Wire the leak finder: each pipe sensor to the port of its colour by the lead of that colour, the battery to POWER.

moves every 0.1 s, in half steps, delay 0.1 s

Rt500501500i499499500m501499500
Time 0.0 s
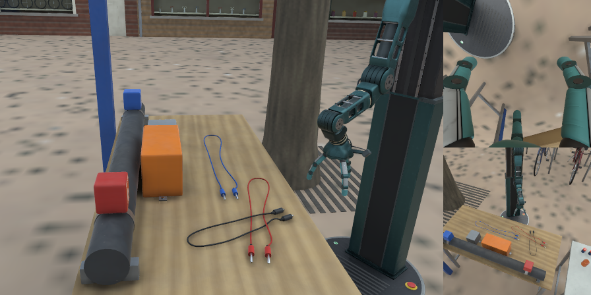C522 R604652560500600500423500437148t500416653i573542653m427542653e637568587

Rt500505500i493496501m507496501
Rt500524506i477487506m523487506
Rt500534507i477487505m523487505
Rt500534505i477487503m523487503
Rt500528500i477487500m523487500
Rt500518498i477487498m523487498
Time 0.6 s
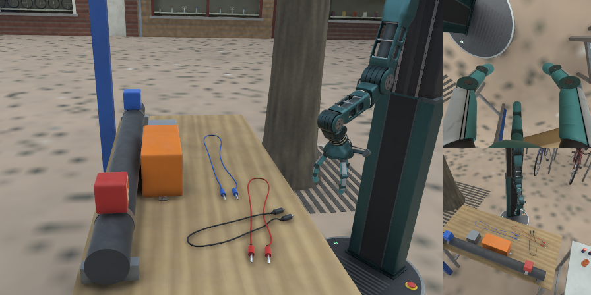C522 R604652560500600500423500437093t500449659i549528658m451528658e637568587

Rt500513497i480488497m522487496
Rt500512495i486492496m522488494
Rt500510495i492495496m521488492
Rm520488490
Rm519489488
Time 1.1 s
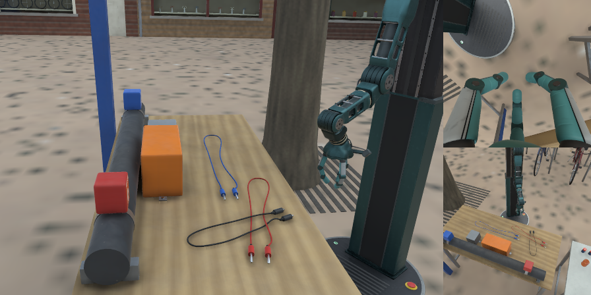C522 R604652560500600500423500437029t500474654i522513654m484509652e637568587

Rm518490487
Rm514492487
R498498492m510494489
R497496479499502502500m505497493
R492492460495506504500
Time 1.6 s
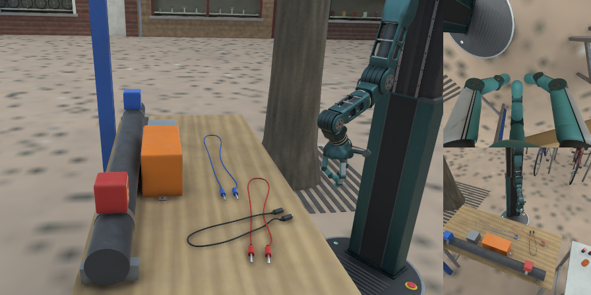C522 R603652560500600500423500437022t500477652i520512652m509495634e636568587

R488488440492508505500
R488484422491510506500
R491478409491512506500
R504474406492512505500
R520470408492512505500
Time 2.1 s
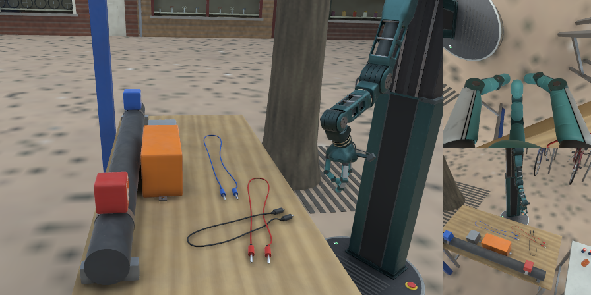C522 R601649543495600495418493443023t500477652i520512652m511493630e632566580

R538466417491514504500
R553460427488514504500
R568456448483512504500
R578452473476510504500
R580450508471506501500
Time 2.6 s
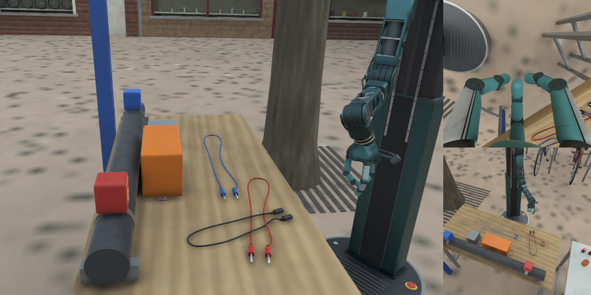C522 R611639522489598487413484454023t500477652i520512652m511493630e637566576

R573450538469500500500
R559454556472496499500
R544462558478492498500
R527472547485492498500
R515482533
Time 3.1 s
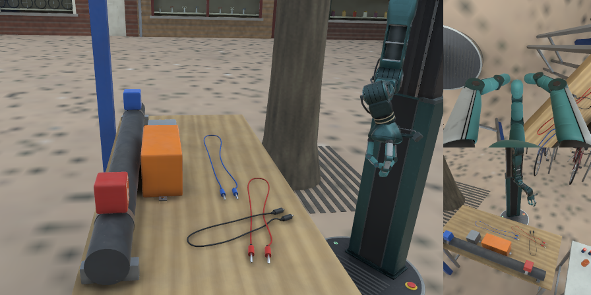C522 R628627530489593464413473459023t500477652i521512652m511493630e652570600

R508490517497498498500
hold
hold
hold
hold
B500500499
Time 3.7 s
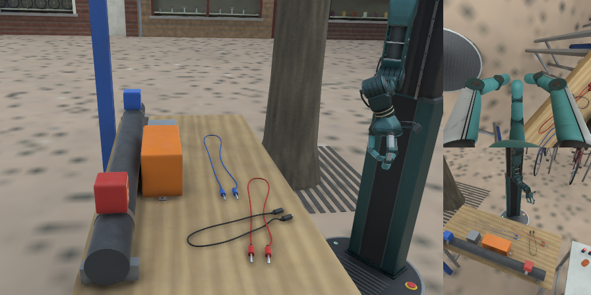C522 R631624534491591460413473458023t500477652i521512652m511493630e656570606

B503500495
B507500486
B512500476
R496500500 B517499466
R496500500500500500500 B522499457
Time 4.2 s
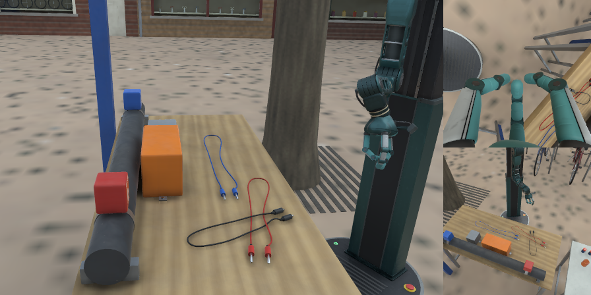C522 R624624534489591460411473463023t500477652i521512652m511493630e653570604

B526499449
B529498443
B533498434
B536498429
R497500501 B538497425
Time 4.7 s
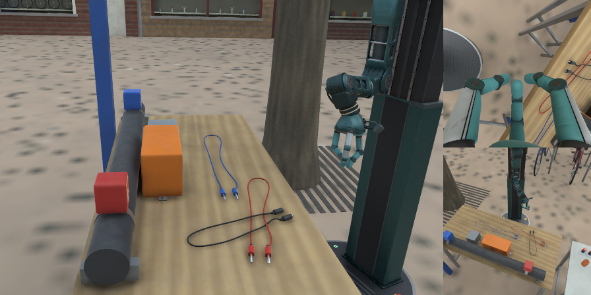C522 R597624536480591464406472482023t500477652i521512652m511493630e641570600

B540497420
B541497418
B542497418
R500500502 B543496415
B542496417
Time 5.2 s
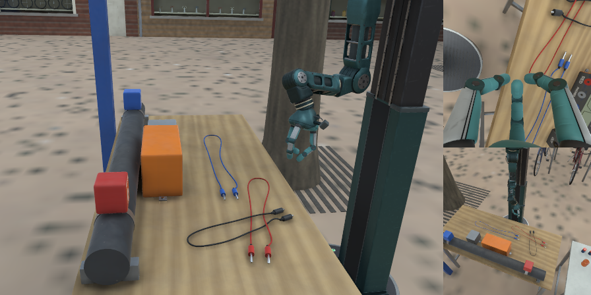C522 R559624549471591471404473510023t500477652i521512652m511493630e620570597

B541497420
B539497424
B538497426
B535497430
B532498438
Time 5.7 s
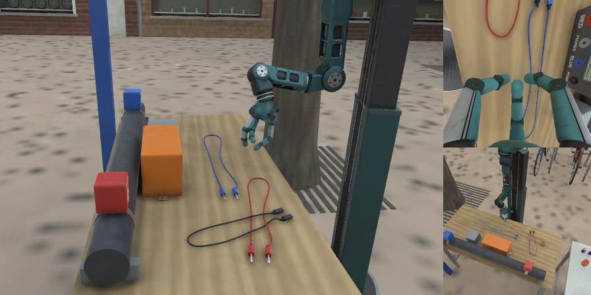C522 R527624573464591481411473537023t500477652i521512652m511493630e599570600

B528498445
B525498452
B521498460
B516499470
R501500497 B510499480
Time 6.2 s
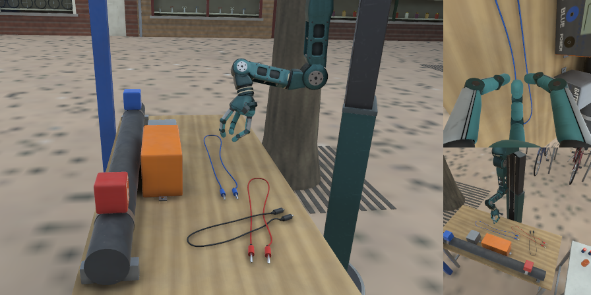C522 R511624592461591487419473553023t500477652i521512652m511493630e586570606

B505499487
R503498496
R504498498
hold
hold
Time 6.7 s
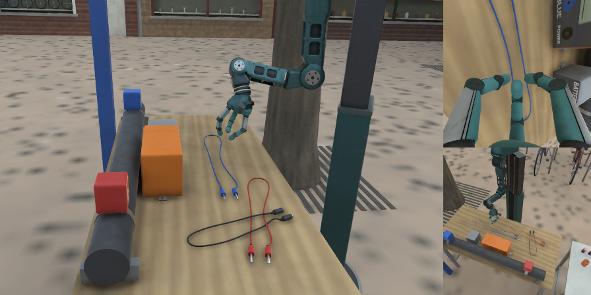C522 R509624594460591489421473555023t500477652i521512652m511493630e584570608

hold
hold
hold
hold
R501500486497500499500 B500500500
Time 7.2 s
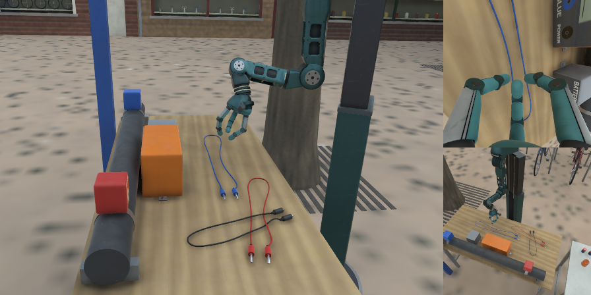C522 R509624594460591489421473555023t500477652i521512652m511493630e584570608

R502502470495498498500
R501500447488496495500
R500498429485494492500
R502492415480492488500
R505488404478490485500
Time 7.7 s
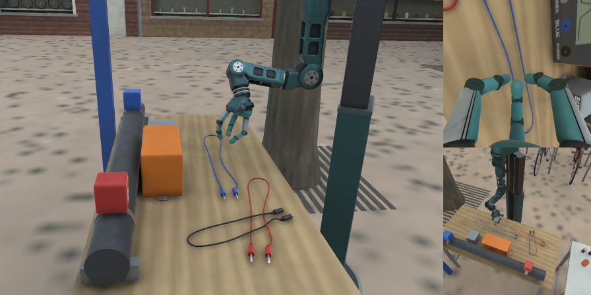C522 R509624582465591480419481555023t500477652i521512652m511493630e582570608

R505482400477490483500
R505478400478488480500
R504472402478486480500
R505468404478486480500
R506464406478488480500
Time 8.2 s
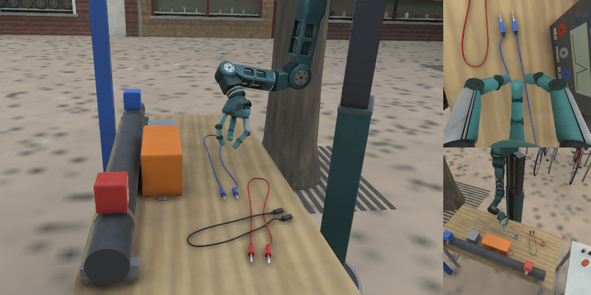C522 R511618556482590459412504547023t500477652i521512652m511493630e570570606

R506462410478488480500
R505462425481486481500
R504464445484486484500
R503472464489488488500
R501482481493492492500
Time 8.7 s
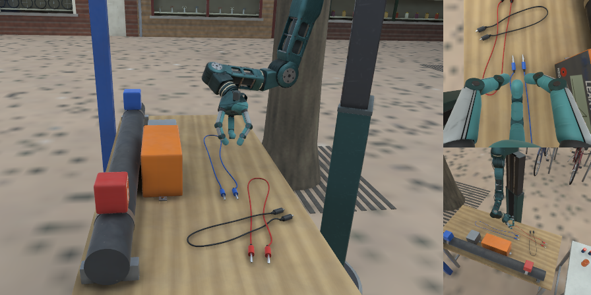C522 R512609536502583444410525535023t500477652i521512652m511493630e557568600

R500490491
R501496497499498498500
hold
hold
R498502501
R498510501e500510500
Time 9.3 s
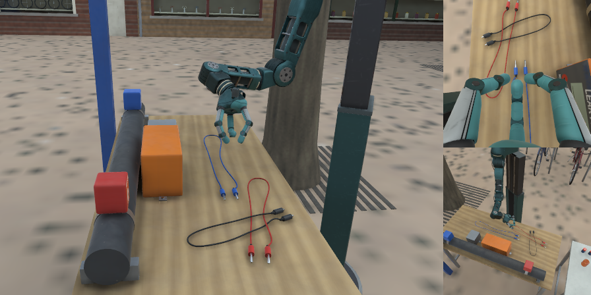C522 R513607534506582443409529531023t500477652i521512652m511493630e554567598

R500524500e500526500
R501540502e501540502
R500552500e501544502
R500554500e500544500
R500548500e500544500
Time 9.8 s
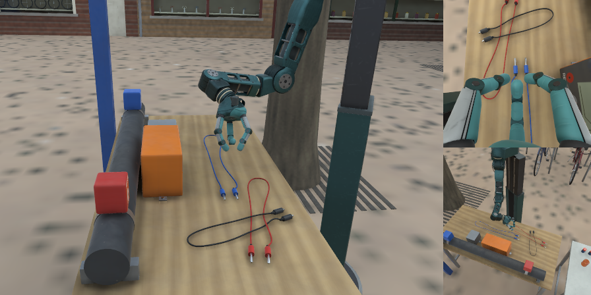C522 R512615534506582443410529532023t500477652i521512652m511493630e554574598

R500544500e500544500
R500540500e500544500
R500528500e500544500
R500512500
hold
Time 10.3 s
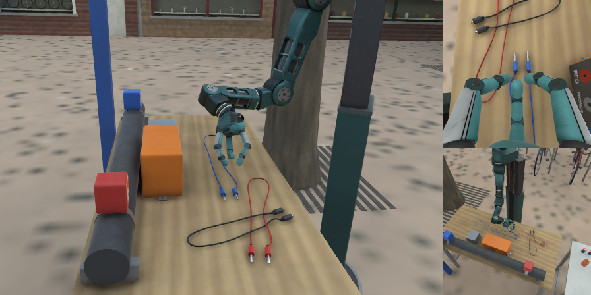C522 R512626534506582443409529532023t500477652i521512652m511493630e554585598

hold
hold
hold
R502512495
R503526489500498500500
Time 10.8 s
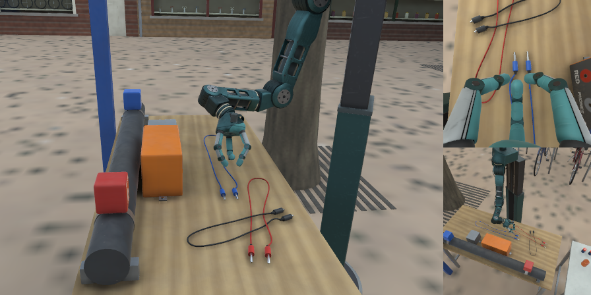C522 R512626534506582443409529531023t500477652i521512652m511493630e554586598

R506542481
R507552476500496500500
R507558476500496500500
R506556478500496500500
R502544487
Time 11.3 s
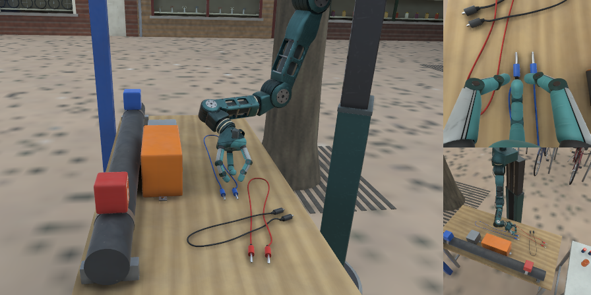C522 R514639528508582443409529529023t500477652i521512652m511493630e552585596

R502528495
hold
R501504502
hold
hold
Rt500510500i492495500
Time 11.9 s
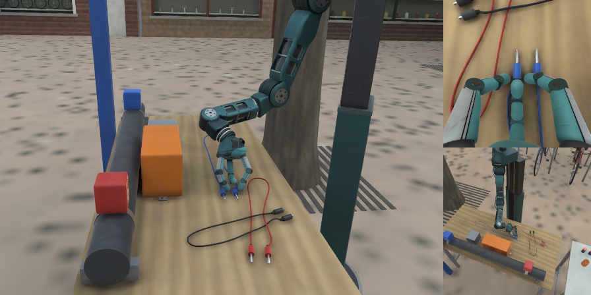C522 R514644527508582443408529528023t500477652i521512652m511493630e550584594

Rt500513500i492495501
Ri491495501
Ri493496500
Ri494496499
Rt500503500i491495497
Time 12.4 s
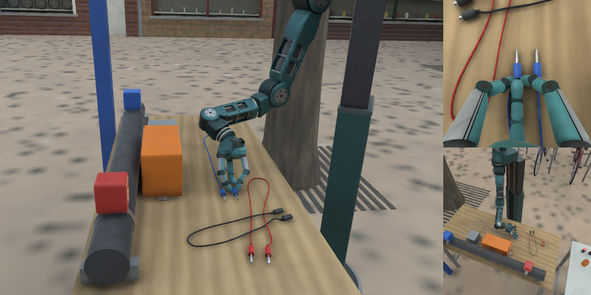C522 R514644527508582443408529528009t500489653i512507654m511493630e550584594

Rt500504499i490494495
Rt500505498i488493493
Rt500506497i488493492
hold
Rt500506496
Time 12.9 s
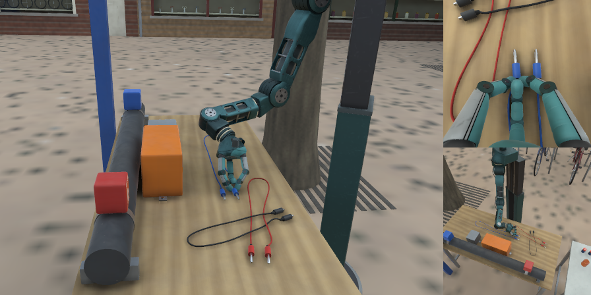C522 R514644527508582443408529528007t500489653i510506654m511493630e550584594

Ri487492491
R500498500i486492491
R500484500t500507496i485491490
R498468501500502500500
R495456503500512500500
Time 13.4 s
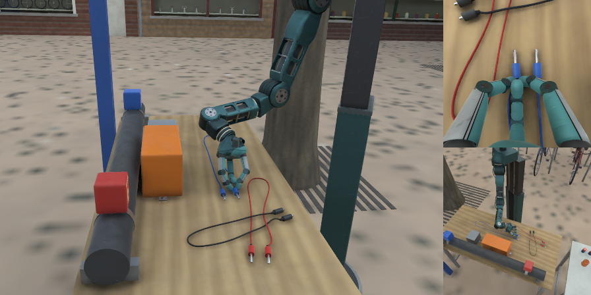C522 R514643527508582443409529528007t500489652i510506653m511493630e550584594

R491452505501522502500
R489456508503530501500
R488464511503536501500
R489472513503538501500
R490480515503538501500
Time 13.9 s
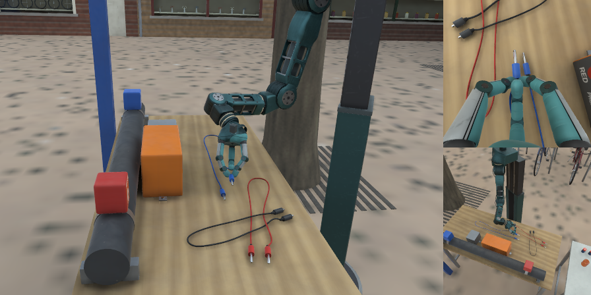C522 R512632529496583445416527547007t500489652i510506653m511493630e558587599

R491484516504538503500
R491488516504540503500
R492492518503538501500
R493496520503538501500
R493498520501538502500
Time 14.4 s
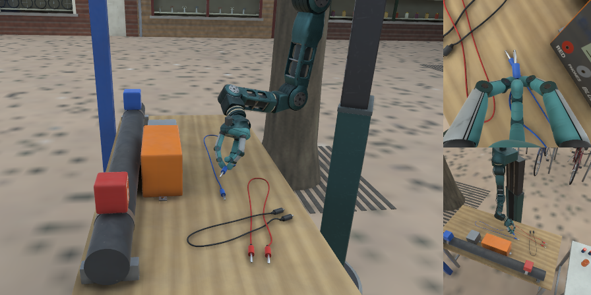C522 R509628534477585452437525574007t500489652i510506653m511493630e569589604

R493498520501538502500
R494498522501538502500
R493498524501540502500
R494500526501540502500
R492500527501538502500
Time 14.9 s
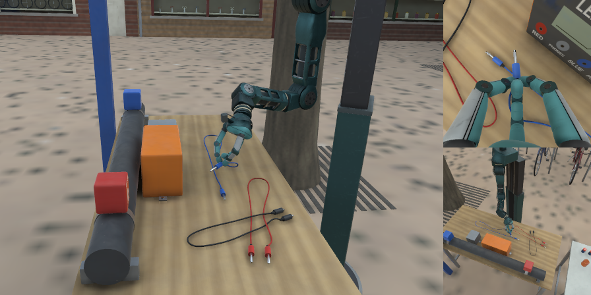C522 R506627540461585464467523591007t500489652i510506653m511493630e579590609

R493502529501538502500
R492502532499538503500
R493504533497538504500
R491504534497538504500
R491508537496538502500
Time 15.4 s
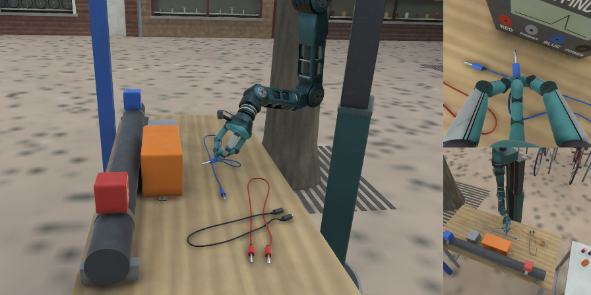C522 R504628548450584480500523597007t500489652i510506653m511493630e587589615

R491512539495538503500
R491514539496534505500
R494514535497530504500
R495510525496522502500
R496506518496514502500
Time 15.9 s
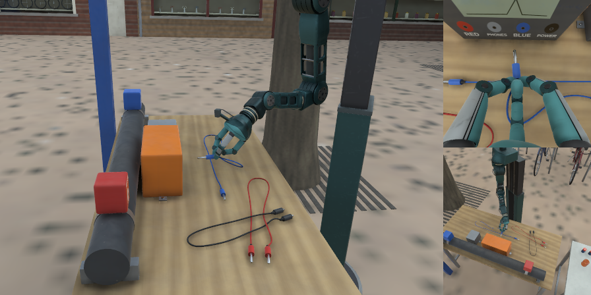C522 R502631558444582494529527592007t500489652i510506653m511493630e591588619

hold
hold
hold
R491502496500502500500
R481506494500504500500
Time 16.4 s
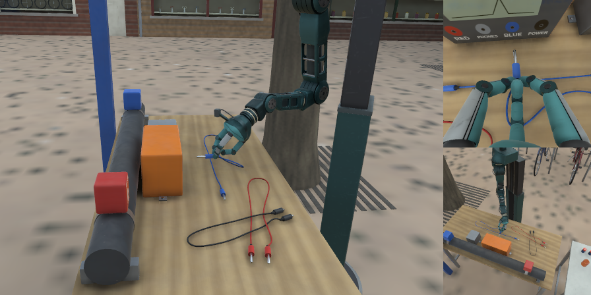C522 R501631560443582496535529589007t500489652i510506653m511493630e592588620

R473508492500506500500
R467506490500506500500
R467504490500506500500
R470504491
R474504494
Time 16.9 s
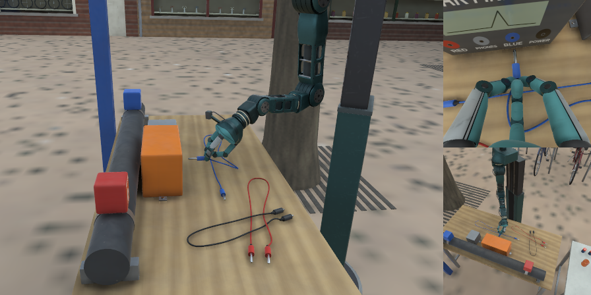C522 R494633558443582499539529587007t500489652i510506653m511493630e586589616

R477500496
R481500499
R483500498
R486500499
R487500498
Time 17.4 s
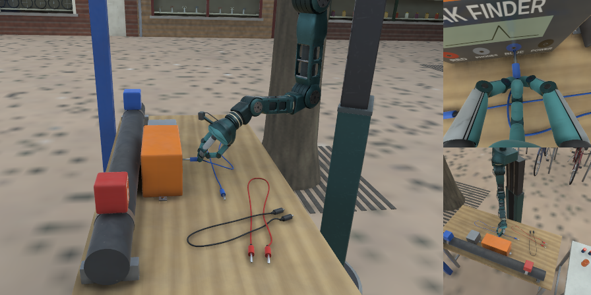C522 R488633558443582499539529587007t500489652i510506653m511493630e582589612

R485500497
R483500498
R483502498
R483502498
R478498498t500501501i498499499
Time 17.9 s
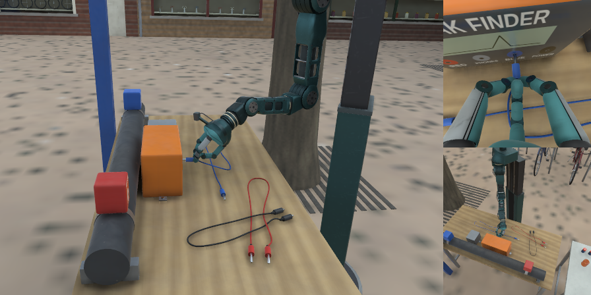C522 R485634557443582499539529587007t500489652i510506653m511493630e580590610

R473496496i497498499
R470500496t500502502i496497499
R473500496i493496498
R467500498501502502500i491495496
R461500496t500499500i489494494
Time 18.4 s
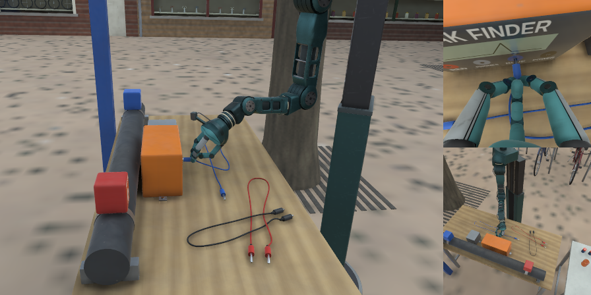C522 R483633557444583499540529587006t500492653i511507654m511493630e577590608

R456502494
R456502494
Rt500497501i495497498
Rt500495501i493496497
Ri491495496
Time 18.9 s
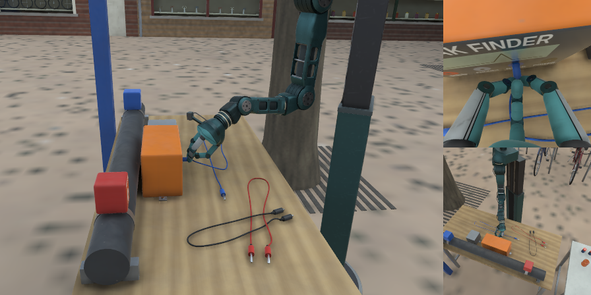C522 R480633556444583499540528587007t500491652i511507653m511493630e574590607

Rt500494502i489494495
Ri488493494
R486500499t500495503i486492493
R496498500
hold
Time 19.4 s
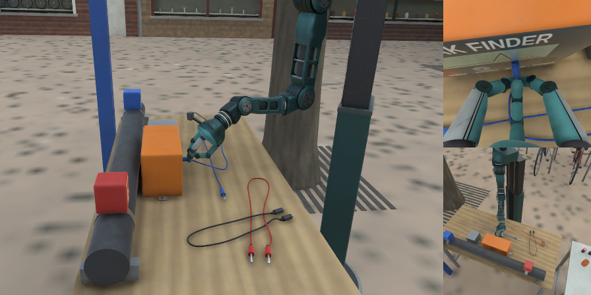C522 R480633557443582499540528587007t500489652i510506653m511493630e575590607

R495500498t500501501i499499499
Rt500503500i498499498
Rt500505499i497498497
Rt500492500i507504499
Rt500489498i508505499
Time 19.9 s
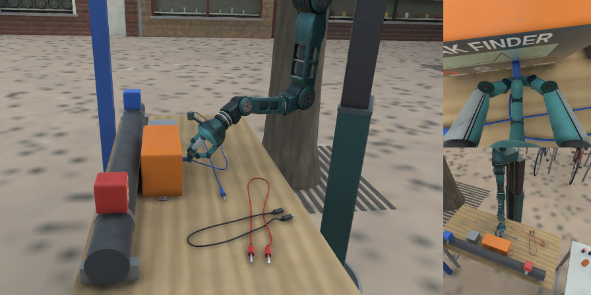C522 R480633556443582499540529587007t500491653i512507653m511493630e576590607

Rt500489498i508505499
Rt500489497i508505501
Rt500492501i503502501
Rt500496503
Rt500500503
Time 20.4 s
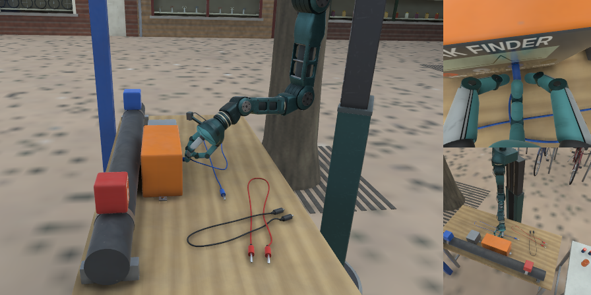C522 R479633556443582499540529587025t500475651i521512653m511493630e575590607

Rt500502501i499499500
hold
hold
R504484500
R511468499500498500500
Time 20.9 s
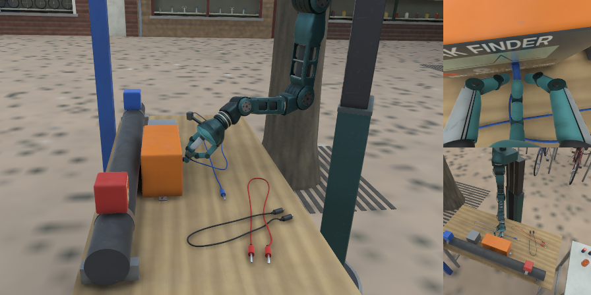C522 R479633556443582499540529587024t500476653i520512653m511493630e575590607

R522456490502490499500
R531452478504482495500
R534460466505474493500
R533474460507468492500
R527490458508466489500
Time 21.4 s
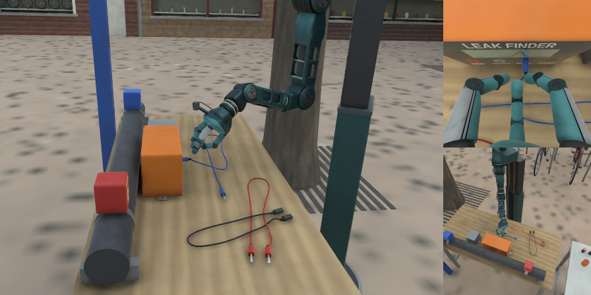C522 R486623551446584494528525593024t500476653i520512653m511493630e576590608

R522498461509466488500
R518504465510466485500
R514508472510466485500
R512510480508468485500
R511508483506466485500
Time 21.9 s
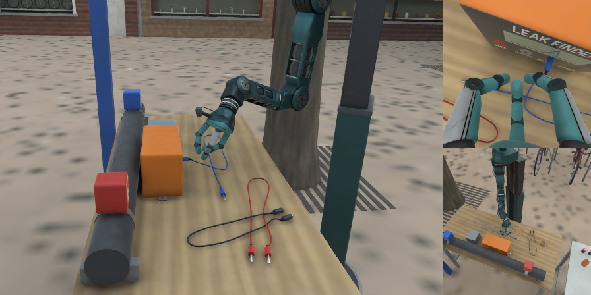C522 R492623542459590486500515599024t500476653i520512653m511493630e569589603

R511506487504466486500
R511506492505466488500
R511506496503464489500
R510502497501464490500
R510500497499464489500
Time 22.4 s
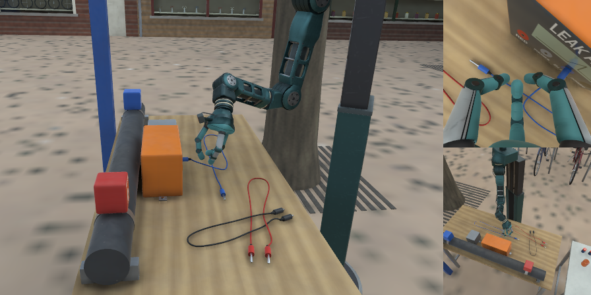C522 R495625539475595479470513595024t500476653i520512653m511493630e561588599

R510500497497464490500
R508500498494464494500
R507500496493464495500
R508500493491464496500
R509500491491464496500
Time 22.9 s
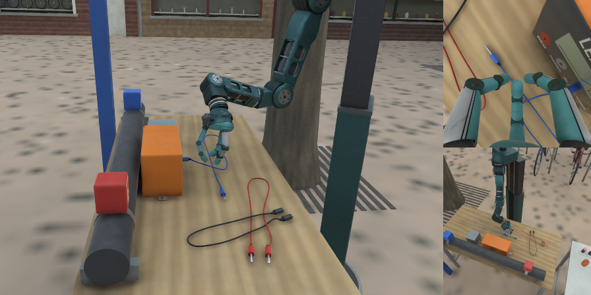C522 R498625538489594469442519579024t500476653i520512653m511493630e554586597

R508504489490466499500
R508506486487466500500
R511508483485466501500
R510510481484466504500
R512512480482468505500
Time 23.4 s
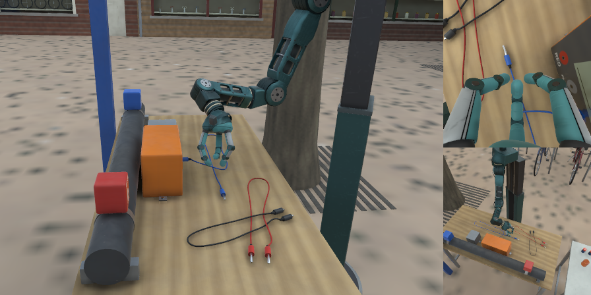C522 R501626533500590457421527555024t500476653i520512653m511493630e547583595

R514514479482470505500
R514514479484474504500
R512514480487476505500
R508510485489484504500
R504508491492490502500
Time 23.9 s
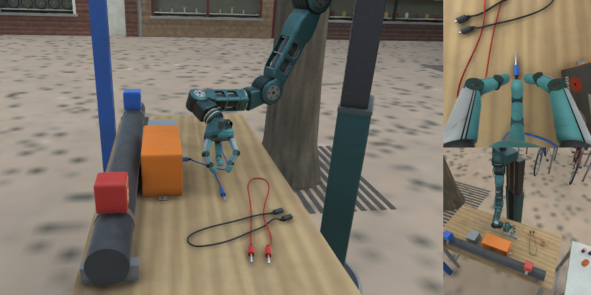C522 R504629528508583445409528530024t500476653i520512653m511493630e543581592

hold
hold
hold
R502514499
R503532496
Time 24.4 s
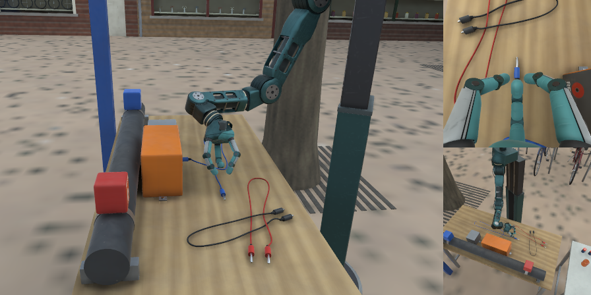C522 R504630527509582443408529526024t500476653i520512653m511493630e542581592

R502548495500502500500
R501556493
R502550495500502500500
R501536497
R500518500
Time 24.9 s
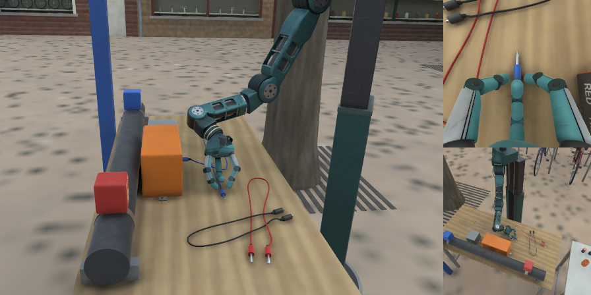C522 R505642525509582443408529527024t500476653i520512653m511493630e540579590

hold
hold
hold
Rt500514500i491495500
hold
Ri490494500
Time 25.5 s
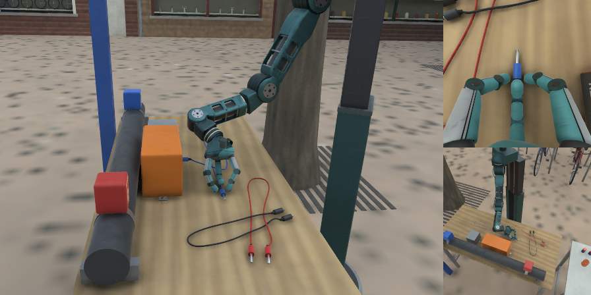C522 R505644526509582443408529527021t500479653i519511653m511493630e539579590

Ri494497499
Rt500504499i491495498
Rt500504499i490494496
Rt500504499i488493495
Rt500504498i487493493
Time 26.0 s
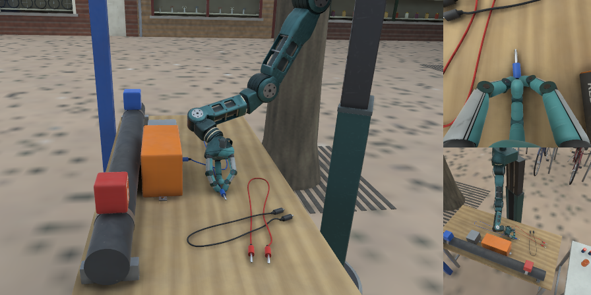C522 R505644525508582443408529527007t500490653i510506654m511493630e539579590

Rt500505497i487492492
Rt500505496i488493492
Rt500505496i490494493
Rt500506495i491495493
R501498502t500507496
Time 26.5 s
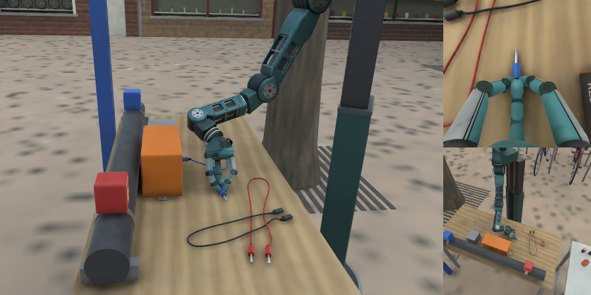C522 R505644525509582443408529527007t500489652i510506653m511493630e539579590

R501484502t500508497i490494493
R499468503500502500500t500509498i489493493
R498450517498510496500
R500440534497520495500
R502438554494528494500
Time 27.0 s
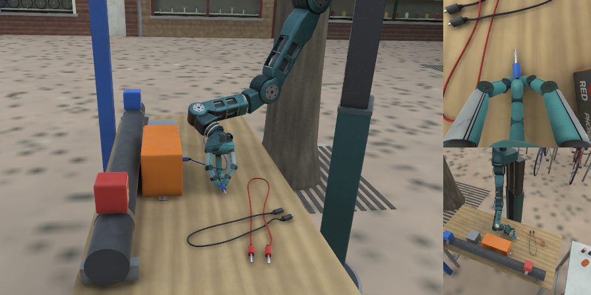C522 R504638527508582443409530530007t500490653i511506653m511493630e543581592

R501440568493534492500
R496444577495536491500
R494446581497538495500
R491448584498538496500
R493450583499538498500
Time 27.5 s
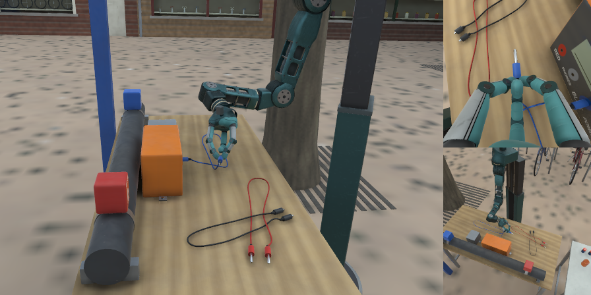C522 R504622544494579439424536554007t500491653i511506653m511493630e558588604

R493454583502538499500
R492456582503538501500
R491460584504538503500
R489462585504538503500
R487466585504538503500
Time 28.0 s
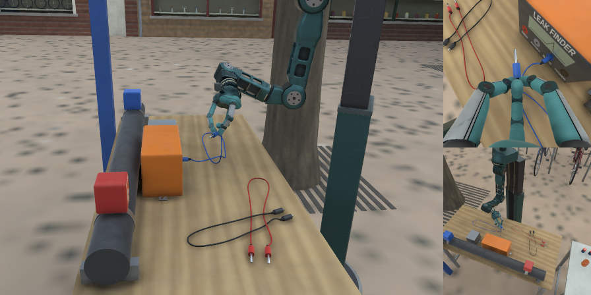C522 R502610567474580445447535577007t500491653i511506653m511493630e570590608

R482470587504538503500
R476476590504538503500
R472482595504538503500
R465490599502536504500
R460494599502534504500
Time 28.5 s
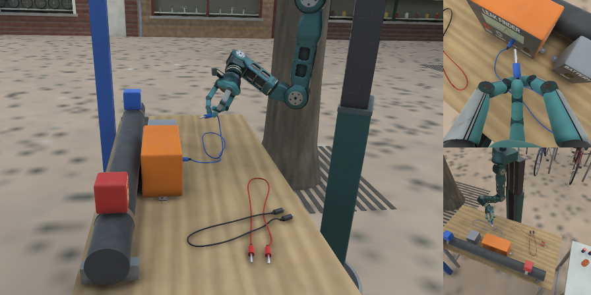C522 R497603591456580460475532591007t500491653i511506653m511493630e574590609

R455500597502532504500
R450504596504530503500
R447508595503528501500
R444510594503526501500
R442512591503524501500
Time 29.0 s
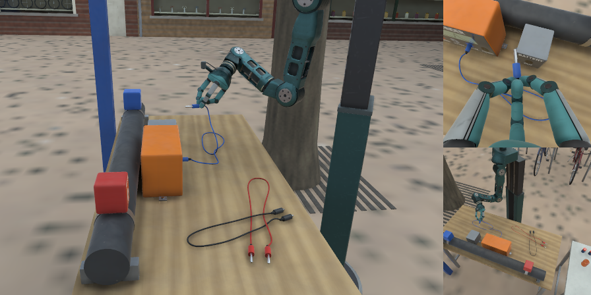C522 R485603617445579475501531595007t500491653i511506653m511493630e567589615

R440512590503522501500
R439512588502520499500
R438514586501520497500
R434512584501520497500
R433512582501520497500
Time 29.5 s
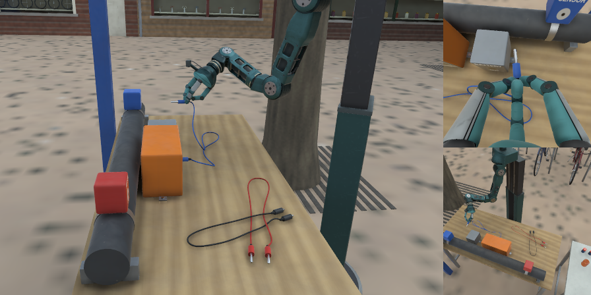C522 R469606641442580486520530593007t500491653i511506653m511493630e555585626

R438510575504518498500
R450510563504514498500
R463506545502510499500
R477504529501508497500
R490502515
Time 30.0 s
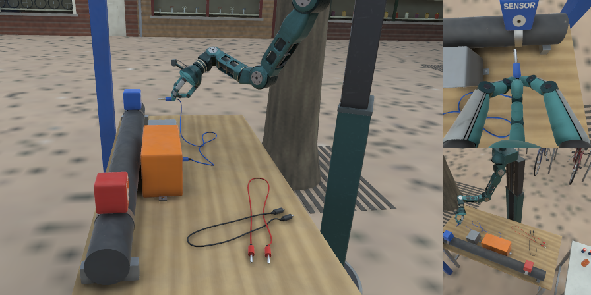C522 R455609660442582495533529590007t500491653i511506653m511493630e544578636

R497500504
R500498500501500502500
hold
hold
R489502497500502500500
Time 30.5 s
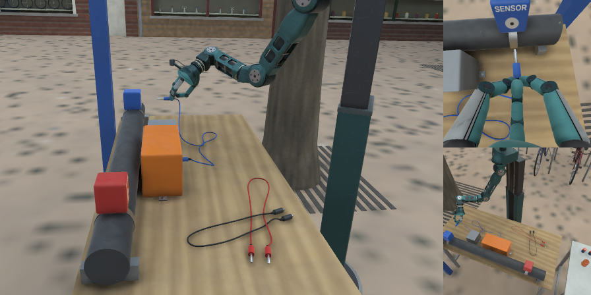C522 R454609662443582496535528589007t500491653i511506653m511493630e543577637

R477506492499504498500
R466506489501504497500
R461506487501506497500
R461506487501506497500
R464504488
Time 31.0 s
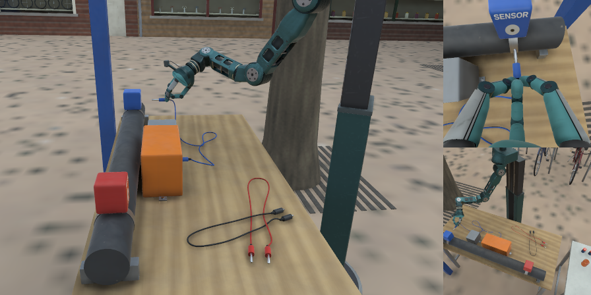C522 R447611660444583498538528588007t500491653i511506653m511493630e539575637

R468502492
R472500495500502500500
R478498498
R483498498
R486500499
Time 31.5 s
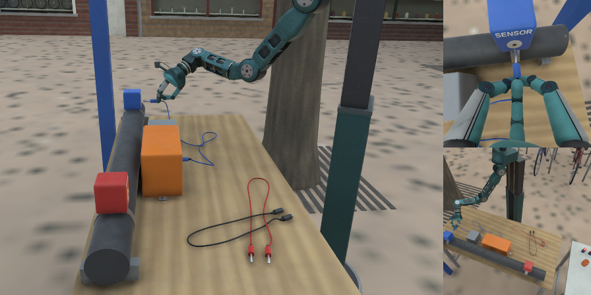C522 R439611658445583500540527587007t500491653i511506653m511493630e533572637

R487500498
R486500499
R483500498
R482502496
R482500496
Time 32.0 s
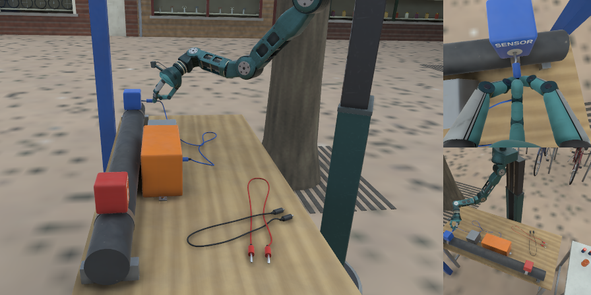C522 R435611658445583500540527587007t500491653i511506653m511493630e530569638

R479498495t500498500i496498499
R475500496t500496500i493496498
R476502497t500495500i491495497
R473500496t500494501i490494496
R469500494i489494495
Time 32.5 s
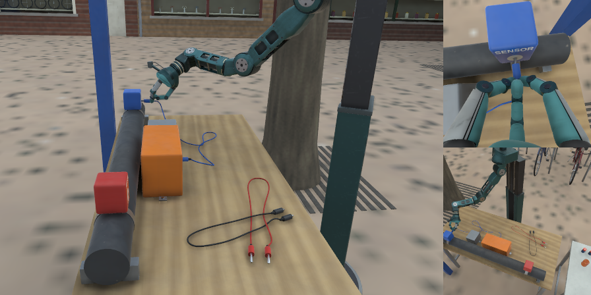C522 R433611658445584500541527587007t500489652i510506653m511493630e527567639

R464500492t500496503i488493494
R461500492
R468502492
R476502493
hold
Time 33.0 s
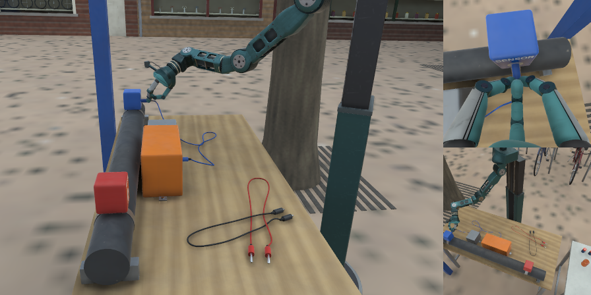C522 R430611657445584499541527587007t500489652i510506654m511493630e524564639

hold
R485502497
R495500498
R496500497
hold
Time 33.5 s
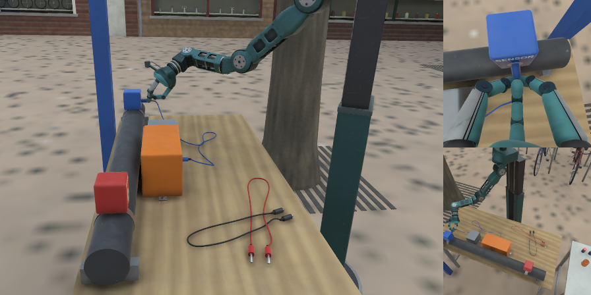C522 R430611657445583500540527587007t500489652i510506654m511493630e525565639

Rt500502500i499499498
R494500497t500504500i499499497
Rt500493501i508505500
Rt500489498i508505499
Rt500489498i508505499
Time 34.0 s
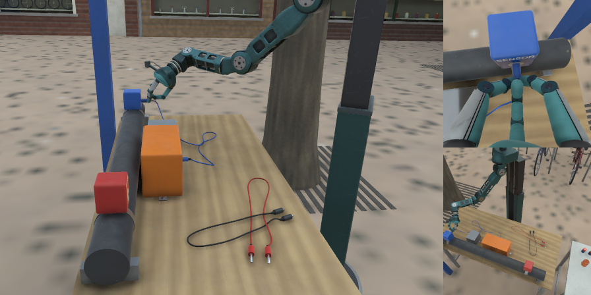C522 R430611657445583499540527587008t500490652i512507653m511493630e525565639

Rt500489497i510506500
Rt500493501i505503501
Rt500497502i501501501
Rt500501502i498499500
hold
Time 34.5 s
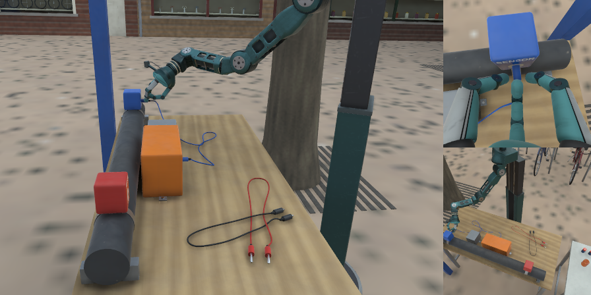C522 R429611657445583500540527587026t500474652i523513653m511493630e525565639

R500502500
hold
hold
hold
R503486501
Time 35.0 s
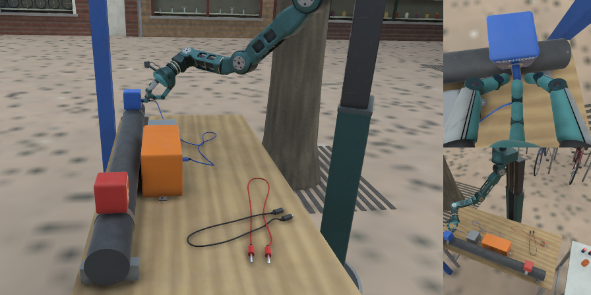C522 R429611657445583500540527587024t500476652i521512653m511493630e525565639

R508472498500498500500
R510464481500492500500
R512468459500486500500
R509480441498482501500
R506494435498480501500
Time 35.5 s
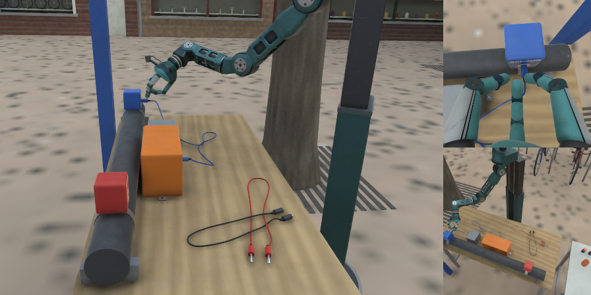C522 R431604652445583496534527590024t500476652i521512653m511493630e526567638

R501502447500482500500
R501502465500488500500
R500502484
R502500495498498501500
R500500500
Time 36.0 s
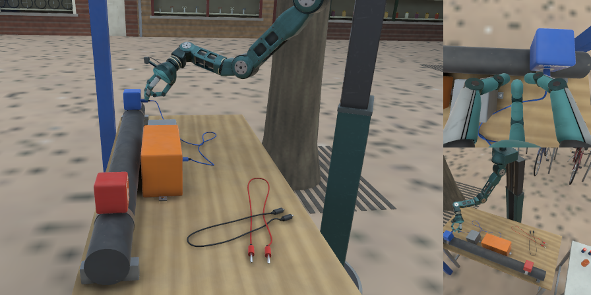C522 R432604642445583490524528593024t500476652i521512653m511493630e526568634

hold
hold
B492500500
B479500500
B465500500
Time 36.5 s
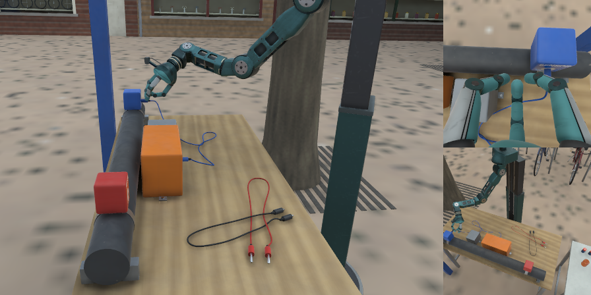C522 R433605641445583489524528593024t500476652i521512653m511493630e527568634

B453500500
B443500500
B438500499
B439500499
B442500499
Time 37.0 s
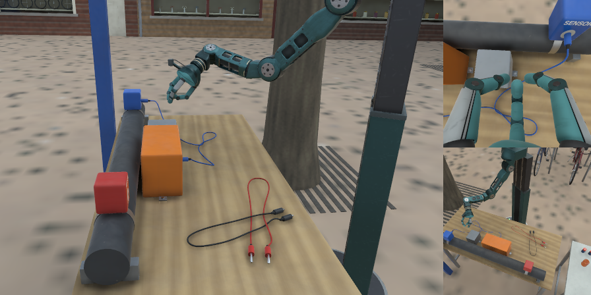C522 R459604631445582489524528593024t500476652i521512653m511493630e550568625

B449500500
B460500500
B473500500
B487500500
B498500504
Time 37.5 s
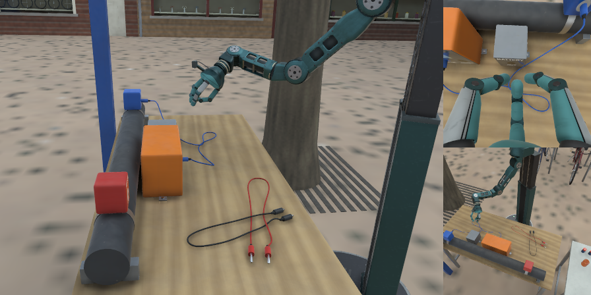C522 R480604623444582489524528593024t500476652i521512653m511493630e573568616

B502500512
B501500523
B500500533
R506494495 B500500542
R504496494 B499500550
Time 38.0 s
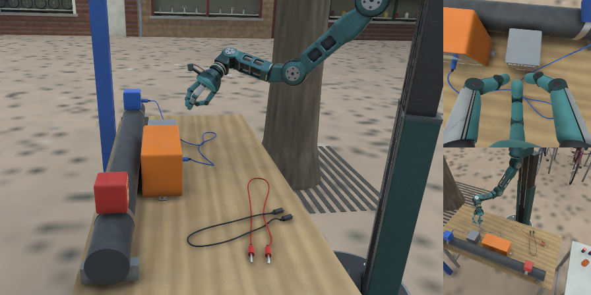C522 R476605612446583485517528594024t500476652i521512653m511493630e571568612

B499500557
B500500564
B501500571
R499500498 B500500576
B500500580
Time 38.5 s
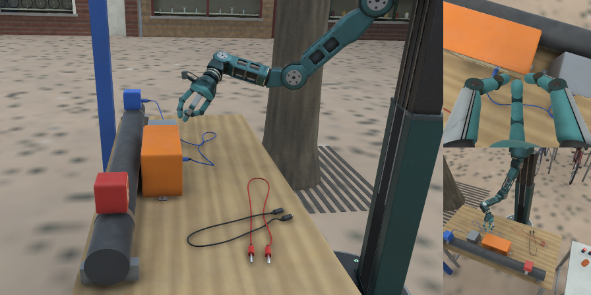C522 R474604573450583473496528596024t500476652i521512653m511493630e567568596

B500500582
B500500584
R500500500 B500500584
B500500584
B500500582
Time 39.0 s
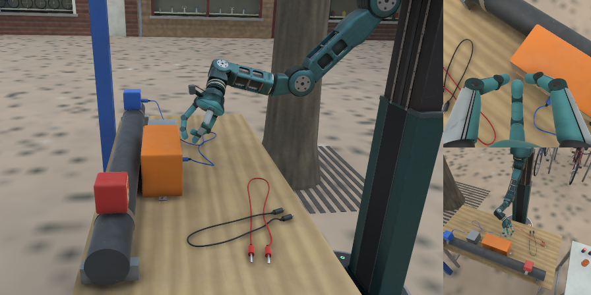C522 R484604523461583460467528590024t500476652i521512653m511493630e566568573

B500500579
B500500575
B500500569
R499500502 B500500563
B500500556
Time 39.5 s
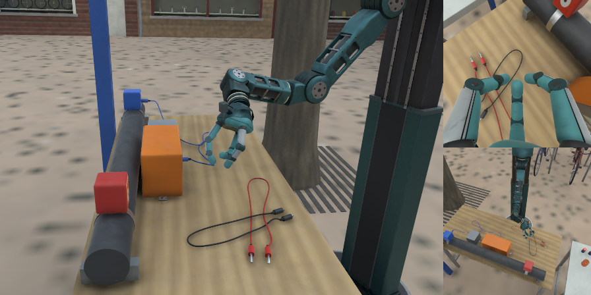C522 R506604482473583451444528578024t500476652i521512653m511493630e572568552

R499500502 B500500548
R499500502 B500500539
B500500530
B500500520
R498498503 B500500510
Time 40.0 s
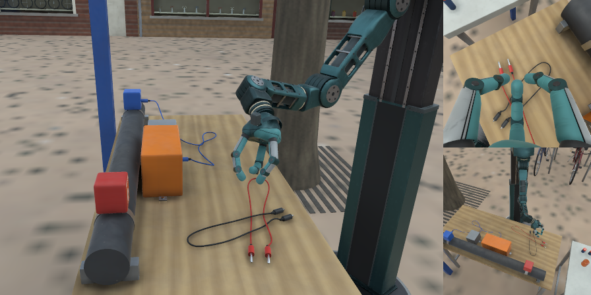C522 R523604463481583447433528569024t500476652i521512653m511493630e578568541

hold
hold
hold
hold
R501500498
R508506495500498500500
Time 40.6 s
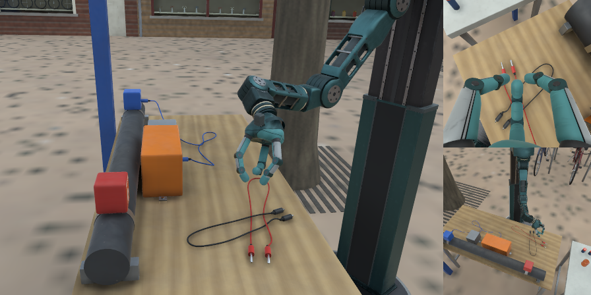C522 R524604463481583447432528568024t500476652i521512653m511493630e578568540

R518512490500494500500
R532520482500490500500
R540526475499486502500
R545528475497486501500
R542526476498486499500
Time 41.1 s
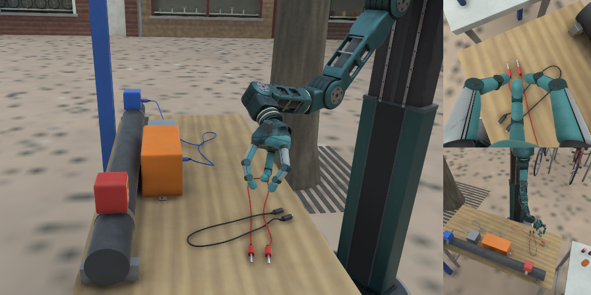C522 R529608459484582446428528563024t500476652i521512653m511493630e580569539

R531520483500490500500
R521512489500492500500
R510506494
hold
hold
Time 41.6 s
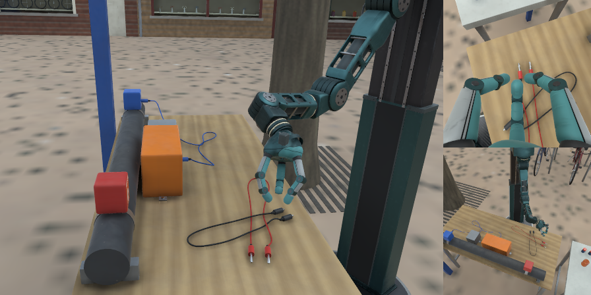C522 R537613455489582444423529557024t500476652i521512653m511493630e582570537

hold
R499504502
R499516502e502518501
R500534500e502536501
R500550500e502548501
R500554500e500546500
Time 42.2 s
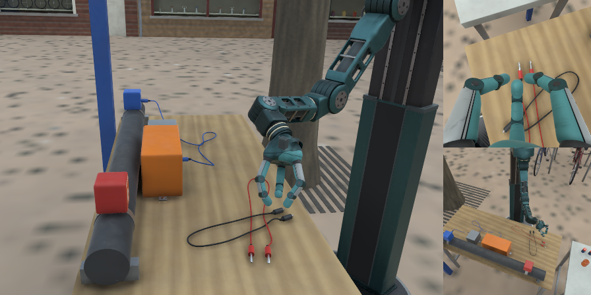C522 R537616455489582444423529557024t500476652i521512653m511493630e582573537

R500552500e500544500
R500546500e502544501
R500536500e502544501
R500522500e502538501
Re502518501
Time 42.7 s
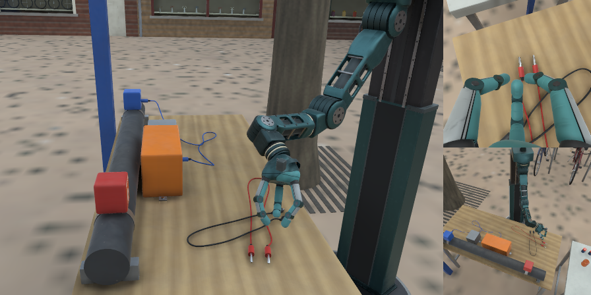C522 R537629455489582444423529557024t500476652i521512653m511493630e582585537

hold
hold
hold
hold
R495514497
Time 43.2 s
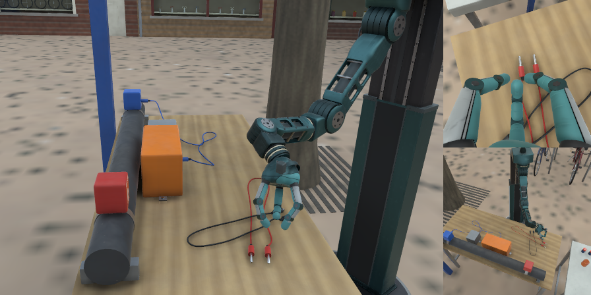C522 R537630455489582444423529557024t500476652i521512653m511493630e582587537

R489530496
R482548494
R481558493499502502500
R487552495
R495536497
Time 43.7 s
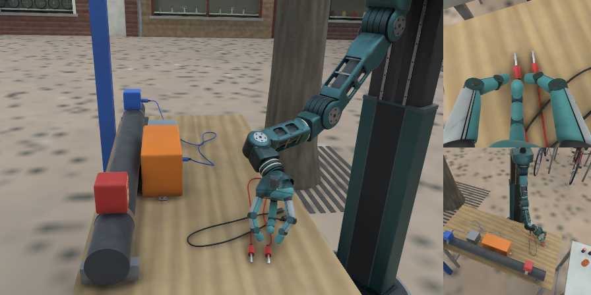C522 R533641453489582444423529557024t500476652i521512653m511493630e579583535

R498516499
hold
hold
Rt500510501i491495500
Rt500514501i491495501
Rt500511500i491495500
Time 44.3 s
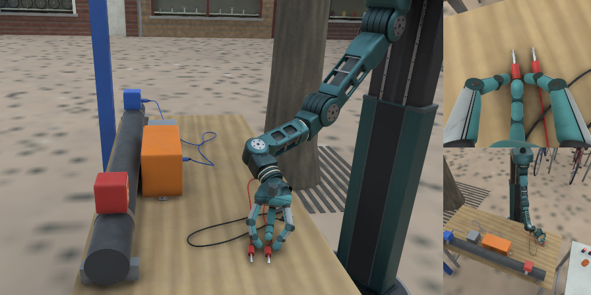C522 R533644453488582444423528557021t500478653i519511653m511493630e577580533

Ri493496499
Rt500502499i494497499
Rt500503499i492496498
Rt500504498i491495496
Rt500505498i490494495
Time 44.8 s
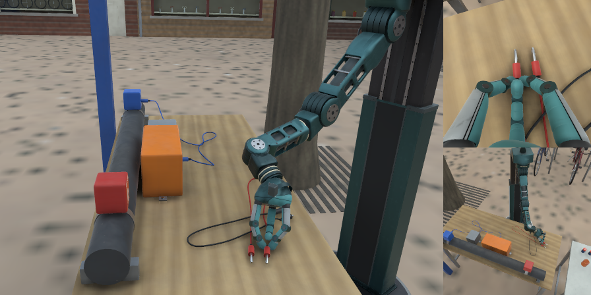C522 R533644453488582444423528557008t500489653i511506654m511493630e577580533

Ri489494493
Rt500506498
Rt500506497i490494493
hold
R500498500
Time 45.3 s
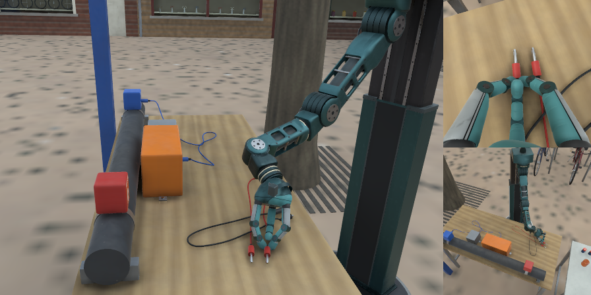C522 R533644453488582444423528557007t500489653i510506654m511493630e577581533

R500486500
R496470502
R488452512501506498500
R476440525501514498500
R464442541501524498500
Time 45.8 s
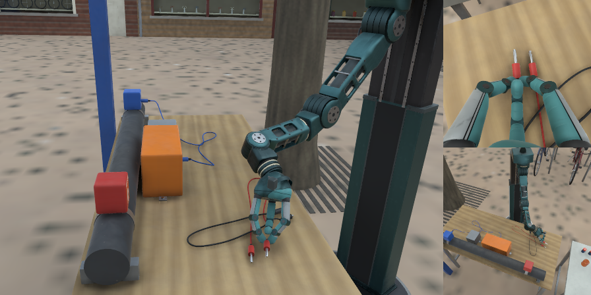C522 R532638454488582444424529558007t500490653i510506653m511493630e578583535

R457454556501532498500
R457470565501536498500
R463482566500536500500
R469492568500536500500
R471498569502536501500
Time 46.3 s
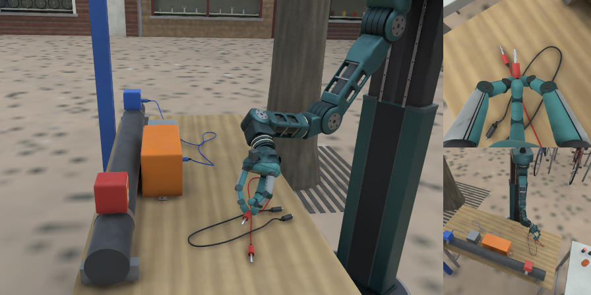C522 R522627469474583450443529577007t500490653i510506653m511493630e583591545

R472500570502538501500
R474502571502538501500
R476504572500536500500
R476504572500536500500
R478502573501536503500
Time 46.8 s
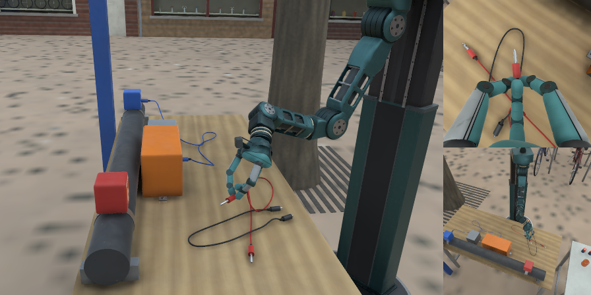C522 R515627488459583462472528592007t500490653i510506653m511493630e592598554

R479502574501536503500
R482504573501536503500
R482504573500538500500
R482506573500538500500
R482510573501536503500
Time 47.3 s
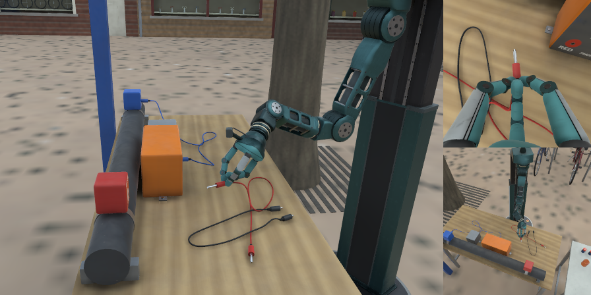C522 R509628508448582477503528596007t500490653i510506653m511493630e600602560

R486512566501532503500
R490512557502526501500
R493510540500518500500
R494508526500512500500
R496504514502508501500
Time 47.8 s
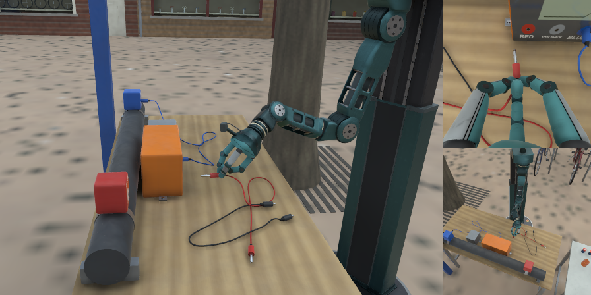C522 R506631524443582491527529592007t500490653i510506653m511493630e605604564

hold
hold
hold
hold
R493504500
R482506503500502500500
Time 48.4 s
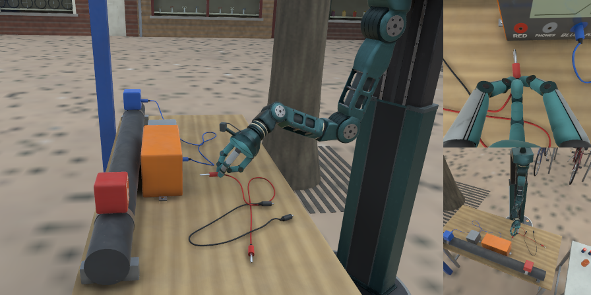C522 R506631526443582494530528591007t500490653i510506653m511493630e605604564

R472506504499506497500
R466504506499506497500
R467504504500506500500
R470504503500504500500
R475502499
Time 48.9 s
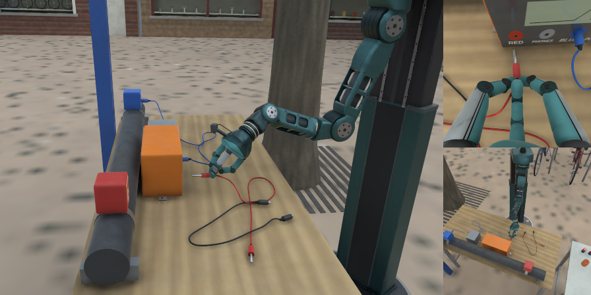C522 R499633527444582496534528590007t500490653i510506653m511493630e600603563

R478500498
R483500497
R485500498
R487500499
R485500498
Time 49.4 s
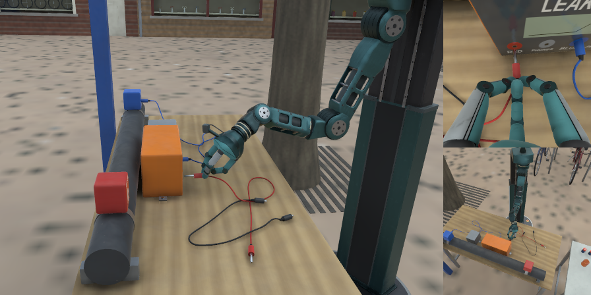C522 R493633527444583496535528589007t500490653i510506653m511493630e595601562

R484500495
R484500495
R483502497
R483500497
R480500498
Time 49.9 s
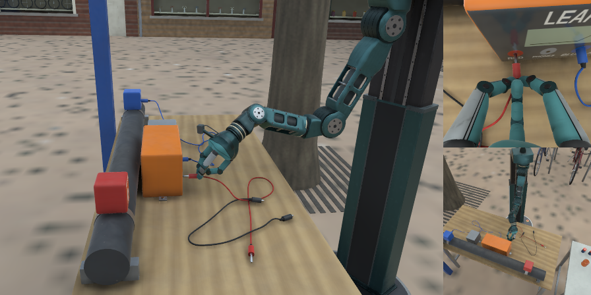C522 R489634526444583496535528589007t500490652i510506653m511493630e591599561

R477500496t500499501i497498499
R477500496i495497498
R474500496i494496497
R470502496i492495496
R465500496i491495495
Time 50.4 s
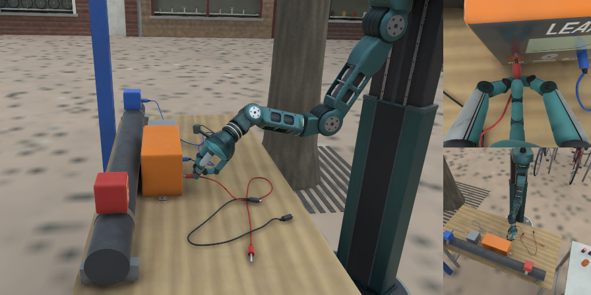C522 R487633525445583496535528589007t500490652i511506653m511493630e588597560

R462502494i489494495
R470502496
Ri498499499
Ri496498498
R477502496i495497497
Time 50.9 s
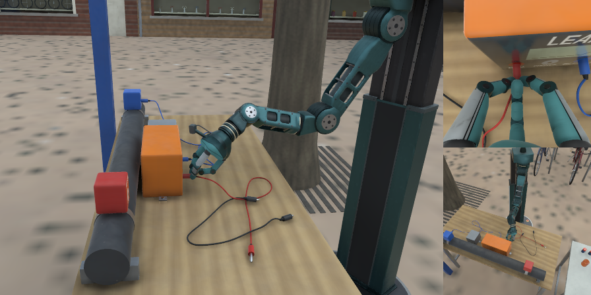C522 R484633525445583496535528589007t500490652i510506653m511493630e585596559

Ri493496497
R479502497i491495496
R488500497i490494495
R497498498
R498500499
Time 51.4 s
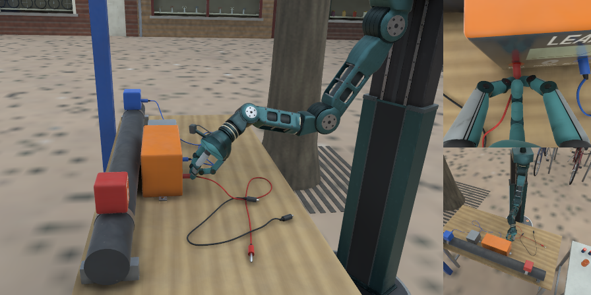C522 R484633525444583496535528589007t500490652i511506653m511493630e586596559

Ri498499499
Rt500500499i496498498
R497500498t500501499i495497497
Rt500489500i506504499
Rt500489498i508505500
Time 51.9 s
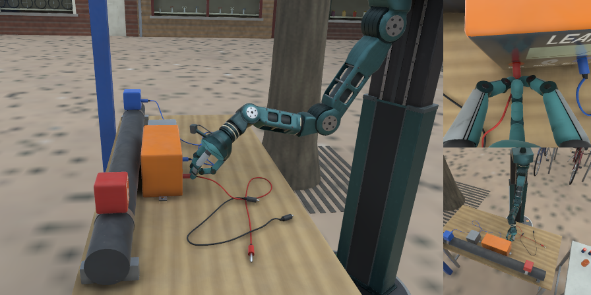C522 R485633525444583496535528589007t500489652i510506653m511493630e587597560

Rt500489498i508505499
Rt500489499i510506500
Rt500495501i505503500
Rt500499502i502501501
Rt500503502
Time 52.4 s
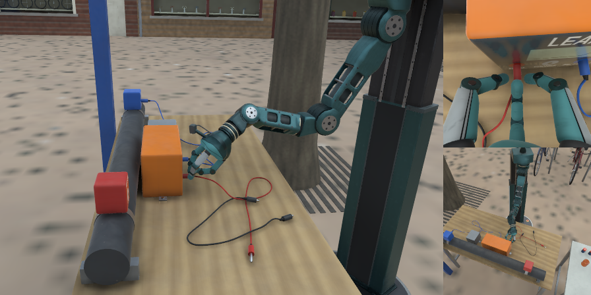C522 R484633525444583496535528589026t500473651i521512652m511493630e586596560

hold
hold
hold
R503488502
R507476504
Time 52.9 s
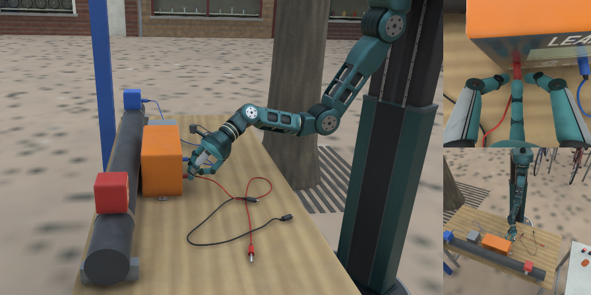C522 R484633525444583496535528589024t500476653i521512653m511493630e586597560

R513460510501498498500
R517452519503492495500
R520454537506486490500
R520460552509480489500
R520470552509478489500
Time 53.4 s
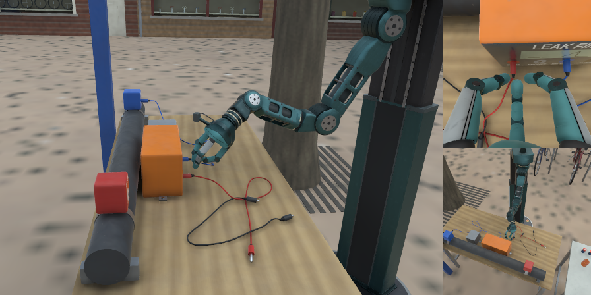C522 R488624529447585495531525592024t500476653i521512653m511493630e586597562

R517476542506482490500
R512484530505488491500
R508488518504492493500
R504494509
hold
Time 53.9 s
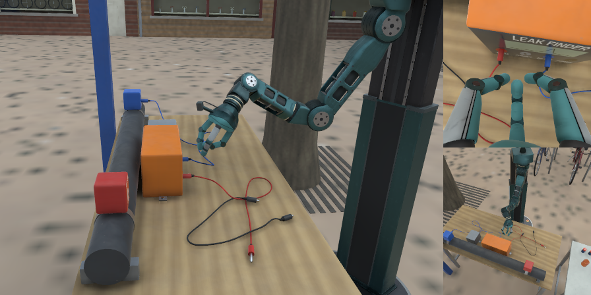C522 R492618539455589493519518597024t500476653i521512653m511493630e583595566

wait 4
R499500497
hold
hold
hold
B502500504
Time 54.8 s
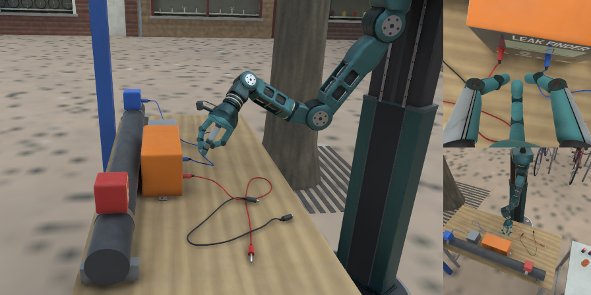C522 R492618539455589493519517597024t500476653i521512653m511493630e582595566

B507500513
B514500527
R499504494 B522501541
B529501554
B535502563
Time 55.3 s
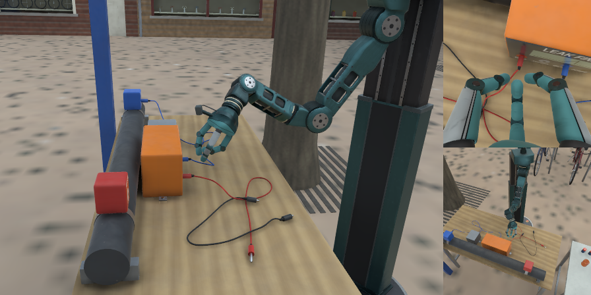C522 R492617522456589488510518598024t500476653i521512653m511493630e580595559

B539502571
R501500496500498500500 B541503576
B542503578
B542503577
B540503572
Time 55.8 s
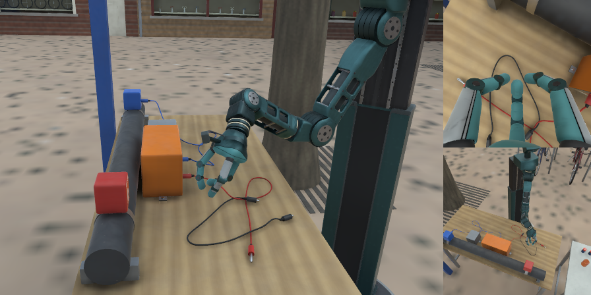C522 R499618469461589477483518597024t500476653i521512653m511493630e574595529

R501498502 B536503566
B531502557
B525502545
R500498504 B519501532
R498498505 B511501519
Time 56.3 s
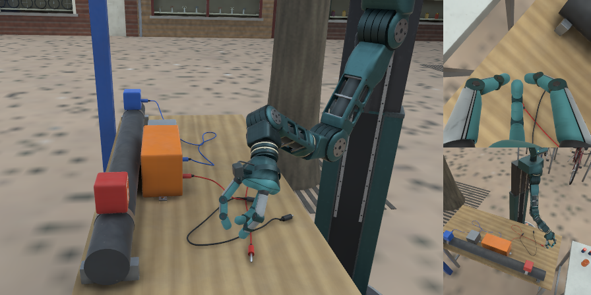C522 R514618429467589470463517591024t500476653i521512653m511493630e575595502

hold
R498498505
hold
hold
hold
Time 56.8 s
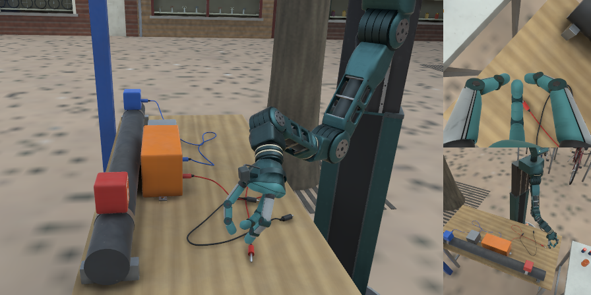C522 R516618426467589468461518590024t500476653i521512653m511493630e575595498

hold
R500500500500502500500
hold
hold
hold
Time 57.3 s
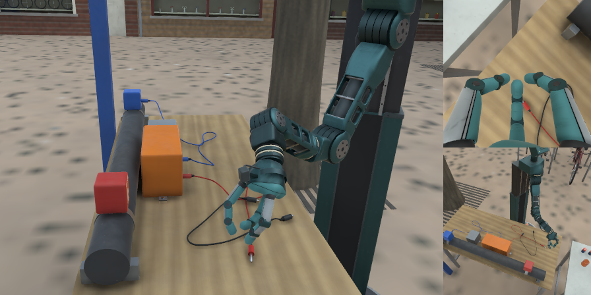C522 R516618426467589469462518591024t500476653i521512653m511493630e575595498

R501504506500496500500
R502508514497488499500
R506512526497480499500
R506516537496476500500
R511520546494470501500
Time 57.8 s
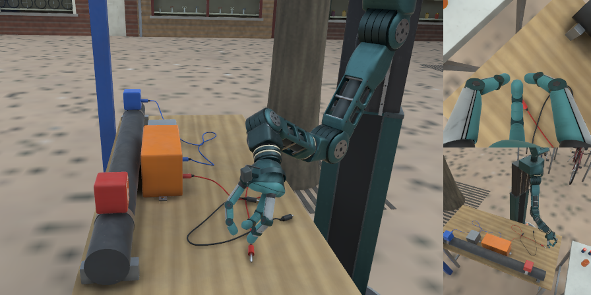C522 R517620429471589464453519586024t500476653i521512653m511493630e575596501

R512524549493466499500
R513524551493464499500
R514524553493464499500
R515524555491466500500
R516522552490466498500
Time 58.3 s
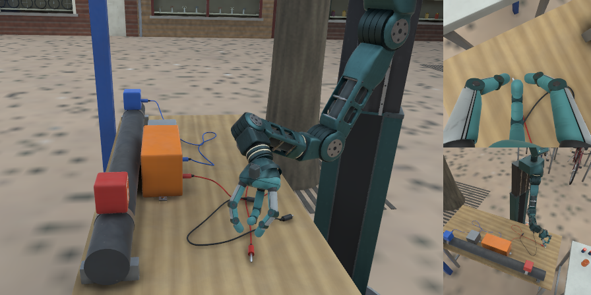C522 R521626442483586451429524566024t500476653i521512653m511493630e575598509

R516520548491470500500
R513516541493474499500
R510512531496480500500
R507508519497488499500
R504506509500494500500
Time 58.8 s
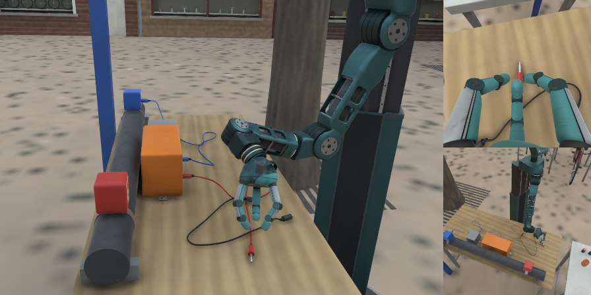C522 R525630453496582442416528546024t500476653i521512653m511493630e574599514

R501502502
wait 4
R498500501
hold
hold
hold
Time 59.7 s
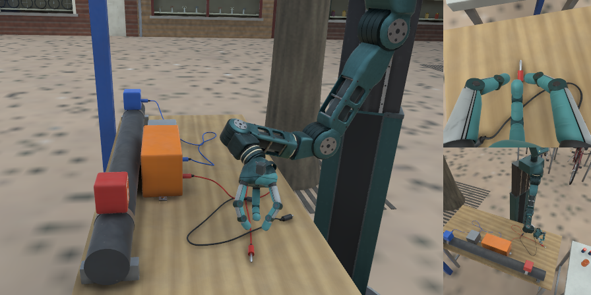C522 R525630453497582442415528545024t500476653i521512653m511493630e574598515

R496514502500502500500
R495530503
R491548504502504499500
R490556502502506499500
R492550502
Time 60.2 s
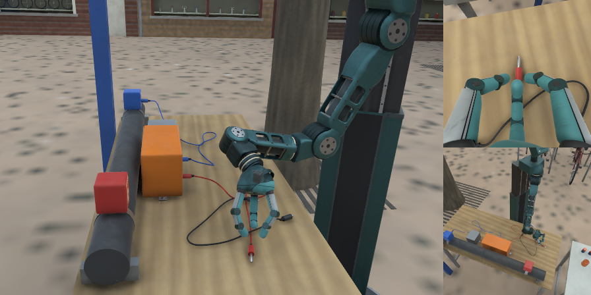C522 R523637454496582443416529547024t500476653i521512653m511493630e574598515

R496536502
R498518501
hold
hold
hold
Rt500513500i491495501
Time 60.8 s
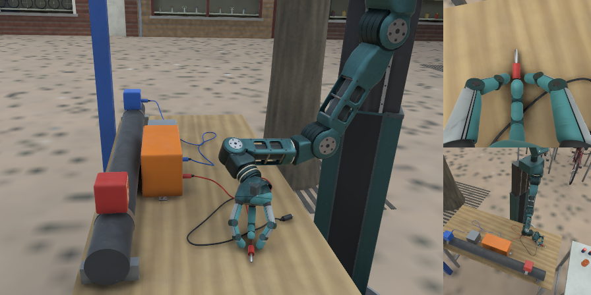C522 R523644454495582443417529548024t500476653i521512653m511493630e574598515

hold
Ri490494499
Rt500504499i493496498
Rt500503499i492495497
Rt500504498i490494496
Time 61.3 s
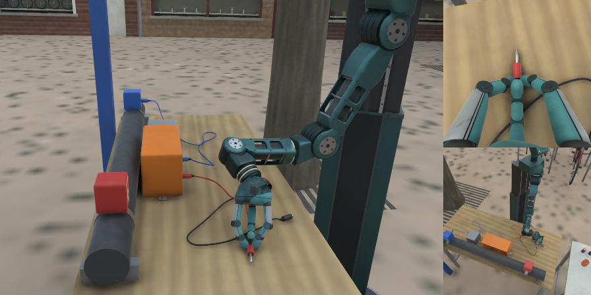C522 R523644454495582443417528548009t500488653i512507653m511493630e574598515

Rt500505498i489494496
Rt500506497i488493494
Rt500507497i488493493
Rt500508497i488493492
Rt500508496i489494492
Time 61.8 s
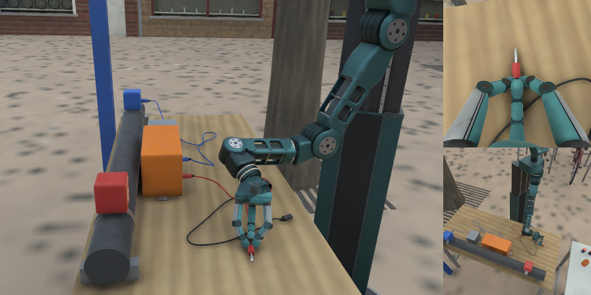C522 R522644454495582443417528548007t500489653i510505654m511493630e574598515

Rt500509496i490494493
hold
Rt500508496i488493492
R500494500
R500478500
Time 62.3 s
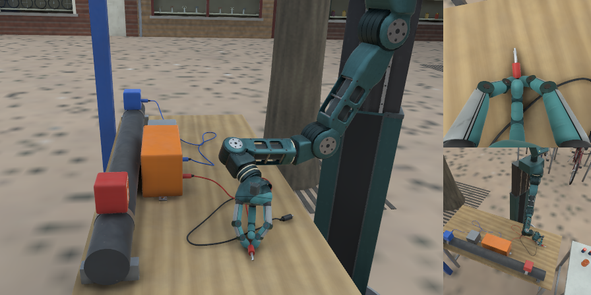C522 R523644454495582443417528548007t500490653i510506653m511493630e574598515

R495460498500504500500
R482448495500514500500
R469444495500526500500
R460450495503534501500
R458458496503538501500
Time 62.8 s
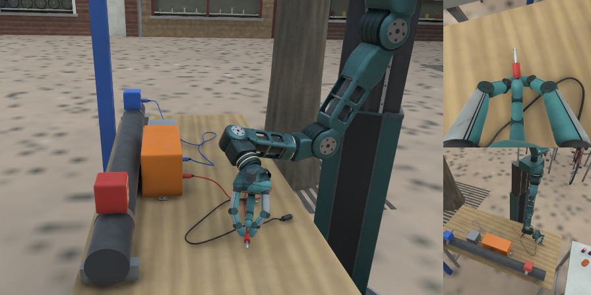C522 R519634454490582444422528556007t500490652i511506653m511493630e574598515

R458466496503538501500
R460470495502538499500
R460474495500540500500
R461476497501540502500
R460476499501538502500
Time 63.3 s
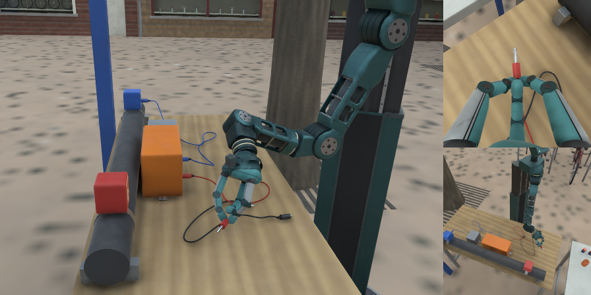C522 R507625453472584453446527580007t500490652i511506653m511493630e574599514

R460474499501538502500
R462476498501538502500
R462478500501540502500
R462478500500540500500
R462476500498538501500
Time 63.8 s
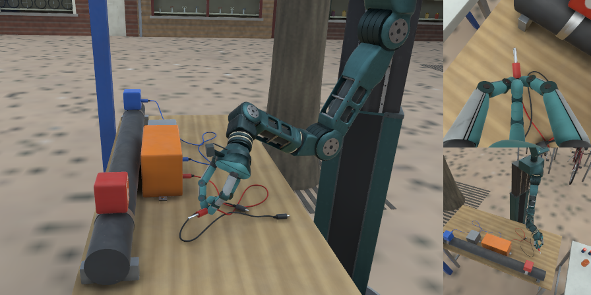C522 R497619453457584467477526594007t500490652i511506653m511493630e575598512

R463476502499538503500
R463478502499540503500
R464478504499540503500
R464480504497536504500
R469482504497532504500
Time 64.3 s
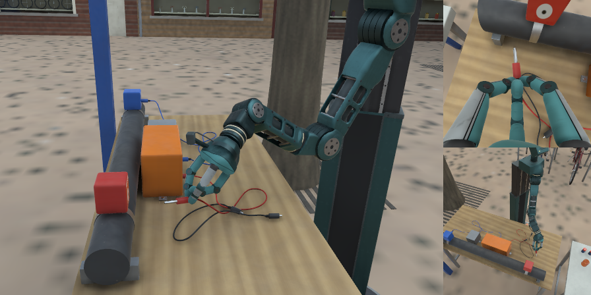C522 R487613455447583483511527596006t500490652i511506653m511493630e573597508

R475486503497528504500
R481488502499520503500
R489492501498512501500
R496496500500506500500
hold
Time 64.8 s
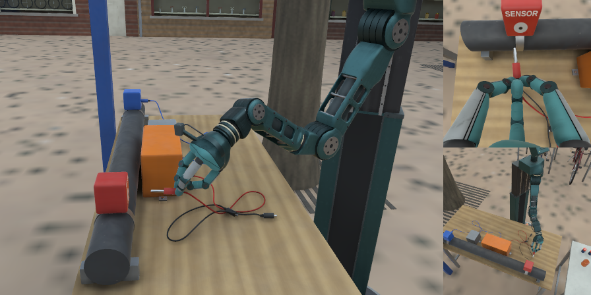C522 R480609456443582493531529591006t500490652i511506653m511493630e571595505

hold
hold
hold
R492502502501502497500
R481504502501504493500
R472506502502504490500
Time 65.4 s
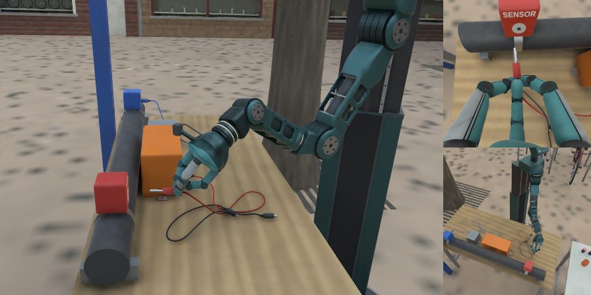C522 R479610456444583495533528590006t500490652i511506653m511493630e570594504

R468506502501504488500
R468504502502504490500
R470504501501504493500
R475502499500504496500
R479500497
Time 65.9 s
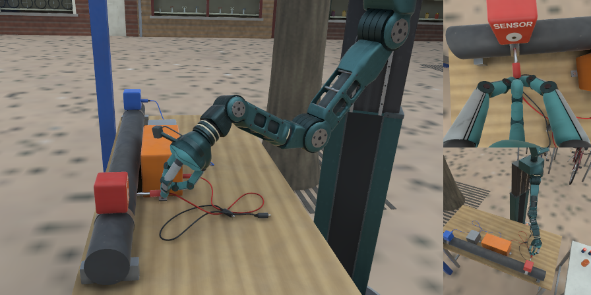C522 R471611457451587498538524589006t500490652i511506653m511493630e562588502

R481498498
R486500498
R486498498
R486500498
R486500498
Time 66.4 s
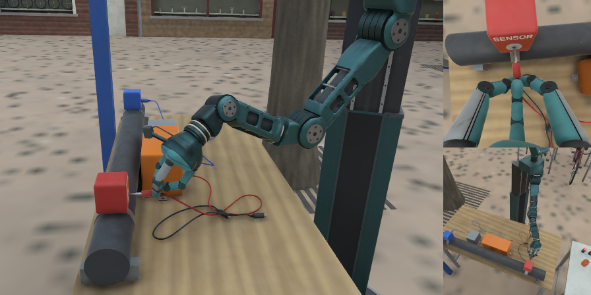C522 R467611456452588498539524589006t500490652i511506653m511493630e558585501

R485500496
R483500497
R483502497
R479498499
R474498497t500498501i497498499
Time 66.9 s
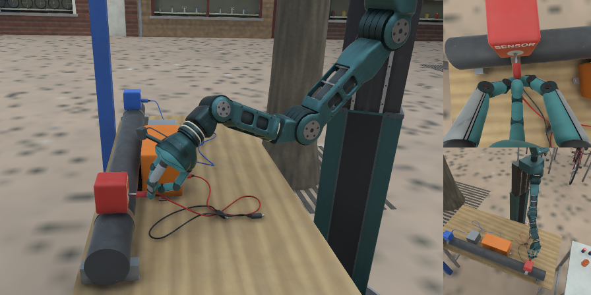C522 R464612455452588498539523589006t500491652i511506653m511493630e556583500

R470500497t500497501i495497498
R472500498t500496502i494496498
R468500498t500494502i492495497
R463502496t500494503i490494497
R459500497t500493503i489494496
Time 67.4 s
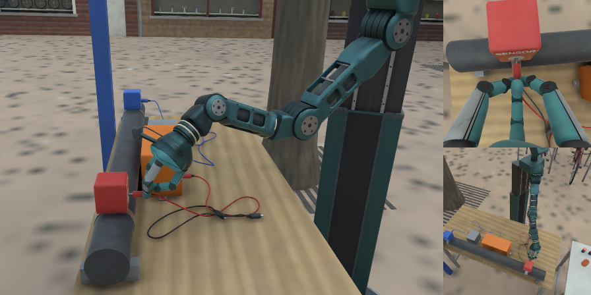C522 R462611455453588498539523589006t500491652i510506653m511493630e553579499

R456500496
Rt500501500i499500498
Rt500502500i500500498
Rt500503500
Ri499499498
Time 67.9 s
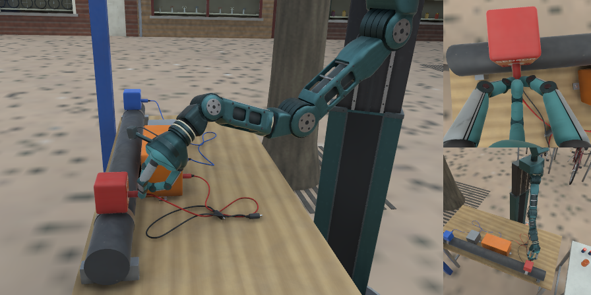C522 R459611455453588498539523589006t500491652i510506653m511493630e551577499

R479502497i499499498
R487500500t500500501
R496500500
R496500502
Rt500496500i498499498
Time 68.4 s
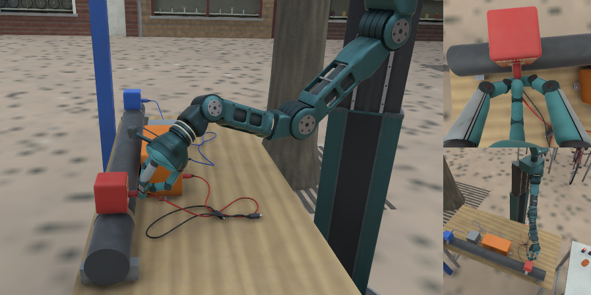C522 R459611454452588498539524589007t500492652i512507652m511493630e552579499

Rt500495500i499499498
Rt500494500
Rt500487499i509505500
R496498500t500488498i509505499
R497498499t500488498i509505499
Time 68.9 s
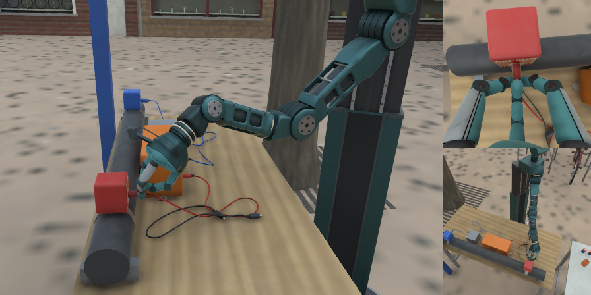C522 R459611455452587498539524589015t500483651i515509651m511493630e552579499

R500502500t500492500i506503501
Rt500499501i502501502
Rt500504501i500500502
Rt500506500
Rt500505499
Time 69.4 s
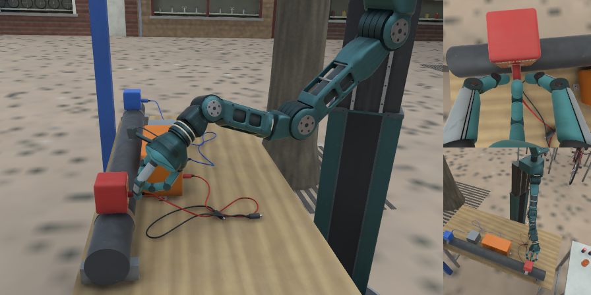C522 R459611455452587498539524589024t500477651i521512652m511493630e552579499

hold
Rt500500501
Rt500497502
hold
Rt500498501
R500498500
R503490501
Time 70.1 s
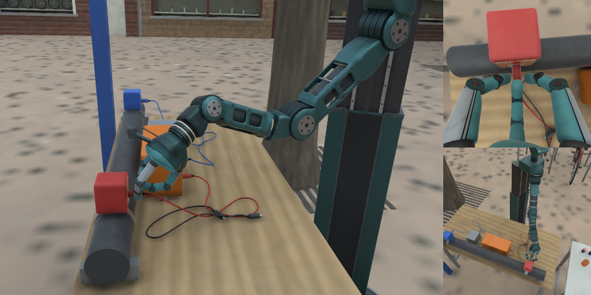C522 R459611455452587498539524589023t500478652i521512652m511493630e552579499

R505482502t500499501
R507474501
R509468500t500499500
R507472501
R505482502
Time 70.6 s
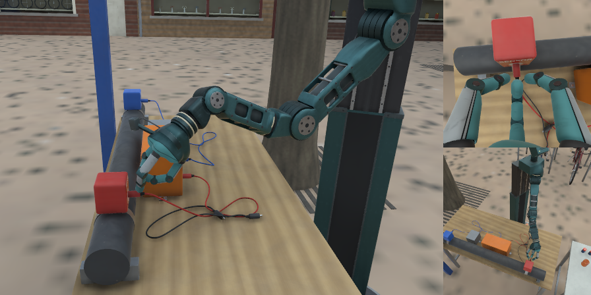C522 R460605455451587498539524589024t500477653i521512652m511493630e552579499

R503490501
hold
hold
hold
R500496500
R500486500e500484500
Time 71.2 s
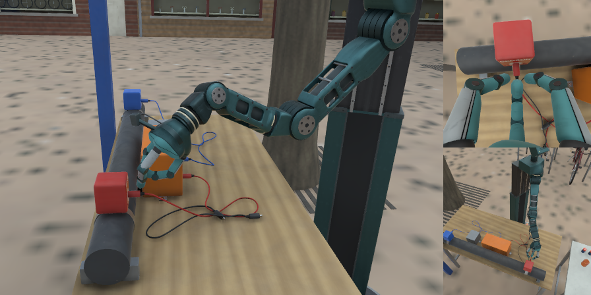C522 R461604455452588498539524589024t500476652i521512652m511493630e552579499

R500470500e500468500
R500456500e497456499
R502446499e497454499
R500446500e497452499
R500452500e497454499
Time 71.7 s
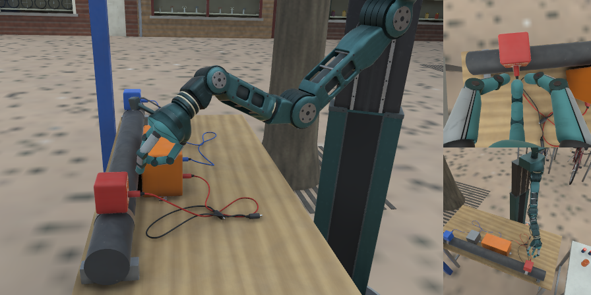C522 R461593455451587498539524589024t500476652i521512652m511493630e552571499

R500460500e500456500
R500458500e500456500
R501458502e500456500
R501456502e500456500
R502466499e501458502
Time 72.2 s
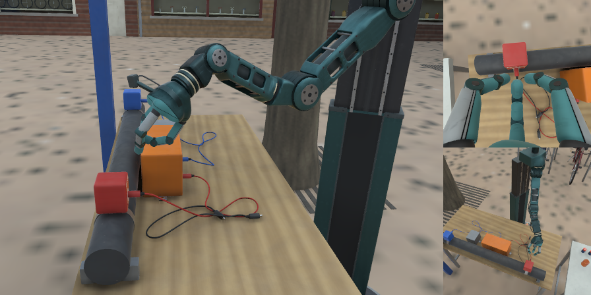C522 R461582455452587498539524589024t500476652i521512652m511493630e552559499

R500478500e503470501
hold
R500500500
hold
hold
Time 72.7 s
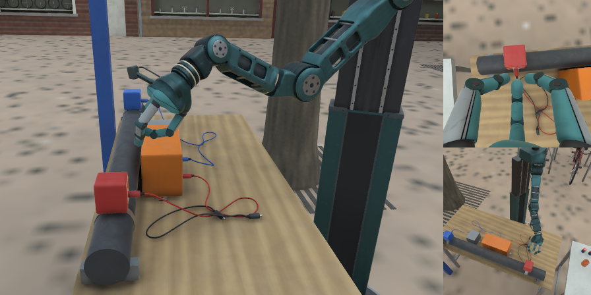C522 R461578455452588498539524589024t500476652i521512652m511493630e552553499

hold
B498500500
B491500500
B480500500
B469500504
B460499509
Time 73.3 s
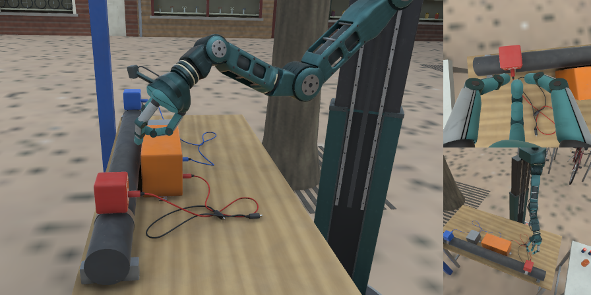C522 R460579460452588499541523588024t500476652i521512652m511493630e553553503

B452499510
B444498509
B439498507
B434498505
B431498503
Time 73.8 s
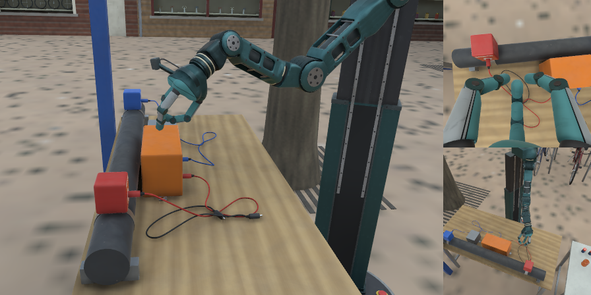C522 R470578484452588498540524589024t500476652i521512652m511493630e561553527

B428498502
B430498500
B431498499
B435498498
B440499497
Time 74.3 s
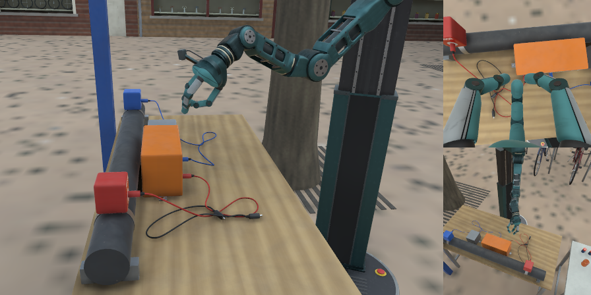C522 R482578518452587498539524589024t500476652i521512652m511493630e573553562

B447499496
B454499496
B462499497
B472499497
B483499498
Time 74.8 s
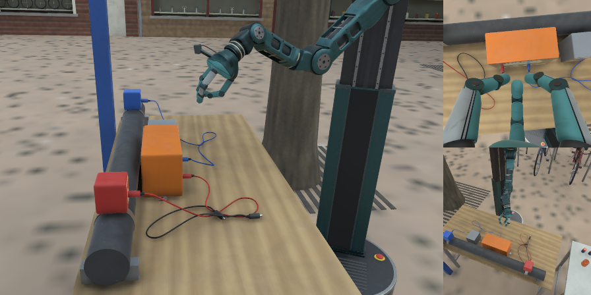C522 R490578544452587498539524589024t500476652i521512652m511493630e582553587

B493499498
B501499494
B508499487
B514499479
R498500501 B520498470
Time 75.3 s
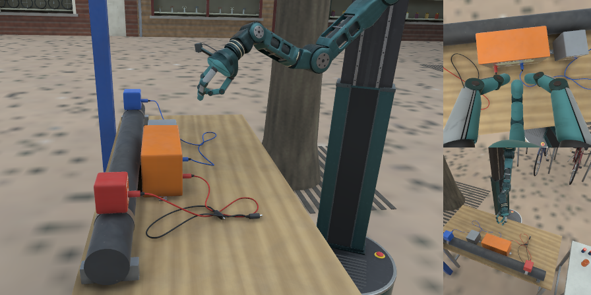C522 R489578551451587499542524588024t500476652i521512652m511493630e582553592

B526498461
B531498454
R496502498 B535498448
B538497439
R498502501 B542497431
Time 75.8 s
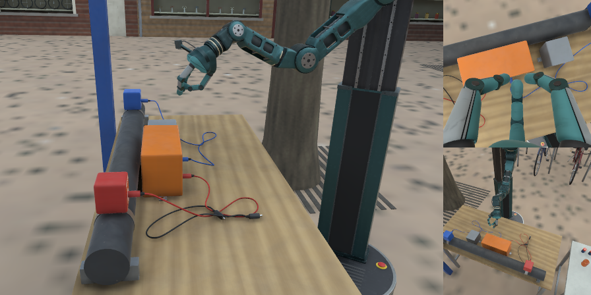C522 R471578565452587507555524580024t500476652i521512652m511493630e569553590

B545496426
B547496422
B548496420
B549496420
R499500502 B549496419
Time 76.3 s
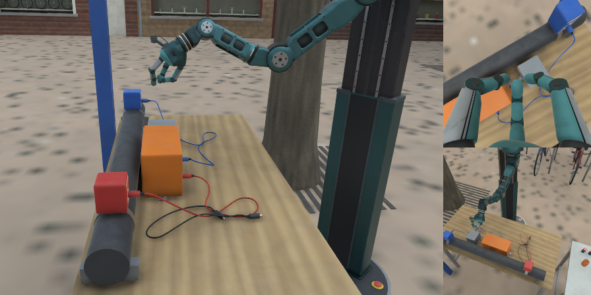C522 R447578596456587520575524561024t500476652i521512652m511493630e549553593

B549496419
B547496422
B545496425
B542496431
B539497438
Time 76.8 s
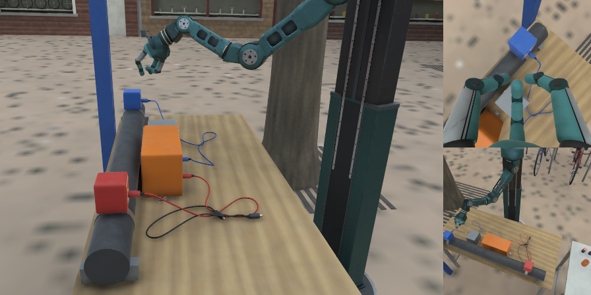C522 R432578635464588532590524536024t500476652i521512652m511493630e528553602

R502498499 B535497446
B530498453
B525498461
B520499472
R502498498 B515499480
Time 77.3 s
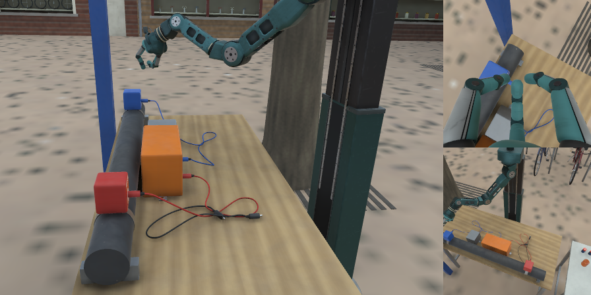C522 R429578664472588539596524516024t500476652i521512652m511493630e516553611

B509499488
R500498496
hold
hold
hold
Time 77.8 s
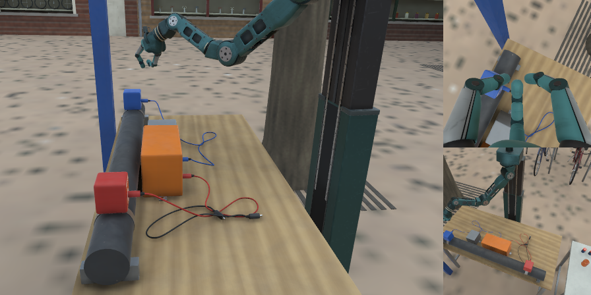C522 R427578668473588540596524513024t500476652i521512652m511493630e512553613

hold
hold
hold
hold
hold
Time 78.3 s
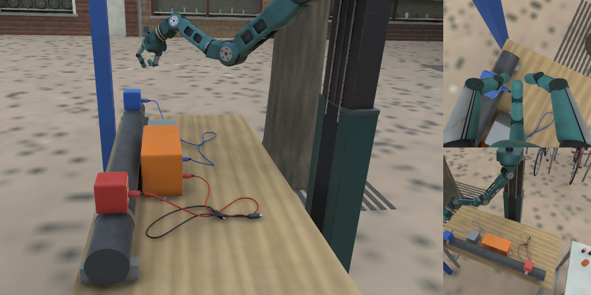C522 R428578669473588540596524512024t500476652i521512652m511493630e513553613

R505502486502494500500 B500500500
R507506469502488498500
R511510447504480496500
R517512429507474495500
R522516414507468493500
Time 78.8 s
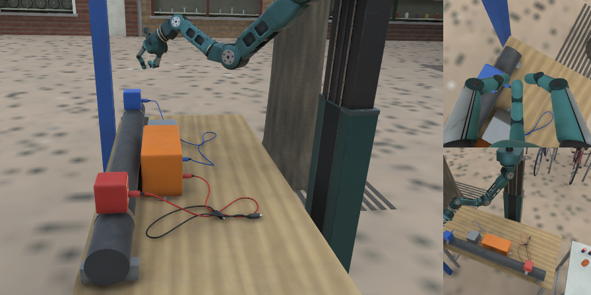C522 R429579663471587540595522520024t500476652i521512652m511493630e515556610

R525516408509464493500
R525514406509464493500
R527516406507464495500
R527516406507464495500
R529516406507462495500
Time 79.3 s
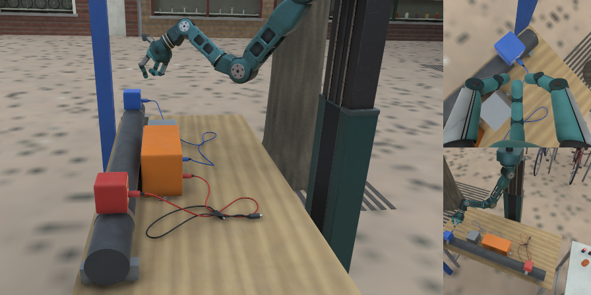C522 R435583639464586536585515550024t500476652i521512652m511493630e523566600

R529514406509462495500
R531514409509464495500
R531514409507464495500
R533514409507462495500
R533512411507462495500
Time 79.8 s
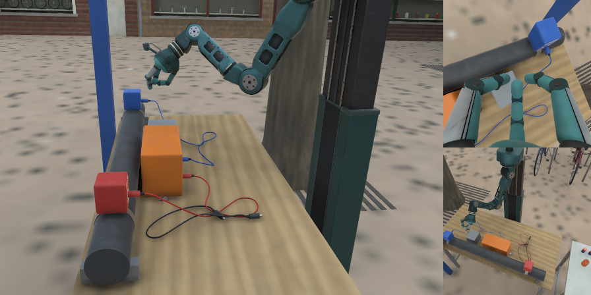C522 R442586614456585530564506576024t500476652i521512652m511493630e531573591

R533512409507462495500
R535512409507462495500
R537514409509462495500
R535514411507464495500
R534512413507464495500
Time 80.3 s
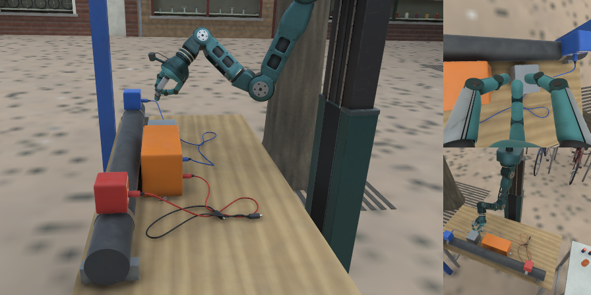C522 R451590590452585520534498594024t500476652i521512652m511493630e539577584

R536512413506462497500
R538512413506462497500
R538512413504462496500
R538512415504462496500
R538514415506462497500
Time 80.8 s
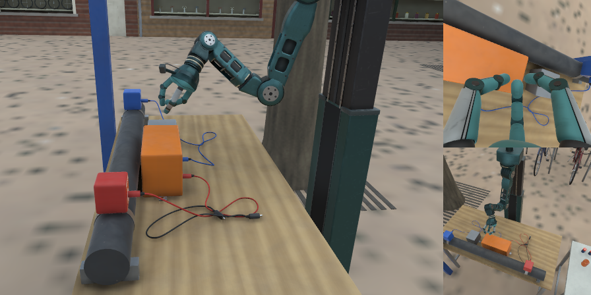C522 R460593567450586508501491600024t500476652i521512652m511493630e544579578

R538514415507462495500
R538512417504462496500
R540512419504462496500
R542514420504462496500
R540514419504462496500
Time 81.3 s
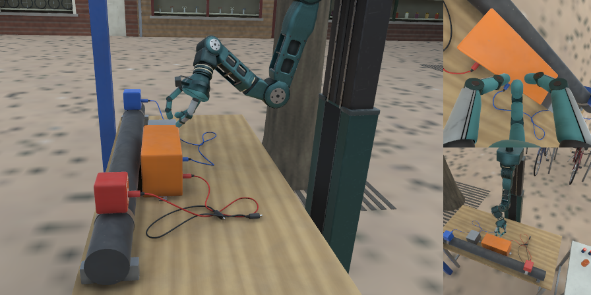C522 R470596544451587496467486593024t500476652i521512652m511493630e547579574

R540516419504462496500
R540516421504462496500
R540518421504462496500
R537520423504462498500
R537524425504462498500
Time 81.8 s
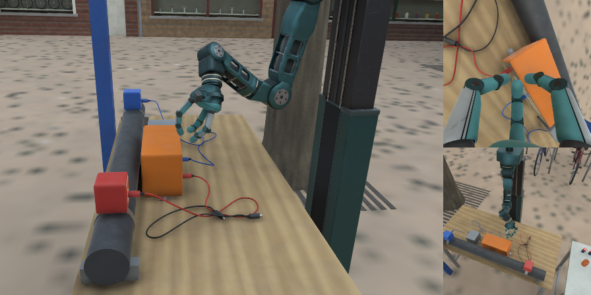C522 R481601523457589485437483576024t500476652i521512652m511493630e547579569

R535526429504462496500
R531530433502460496500
R526534436502462496500
R526538442504462496500
R523540448506462497500
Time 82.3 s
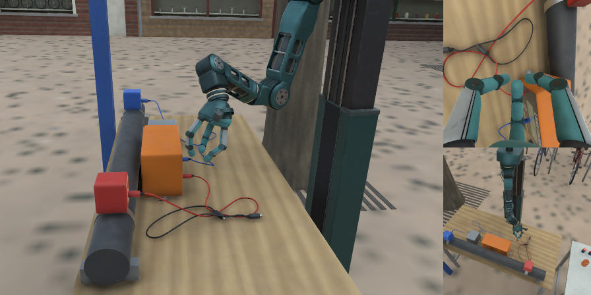C522 R489608504466591475415482549024t500476652i521512652m511493630e544577562

R522544456507462495500
R522546462507464493500
R521550470507464493500
R520550476509464491500
R520546480509468491500
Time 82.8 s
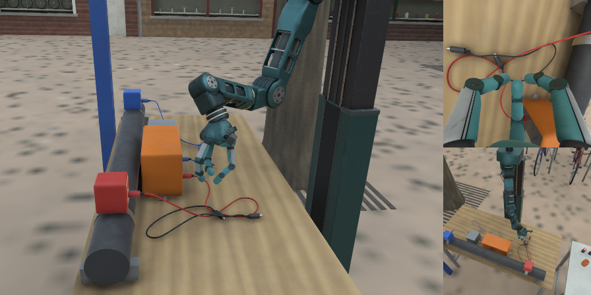C522 R495620492480594471403485517024t500476652i521512652m511493630e539574554

R516538481507474493500
R511528489505480494500
R509518493502486496500
hold
hold
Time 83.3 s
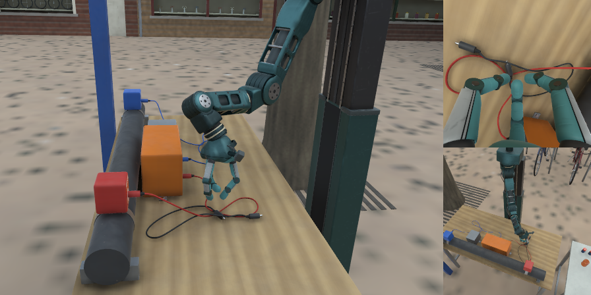C522 R500630488492596474401491494024t500476652i521512652m511493630e534570548

hold
R502512502504498496500
R504526502507496491500
R504542502509496487500
R504550504511496487500
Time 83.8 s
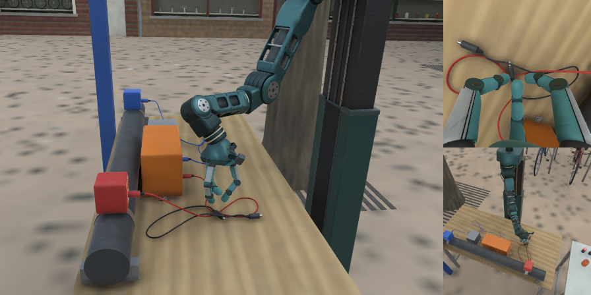C522 R500632488496597476401494492024t500476652i521512652m511493630e533568546

R504546504
R502532502502500496500
R502516502
R500504500500500500500
hold
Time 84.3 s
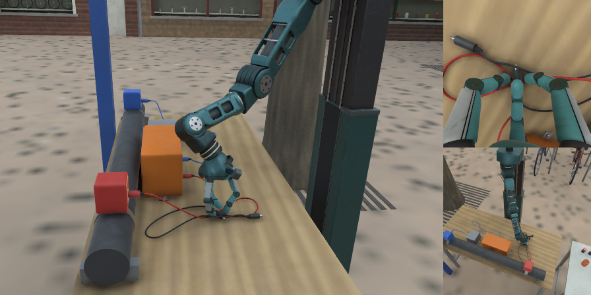C522 R501642489503598481400501490024t500476652i521512652m511493630e527563541

R500500500
hold
Rt500510500i491495500
hold
Ri493496500
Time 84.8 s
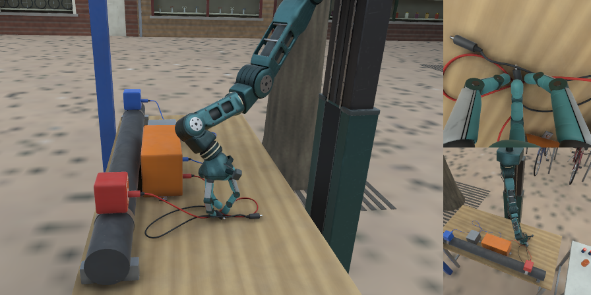C522 R501642489503598481400501490021t500478652i519511652m511493630e527563541

Ri496497500
Ri494497500
Rt500504499i492495499
Rt500505498i491495497
Rt500506497i490494495
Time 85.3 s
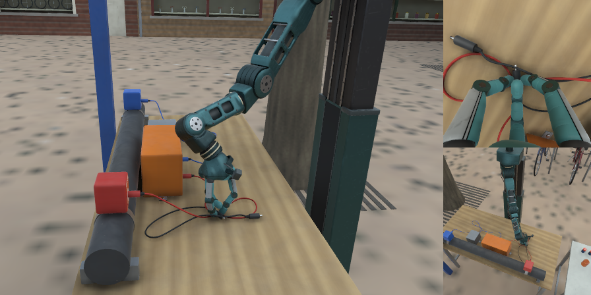C522 R501642489503598481400501490012t500485653i513508654m511493630e527563541

Rt500507497i491495494
Rt500508497i493496495
hold
hold
Rt500491500i505503500
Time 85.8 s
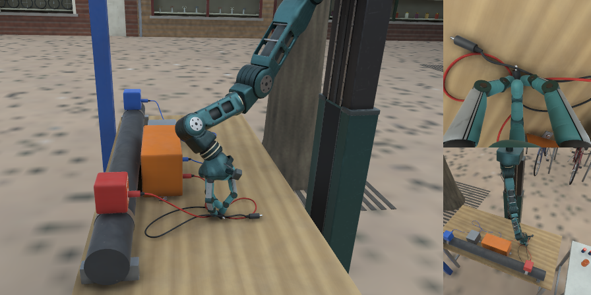C522 R501642489503598481400501490011t500486653i513507653m511493630e527563541

Rt500487499i508504500
Rt500488498i509505501
Rt500495500i504502501
Rt500503501i499499500
Rt500505501i497498499
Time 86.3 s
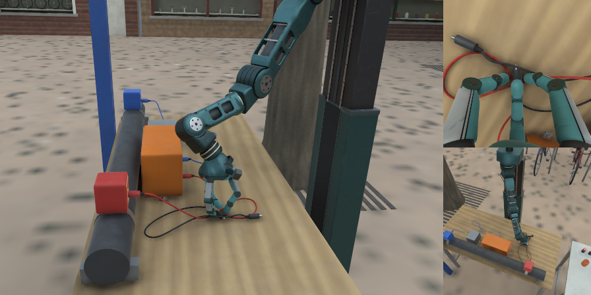C522 R501642489503598481400501490025t500474651i521512654m511493630e527563541

Rt500505501
Rt500503500
hold
hold
R500504500
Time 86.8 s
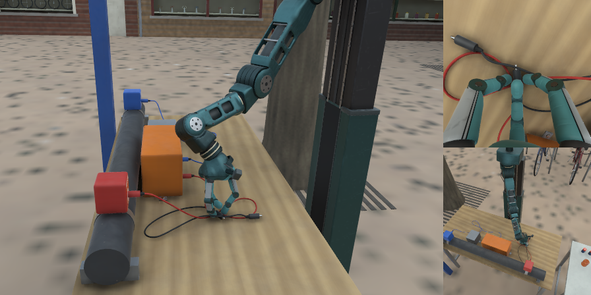C522 R501642489503598481400501490019t500480653i518510653m511493630e527563541

R500506500
hold
hold
Rt500502500i494497500
Rt500511500
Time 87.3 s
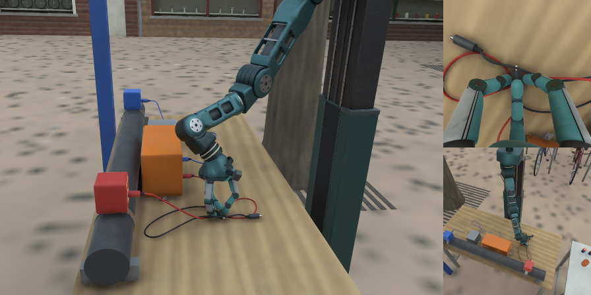C522 R501643489503598481400501490019t500480652i518510653m511493630e527562541

Rt500514499
Rt500515498i495497499
Rt500515495i492496497
Rt500512493i489493494
Rt500506493i485491492
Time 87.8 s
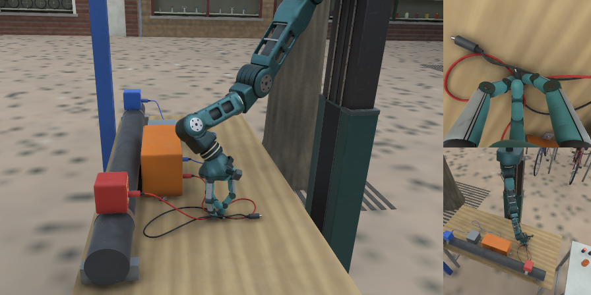C522 R501643489503598481400501490012t500490654i517510655m511493630e527562541

Rt500498496i482490491
R500502500t500494497i483490491
Rt500496497
Rt500501497
hold
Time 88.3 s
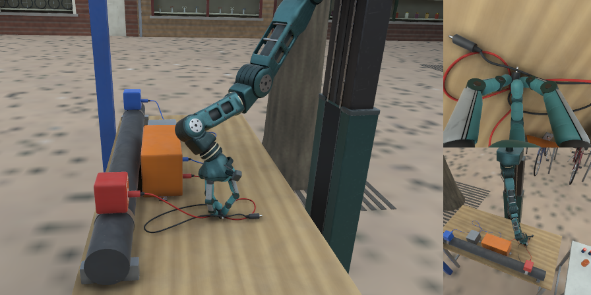C522 R501643489503598481400501490012t500479651i508505650m511493630e527562541

hold
R501496510
R502490522500502500500
R505482531498508500500
R509476529498514502500
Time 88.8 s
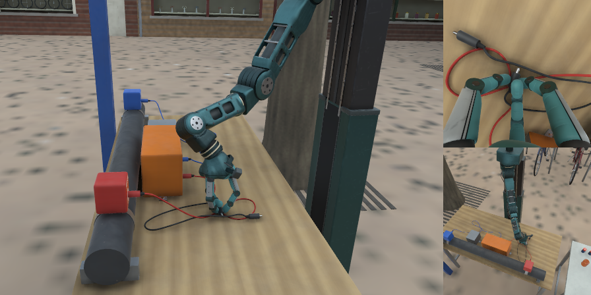C522 R501642492503598481400501491012t500478651i506504650m511493630e528565543

R511474527498518502500
R514474525498520502500
R512474525498520502500
R512476523498520502500
R508482519498516502500
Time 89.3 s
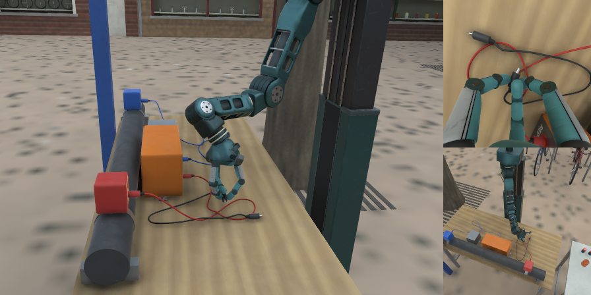C522 R504635499497598479400499508012t500478651i506504650m511493630e538573554

R507488513498510502500
R501494506
R500498502
hold
hold
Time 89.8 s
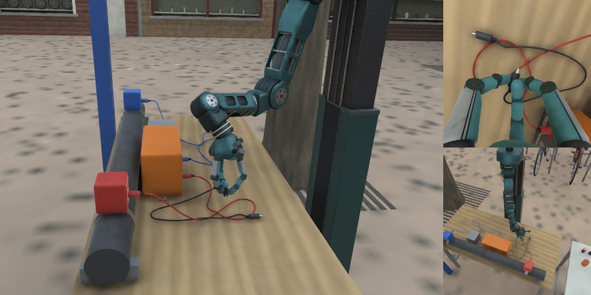C522 R505633501495597478401498514012t500478651i506504650m511493630e542576558

R501496508500506500500
R500490518500512500500
R501482530500522498500
R500476540500528498500
R501474548502534498500
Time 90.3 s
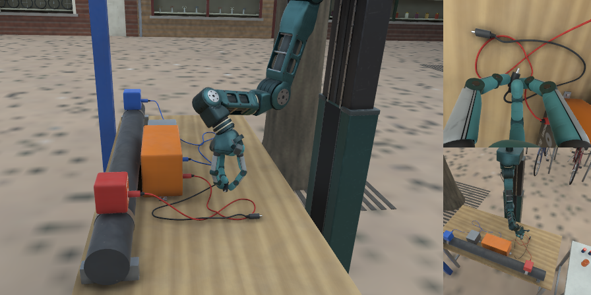C522 R506630506493597479403499526012t500478651i506504650m511493630e544577561

R501472552502536500500
R501472554500536500500
R499474554500536498500
R499476554500538498500
R497476554502538498500
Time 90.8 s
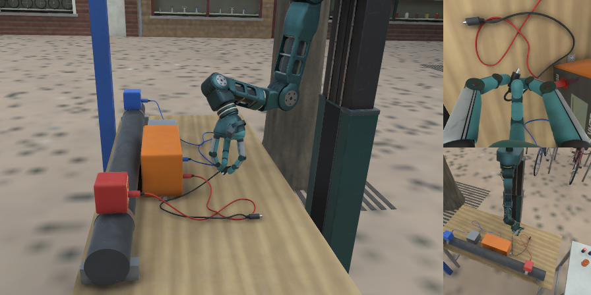C522 R506623520488598482416500555012t500478651i506504650m511493630e553580570

R497478556500538498500
R497480556500538498500
R496482558500538498500
R494482560500538498500
R494484560500538498500
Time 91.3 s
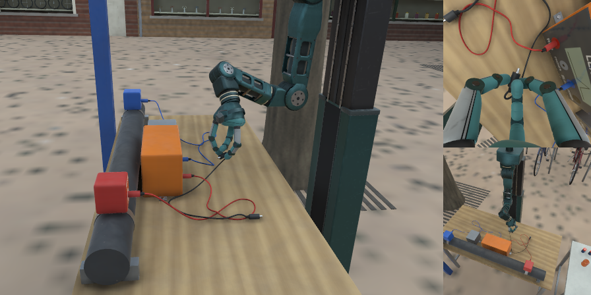C522 R505617535484598487440501580012t500478651i506504650m511493630e562581576

R494486560500538498500
R492488562500538498500
R490488561498538498500
R490490563498538498500
R492492564498538498500
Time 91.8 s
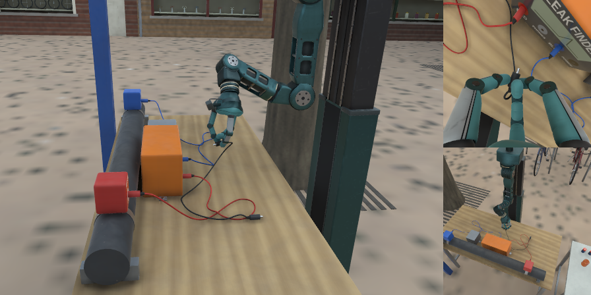C522 R503614551483598491471504596012t500478651i506504650m511493630e569581578

R494494568500538498500
R495494572500538498500
R497496576500540498500
R498498580498540498500
R502502585498538498500
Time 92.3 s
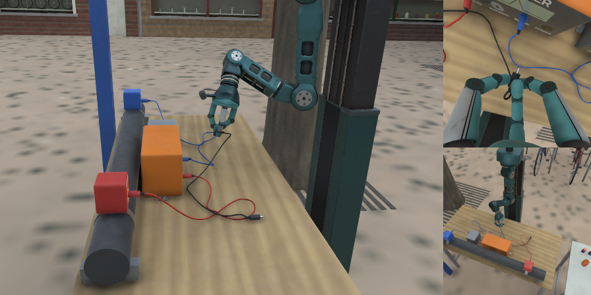C522 R502612570482598495506506600012t500478651i506504650m511493630e573581576

R503504591500538500500
R505506595500538500500
R509508599500538500500
R510510603500538498500
R512512606500538498500
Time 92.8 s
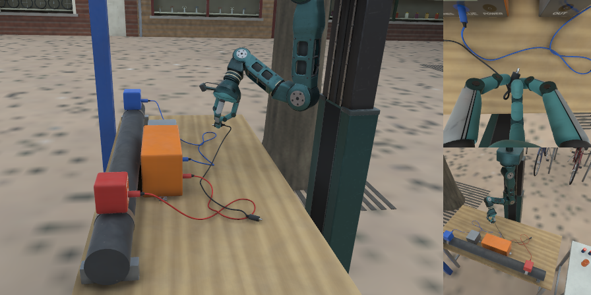C522 R504614595482598499540508591012t500478651i506504649m511493630e571581574

R512514604500534500500
R514518602500532500500
R515520598502528500500
R517522594502526498500
R519524590500524498500
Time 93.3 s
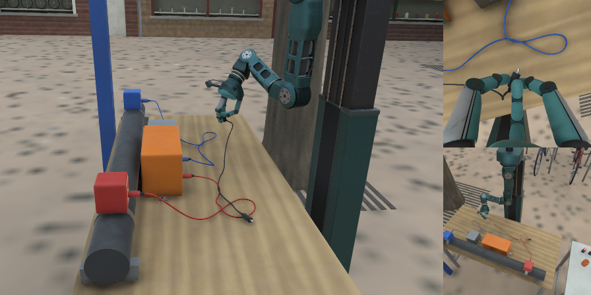C522 R508618621482598503565509576012t500478652i506503649m511493630e565581579

R520524588500522500500
R520526586502520500500
R520526582502518498500
R521526576502516498500
R521528576502514500500
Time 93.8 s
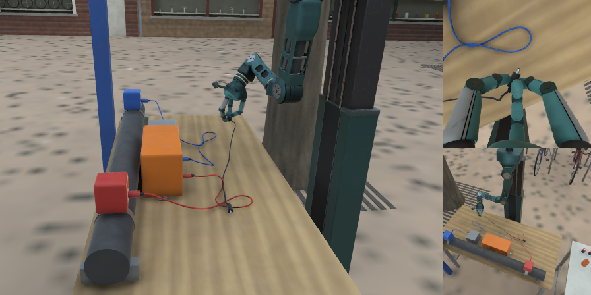C522 R514625644484599506578509562012t500477652i506503649m511493630e561581589

R523530577500514500500
R523528577500514500500
R521526572502514500500
R520524566502512500500
R515520552500510500500
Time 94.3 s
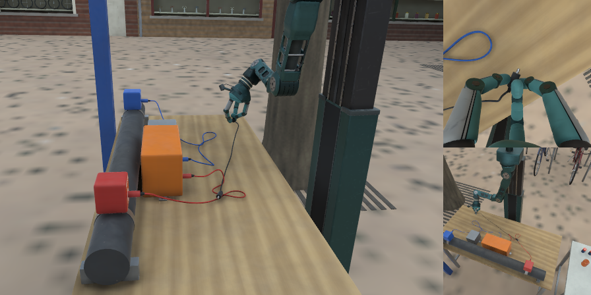C522 R520632663485598508585509552011t500477652i506503649m511493630e560578602

R511512535500506498500
R504506516
R501502506502502500500
hold
hold
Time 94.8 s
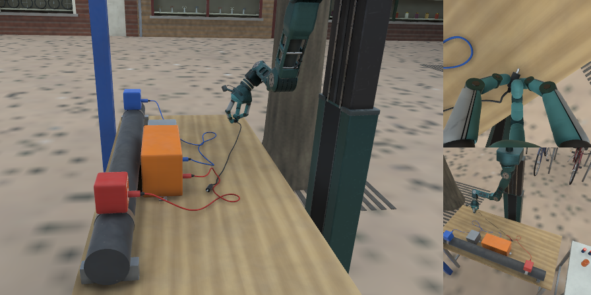C522 R522635670485599509587509548011t500477652i506503649m511493630e559575609

hold
hold
R498508504498500498500
R495520506494500495500
R491530509492500495500
R489536511492500495500
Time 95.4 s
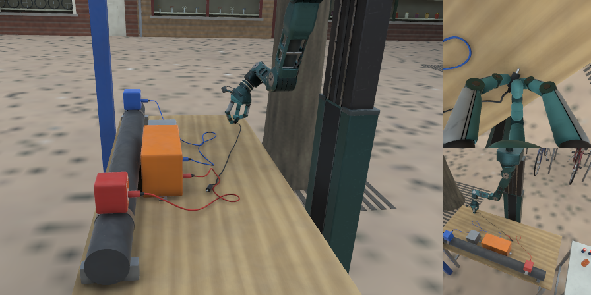C522 R522637670487599507587508548011t500477652i506503649m511493630e559575610

R493532509
R497522506498500498500
R500510502
hold
hold
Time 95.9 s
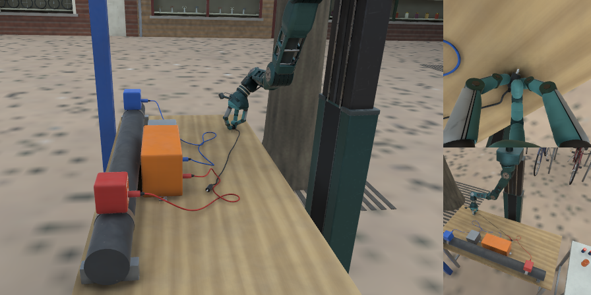C522 R520644672489599503588508548011t500477652i506503649m511493630e557572616

hold
hold
hold
Rt500506496i509505500
hold
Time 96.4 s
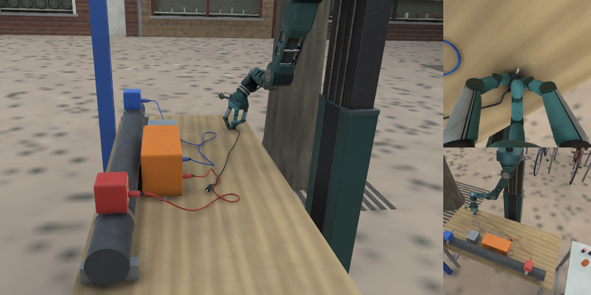C522 R520644672489599504588508548011t500477652i506503649m511493630e557572616

Rt500506495i508505499
Rt500506495i508505498
Rt500505495i508505498
Rt500504495i510506500
Rt500499500i505503503
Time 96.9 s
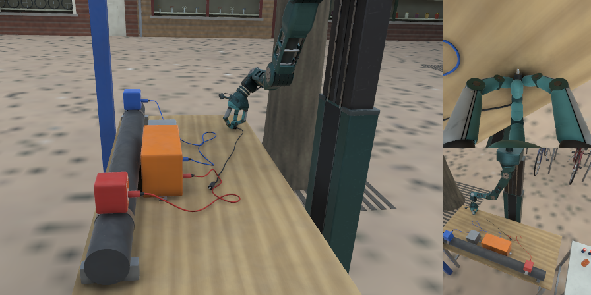C522 R520644672489599503588508548016t500485645i518510647m511493630e557572616

Rt500498503i499500504
Rt500497504
Ri497498502
Rt500499501i497498502
Ri496497502
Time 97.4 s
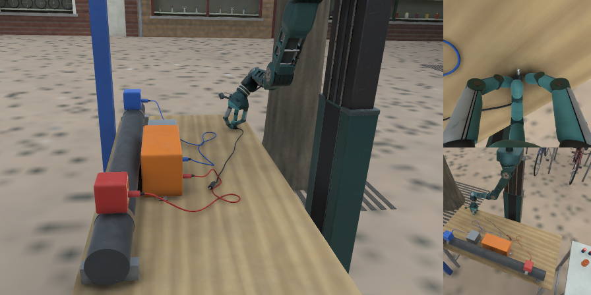C522 R520643672489599504588508548019t500484647i521512651m511493630e557572616

R500500498i495497502
R498490496
R500476496500500502500i498499500
R504468496507500509500i501501499
R513470493512502517500t500499501i503502499
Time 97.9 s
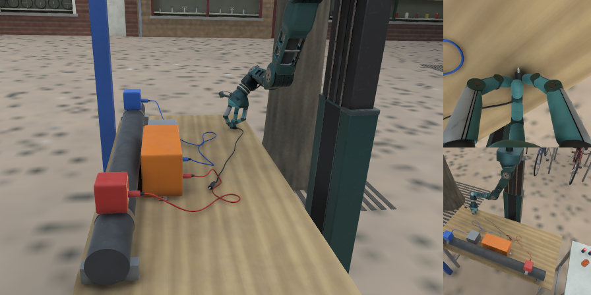C522 R520641672489599504587508548016t500484647i517510654m511493630e557572615

R517478490518504526500t500498502
R519486488519506530500
R519490488521506530500
R519490488521506528500
R517492490518504526500
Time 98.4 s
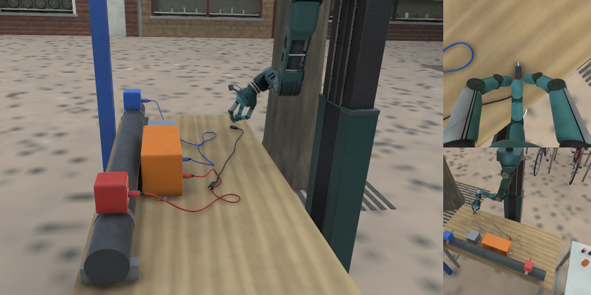C522 R524635670468593520586519547019t500481649i520511653m511493630e564578601

R513494491516504522500t500499501
R509496495513504515500t500498502
R507498495507502511500t500498502
R504498498t500498502
hold
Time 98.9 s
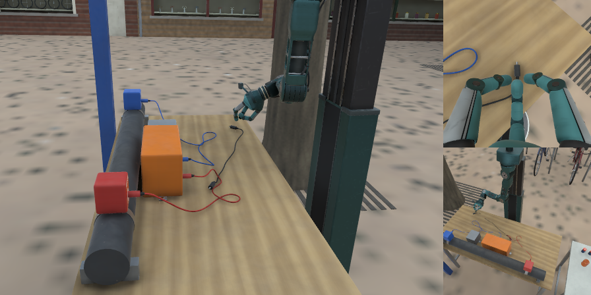C522 R527633668454582533584528547021t500480651i520511653m511493630e566580592

R500500500500500500500t500498501
Rt500498501
hold
hold
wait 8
R496512504500498500500
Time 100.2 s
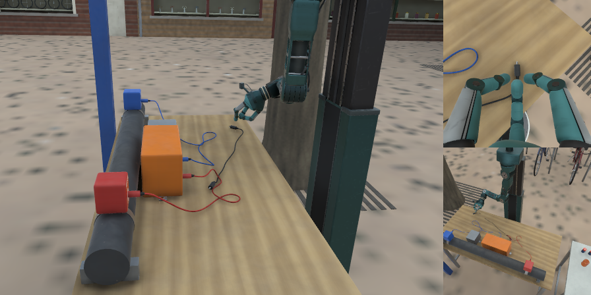C522 R527633668453582533583529547023t500477653i520511653m511493630e566580592

R493524505
R493536507500496500500
R493542509502494500500
R495538508
R498528502500498500500
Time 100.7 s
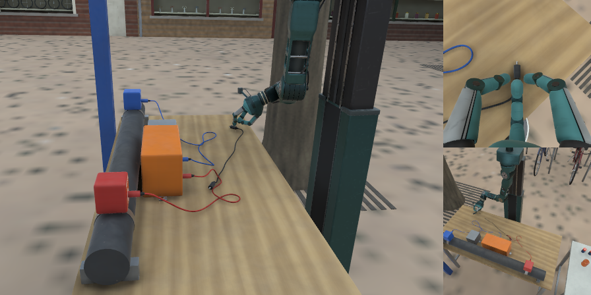C522 R525640669452582532582529550023t500477653i520511653m511493630e566579596

hold
R500504500
hold
hold
Rt500511500i491495500
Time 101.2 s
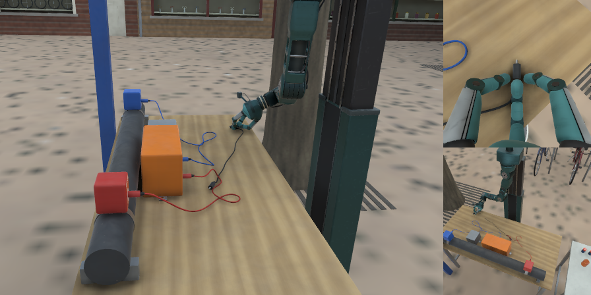C522 R525644670452582531581529550023t500477653i520511653m511493630e566579599

Rt500513500
Ri490494500
Rt500505499i494496499
Rt500506498i491495497
Rt500507498i490494496
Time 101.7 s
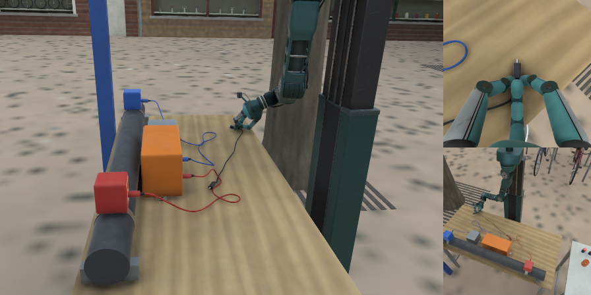C522 R525644670452582531581529550009t500488653i511506654m511493630e566579598

Rt500508498i489494495
Rt500508497i488493494
Rt500508496i488493492
Rt500507494
Ri489494493
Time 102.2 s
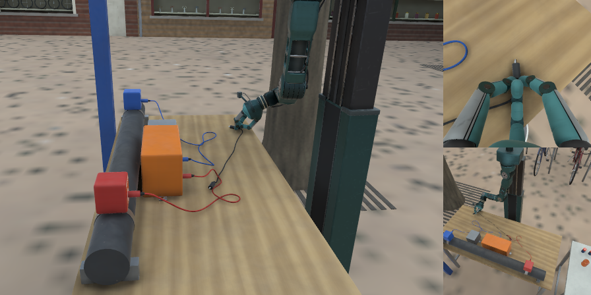C522 R525644670452582532582529550007t500490653i510506654m511493630e566579598

Rt500507493i489493492
hold
R500492500
R500478500
R494460495500498502500
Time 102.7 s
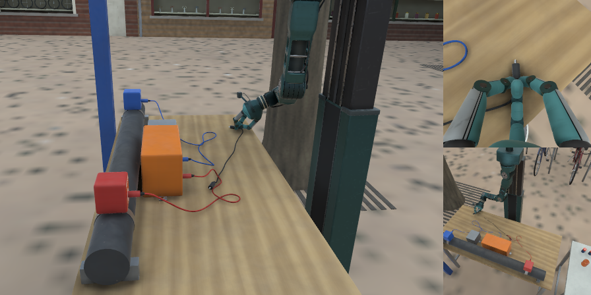C522 R525643670452582531582529550007t500488651i510506652m511493630e566579598

R485440485502492502500
R475426469506486505500
R464422456507480507500
R455432441509476509500
R449450429511472513500
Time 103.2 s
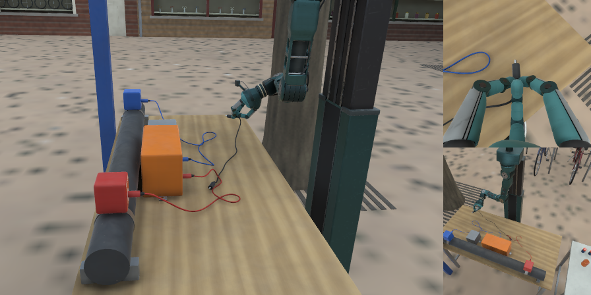C522 R520628664447580529576529558008t500488651i510506652m511493630e565580592

R444468418509468513500
R442482416507468513500
R440490412503468508500
R442494412500468500500
R444504412497468494500
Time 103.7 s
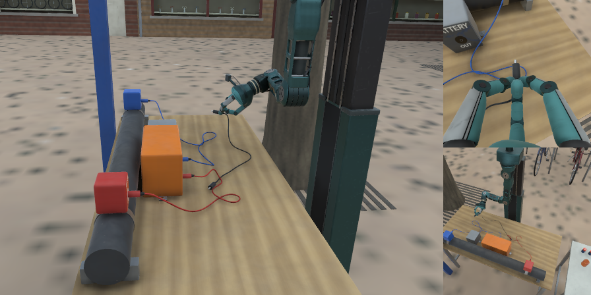C522 R505619643434572519555530578008t500488651i510506652m511493630e565581581

R452524415493470487500
R461542422493474485500
R470548433495480485500
R479544450495486487500
R487534467497490492500
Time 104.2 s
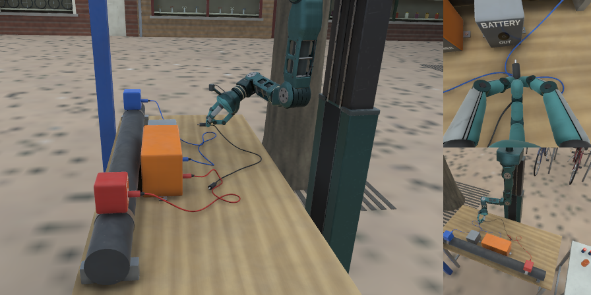C522 R493626622439579500537528588007t500488651i510506652m511493630e565581579

R494520481498494496500
R497508492
hold
R500500500
hold
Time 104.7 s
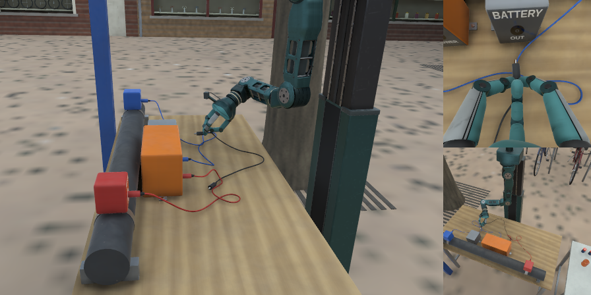C522 R491631617443582496534528590007t500488651i510506652m511493630e565581579

R496500500
R484502500
R472504499500502498500
R462506500500504498500
R458506498500504498500
R458504498
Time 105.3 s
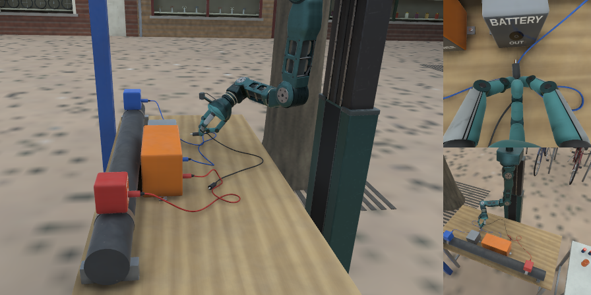C522 R486632617444583497536528589007t500488651i510506652m511493630e563581581

R464502499500502498500
R470500497
R474500498
R480500498
R484500498
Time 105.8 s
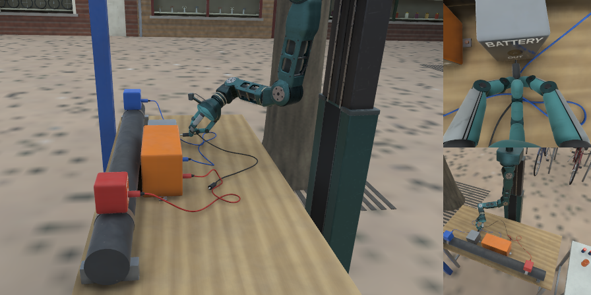C522 R476633616445583498537527589007t500488651i510506652m511493630e559581585

R486500497
R486500497
R488498499
R486498499
R484498498
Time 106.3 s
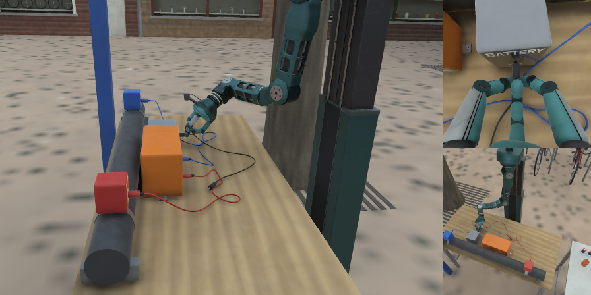C522 R473633616445583497537527589007t500488651i510506652m511493630e557581586

R480496498t500502502i499499500
R476494500t500505503i498499500
R476496500t500508502i497498500
R476496500t500509500i494497499
R474496500t500507498i491495497
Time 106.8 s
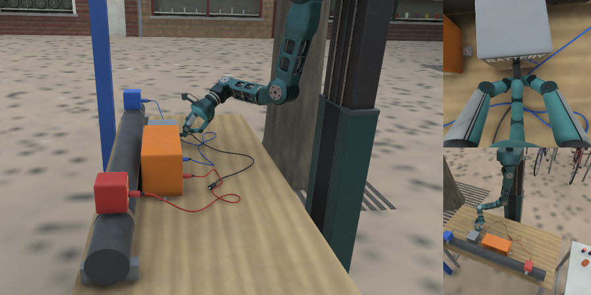C522 R471633615446584497538527588007t500492654i512507654m511493630e556580587

Rt500505495i489493494
hold
hold
hold
R486498501
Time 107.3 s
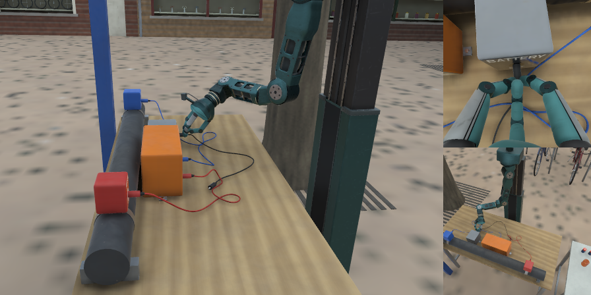C522 R471633615446584497538527588006t500491653i511506654m511493630e556580587

R496500500
R498500500
hold
Rt500498500i496498497
Rt500496500i494496496
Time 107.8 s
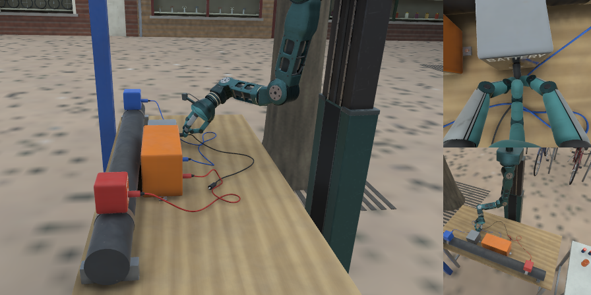C522 R471633615445583498538527589007t500491653i511506654m511493630e557580587

Rt500487500i504502499
Rt500489498i508505499
Rt500489498
Rt500491499i511506501
Rt500495501i506504501
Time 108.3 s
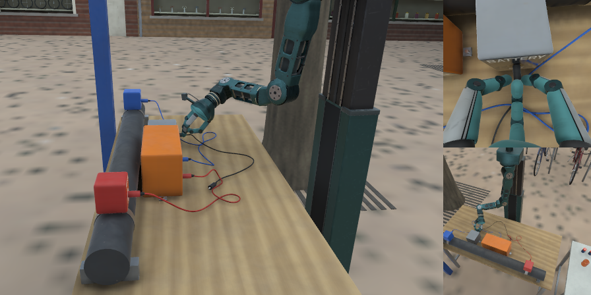C522 R471633615445583498537527589019t500479651i517510652m511493630e556580587

Rt500499502i502501501
Rt500502502i499499500
hold
hold
Rt500501500
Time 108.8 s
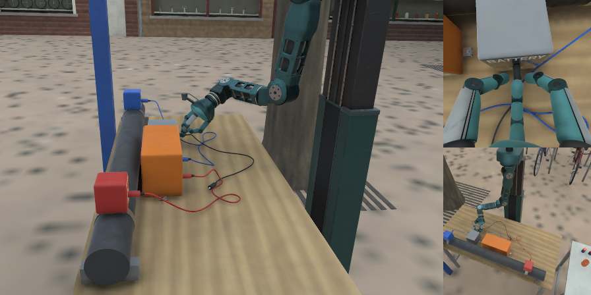C522 R471633615445583498537527589024t500476653i521512653m511493630e556580587

hold
hold
R504488500
R508474499
R519462492500494500500
R530456481500488500500
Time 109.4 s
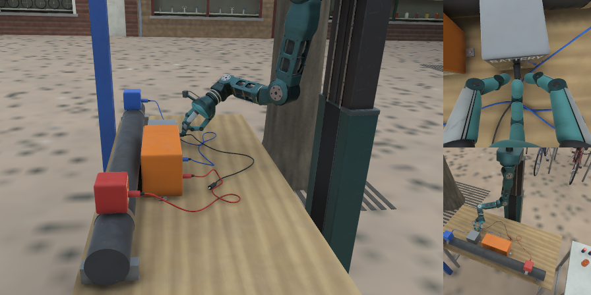C522 R472629615445583497537527589024t500476653i521512653m511493630e557581586

R535464469500482500500
R536478463500480500500
R527488468500484502500
R518492480498490500500
R509496491498494500500
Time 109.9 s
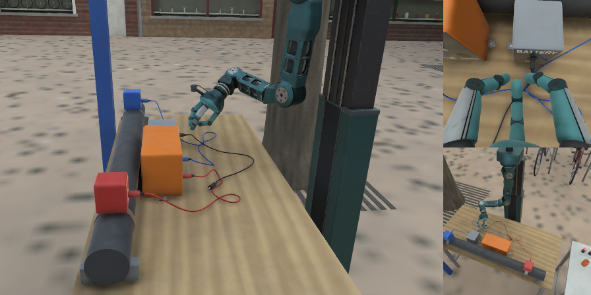C522 R480622607445583490524527593024t500476653i521512653m511493630e561581582

R502500498
hold
hold
B500500501
B496500508
B489500523
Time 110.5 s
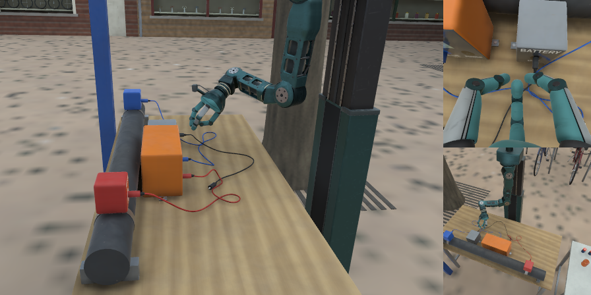C522 R481622607445583488522528593024t500476653i521512653m511493630e562581582

B481499540
R504498498 B475499554
B470498564
R504498499 B467498571
B466498573
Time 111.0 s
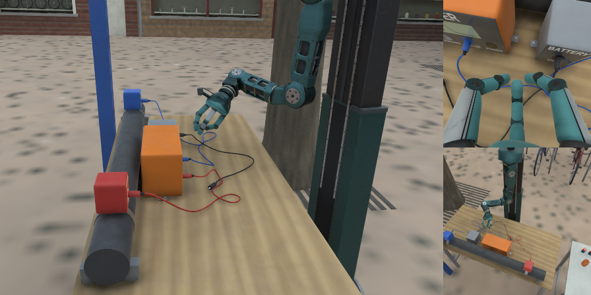C522 R488622593448583480508528596024t500476653i521512653m511493630e572581581

B467498570
B470498565
B474498556
B480499542
B488499525
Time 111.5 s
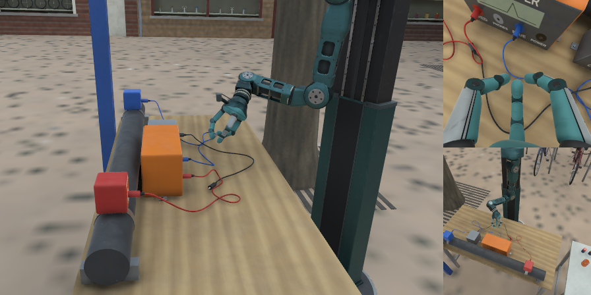C522 R504622575454583468484528595024t500476653i521512653m511493630e588581583

R496502500 B495500510
R495502501
hold
hold
hold
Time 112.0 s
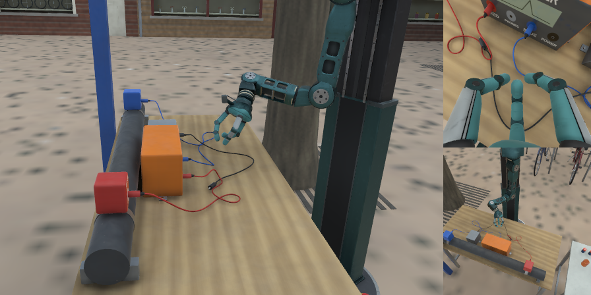C522 R507622572456583466480528594024t500476653i521512653m511493630e591581584

R503498499
R502502485500494500500
R501506468500488500500
R502508443499480502500
R504510423497474501500
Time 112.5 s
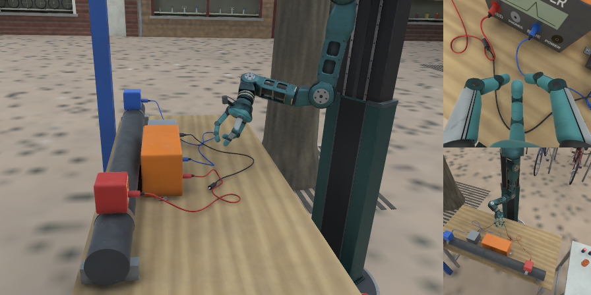C522 R507623569457583464476528593024t500476653i521512653m511493630e590581584

R502514408497468501500
R493518403497466501500
R486522410499470502500
R482522424499476502500
R484520444500482500500
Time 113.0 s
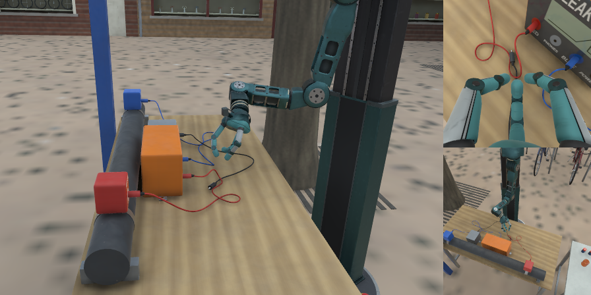C522 R506627546467582453452529583024t500476653i521512653m511493630e582580583

R490512466500488500500
R495506485
hold
hold
hold
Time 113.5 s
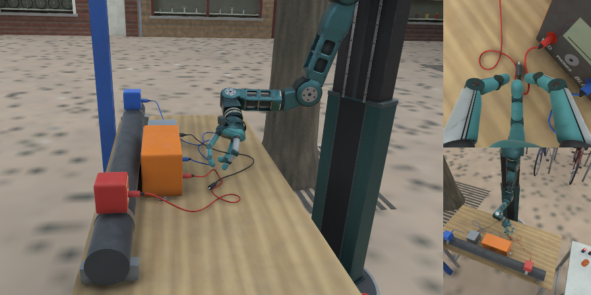C522 R504630537472582450445528578024t500476653i521512653m511493630e576579582

R501510494
R502522489500502500500
R503536483500504500500
R502546480500506500500
R497548489
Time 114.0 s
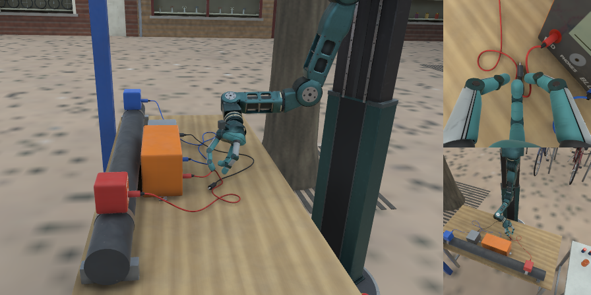C522 R504634536471582450446529579024t500476653i521512653m511493630e576579581

R491540499500502500500
R487528506
R489518507
R492508505
hold
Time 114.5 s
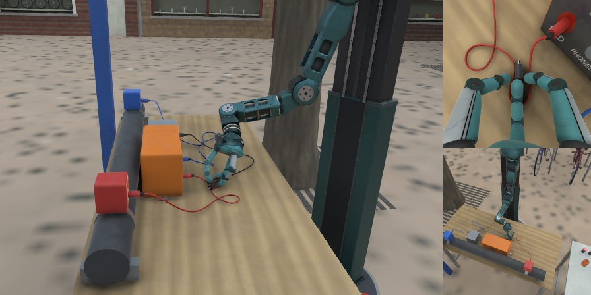C522 R502643535470582451447529580024t500476653i521512653m511493630e572578581

hold
Rt500510500i491495500
Rt500513500
Ri490494500
Ri493496499
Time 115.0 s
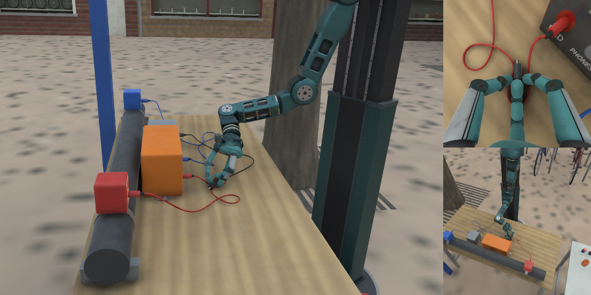C522 R502644535470582451448529580015t500484653i516509654m511493630e571578581

Rt500503499i493496498
Rt500503499i491495497
Rt500504499i491495496
Rt500506498i490494495
Rt500507497i489494493
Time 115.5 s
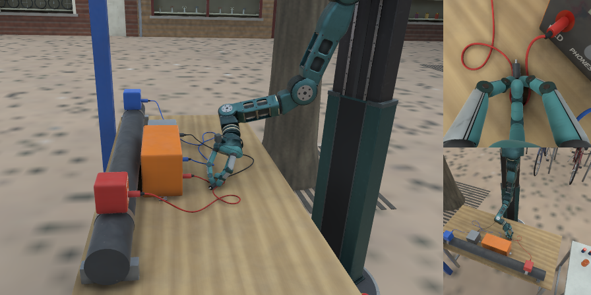C522 R502643535470582451448529580007t500488653i510506654m511493630e571578581

Rt500508496i490494493
Rt500508495
Rt500509494i490494493
R500498500
R500486500
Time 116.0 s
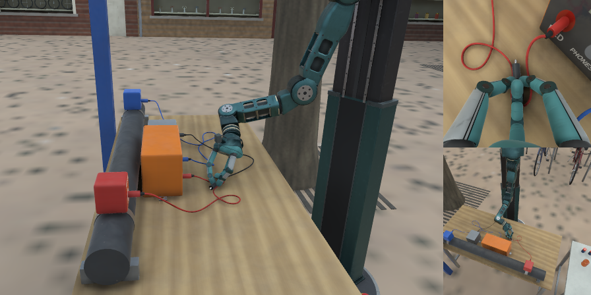C522 R502644535470582451448529580007t500489652i510506653m511493630e571578581

R501468503500502500500
R502448508500508500500
R501436517500516500500
R502438527500522500500
R501450533499528502500
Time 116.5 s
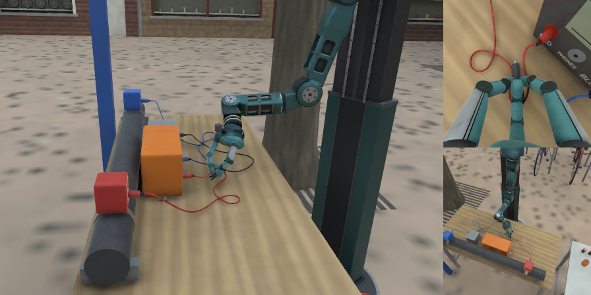C522 R502634537467582453452529583007t500489652i511506653m511493630e577579581

R499468537499530502500
R494484541500530500500
R492494544500530500500
R492498544500530500500
R494498545500530500500
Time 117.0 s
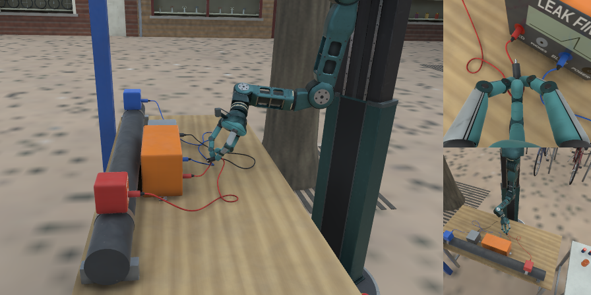C522 R501626547456582463475529593007t500490652i511506653m511493630e588581583

R493498547500530500500
R494500545500530500500t500496503i502501502
R491500542500528500500
R494500526502518501500t500497502
hold
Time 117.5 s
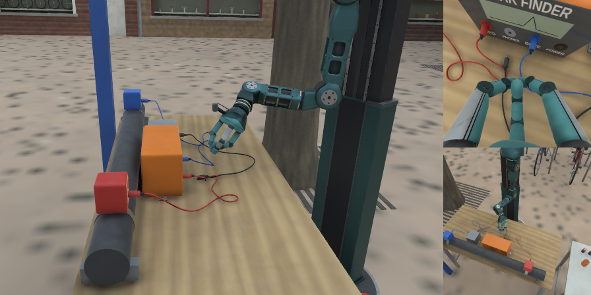C522 R499626559448582475501529596005t500491652i508505652m511493630e595581582

R500500500500502500500t500501500
hold
Rt500500499
R500500500t500486500i508505500
Ri508505499
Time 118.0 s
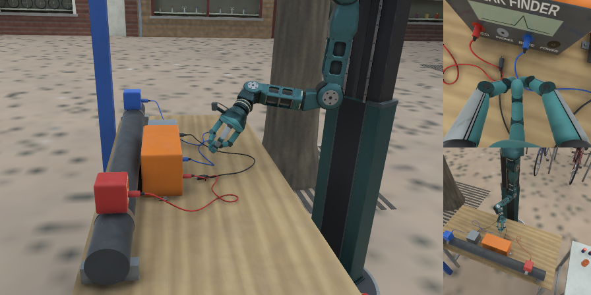C522 R499626561447582477504529596005t500491652i509505653m511493630e595581582

Ri509505500
Ri507504500
hold
hold
hold
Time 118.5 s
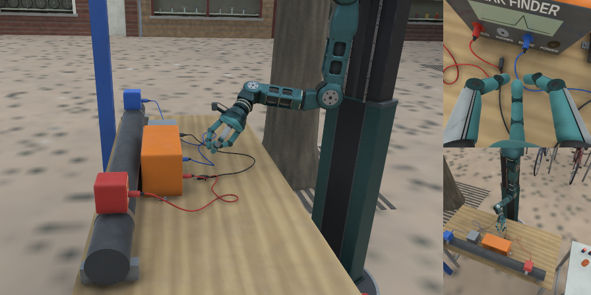C522 R499626561447582477504529596023t500476653i519511652m511493630e595581582

hold
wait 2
R496504488
R490510473501502498500
R484518453502506497500
R478524440502506497500
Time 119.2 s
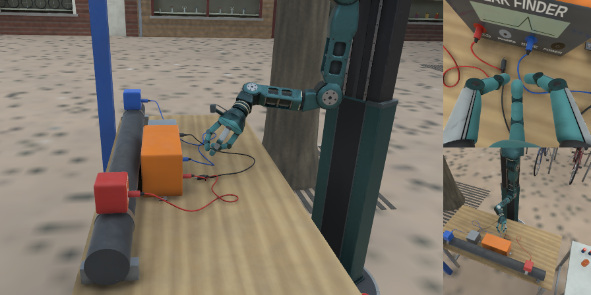C522 R497627557448583478505528596023t500476653i520512652m511493630e595581582

R472536437502506497500
R472548446
R477556465
R481554484500502500500
R490544494
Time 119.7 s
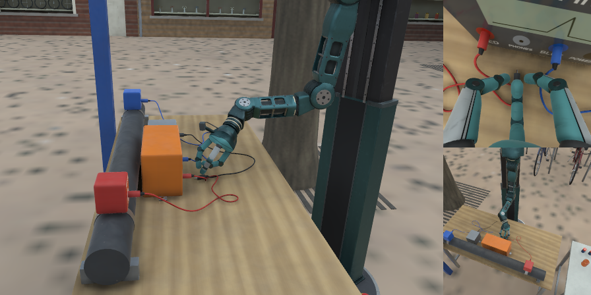C522 R491639544449584482510527596023t500476653i520512652m511493630e586581581

R496530500
hold
R499504502
hold
hold
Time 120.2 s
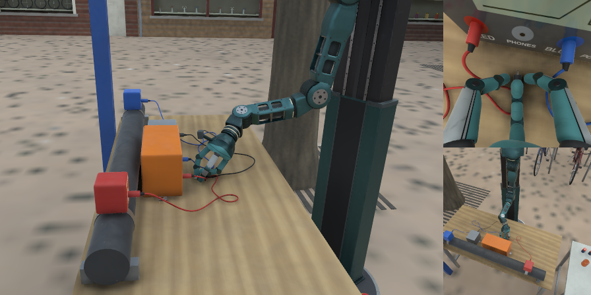C522 R490644544449584482510527596024t500476653i520512652m512493630e583580580

hold
Rt500510500i492495500
hold
hold
Ri495497500
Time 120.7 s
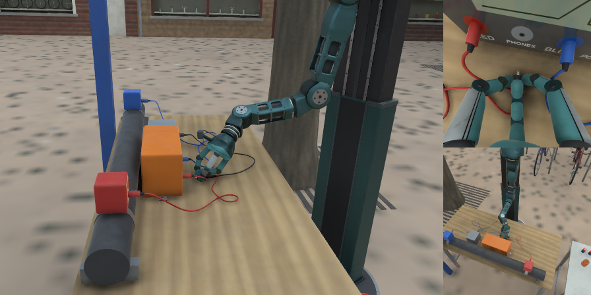C522 R489644544449584482510527596014t500484653i515509653m511493630e583580580

Rt500505499i493496499
Rt500506497i491495497
Rt500508496i489494496
Rt500508495i488493494
Rt500508495i486492492
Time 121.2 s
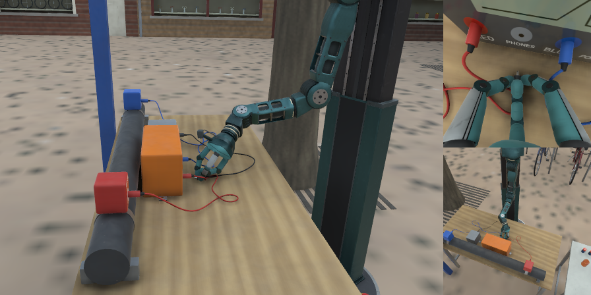C522 R489644545448584482510527596012t500486653i514508654m511493630e583580580

Rt500509495i487492492
hold
hold
Ri487492492
hold
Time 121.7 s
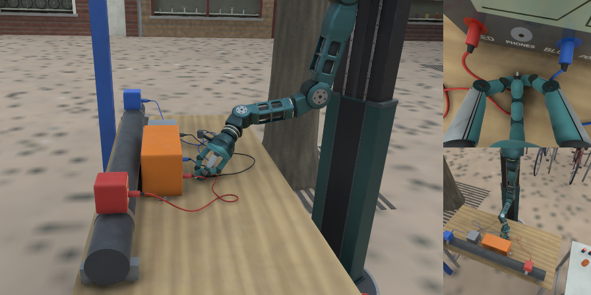C522 R489644544448584482510527596012t500486652i514508653m511493630e583580580

R503494499
R506480501
R507462509498504499500
R509450520498512499500
R509450531500518500500
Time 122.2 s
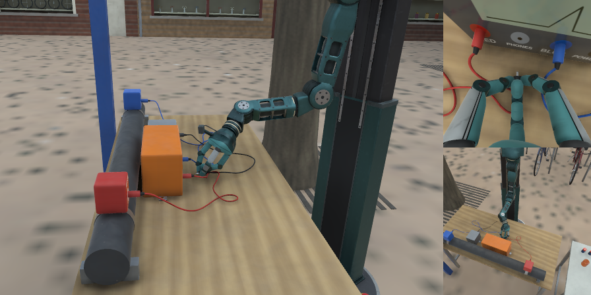C522 R491639546449584482512527595012t500486652i513508653m511493630e585581581

R510456538500522500500
R506468545500524500500
R502476550500526500500
R496486554502528501500
R492496556502526501500
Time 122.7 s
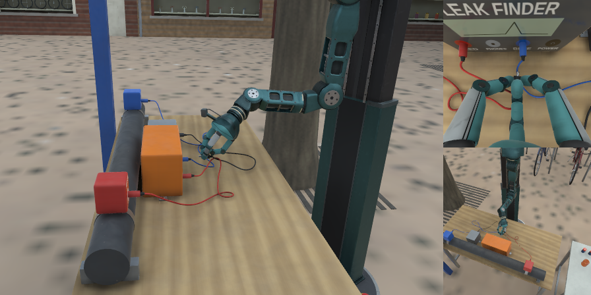C522 R492630557446584493532528591012t500485652i513507653m511493630e594581582

R487502557502526501500
R486506559500526500500
R485510561500526500500
R483512560500526500500
R479518555502524501500
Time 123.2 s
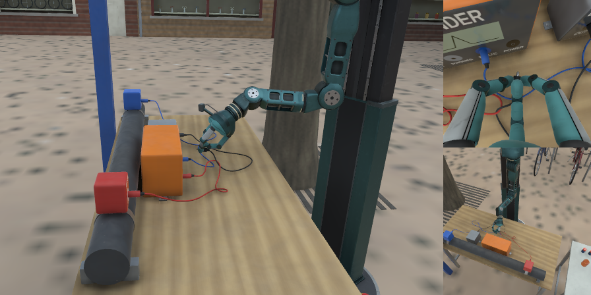C522 R489631573446584506553528580012t500485652i512507652m511493630e595581582

R475530550502522501500
R473540542502518501500
R472546535500514500500
R477542523500510500500
R485536514
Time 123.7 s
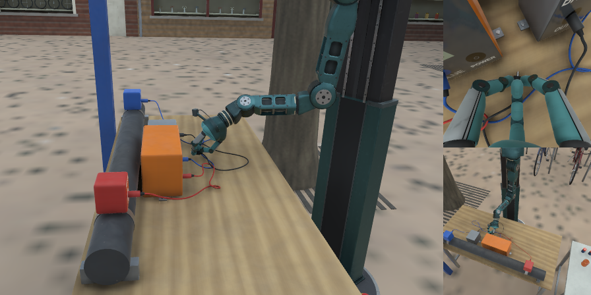C522 R483640585448584515565527571012t500485652i512507652m511493630e589581583

R492522505500502500500
R497510501
hold
hold
hold
hold
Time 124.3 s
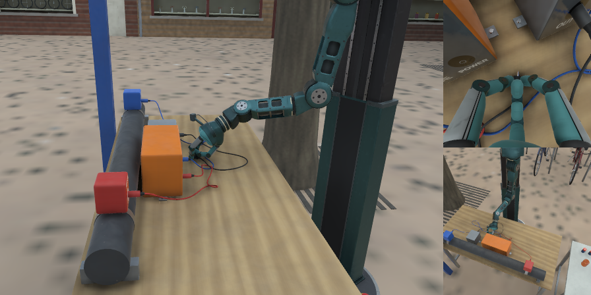C522 R481644586448584516566527570012t500485652i513507652m511493630e585581583

R503488499
R505474499500498500500
R506466494500492500500
R508470491500486500500
R506480485501482503500
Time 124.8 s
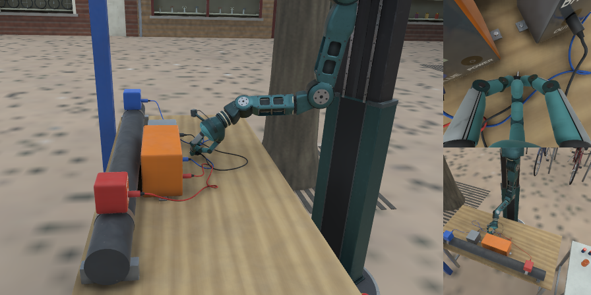C522 R482639585448584514564527572012t500485652i512507652m511493630e587581583

R506488482501480503500
R506490482499478502500
R505490484499478502500
R506490482500480500500
R506490482500480500500
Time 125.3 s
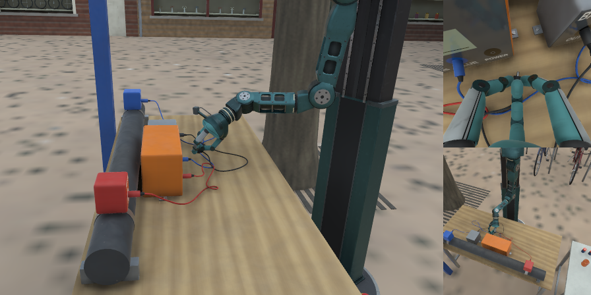C522 R484636580444583504549528583012t500485652i513507652m511493630e589581583

R505490484499480502500
R505490484501480503500
R506490482501480503500
R506492482500480500500
R504494486500484500500
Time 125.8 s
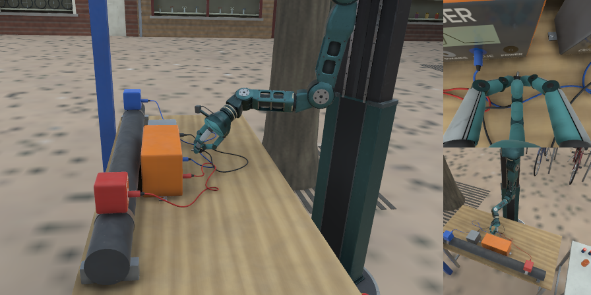C522 R485633575443582495533529590012t500485652i513507652m511493630e588581584

R502496492500488500500
R502498497
hold
hold
R489502498
R480504495
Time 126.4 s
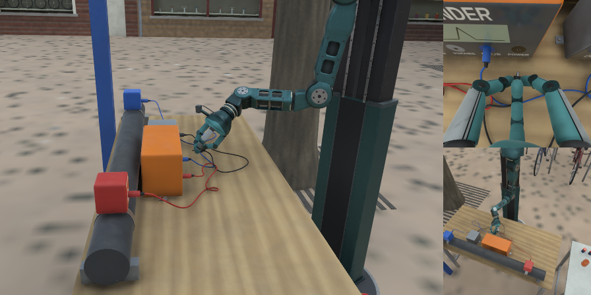C522 R485632574444582491526529592012t500485652i513507652m511493630e587581584

R471504494499500502500
R470504496
R472502497
R477502496
R481500496
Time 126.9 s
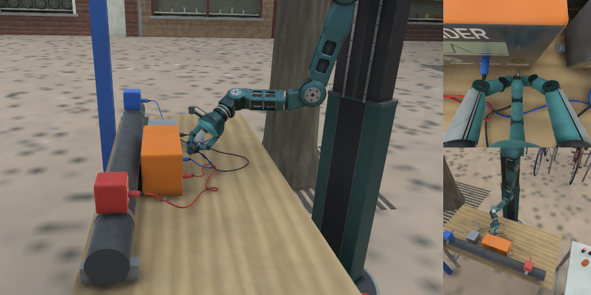C522 R479633573443582490526529592012t500485652i513507652m511493630e581580585

R485500498
R487498499
R489500498
R489500498
R489500498
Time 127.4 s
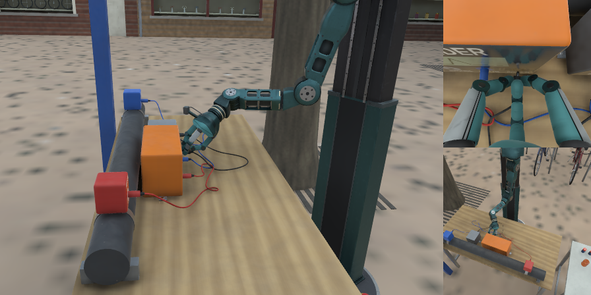C522 R475633572443582490526529592012t500485652i513507652m511493630e576579585

R491500499
R489498498
R488498497
R487500499
hold
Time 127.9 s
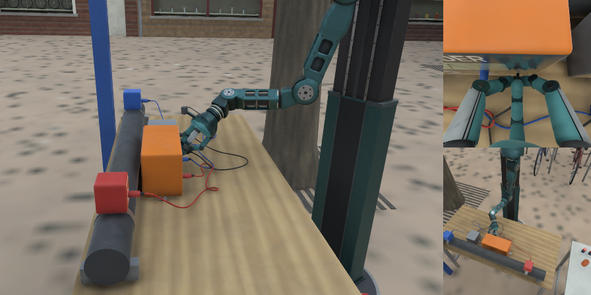C522 R473633572443582490526529592012t500485652i512507652m511493630e574579585

hold
R487498499t500502500i500500501
R486498501t500504500
R483496501t500506500i500500502
R487500502t500508498
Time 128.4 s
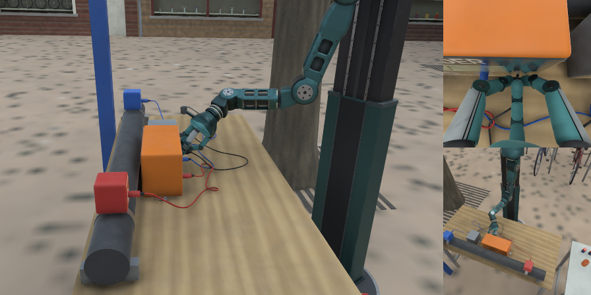C522 R472633572443582490526529592012t500485653i513508653m511493630e574578585

R488498500t500508497i499499501
R486500501t500508495i498499500
R484500500t500507494i498499499
Rt500506493i498499497
Ri499499497
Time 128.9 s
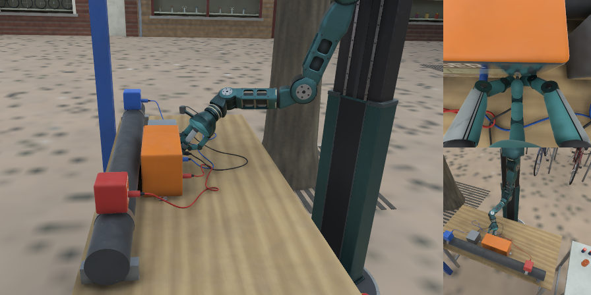C522 R472633572444582490526529592010t500487652i512507653m511493630e573578585

Rt500506495i500500497
Rt500506498i500500499
Rt500507500i500500502
R498502499500500500500t500508502
R497502501t500511500i496498502
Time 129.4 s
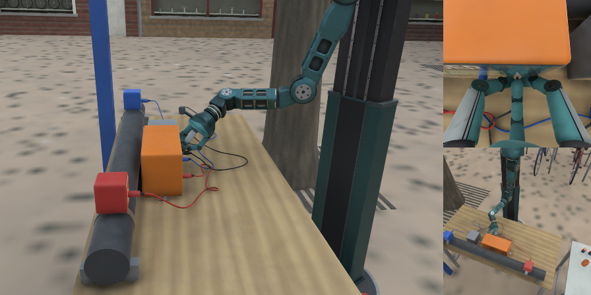C522 R472633572444582490527529592011t500486651i512507650m511493630e572578585

Rt500514495i496498502
Rt500510494i494497501
Rt500501497i493496499
Rt500495498i492495496
Rt500493497i495497496
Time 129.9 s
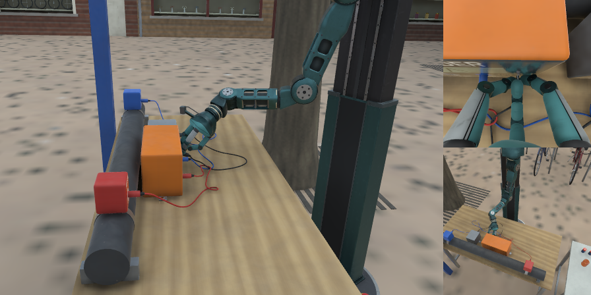C522 R472633572444582490527529592009t500490653i513508655m511493630e573578585

Rt500494496i500500497
Rt500497498i504502498
Rt500499502i506504499
Rt500503505i508505500
Ri509505503
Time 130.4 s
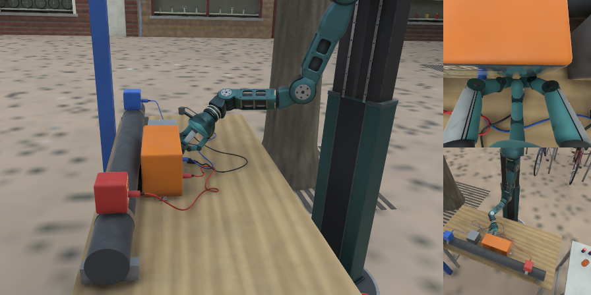C522 R471634572444582490527529592011t500484649i511506650m511493630e573578585

Ri507504505
R500500500t500500501i501501503
R508502502i497498502
R516508505i495497502
R520512505i496498501
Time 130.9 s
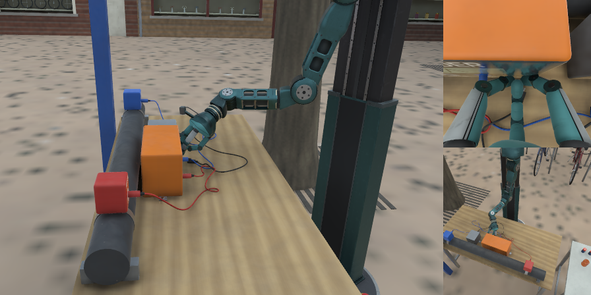C522 R472634572443582490527529592012t500486653i514508653m511493630e574578585

Ri499500500
Ri501501499
hold
Rt500497499i505503499
Rt500490499i509505499
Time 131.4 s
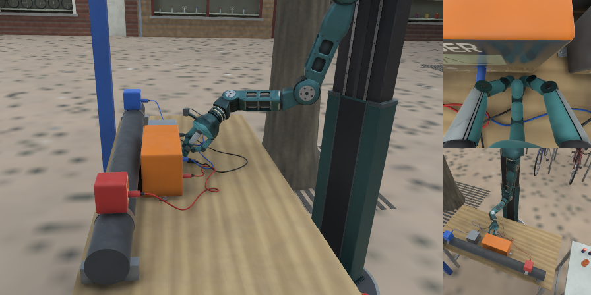C522 R475635573444582490527529592010t500486653i511506653m511493630e576579585

Ri508505500
hold
hold
hold
hold
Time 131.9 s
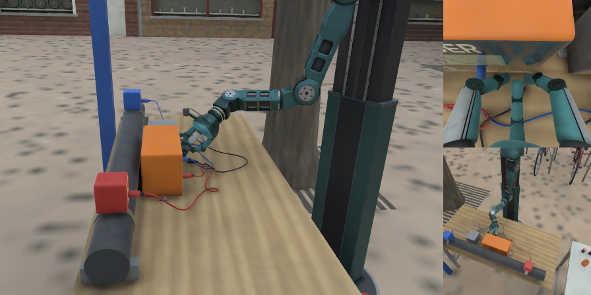C522 R475635573444582490527529592023t500476652i520511653m511493630e576579585

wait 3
R507500500500506500500
R516498500500510500500
R526496499500516500500
R531494500500522500500
R535492500500526500500
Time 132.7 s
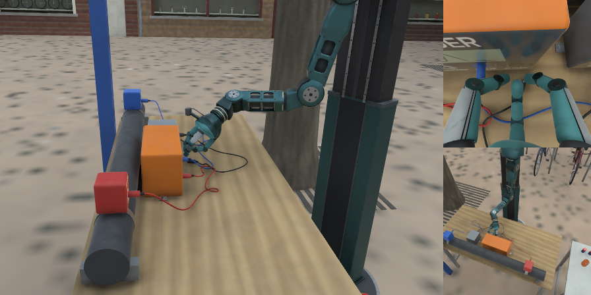C522 R478635573443582494533529590023t500476652i520511653m511493630e581580584

R535492500502526501500
R535494500502524501500
R532494501500522500500
R525496501500518500500
R516496500500514500500
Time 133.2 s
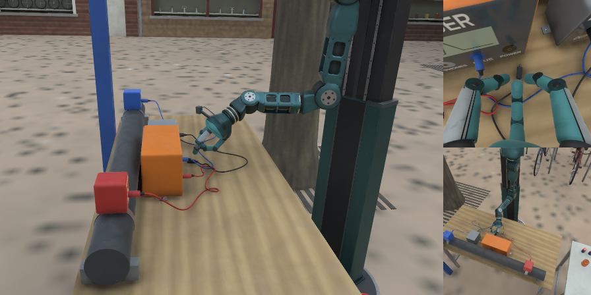C522 R487633573443582507552529581023t500476652i520511653m511493630e594581582

R507498500
R503500499
hold
hold
R493512500
R487526502500502500500
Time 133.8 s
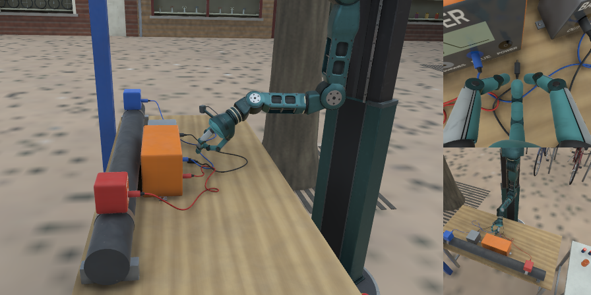C522 R489632573444582511557529577023t500476652i520511653m511493630e597581582

R482540503502504501500
R480548502502506501500
R486542501500504500500
R496530500
R500514500
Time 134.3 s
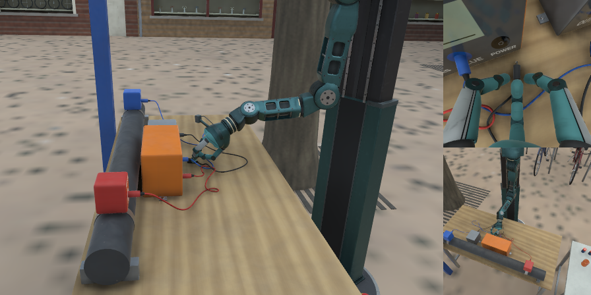C522 R485642574444582513559528576023t500476652i520511653m511493630e591581582

hold
hold
R500500500t500510500i491495500
Rt500513500i491495501
Ri491495500
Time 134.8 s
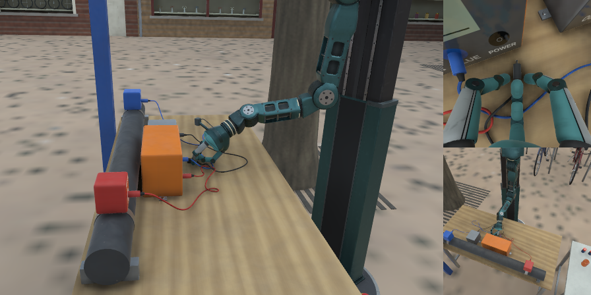C522 R485644574444582513559529576021t500478653i519511653m511493630e590581582

Rt500506500i494496499
Rt500505499i491495497
Rt500506499i489493496
Rt500507498i487493495
Rt500507497i486492493
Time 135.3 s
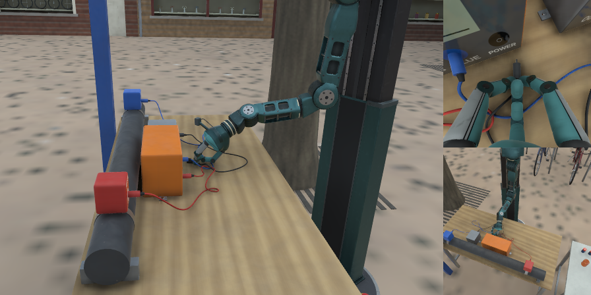C522 R485644574444582513559529576007t500489653i510506654m511493630e590581582

Rt500507496i486492491
Rt500507495i487492492
Rt500507494i488493492
Ri489494493
R501500498i490494493
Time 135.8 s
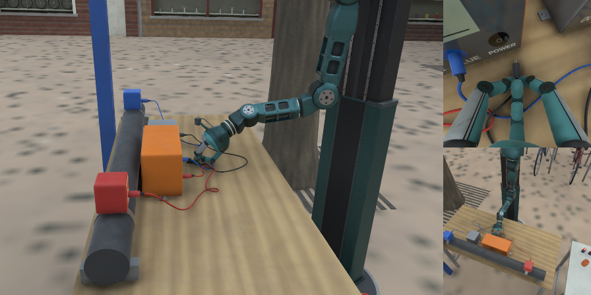C522 R485644574444582513559529576007t500489652i509505654m511493630e590581582

R504488500
R509474501500498500500
R514470504500492500500
R517474503500486500500
R519478504500482500500
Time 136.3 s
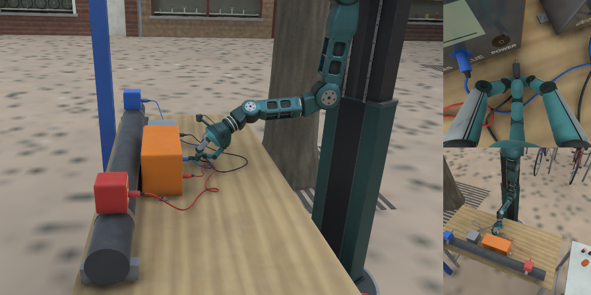C522 R486640574444582511557528577007t500489651i510506653m511493630e593581582

R517480503500480500500
R517482503500482500500
R519484504500482500500
R520484502500482500500
R517482503500482500500
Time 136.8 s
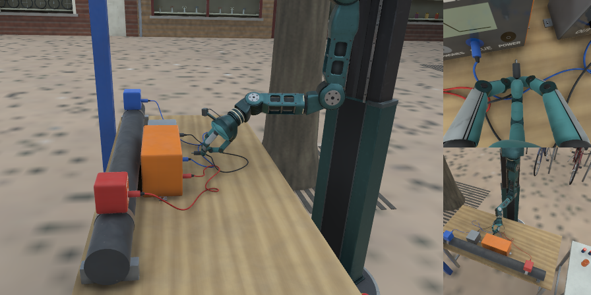C522 R491635575443582502544528585007t500489651i510506653m511493630e597581582

R515486502500486500500
R511490502500490500500
R506494501500494500500
hold
R500500500
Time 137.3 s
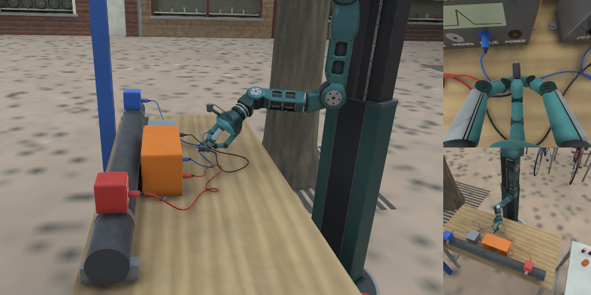C522 R495631575442582495533529590007t500489651i510506653m511493630e598581582

hold
R498500499
R489502498
R480504498
R473506495
R466508494499502497500
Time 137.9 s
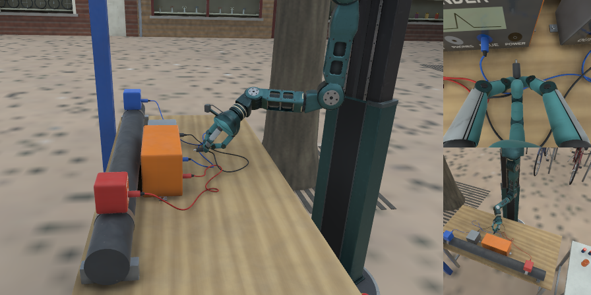C522 R492632575443582496534528590007t500489651i510506653m511493630e596581582

R465506493
R465504496
R472502497
R477500496
R481498496
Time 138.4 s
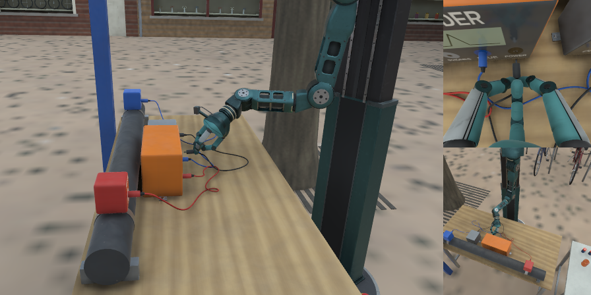C522 R484633573444582496535528589007t500489651i510506653m511493630e588581583

R485500498
R487500499
R487500499
R485498498
R485498498
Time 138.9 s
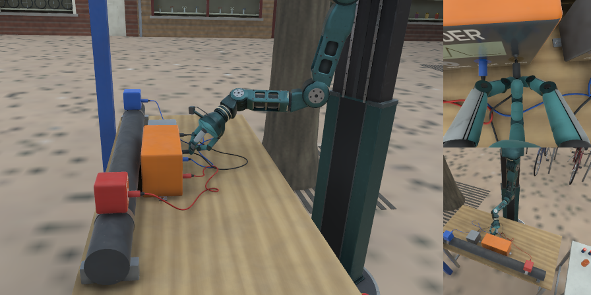C522 R480633573444583496535528589007t500489651i509505653m511493630e584580584

R482496499
R479496497t500501502i499500500
R476496497t500502502
R472494497t500503502i498499500
R469494498t500504501i497498499
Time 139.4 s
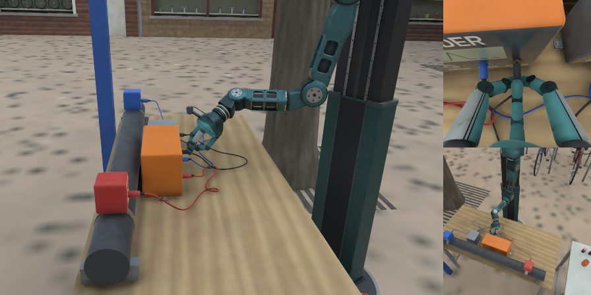C522 R479633572445583495535528589007t500490653i511506653m511493630e581580584

R467494497t500503500i494497498
Rt500502498i492495496
hold
hold
R473494498
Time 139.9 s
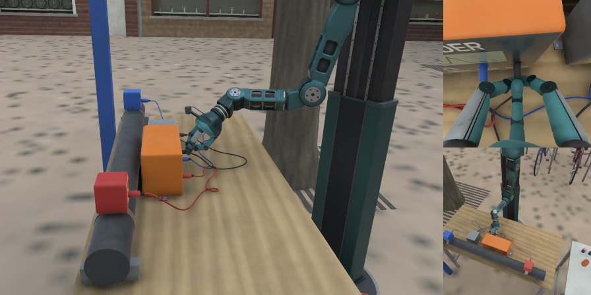C522 R478633572445583496535528589006t500491653i511506654m511493630e579580584

R476494497
R485496498
R494500499
R497500498
hold
Rt500498500i496498498
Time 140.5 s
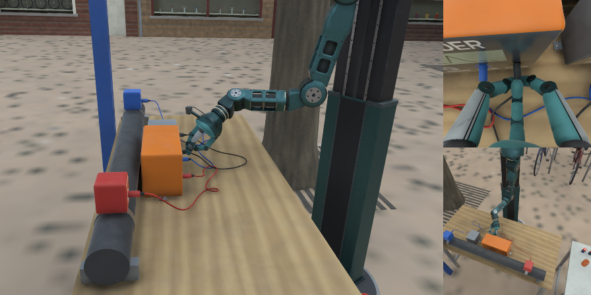C522 R478633572444583496535528589007t500491653i511506654m511493630e581580584

Rt500497500i494497497
Rt500487499i506503499
Rt500489498i508505499
Rt500489497
Rt500491500i510506500
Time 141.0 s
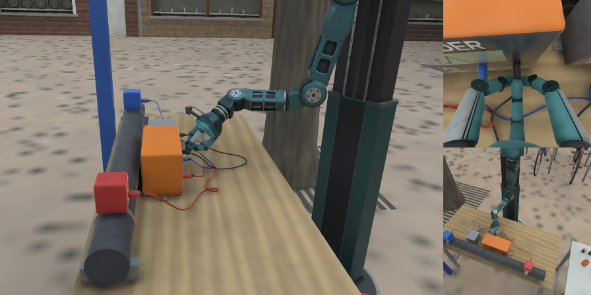C522 R477633572444583496535528589015t500481652i513508652m511493630e581580584

R500500500t500496502i509505501
Rt500499502i503502501
Rt500502501i499500501
Rt500502500i497498500
hold
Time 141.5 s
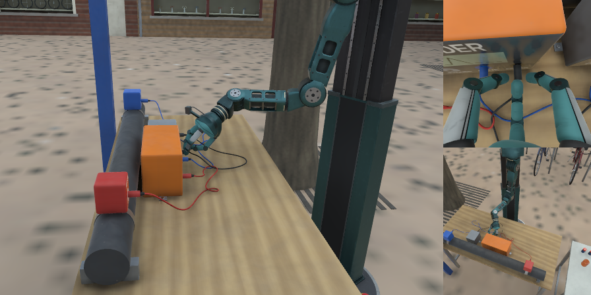C522 R477633572443582496535528589026t500475652i523513653m511493630e581580584

Rt500501500
hold
hold
R504486500
R509470501
R520452502
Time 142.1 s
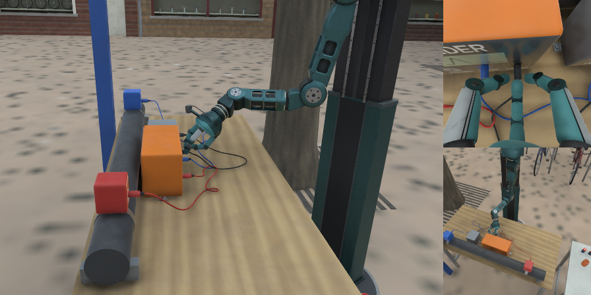C522 R478631572444582496535528589024t500476652i521512653m511493630e581580584

R532438505
R547426507
R555422510
R553430508
R545442506
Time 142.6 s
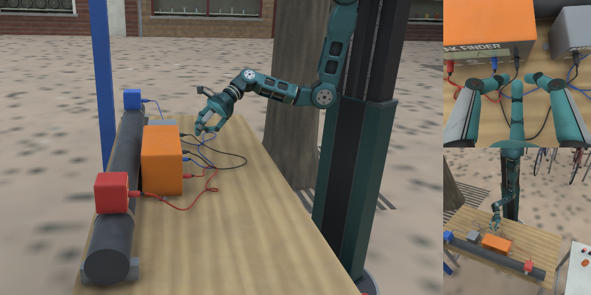C522 R488614574443582496535528589024t500476652i521512653m511493630e591581583

R532460505
R520474502
R509488501
R503496499
hold
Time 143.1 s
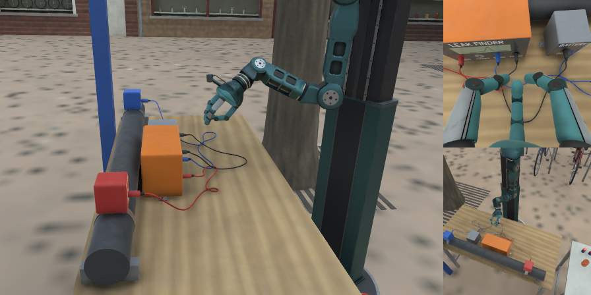C522 R495606574443582496535528589024t500476652i521512653m511493630e596581582

hold
Rt500497500i503502499m468518521
Rt500491500i508504499m463521521
Rt500486500i512507500m463521517
Rt500483500i515509500m472516506
Rt500483500i516509500m479512502
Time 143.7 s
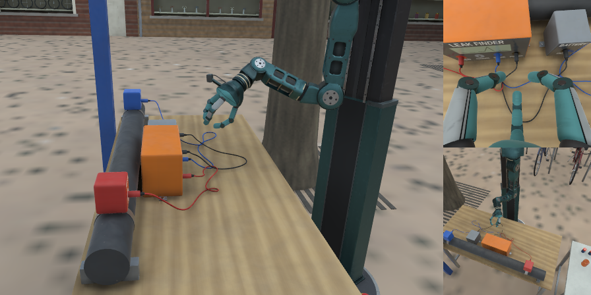C522 R495606574444582496535528589047t500465652i529517652m476514651e596581582

Rt500483500i516509500m480511500
Rt500483500i516509500m482510500
Rt500483500i516509500m482510500
Rt500482500i516510500m483510500
Rt500485500i515509500m485509500
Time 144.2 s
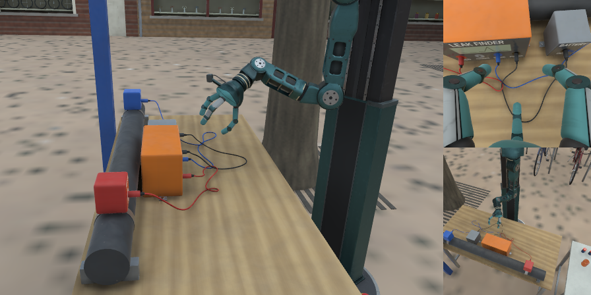C522 R495606574444582496535528589107t500438653i553531653m446531653e596581582

Rt500481500i515509500m484509500
Rt500488500i509505500m491505500
Ri507504499m493504499
Rt500497500
Rt500497500
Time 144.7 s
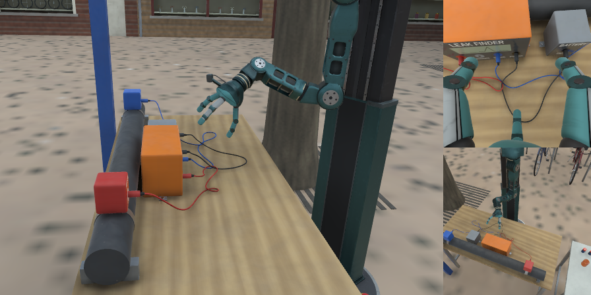C522 R495606574444582496535528589148t500417653i571541653m429541653e596581582

Rt500498500
Rt500500499
Rt500501500
hold
hold
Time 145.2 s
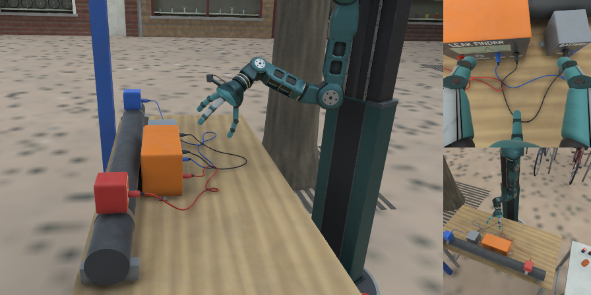C522 R495606574444582496535528589148t500415652i572542652m427542652e596581582

hold
hold
hold
hold
hold
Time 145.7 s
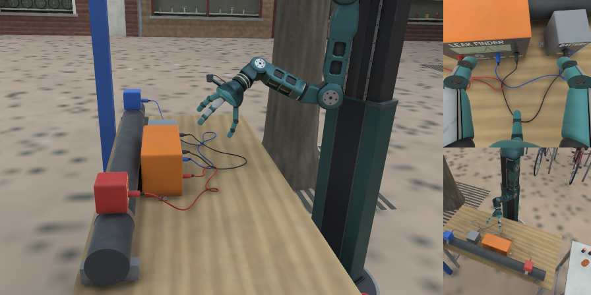C522 R495606574444582496535528589148t500416653i572542652m427542652e596581582

done
